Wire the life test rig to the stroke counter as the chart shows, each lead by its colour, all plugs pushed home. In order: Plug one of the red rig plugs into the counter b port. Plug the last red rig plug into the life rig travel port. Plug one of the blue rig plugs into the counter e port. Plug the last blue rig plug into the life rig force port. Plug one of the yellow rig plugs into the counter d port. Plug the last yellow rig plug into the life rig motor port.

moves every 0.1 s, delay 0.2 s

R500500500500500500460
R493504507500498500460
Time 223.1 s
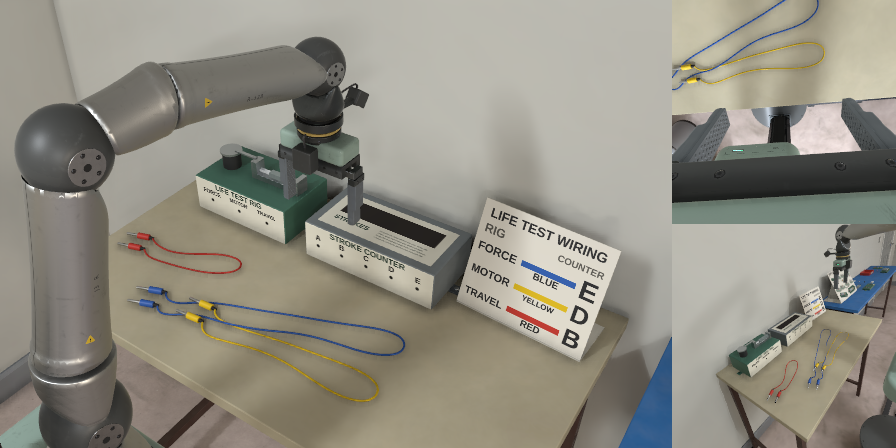C537 R494666482500600500582500442110e429601419

R482511517501494499460
R472519527502490499460
R465523533503487499461
R461525537504484498500
R460525539505481498500
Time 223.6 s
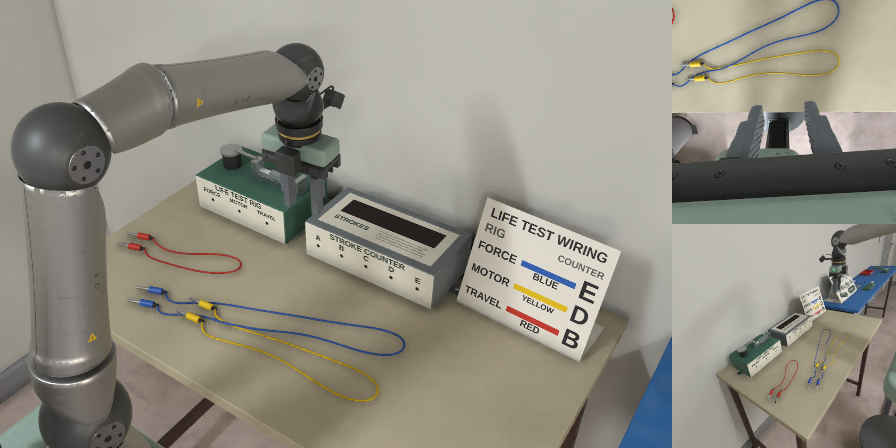C537 R485672490501600502587500451030e428601420

R460525539505479499500
R460526539505478499500
R459525538506477499500
R459525538507475500500
R460525539507474501500
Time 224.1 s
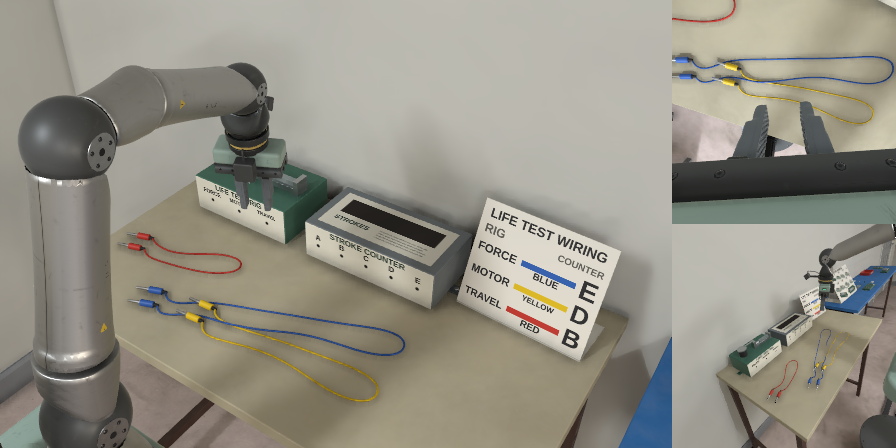C537 R463686512502599511599500488030e427602425

R459526539506474501500
R458526538506474502500
R459526538507474502500
R459526538507474503500
R459526537506475504500
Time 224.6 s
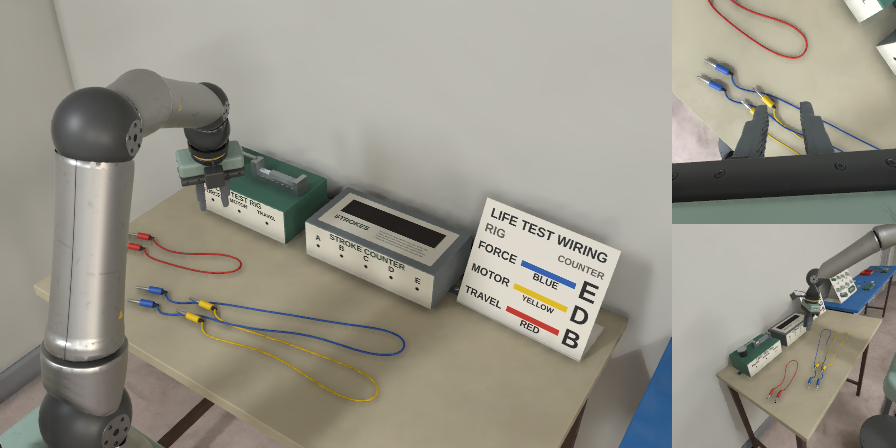C537 R443699531493598520595500532030e432606438

R459527537505476504500
R459527537505476504500
R459528536504477504500
R460529536504479504500
R461530536503481504500
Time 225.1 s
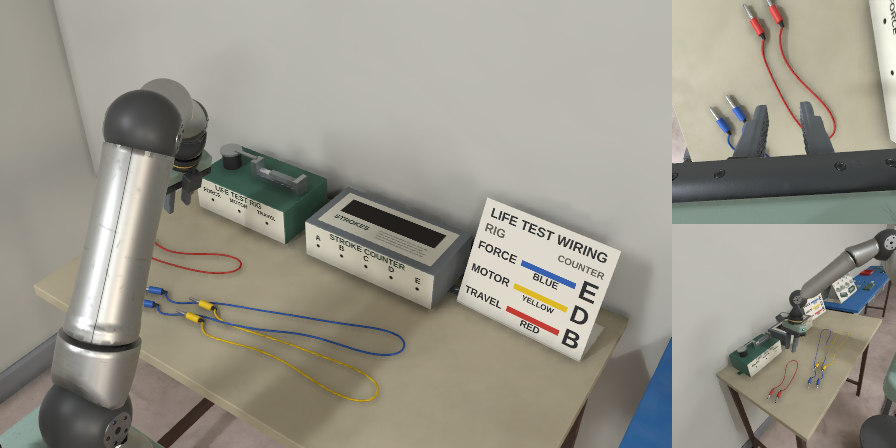C537 R418715554474594522566500575030e439617458

R462530535502483504500
R464532532502486503500
R468533529502489502500
R477531521501494502500
R490527511501498501500
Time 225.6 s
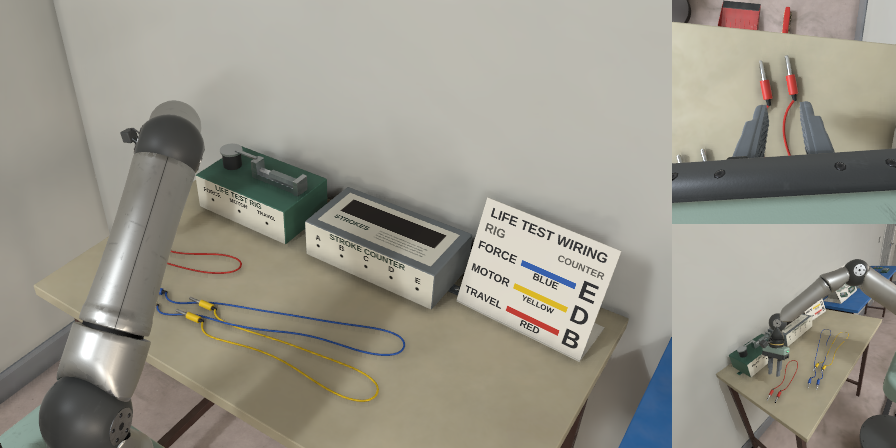C537 R397732572462591515539500592030e440638481

R499517503
hold
hold
hold
R500502500
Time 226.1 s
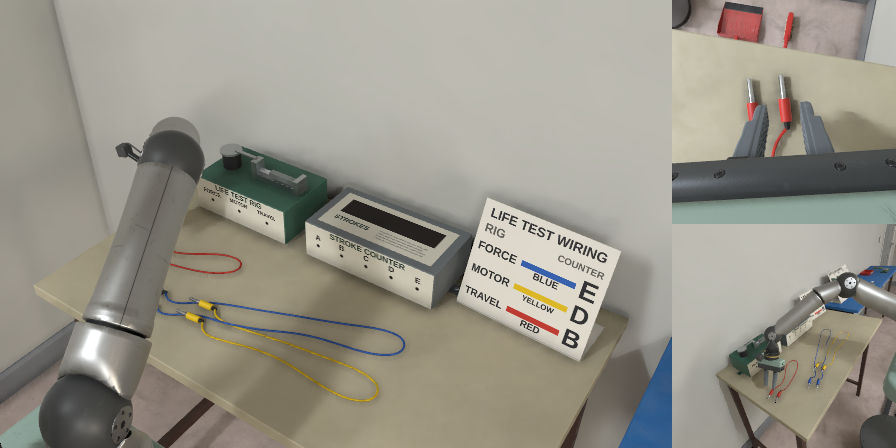C537 R392741577460591515535500594030e437649489

R500510500500498500500
R500518500500496500500
R500521500500497500500
R499518500500498500500
R499515500
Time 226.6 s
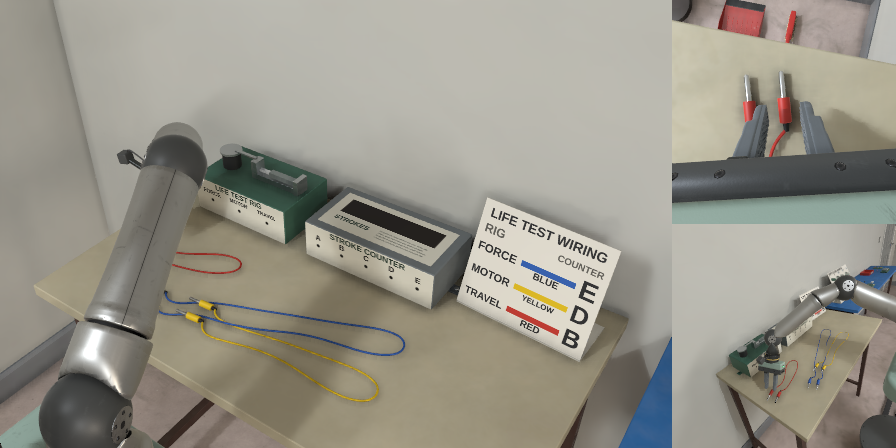C537 R392747577460591514532500595030e438652491

R500511500
hold
hold
R500501500500500500470
hold
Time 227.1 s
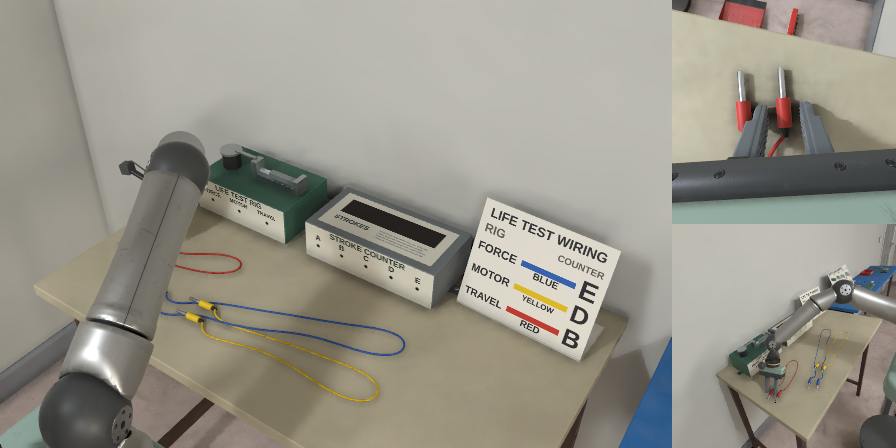C537 R392752577460591513531500595030e438656493

hold
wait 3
R500499500
R500493500
R500486500
R500481500
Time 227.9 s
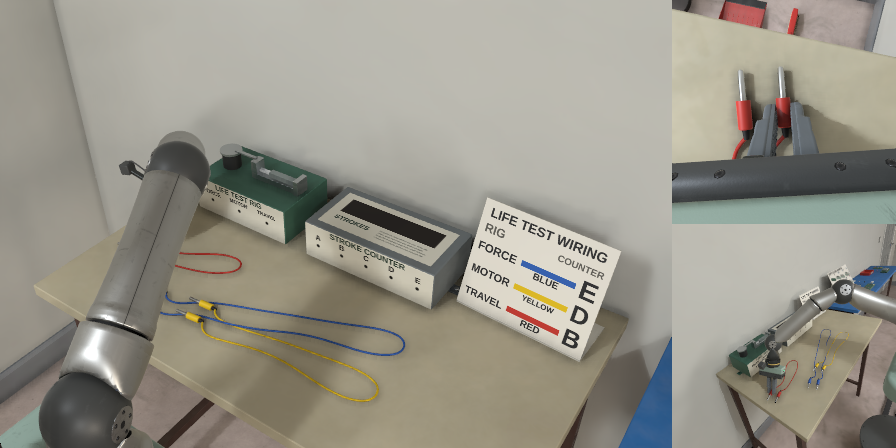C537 R392752577460591513531500595013e438656492

R500480500
R500487500
hold
hold
R513494493500505500500
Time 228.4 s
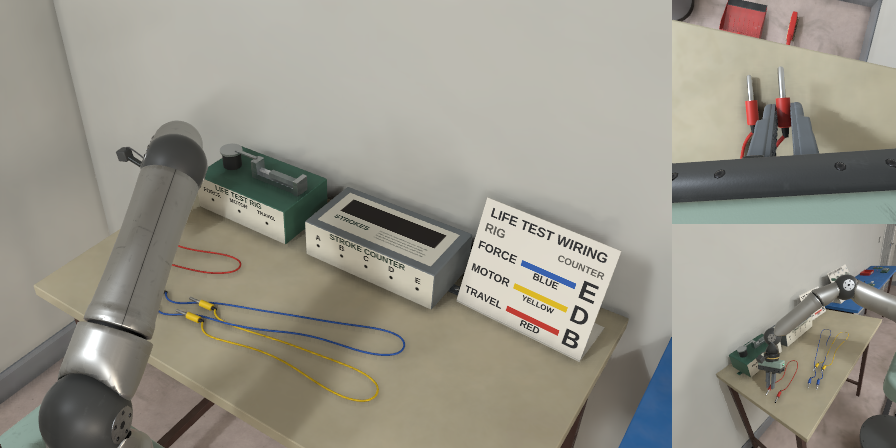C537 R392744576460591513531500595013e438651490

R527489484500512500500
R540488477500519500500
R545491474499525500500
R546494474499527500500
R545496475500528500500
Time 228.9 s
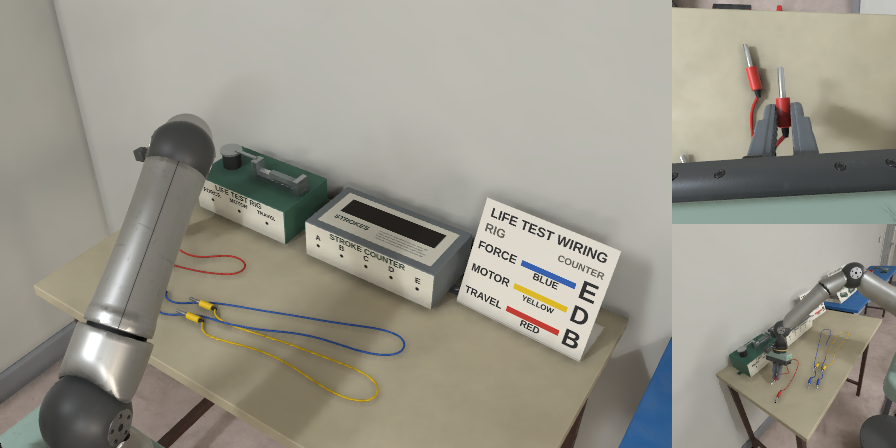C537 R405740569464591522551500586013e443642483

R543498477500529500500
R540499478500529500500
R539500478499529499500
R539500478499529499500
R539500478500529500500
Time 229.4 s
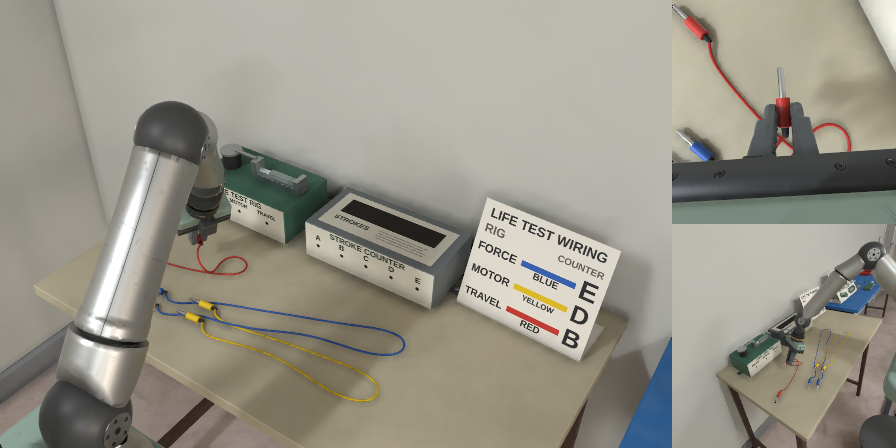C537 R429738555480590538588500547013e445626467

R540500477500529500500
R540501476500529500500
R542501476500529499500
R546502476499529499500
R548502475499528500500
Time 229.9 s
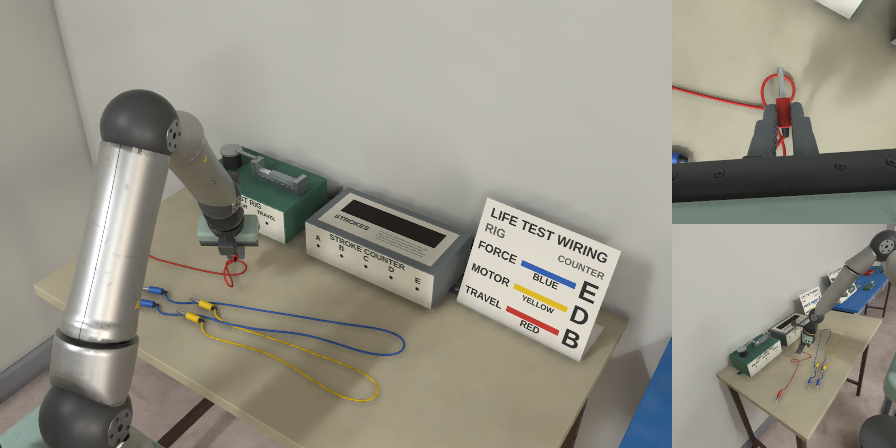C537 R448738544500590543600501498013e437618459

R552503475500527500500
R555505478500524499500
R553508488499516499500
R548509500499508500500
R535510509500503500500
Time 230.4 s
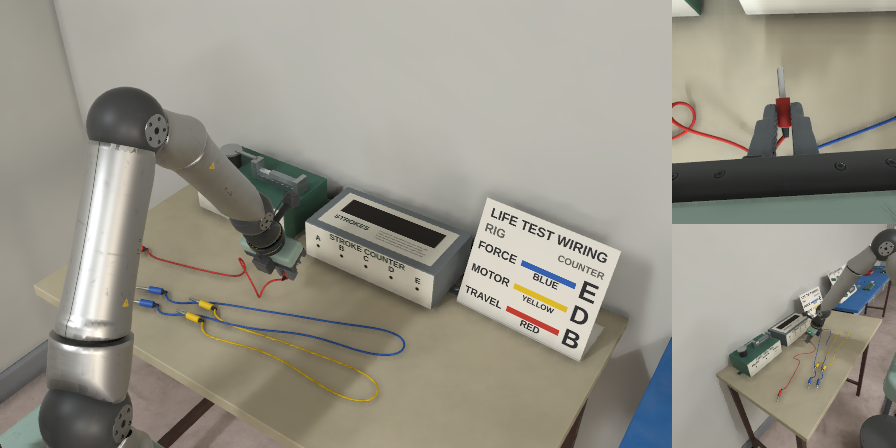C537 R478740529523591536584500446013e433617460

R519508514
R507504511
hold
hold
hold
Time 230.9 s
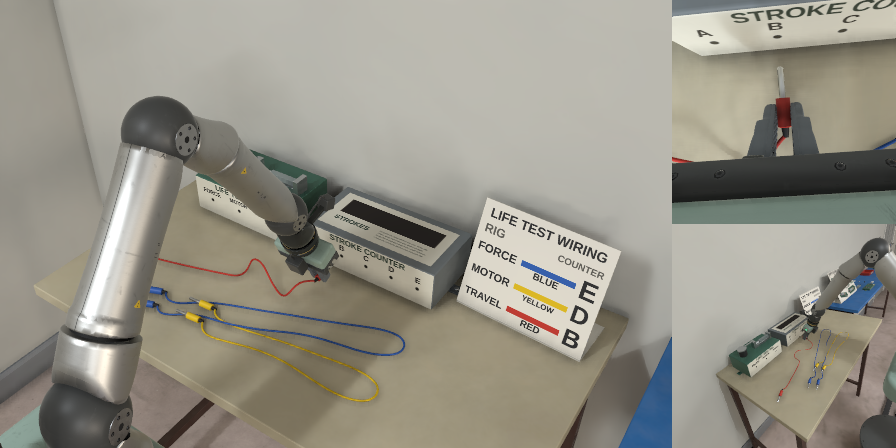C537 R492744534524591534582500443013e442623465

R504499506
R507498511
R507499510
R505500508
R505500508
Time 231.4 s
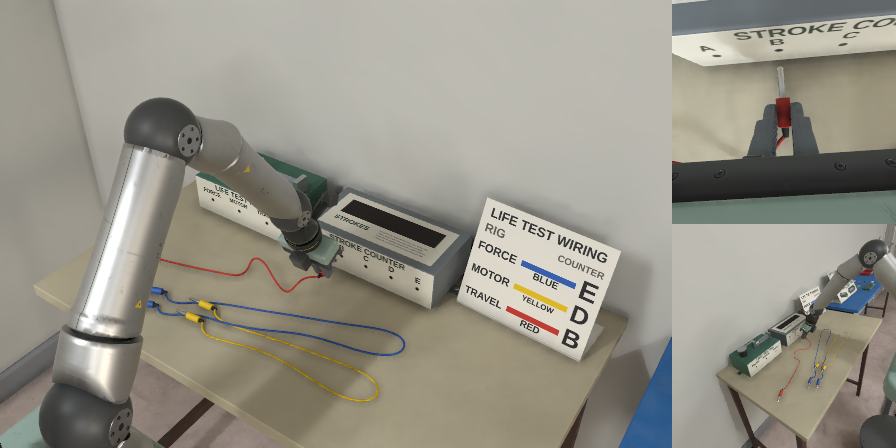C537 R494744537524591534582500443013e442624466

R506500508
R506499509
R507500510
R508499512
R508499512
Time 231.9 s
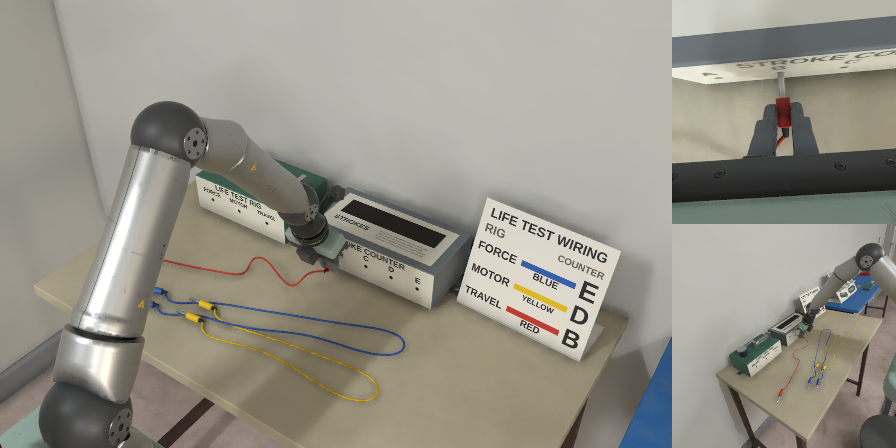C537 R497744541524591534582500442013e443627469

R508500512
R509500513
R507500511
hold
hold
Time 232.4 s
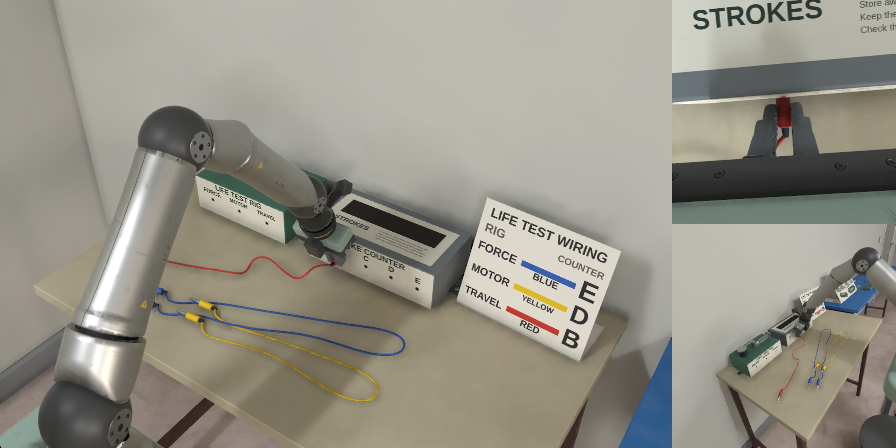C537 R500744545524591533582500443013e445630472

R503499506502500499500
hold
R503500504
R501500502
R501500501501500499518
hold
R500500500
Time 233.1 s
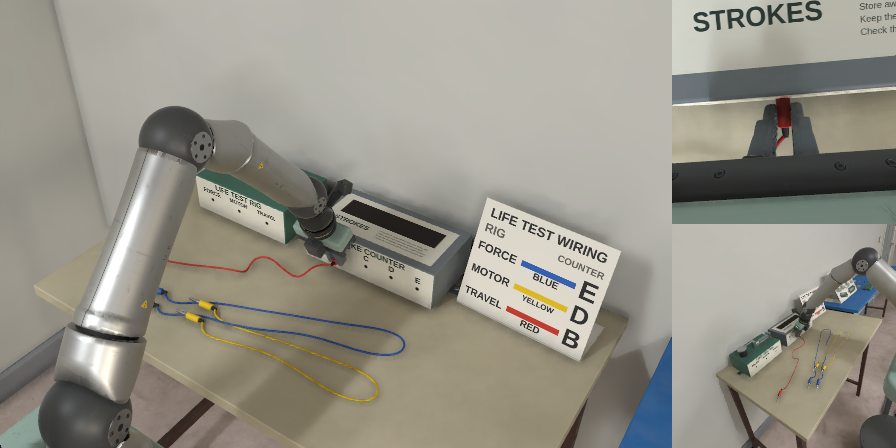C537 R500744545524591534582500442013e445630472

hold
hold
hold
R493486497
R482473494500499500500
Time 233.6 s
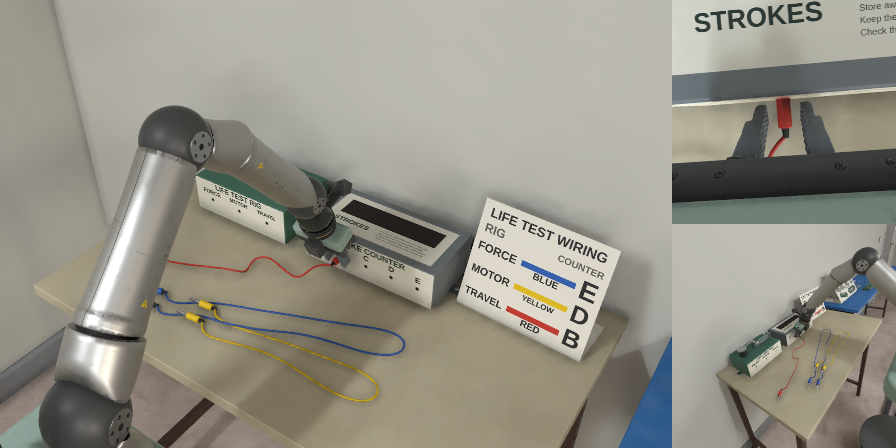C537 R500744546524591534582500442031e445630472

R464473499500493500500
R449483506500486500500
R441490511500478500500
R440494512500473500500e497491489
R444498512500471500500
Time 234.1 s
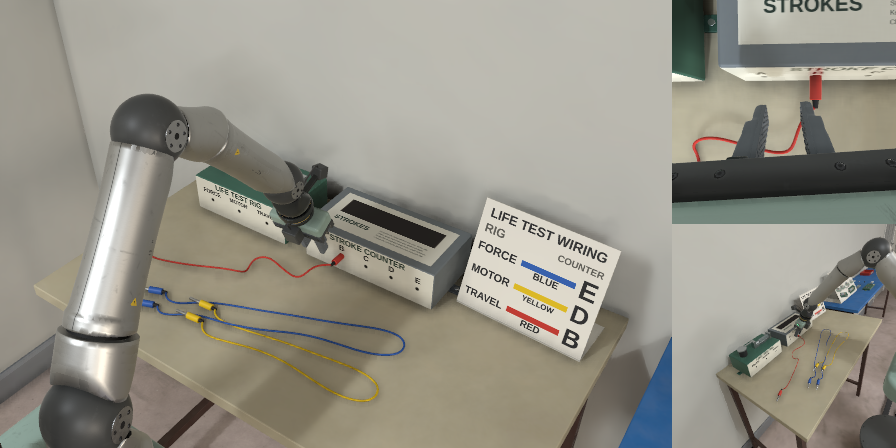C537 R485734546521590537587500452031e437622465

R447500512500470500500
R451501511499470501500
R452502511499470501500
R453502511500470501500
R454502511501470501500
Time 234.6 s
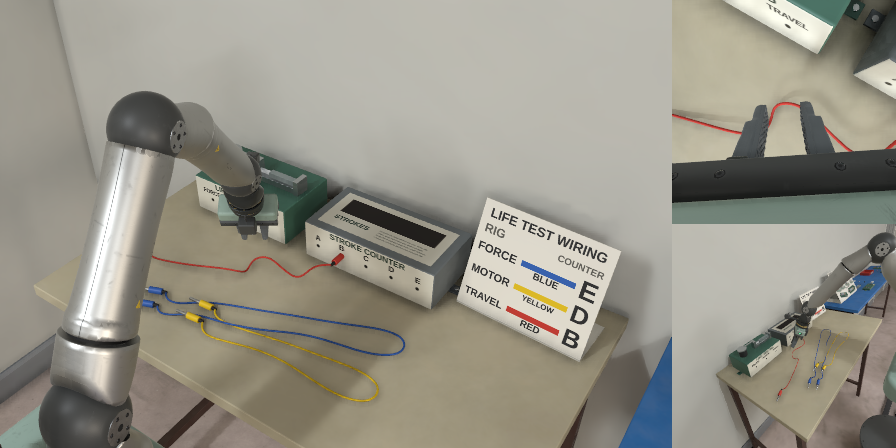C537 R455732552499591542600499504031e439619462

R455503510500470500500
R454503510500470500500
R452503509500470501500
R451503509500471501500
R447504511500471500500
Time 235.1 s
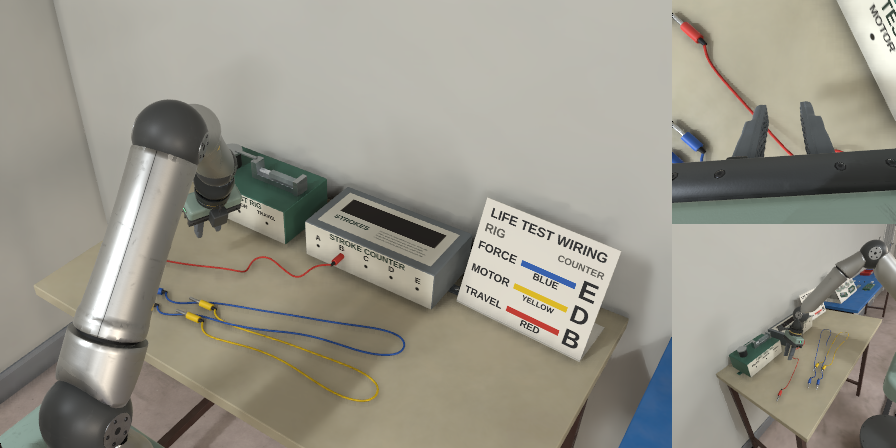C537 R429734558476591534581500558031e445625466

R443506512500471500500
R445508512500475500500
R450509510500481500500e480521524
R463510508500490500500e482516517
R479512505500497500500e489511511
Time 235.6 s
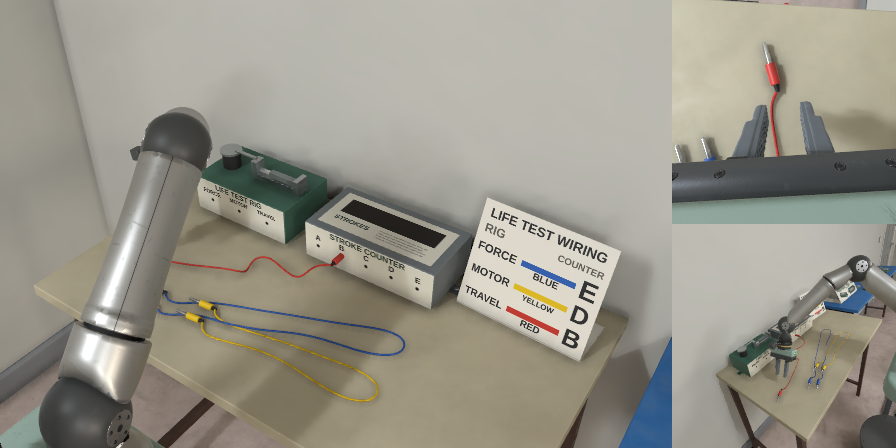C537 R400737565462591517540500592031e442637479

R492508502e495505505
R497502501
hold
R500500500
R501502500
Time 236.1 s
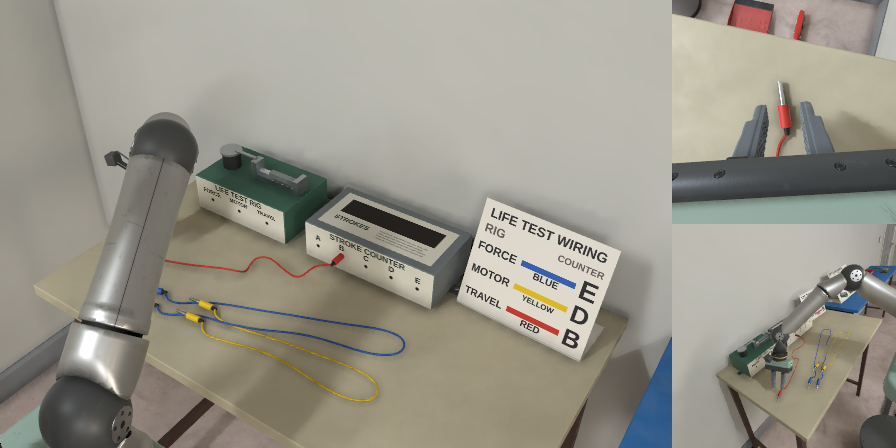C537 R389741567460591513531500595031e436642485

R503509498500497501500
R506517497500494501500
R506520498500495500500
R503519498500497500500
R501516499
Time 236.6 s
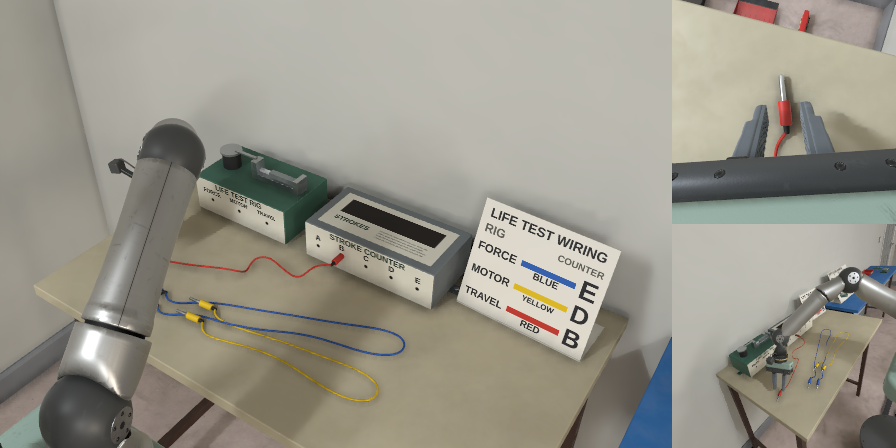C537 R391746566459591511526500597031e439645486

R501511500
R500506500
hold
hold
R500500500500500499469
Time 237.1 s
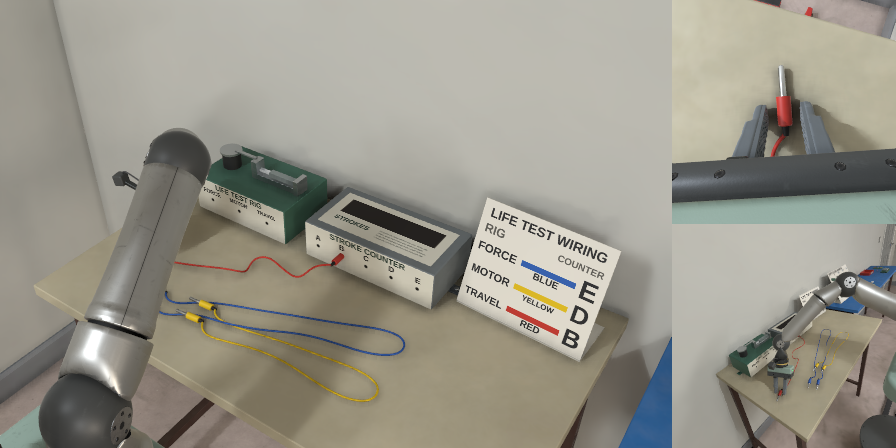C537 R391752566459590510524500597031e440649489

hold
R500500500500500500500
R500500500
hold
R500499500
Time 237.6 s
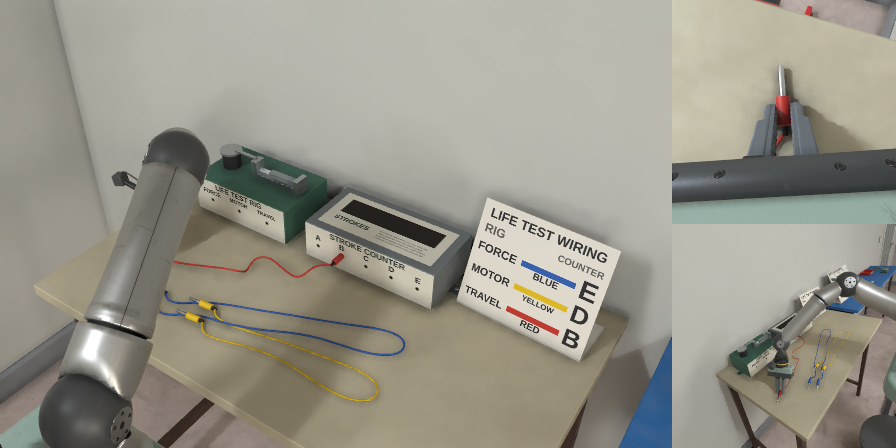C537 R391752566459591510524500597013e439649489

R500498500
R500492500
R500486500
R500481500
R500481500
R500487500
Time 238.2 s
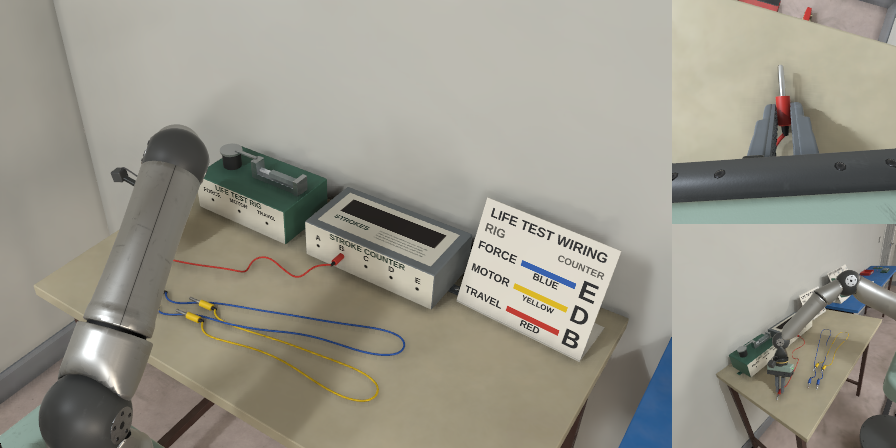C537 R391749566459591510524500597013e439647488

hold
hold
hold
R511491497500510500500
R523483494500520500500
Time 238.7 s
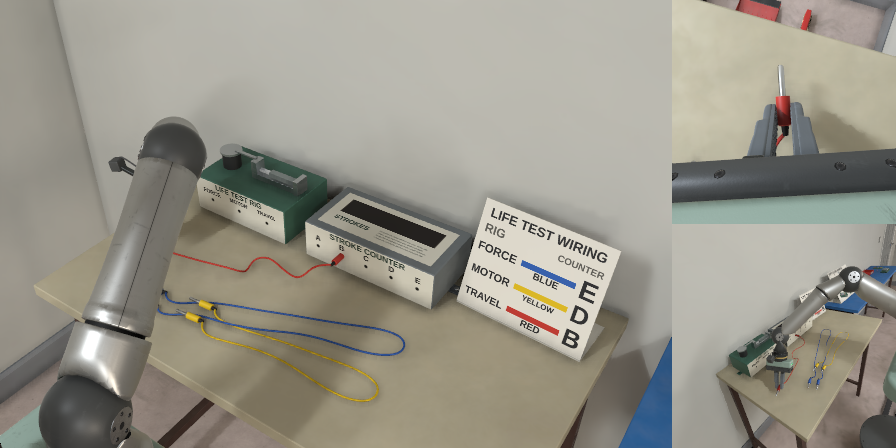C537 R391743566459591510524500597013e439644486

R528481492500526500500
R528485493500528500500
R527489493500529500500
R527491492500529500500
R526494493500530499500
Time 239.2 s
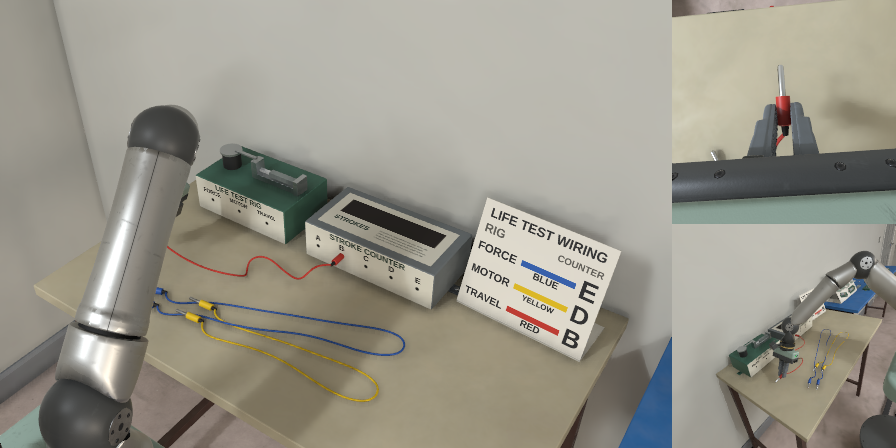C537 R404735563467591526562500579013e440632476

R525496493500530499500
R525497493500529500500
R526498493500529500500
R526500493499530500500
R526501492499530499500
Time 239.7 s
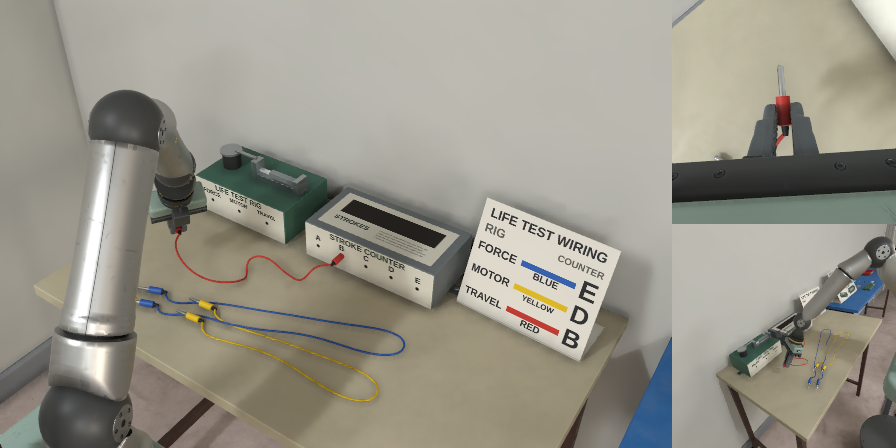C537 R418733558486591540594500533013e431621467

R528503493500529499500
R529504494500529499500
R531506496500530500500
R532509500500530500500
R533515508500527499500
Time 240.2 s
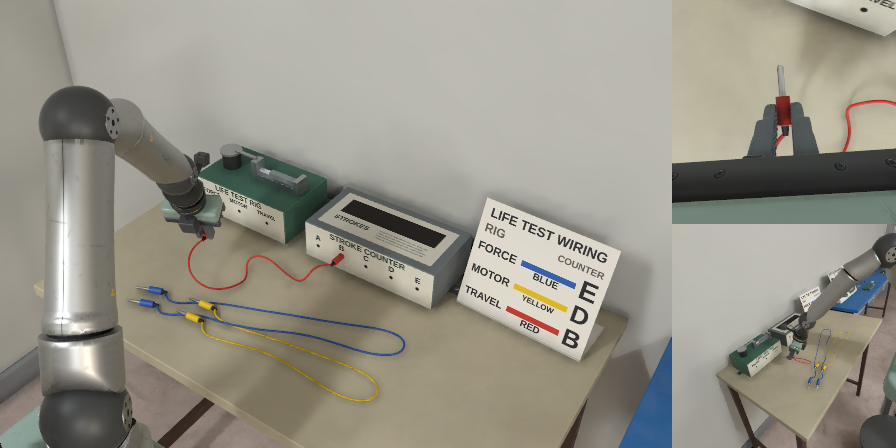C537 R433734555510591541597500477013e416619465

R532519516500522499500
R524519518500513500500
R516515516500504500500
R508508509
hold
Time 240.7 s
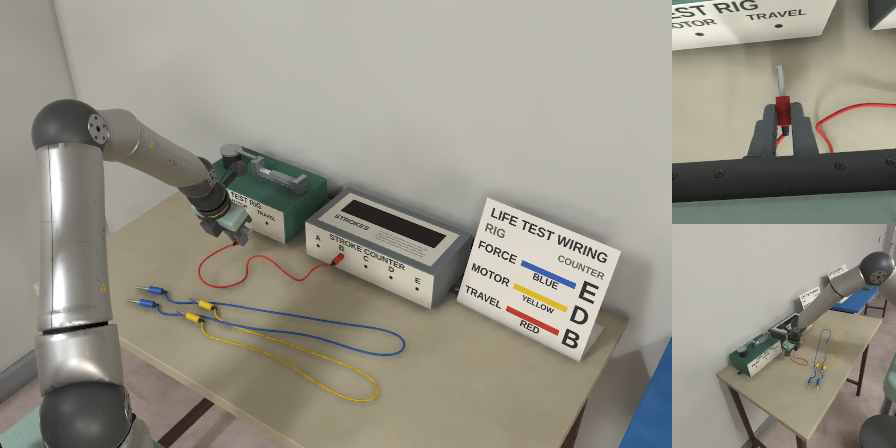C537 R449743561524591534581500442013e407629476

hold
hold
R504500506
R507500511
R507500511
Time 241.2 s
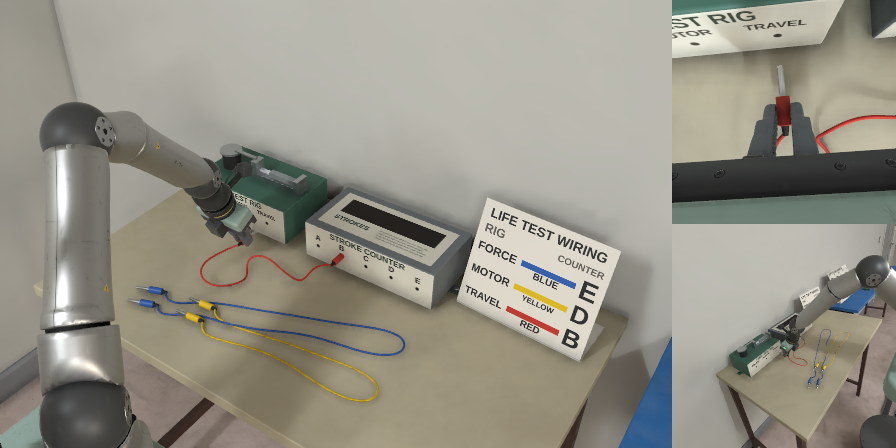C537 R450744562524591534582500442013e408632479

R505500508
R505500507
R506500508e500506505
R506500509
R506500510
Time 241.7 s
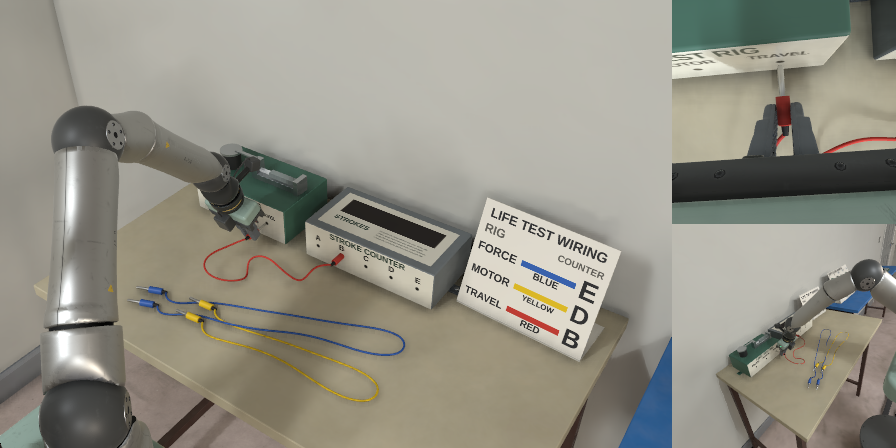C537 R454744568524591534581500442013e411635482

R508500511
R508500512
R509500512
R509500512
R507500510
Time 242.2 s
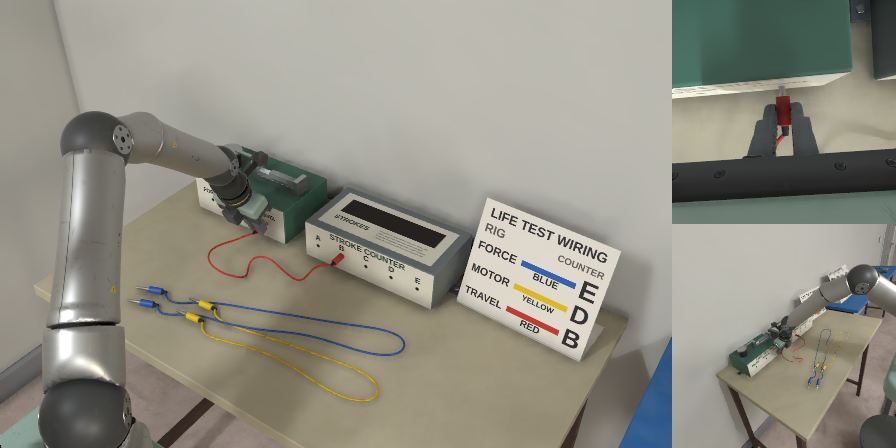C537 R457744572524591533581500442013e413639485

hold
hold
R502500503
R501500501502500499518
R500500500
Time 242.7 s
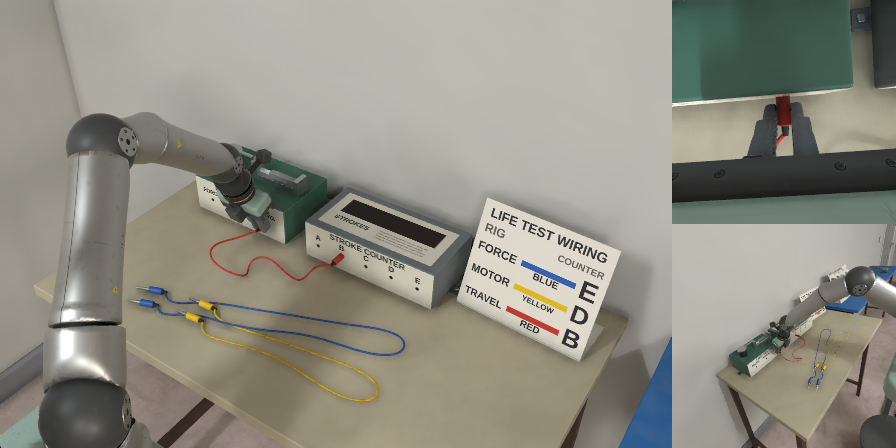C537 R459744574524591533582500442013e414640486

hold
R499500500500500500500
R500500500
hold
hold
R495486494
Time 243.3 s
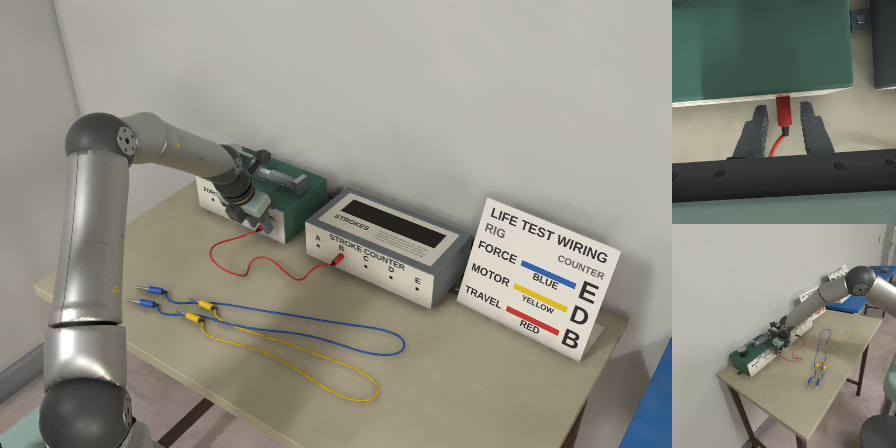C537 R459744574524591534581500442031e414640486

R488473487500498500500
R479472480500487500500
R473482476500476500500
R472490476500472500500
R472495479500470500500
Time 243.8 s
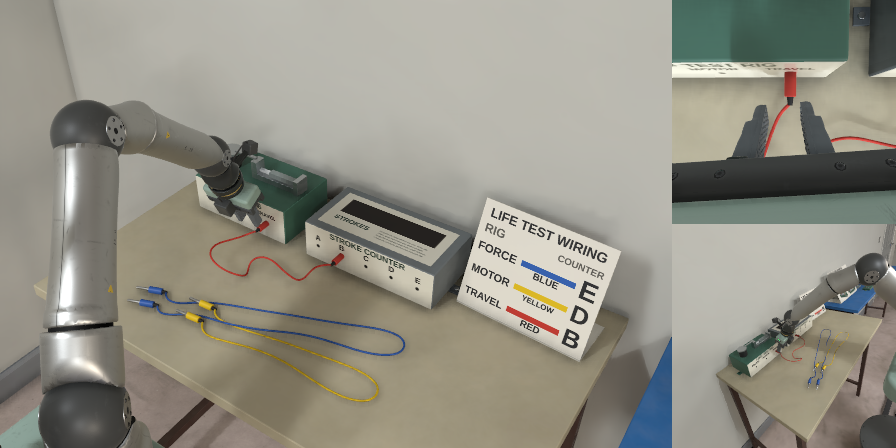C537 R453735569522591536586500449031e413631478

R474499482499470500500
R476500482499470500500
R477501482500470501500
R478501482500470501500
R478502482499470501500
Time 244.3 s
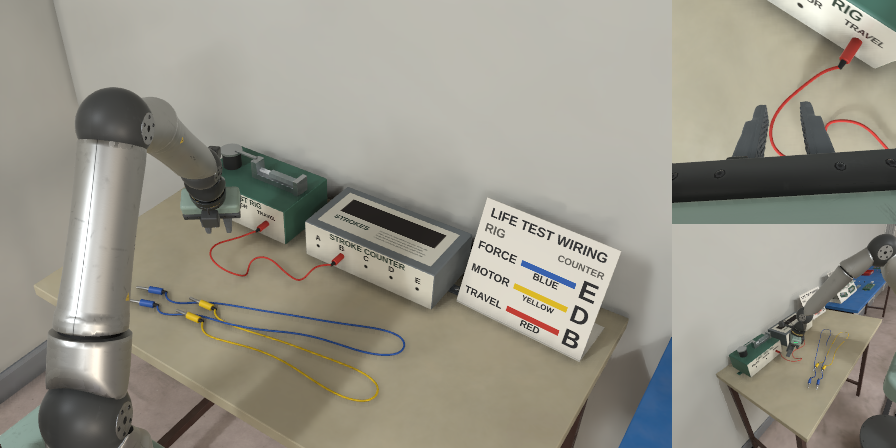C537 R437732557497591542600499509031e427620465

R477503482499470501500
R478504481500470501500
R477504481500470500500
R476504480500471500500
R475505478500470501500
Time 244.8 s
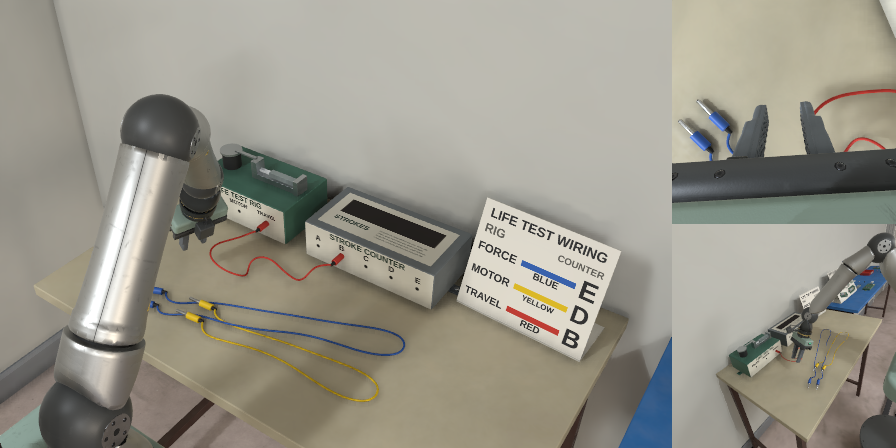C537 R426733547476591535582500557031e443620460

R473507475499471501500
R472509475499473500500
R477513479500481500500
R487515487500491501500e500505506
R494509494500497500500e498503504
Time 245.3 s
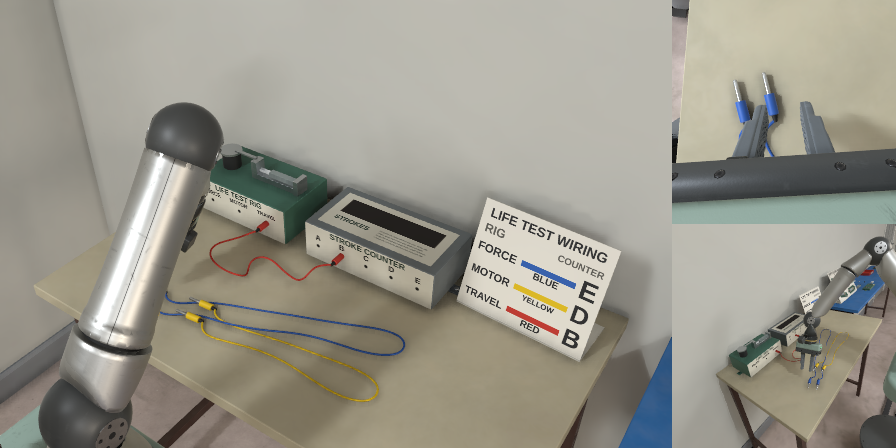C537 R410737534461591515537500593031e451623460

R497503498500499500500e500501502
hold
hold
R501510500500497500500
R502519500500495500500
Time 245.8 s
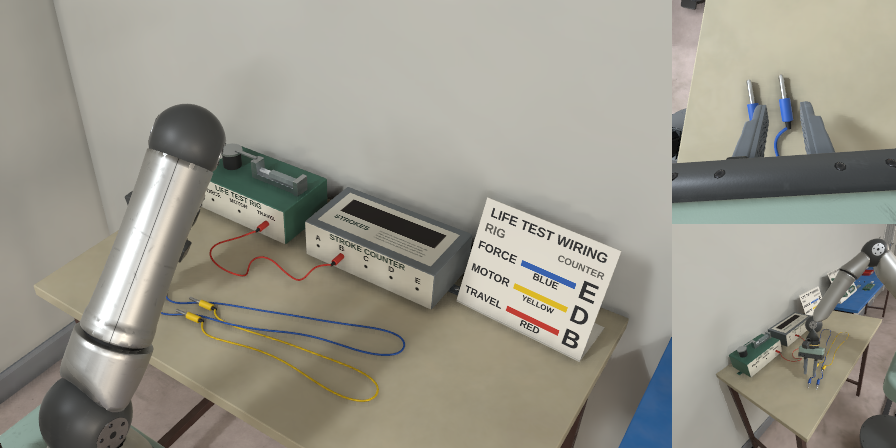C537 R407741531460591514532500595031e451624462

R502521501500495500500
R500518500500497500500
R500515499
R501511500
hold
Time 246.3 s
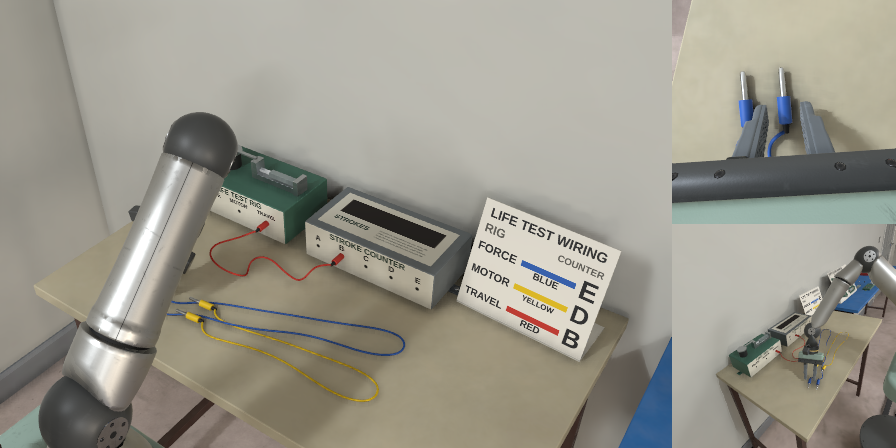C537 R408749532459591511526500597031e454630467

R500501500
R500500500500500500469
hold
R500500500
hold
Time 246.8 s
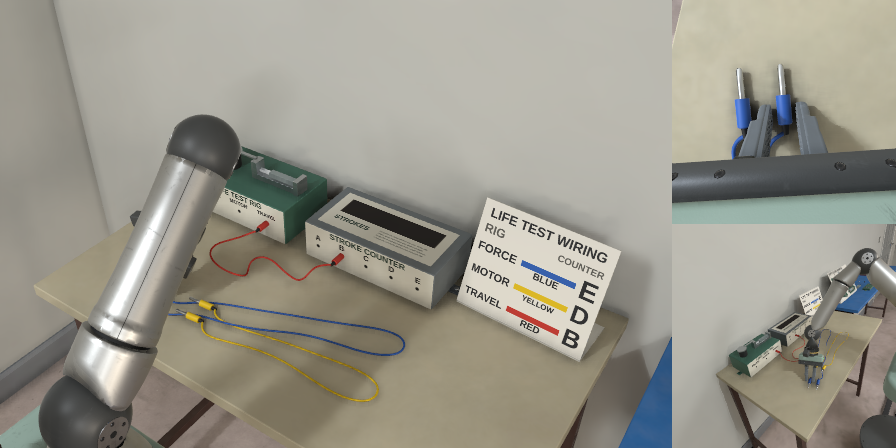C537 R408752532459591511526500597013e455632469

hold
R501500501
R502499504
R506495515
R511492527
R514490535
R515489536
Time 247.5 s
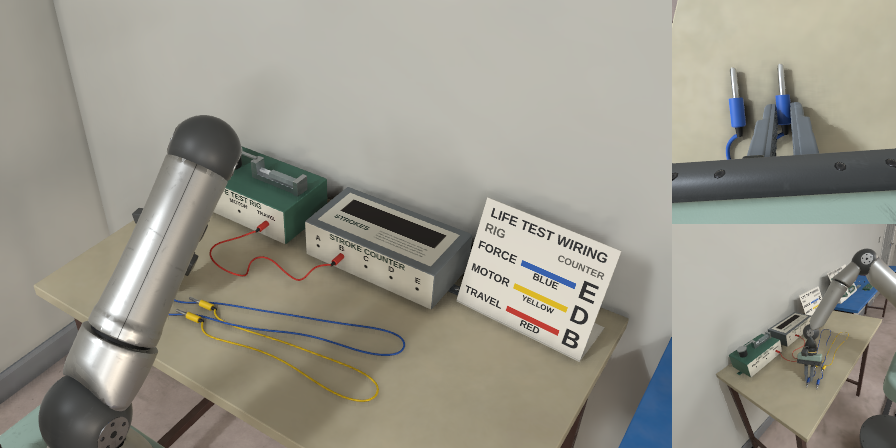C537 R409751534459591511526500597013e455632469

R510493523
R503498508
hold
R500500500
hold
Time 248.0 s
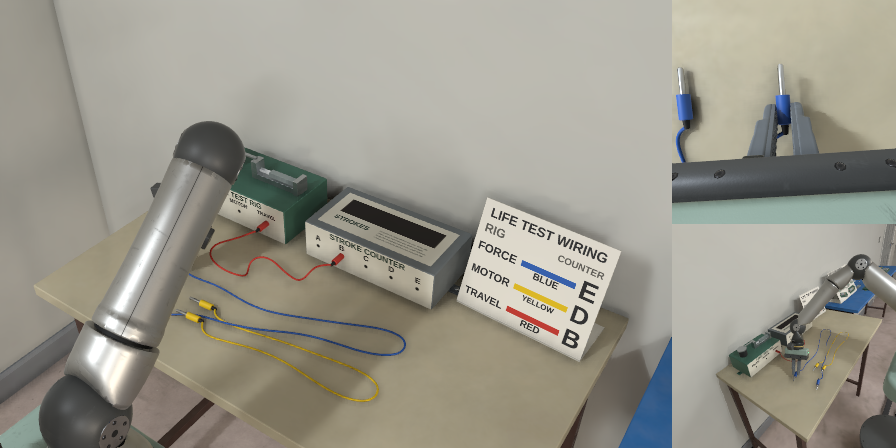C537 R415747548459591511525500597013e455637473

R502498500500501500500
R511488499500505500500
R523478498500509500500
R536474493500515500500
R545477488500521500500
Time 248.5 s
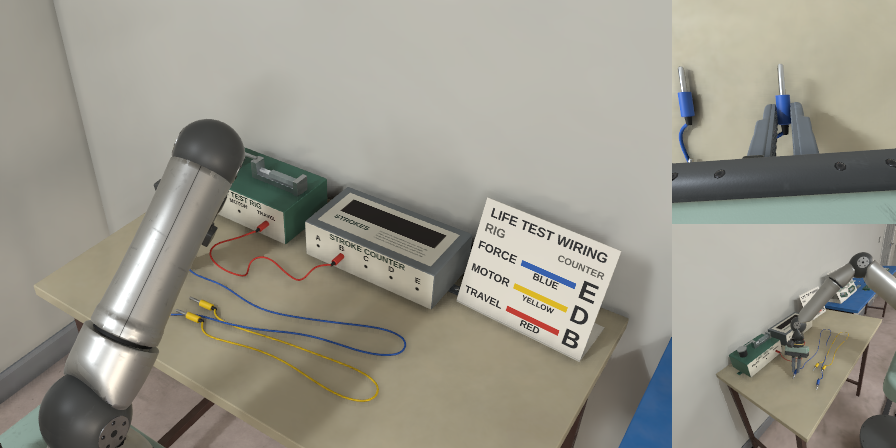C537 R419743548460591513531500595013e456635471

R550482483500525500500
R550487481500527500500
R549492480500528500500
R547495479500529500500
R545497479500528500500
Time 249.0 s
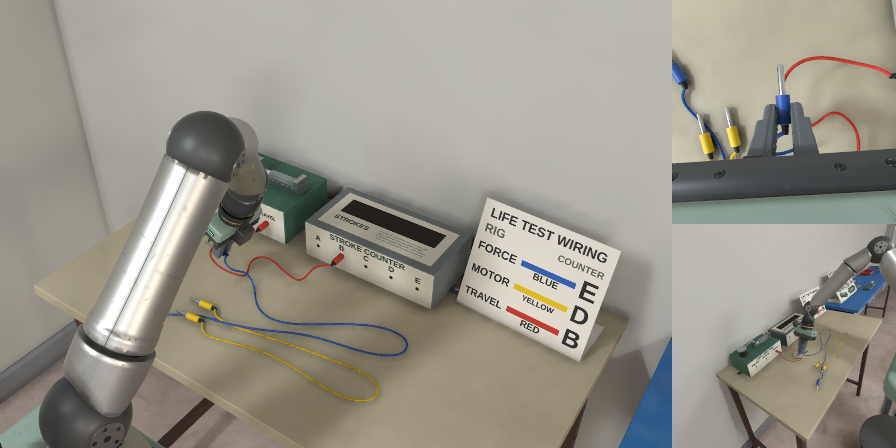C537 R441734541467590528564500577013e458623455

R544498479499528500500
R544500479499528500500
R544501478500528499500
R545501477500529499500
R545501477500528500500
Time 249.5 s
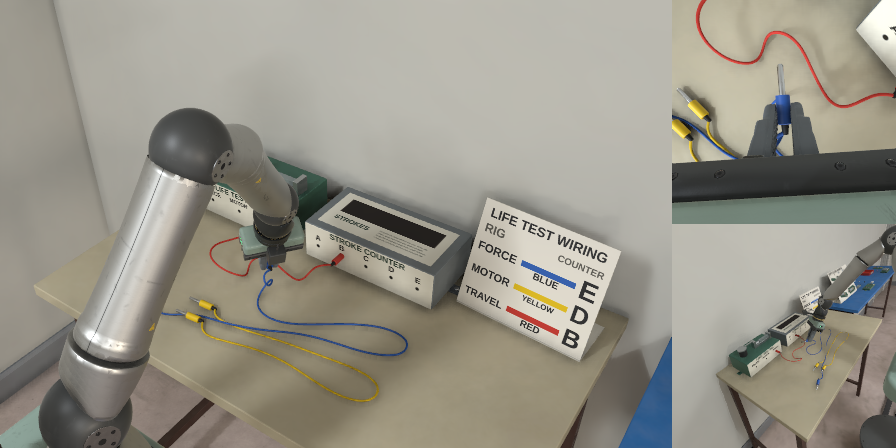C537 R468732527488591541596500527013e457616443

R546502476500528500500
R549503475500528500500
R552504475500527499500
R554505476500526499500
R555507479500524500500
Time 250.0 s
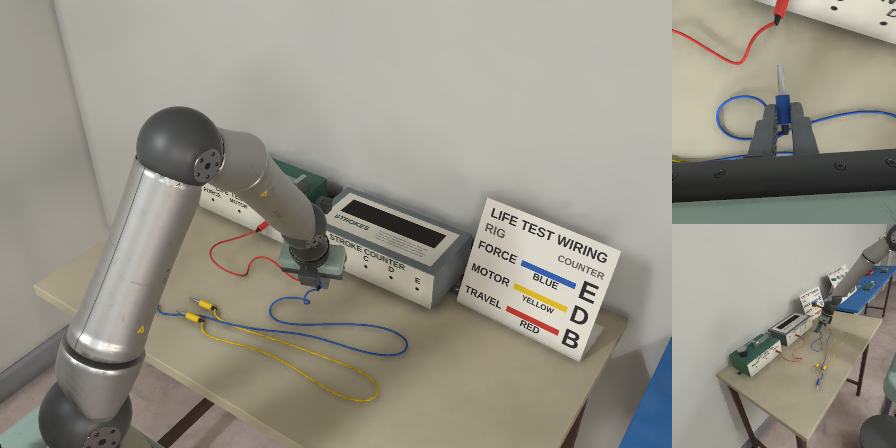C537 R491733515509590542598500478013e454613439

R555510483500519500500
R550515494500511499500
R543518504
R529517511
R516513513500500500500e510515516
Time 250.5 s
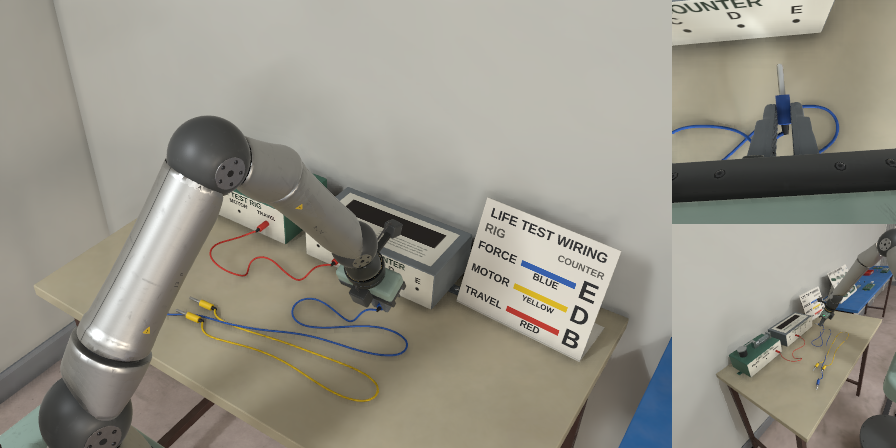C537 R523739506525590535582500443013e461618443

R506506509e502508512
Re500502503
hold
hold
R503501505
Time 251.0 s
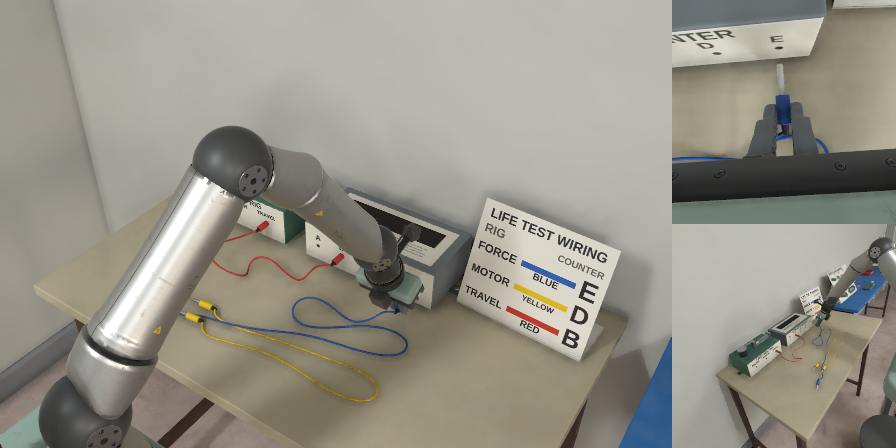C537 R530744510525590535582500443013e467625449

R506500508
R507500510
R506499509
R506500509
R507500510
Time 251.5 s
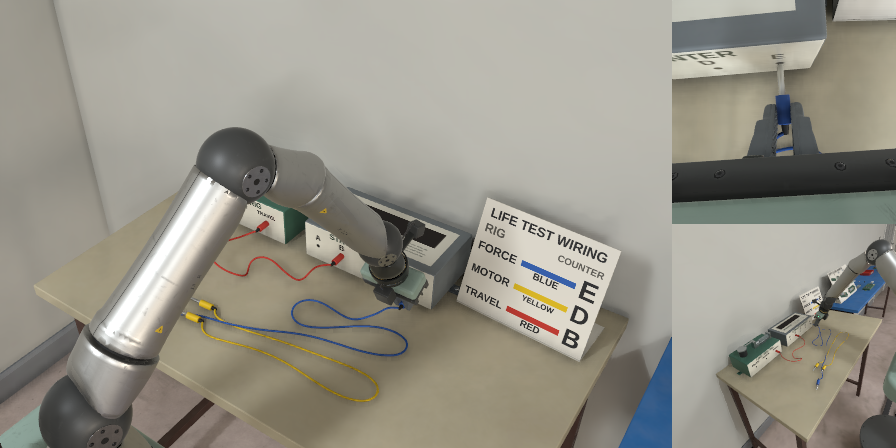C537 R532744513524590535582500443013e468627451

R508500511
R509500513
R509500513
R509500513
R507500510
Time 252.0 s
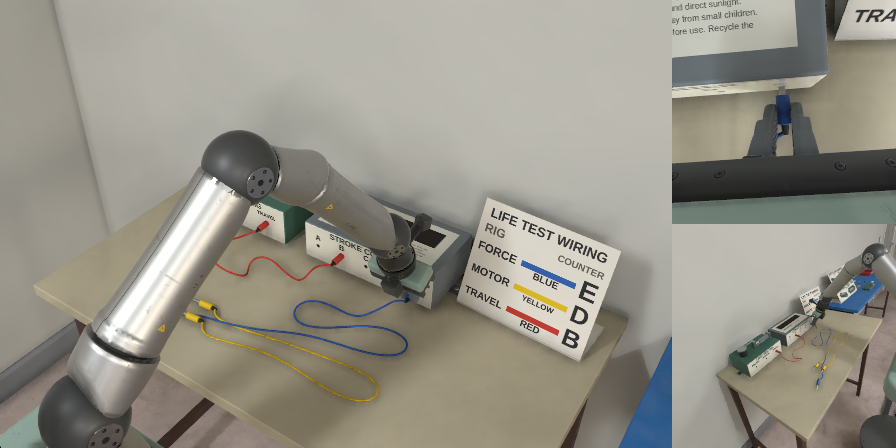C537 R535744518524591535582500443013e469630455

R505500507
hold
hold
R503500504
R501500501502501498518
hold
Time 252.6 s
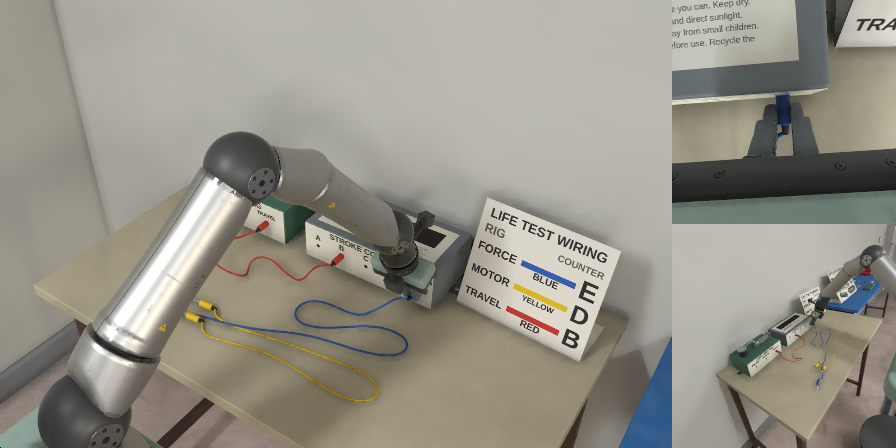C537 R536744519523591534582500443013e469631456

R501499501501500499500
R500500500
hold
hold
R492487495
R482474492500499500500
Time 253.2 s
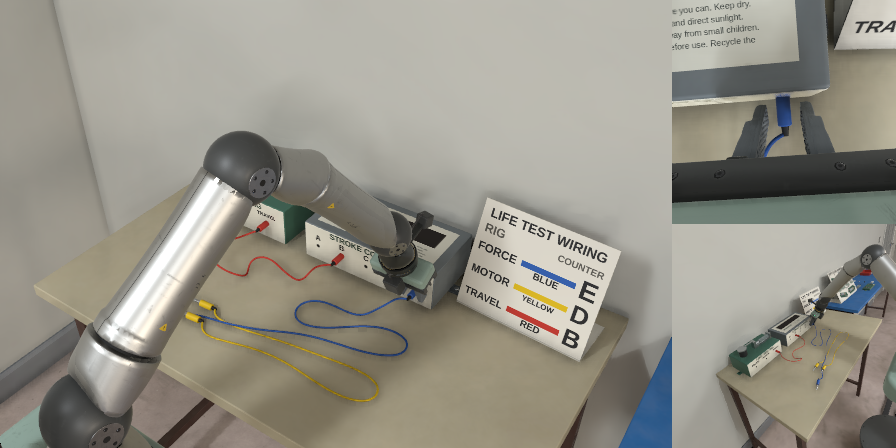C537 R536744519525590535582500442031e469631456

R465474493500495500500
R449483497499490501500
R440489500499483500500
R438494502500477500500
R439498503500473501500
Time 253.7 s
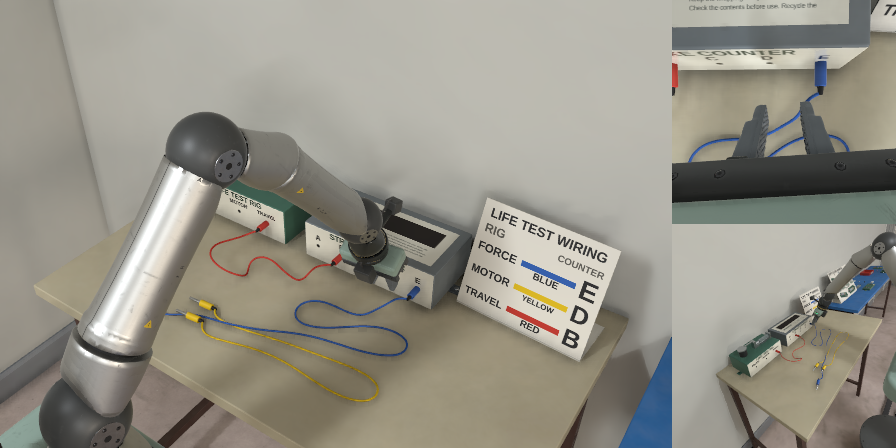C537 R518733517521590538588500452031e460620449

R441499503500471501500
R442500503500470500500
R445501503500470500500
R447502503499470501500
R448502502499470501500
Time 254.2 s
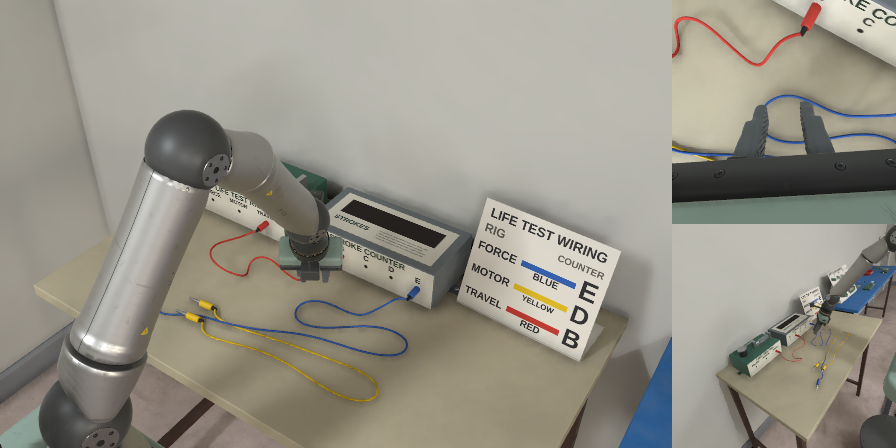C537 R486732519500590543600499502031e456614438

R449502502500470501500
R449503502500470501500
R449503501500470500500
R447502501500471500500e497503511
R445503501500471500500e496504515
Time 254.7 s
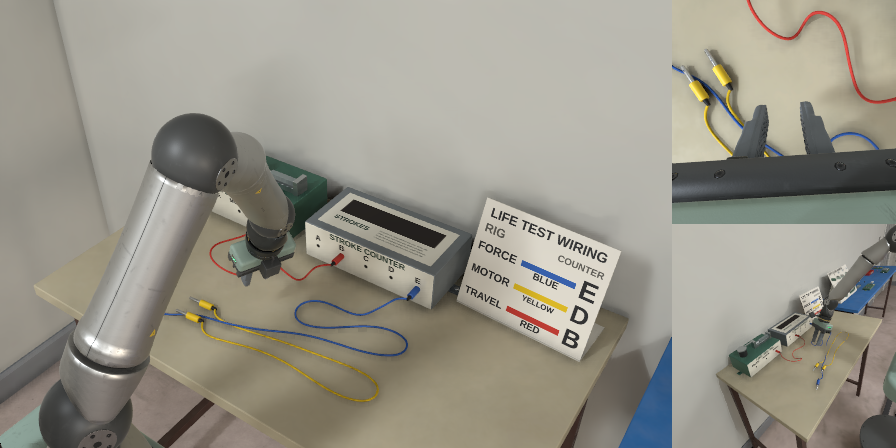C537 R460733520478591536586500551031e458615438

R443504502500471500500e496506518
R442505501500472501500e495507521
R441505501499474501500e492508523
R443506501499479500500
R449508502500485500500
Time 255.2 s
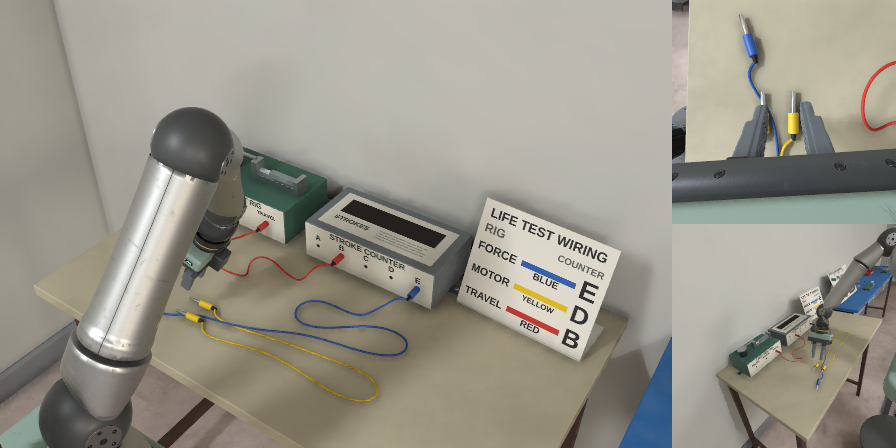C537 R426736521461591518541500591031e456617446

R464510501500492500500
R479511501
R491507500
hold
hold
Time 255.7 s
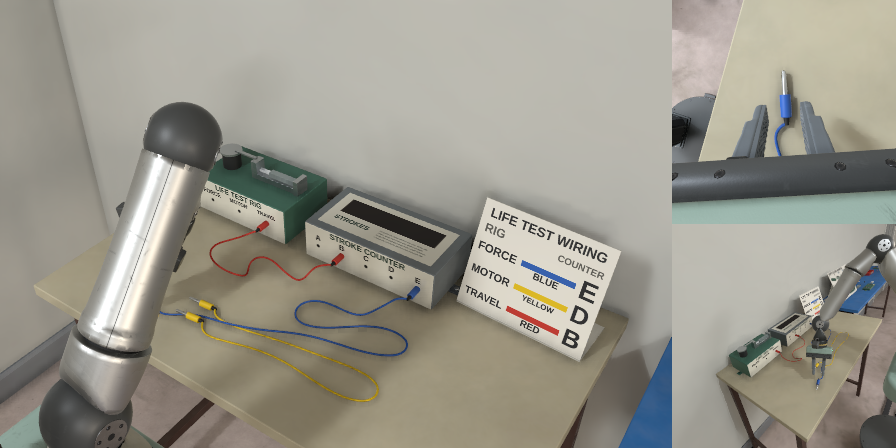C537 R406741522459591509523501597031e451621457

hold
hold
R500510500501501500500
R499519500501502500500
R499522500
R499519500500501500500
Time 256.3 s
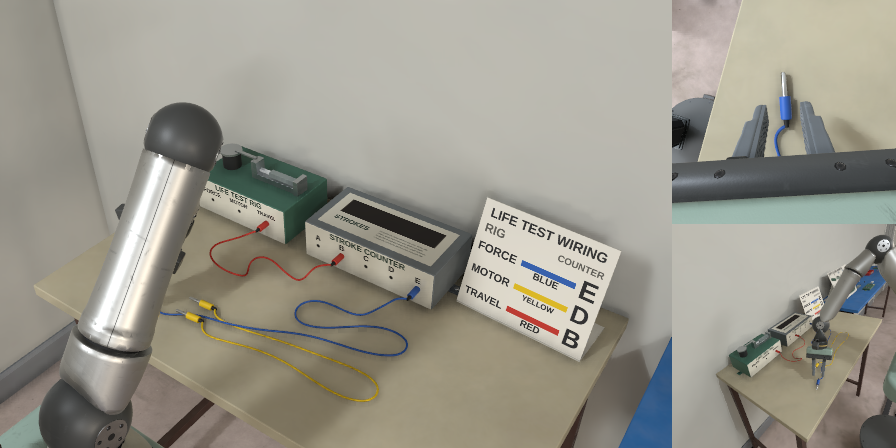C537 R406742522459591510524500597031e451622459

R500515500
R500510500
R500505500
hold
hold
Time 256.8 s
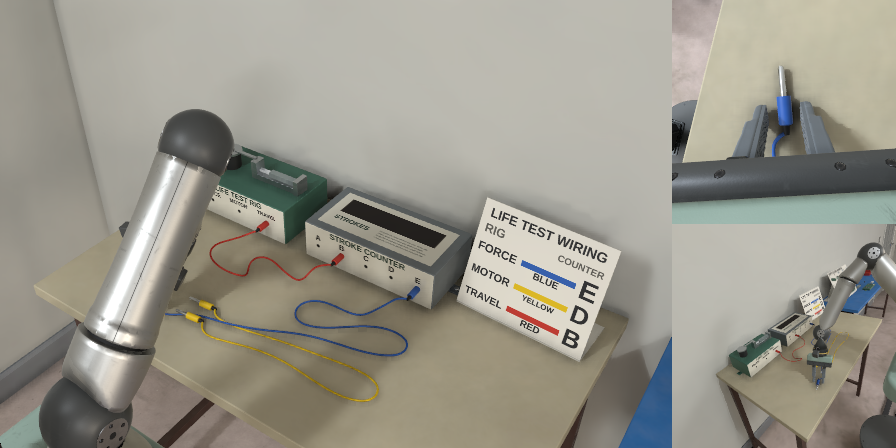C537 R405752522459591511526500597031e453628464

R500500500500500500469
hold
hold
hold
hold
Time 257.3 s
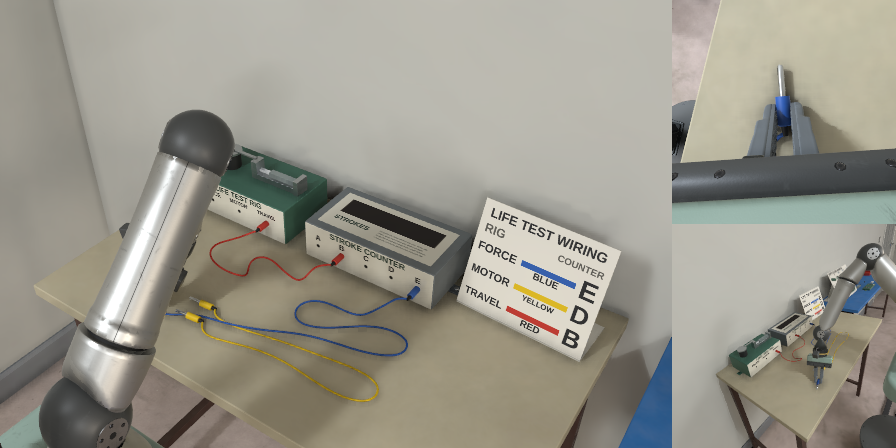C537 R405752522459591511526500597013e454628465

R501500501
R501499503
R503495510
R506492518
R508490525
R508489526
R505493516
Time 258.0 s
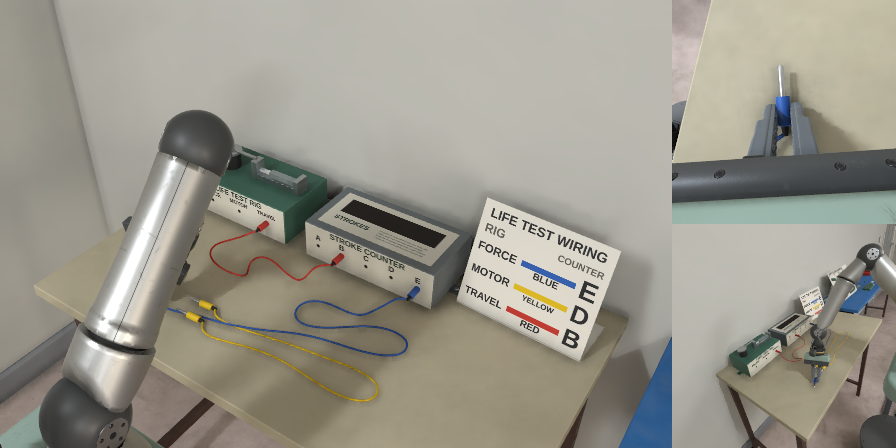C537 R407750526459591511526500597013e453628465

R502497506
hold
R500500500
R500498500500501500500
R499486503500508500500
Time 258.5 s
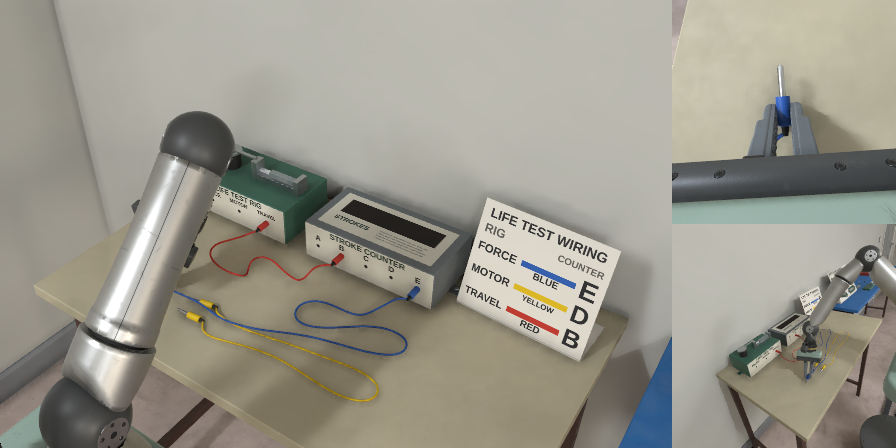C537 R409747533459591511526500597013e453629467

R498473507500516500500
R498467510500522500500
R498468513499526500500
R498472515499527500500
R498476518500527499500
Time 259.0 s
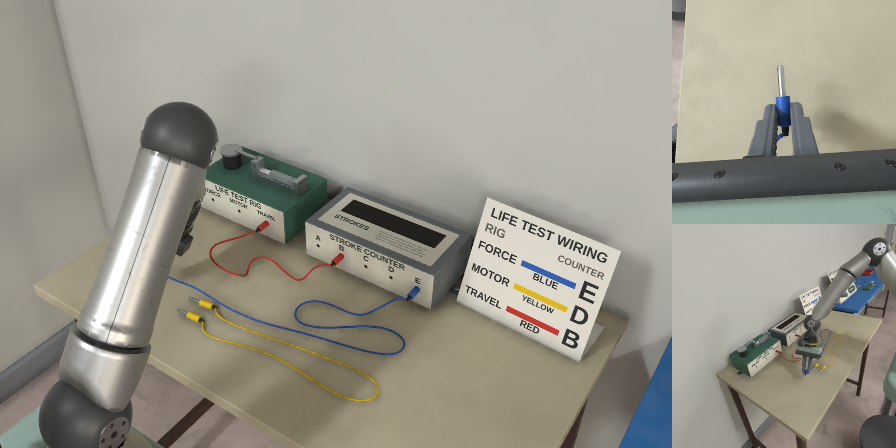C537 R409739536462591518542500591013e447622461

R500482522500527499500
R500488525500527499500
R500494526500527500500
R500499526500527500500
R501504526500527499500
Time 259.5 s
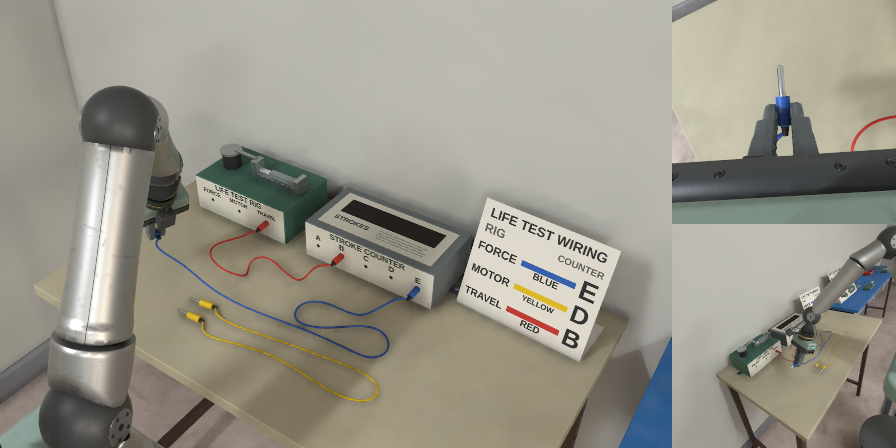C537 R408726547478591534584500554013e431615457

R501507525500528499500
R502510524500528500500
R503511525500527500500
R504512525500527500500
R505513526500528499500
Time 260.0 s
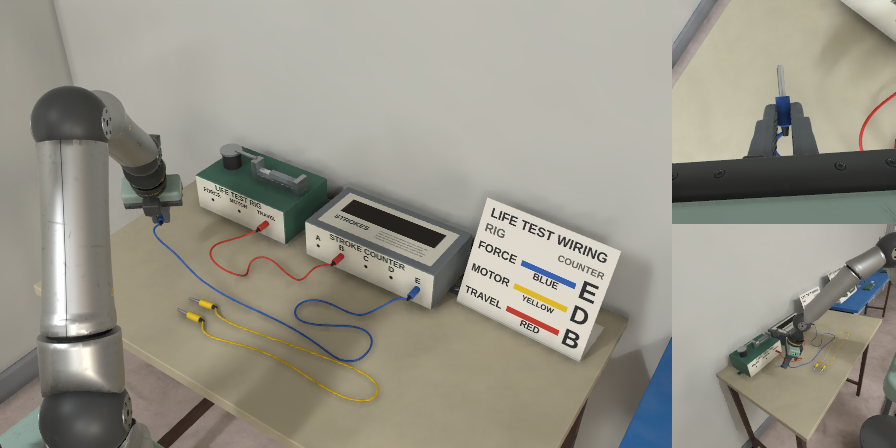C537 R409728561498591541600500505013e412619465

R507515528500528499500
R509517529500526500500
R513520531500522500500e480540528
R515522531500516500500
R513520525500508500500
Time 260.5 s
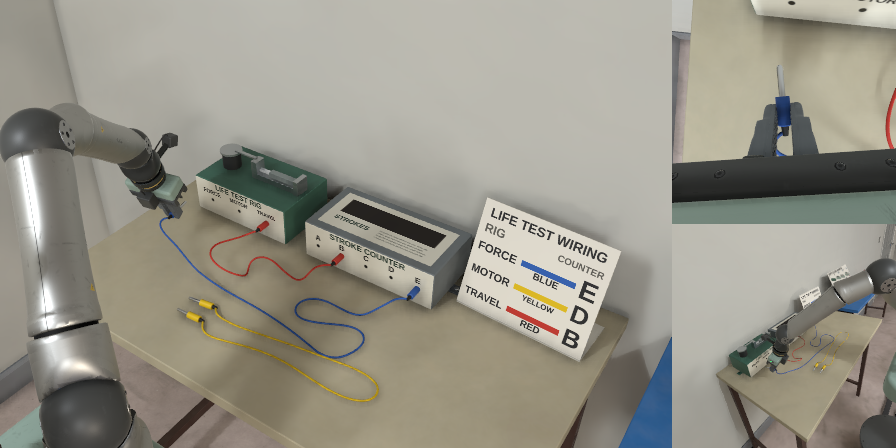C537 R413735576518592536589500455013e394635478

R512514517
R507506509
R502502503
hold
hold
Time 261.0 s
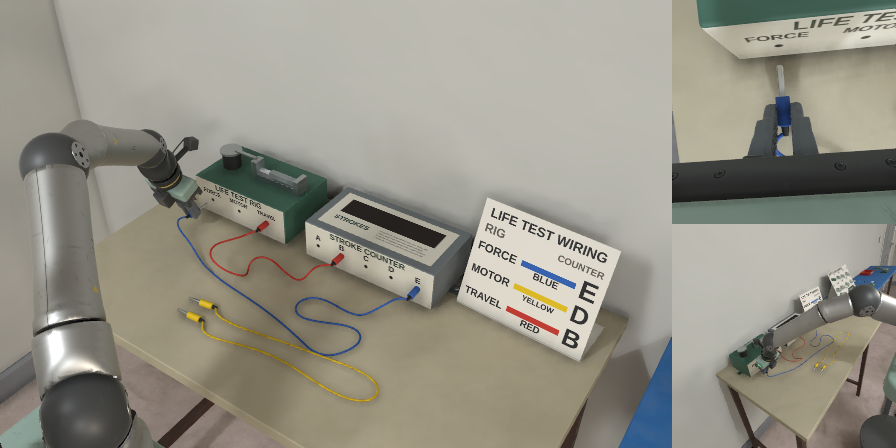C537 R419744587523592532581500442013e394649488

R503500504
R506500508
R507500509
R506500508501500500500
R506500509
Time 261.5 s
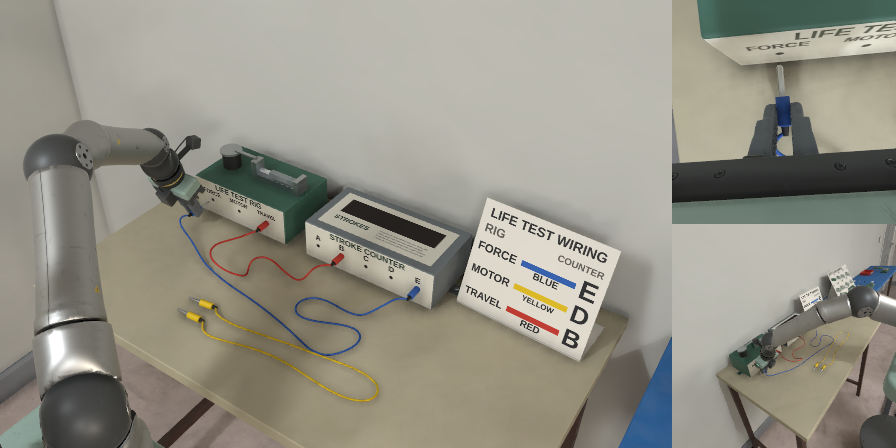C537 R421744589523592532582500442013e395651490

R507500510
R508500511
R508500512
R509500513
R509501513
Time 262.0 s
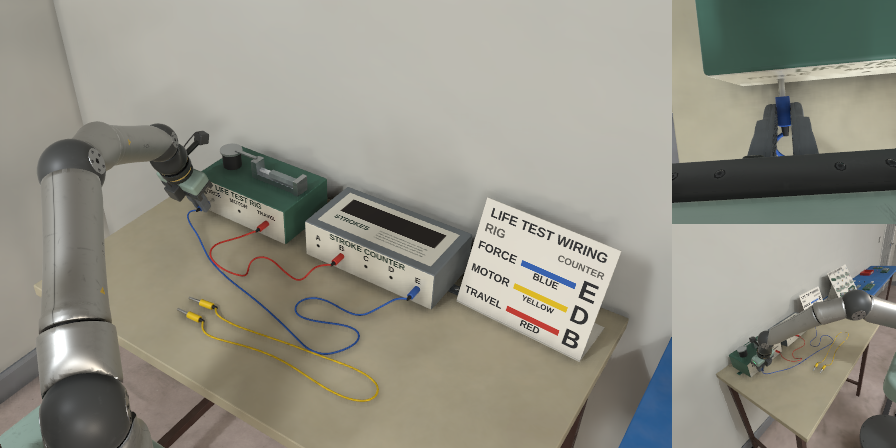C537 R424744594523592533582500442013e398655493

hold
hold
R502500503
R500500501501500499519
R500500500
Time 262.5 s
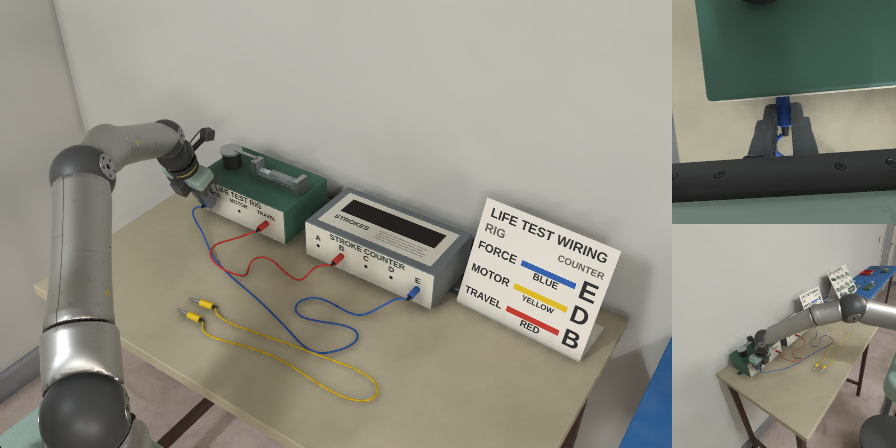C537 R426744597523592532581500442013e401658495

hold
hold
hold
hold
R498487493
R496474485500498500500
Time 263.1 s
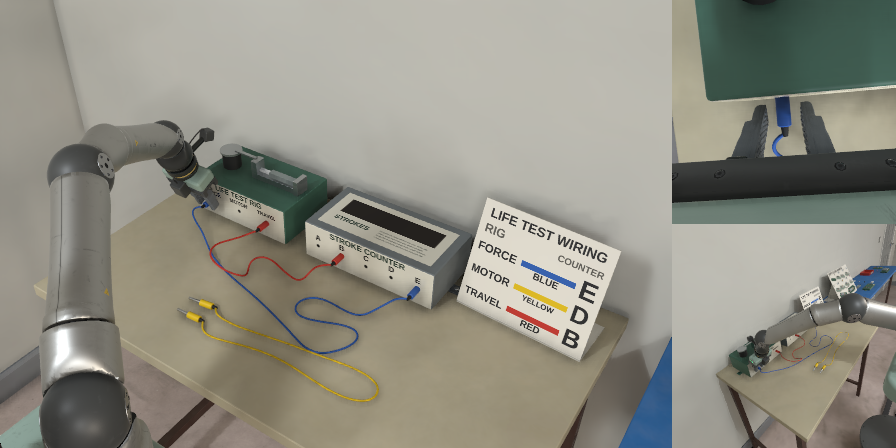C537 R426744597524591533581500442032e400658494

R498472471500490500500
R502481458500480500500
R506488454500475500500
R505494458500473500500
R505499462499472500500
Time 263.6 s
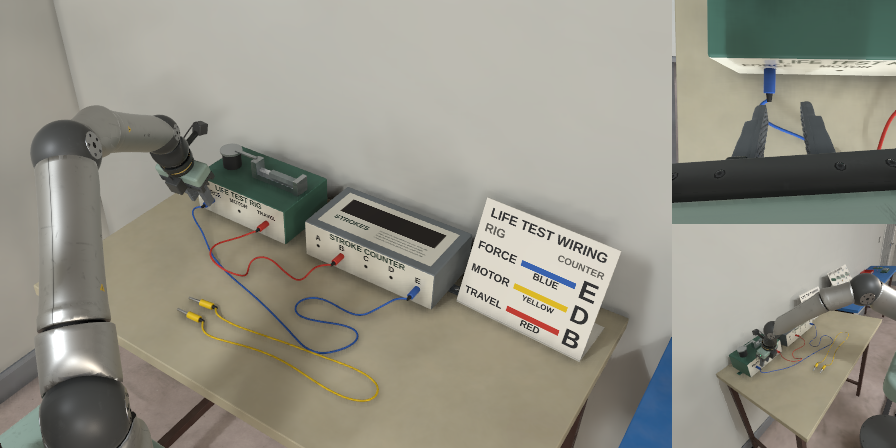C537 R426734585518591537589500455032e401639484

R505500464499472500500
R505501465500471501500
R505502466500471501500
R506502466500472500500
R505503466500472501500
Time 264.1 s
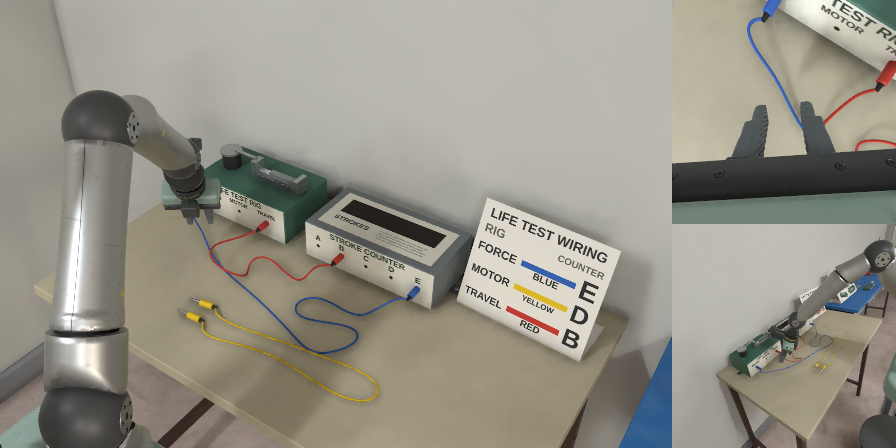C537 R428733564497591541600500507032e424622469

R505503465500472501500
R507504464500472501500
R507505461499472501500
R508506458499472501500
R509507456500474501500e527501479
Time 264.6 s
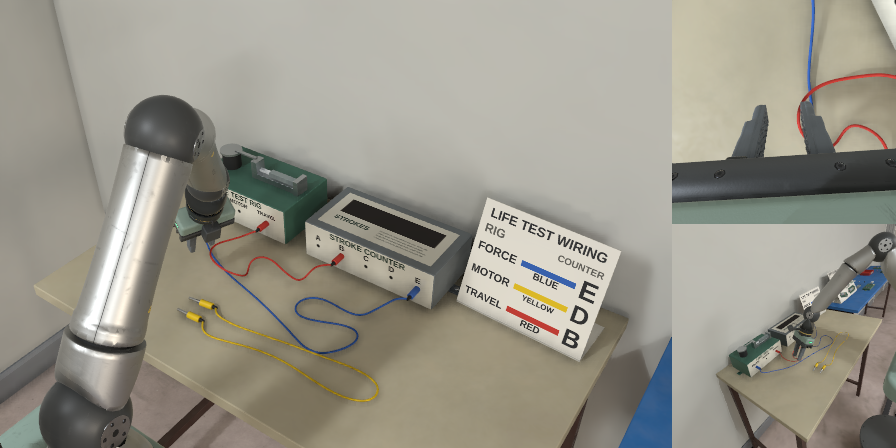C537 R430734544477591535582499557032e447619457

R509510456500477501500e522501481
R507512467499486500500e517503488
R504513481499495500500e512504496
R501509492e506503500
Re502502501
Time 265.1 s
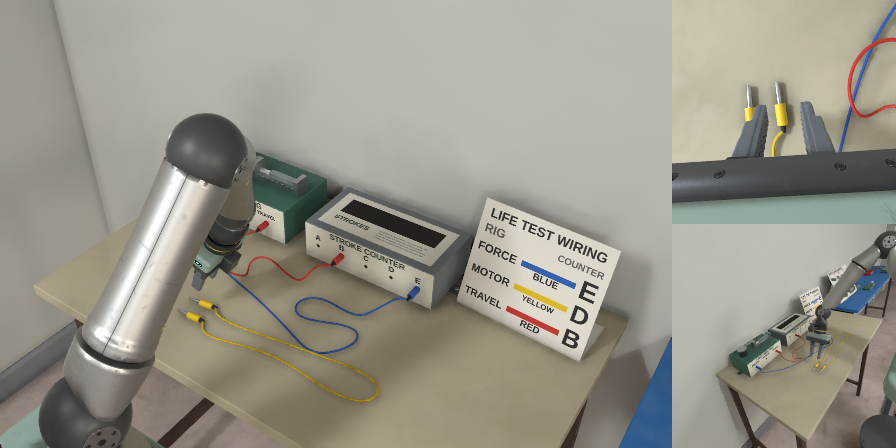C537 R435738522464591522551500586032e461620447

R501500501500500500500
R501500501
R500502500
R500510502500498500500
R500518503500496500500
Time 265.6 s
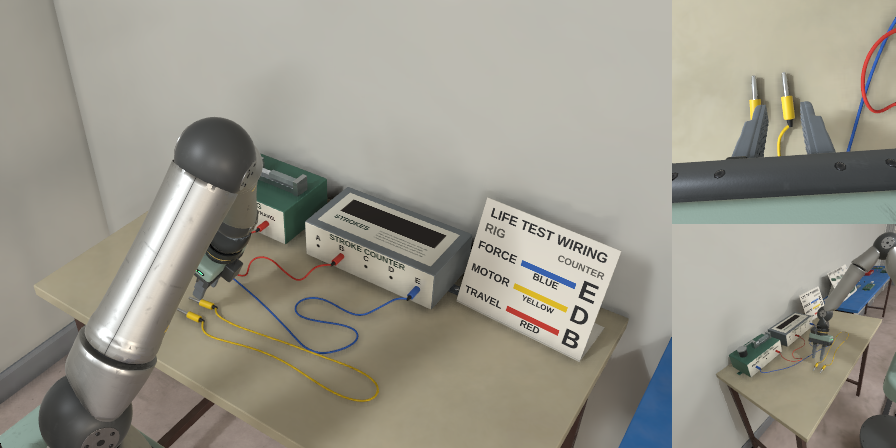C537 R435741520463591521550500587032e463621447

R501521503500497500500
R500518501500498500500
R500514501
R500511500
R500506500
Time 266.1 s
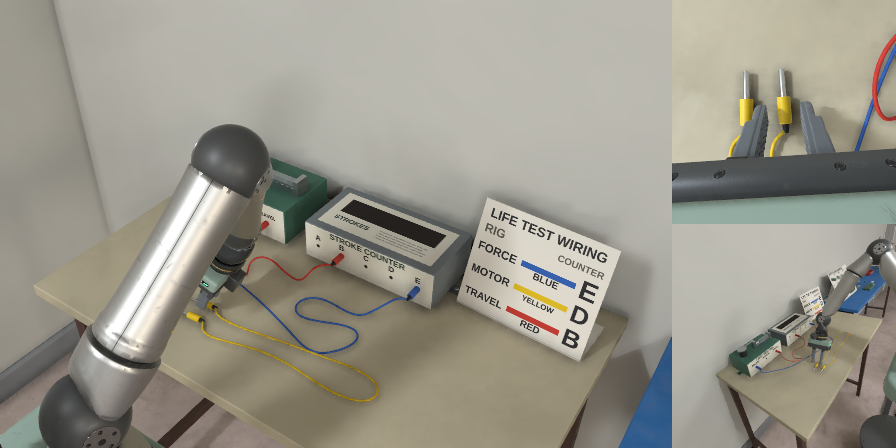C537 R435749521462591519546500589032e467627452

hold
hold
R500500500500500500469
hold
hold
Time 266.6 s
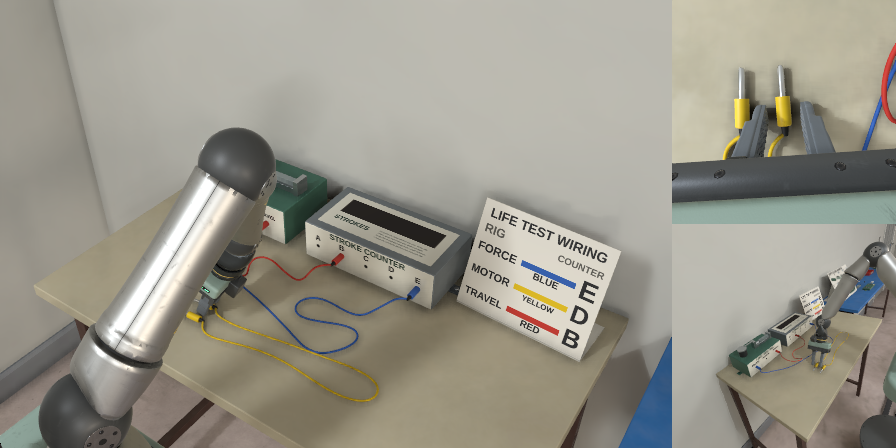C537 R435752521462591519546500589031e468629454

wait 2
R500499500
R500495500
R500488500
R500483500
R500480500
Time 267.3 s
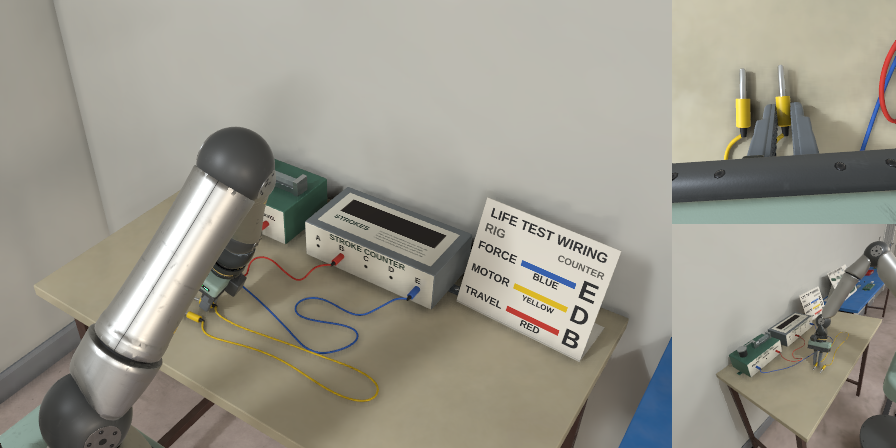C537 R435751521462591519546500589013e468628453

R500484500
R500492500
hold
hold
hold
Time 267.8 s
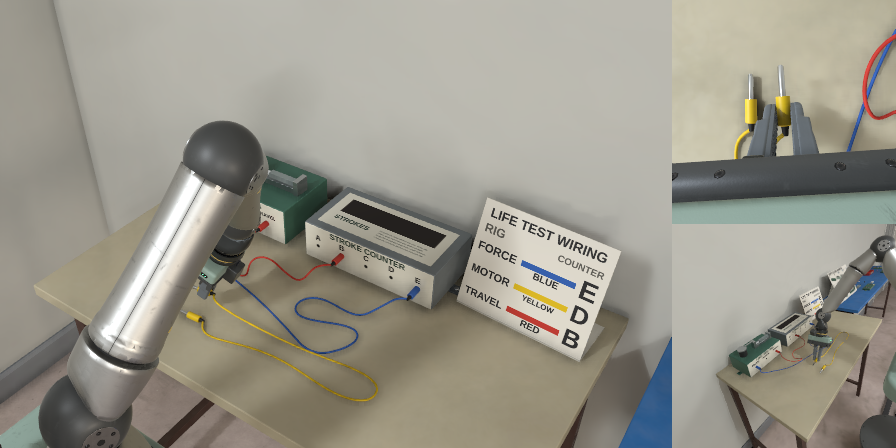C537 R435743521463591519546500589013e465623449

R513491498500506500500
R527483496500514500500
R537481493500520500500
R541484493500525500500
R542488493500528500500
R541492494500528500500
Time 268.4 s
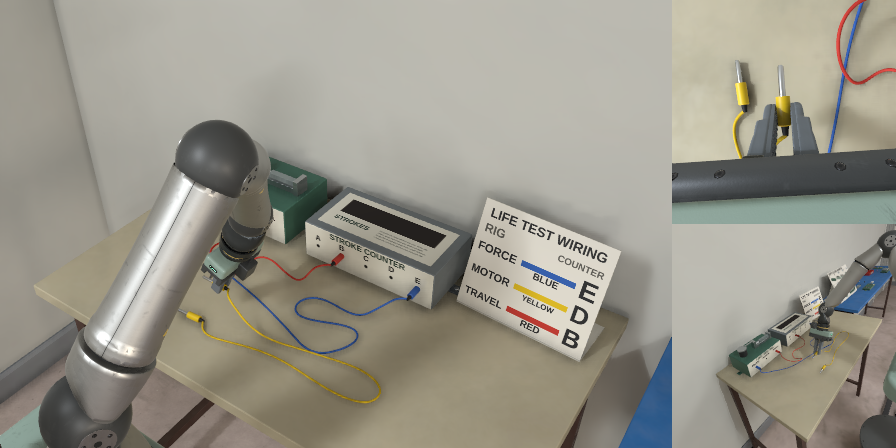C537 R443738520466591524558500582013e464619441

R539495494500528500500
R538497493499528499500
R538498493499528499500
R537499494500528500500
R538500493500528500500
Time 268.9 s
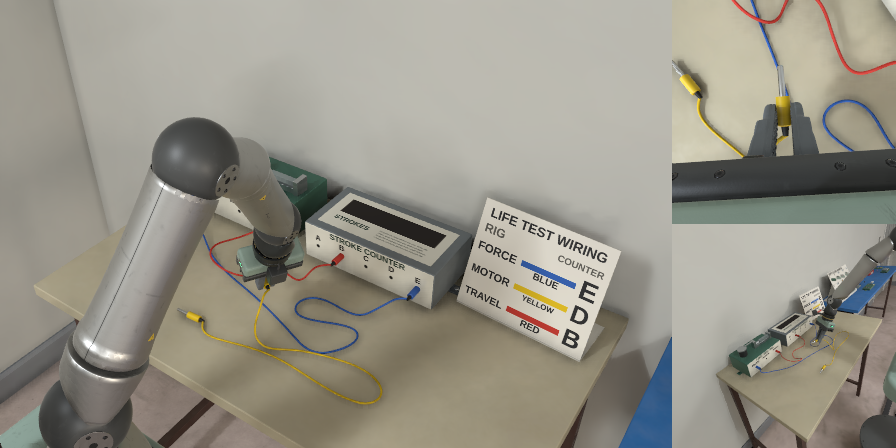C537 R467733515485591539593500536013e459613433

R538501493500529499500
R540503494500528499500
R542504495500528500500
R547506497499528500500
R549510501499527499500
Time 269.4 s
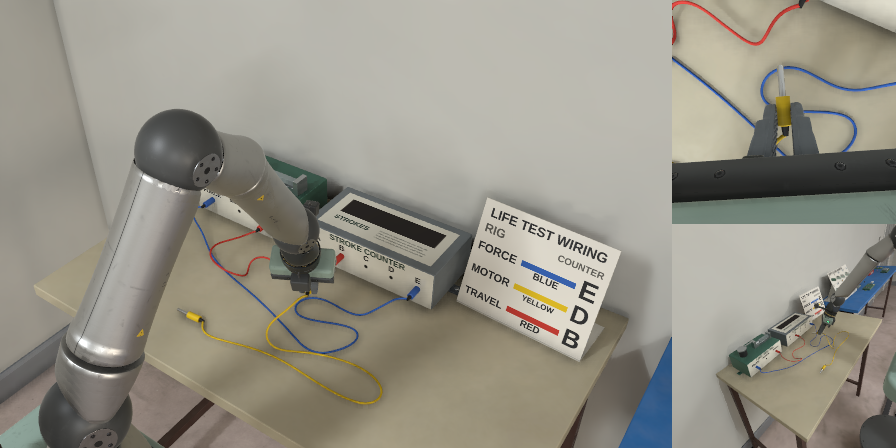C537 R486733512505591542599500488013e454612436

R546515509500521499500
R540519516500513500500
R527518518500506500500
R515514516
R506507509
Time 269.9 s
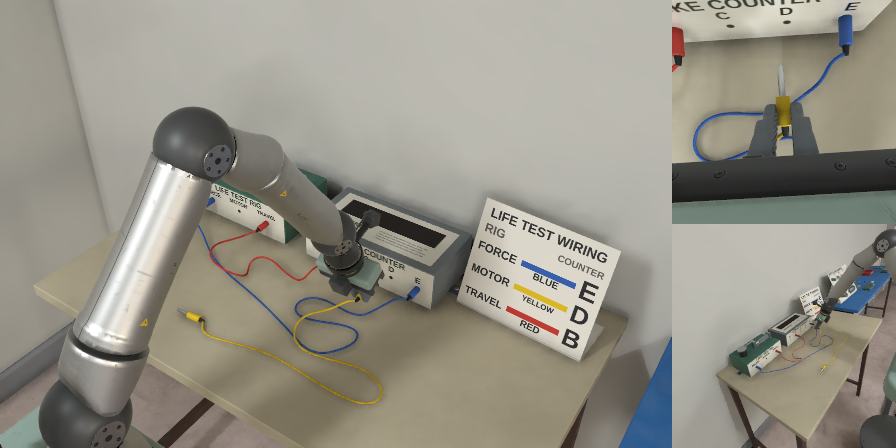C537 R513740514523591534583501444013e457620450

R501503503
hold
hold
R503500505
R505500509
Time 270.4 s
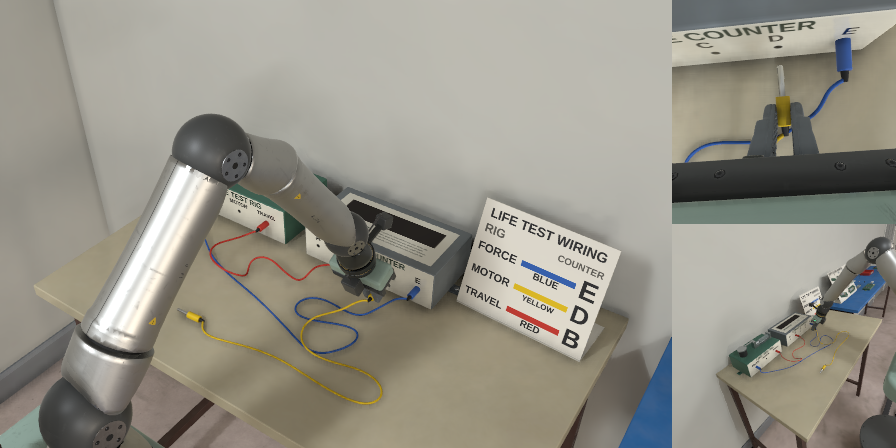C537 R517744518524591534582500442013e460624455

R506500510
R506500509
R507500509
R507500510
R507501512e499507510
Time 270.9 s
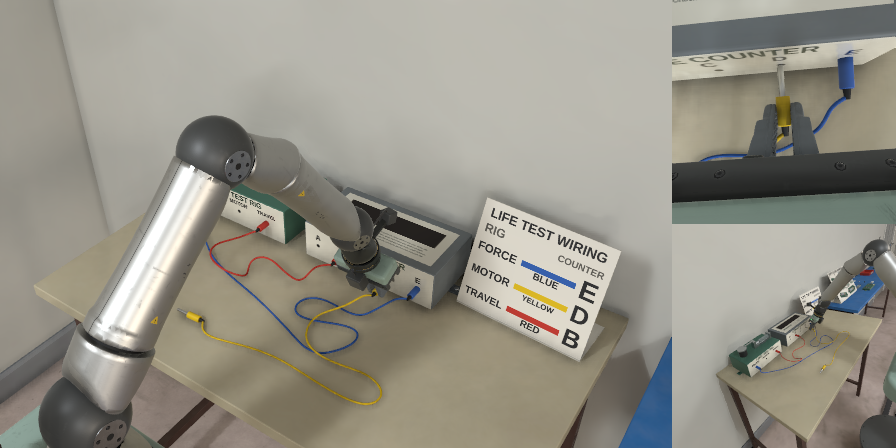C537 R520744522524591534582500442013e461626457

R508500512
R508500513
R508501513
R506501510
hold
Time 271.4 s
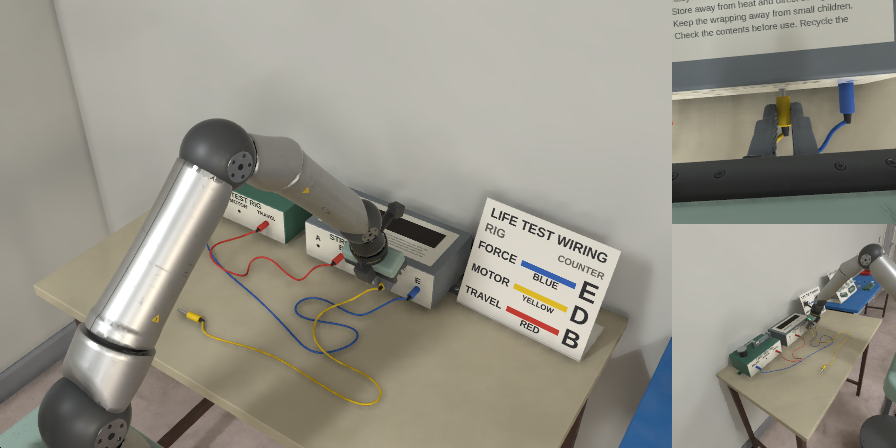C537 R523744527523591533582500442013e461629461

R504500506
hold
R503500506
R502500503
R501500501501500499518
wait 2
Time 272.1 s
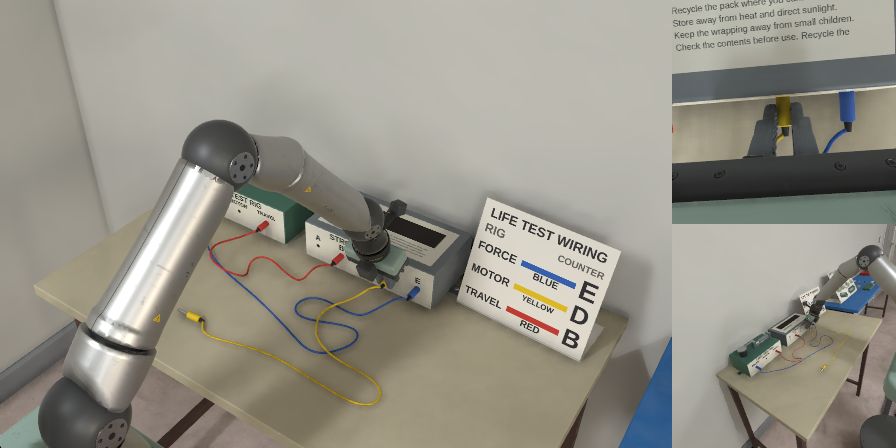C537 R524744528523591533582500442013e461630462

R500500499
hold
hold
hold
R494487495
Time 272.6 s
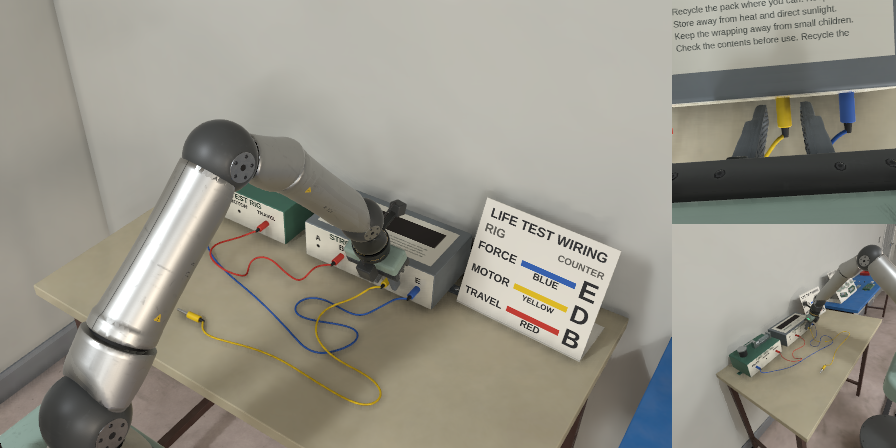C537 R524744528524591534582500442031e461630462

R485474491500498500500
R467473488500491500500
R452481488500484500500
R446489490500477500500
R446494492500473500500
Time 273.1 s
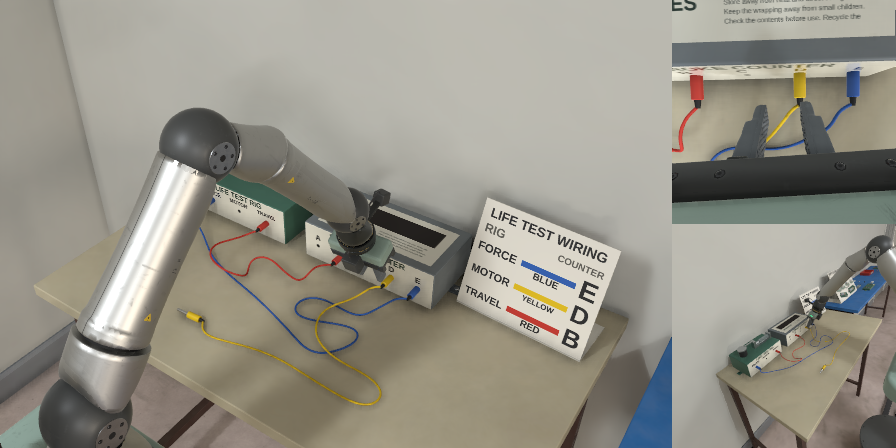C537 R517736525522591535585500447031e456622456

R449499493500471500500
R451500493500470501500
R454501494500470501500
R455502495500471501500
R455503495500471500500
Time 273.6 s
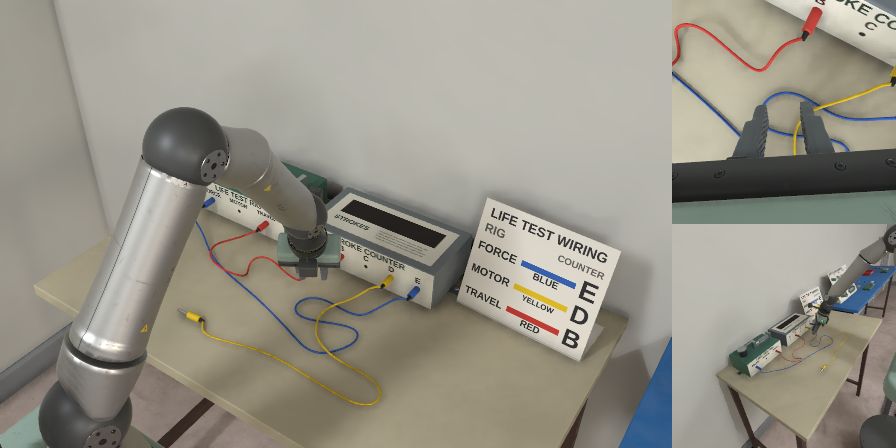C537 R486732520500591542600500500031e455614441

R456503493500471500500
R455503493500471501500
R454504493500471501500
R450505492500471501500
R448505491500472501500e498502508
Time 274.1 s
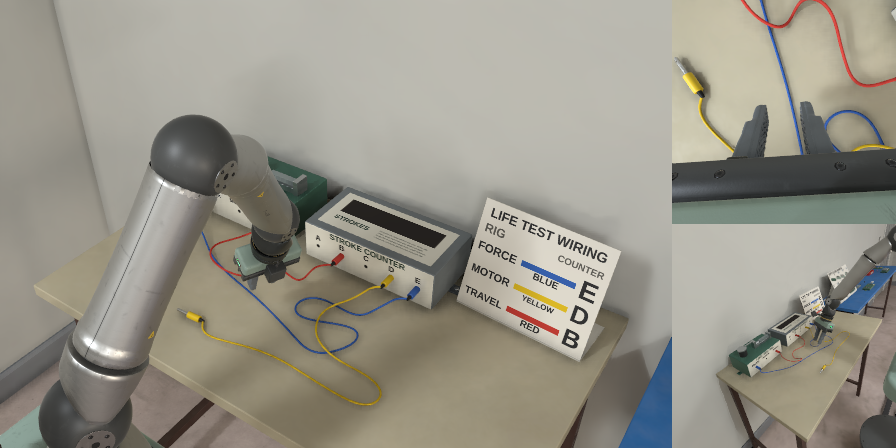C537 R461734517478591536585500552031e459614436

R448507491500475500500e495502511
R451509492500479500500
R464512494500488501500
R480513497
R491508499500500500500
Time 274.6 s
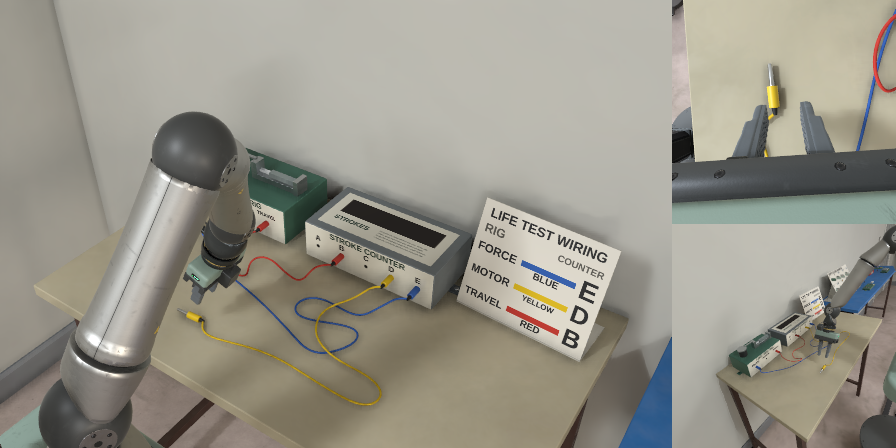C537 R434738512464591522553500585031e458615440

hold
hold
hold
hold
R500510499
R500519499
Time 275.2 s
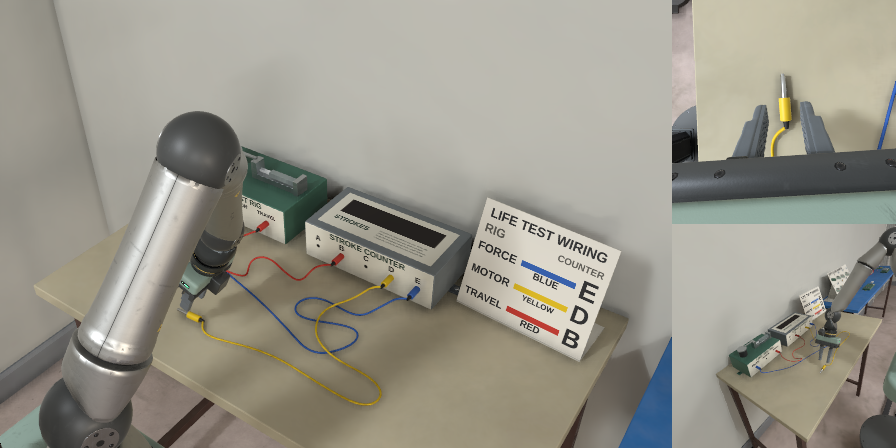C537 R430741512464591522552500585031e459617443

R501521500
R501519500
R500515500
R500510500
R500505500
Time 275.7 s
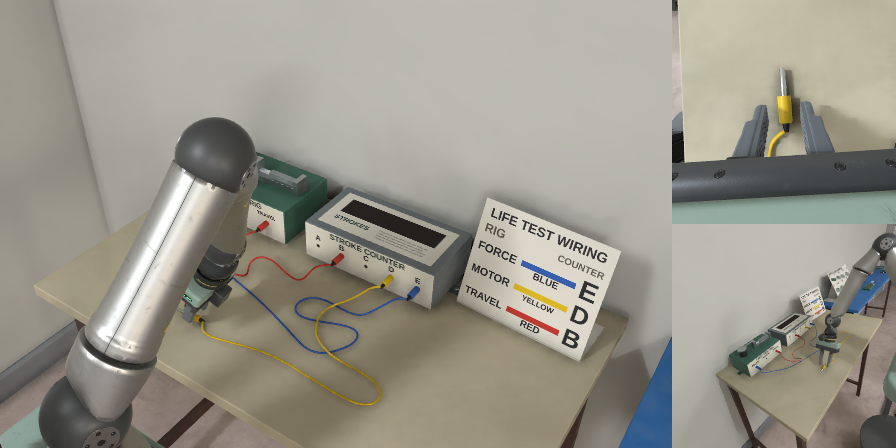C537 R430748512464591522552500585031e463622448

hold
hold
R500500500500499500469
hold
hold
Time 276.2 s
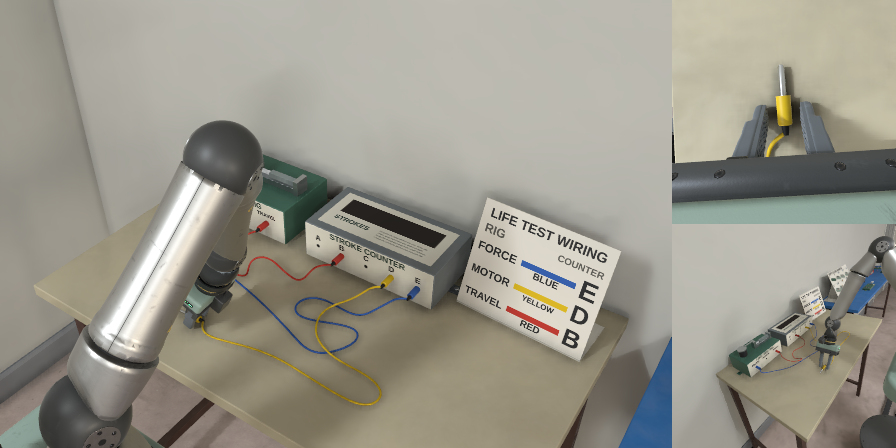C537 R430752512464591522552500585031e464624450

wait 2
R500499500
R500498500
R500492500
R500486500
R500481499
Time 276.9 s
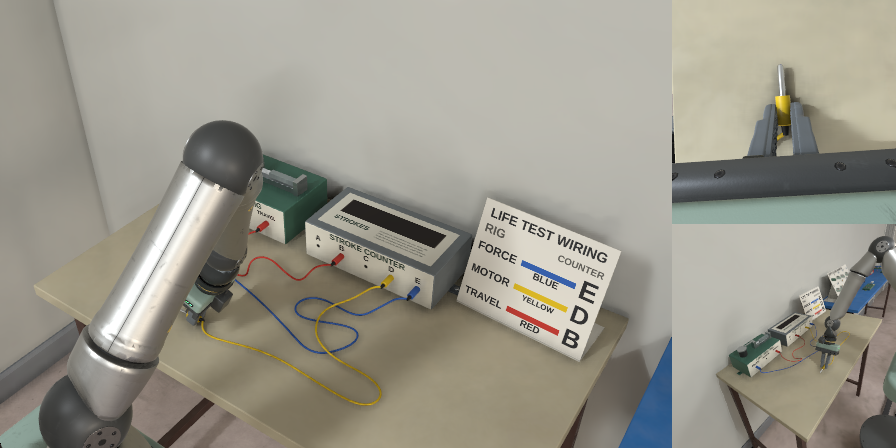C537 R430752512464591522551500586013e464624450

R500481500
R500488500
R500496500
hold
R500500500
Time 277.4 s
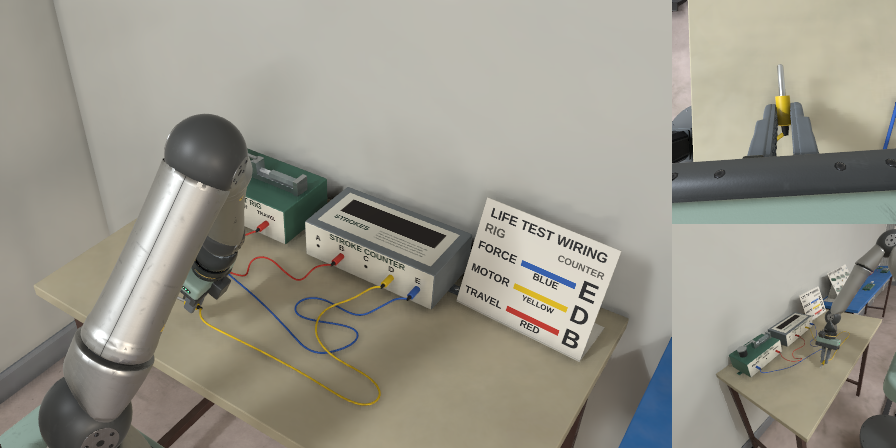C537 R430743512464591522551500586013e460618444

R500499502500502500500
R499491514500509500500
R497483527500516500500
R496481533499523500500
R496483536500528499500
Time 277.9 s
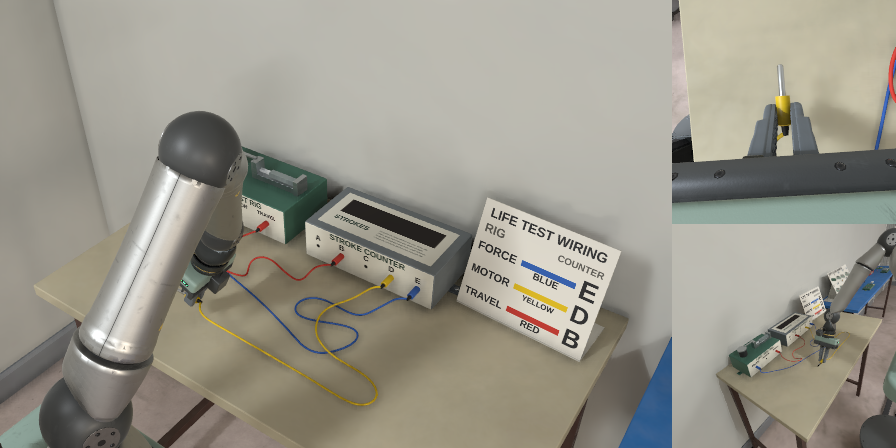C537 R430741516466591525559500581013e459618445

R496487536500529499500
R497492534500529500500
R498495532500529500500
R498497531500529499500
R498499531499530499500
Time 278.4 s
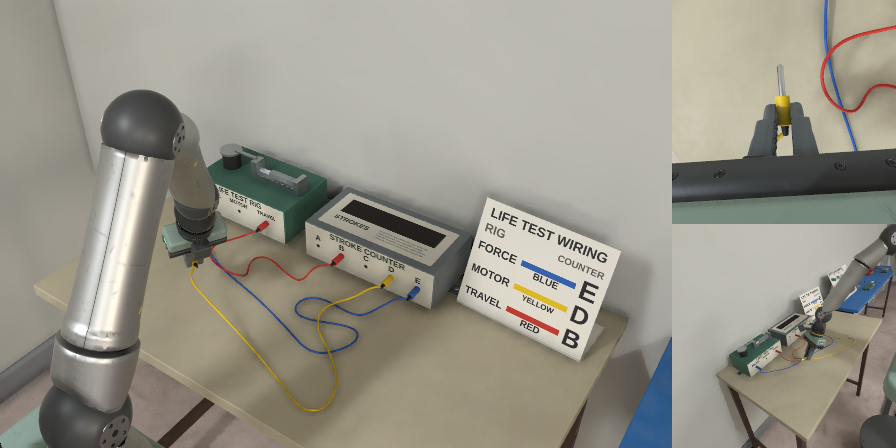C537 R428734535483591538592501540012e441613451

R498501531499530499500
R499502531500530499500
R500504532500529499500
R503507533500529500500
R505510536500529500500
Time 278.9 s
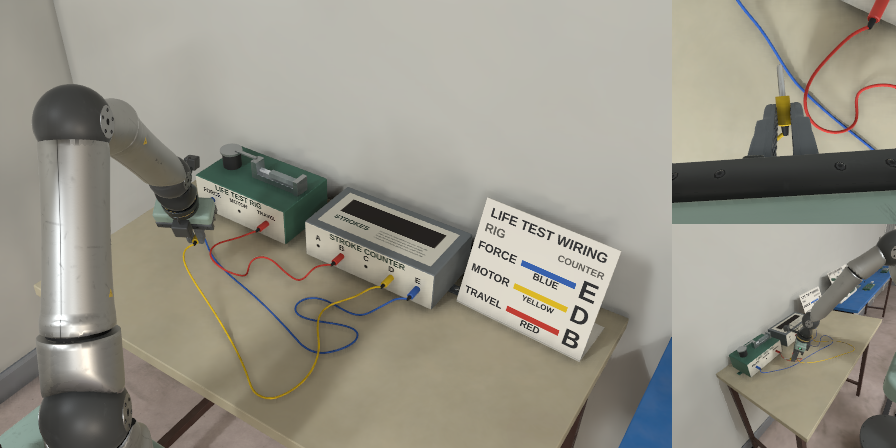C537 R428734552506591540599500485012e415617462

R510515538500525499500
R514519538500520499500
R515519530500511500500
R513515520
R508508509
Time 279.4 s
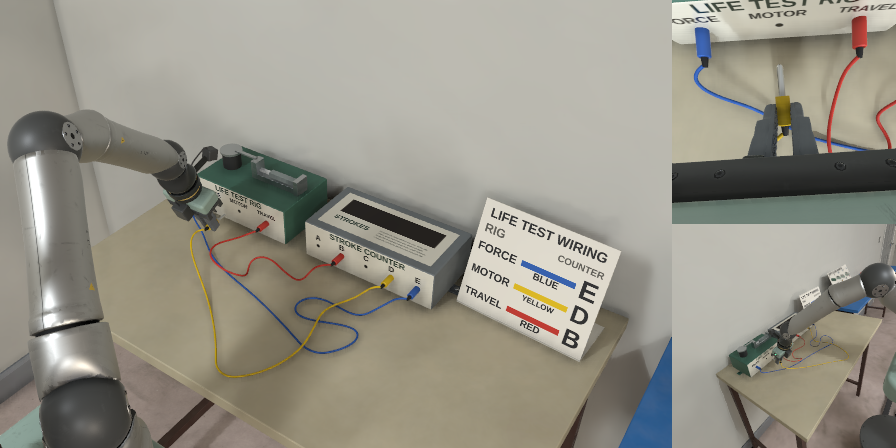C537 R433741572523592533582499443012e396635479

hold
hold
R500500500
R501500501500501500500
R503500504e499505503
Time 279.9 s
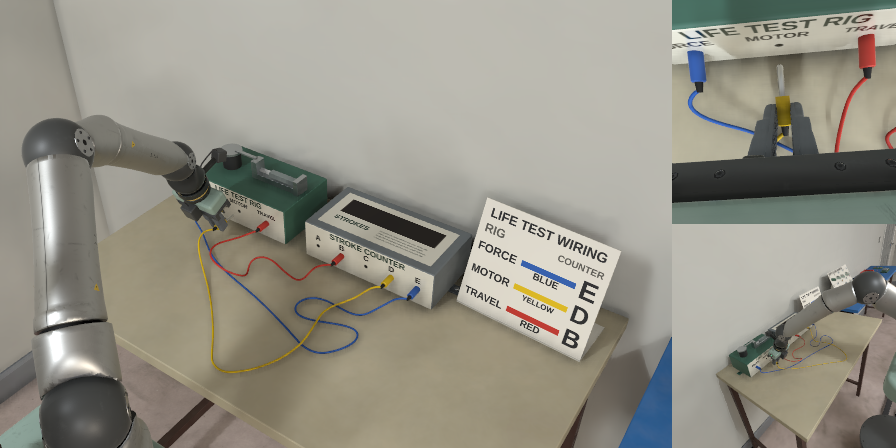C537 R435744576523592533582500443012e398641484

R506500508e502507505
R507500510e504507506
R507500509e505506506
R506500509e505506505
R507500510e506507506
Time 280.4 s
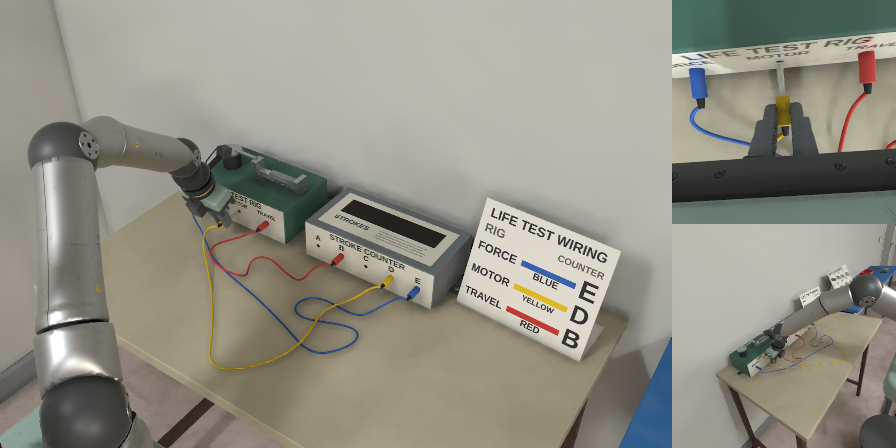C537 R438744579524592532581500442012e399644486

R508500511e507508507
R508500512e507509507
R508500512
R509500513
hold
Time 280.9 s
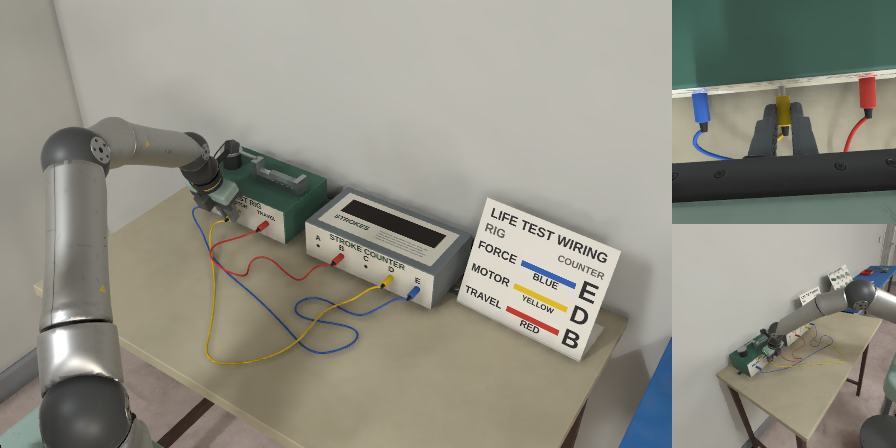C537 R441744584523592531581499442012e402647489

R504500506
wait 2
R502500503
R500500501502499500519
R500500500
hold
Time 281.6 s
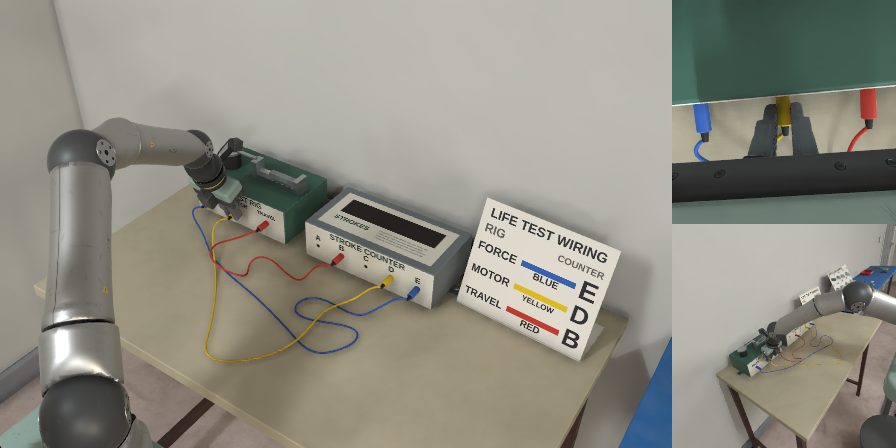C537 R442744585523592531581500442012e403649490

R499500500500500499500
hold
hold
hold
R498488496
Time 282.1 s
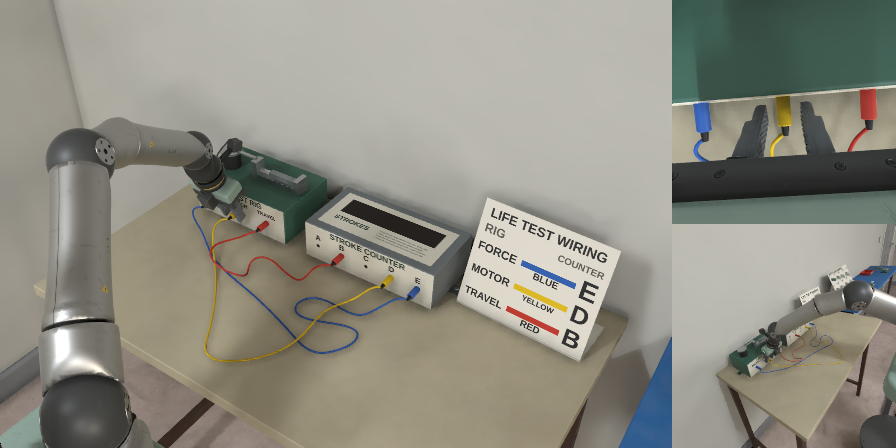C537 R442744585523592533582500442031e403648490

R495474492500500500535
R492462488
R491457486
R490456486
R490460486
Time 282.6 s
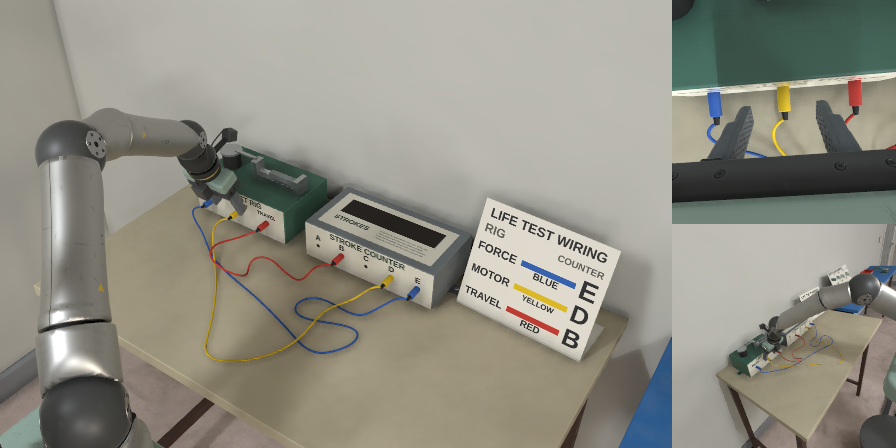C537 R441736583523592533582500442061e401641485

R493469489
R494479493
R498490496
hold
R500500500
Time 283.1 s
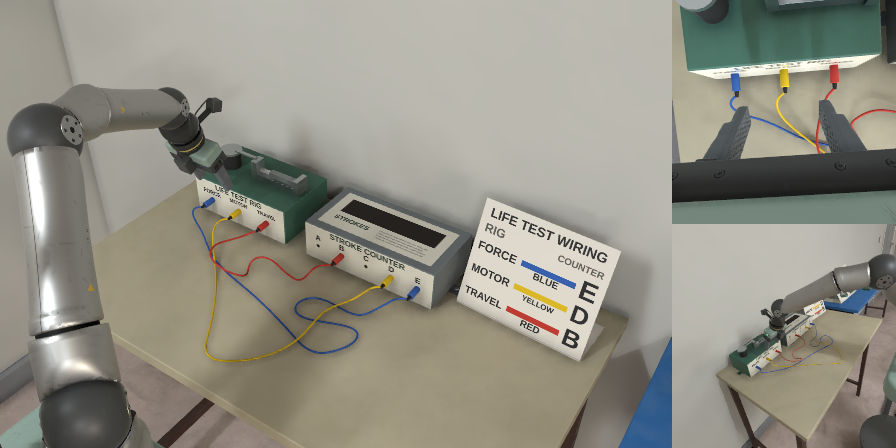C537 R436715576523592533582500442066e399630475

hold
hold
hold
hold
hold
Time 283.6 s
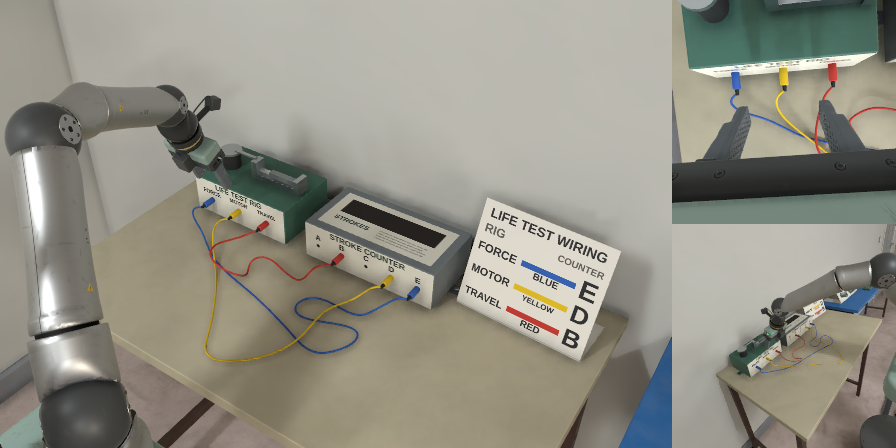C537 R435714576523592533582500442066e399629475

hold
hold
hold
hold
hold
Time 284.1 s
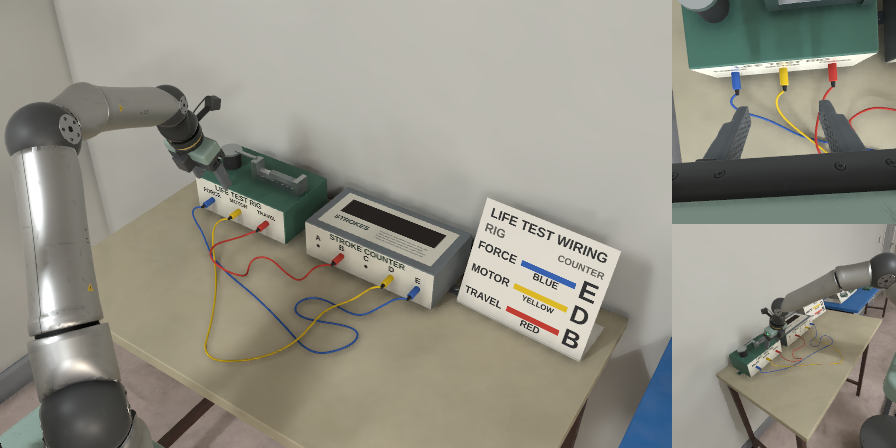C537 R435714576523592533582500442066e399630475

done
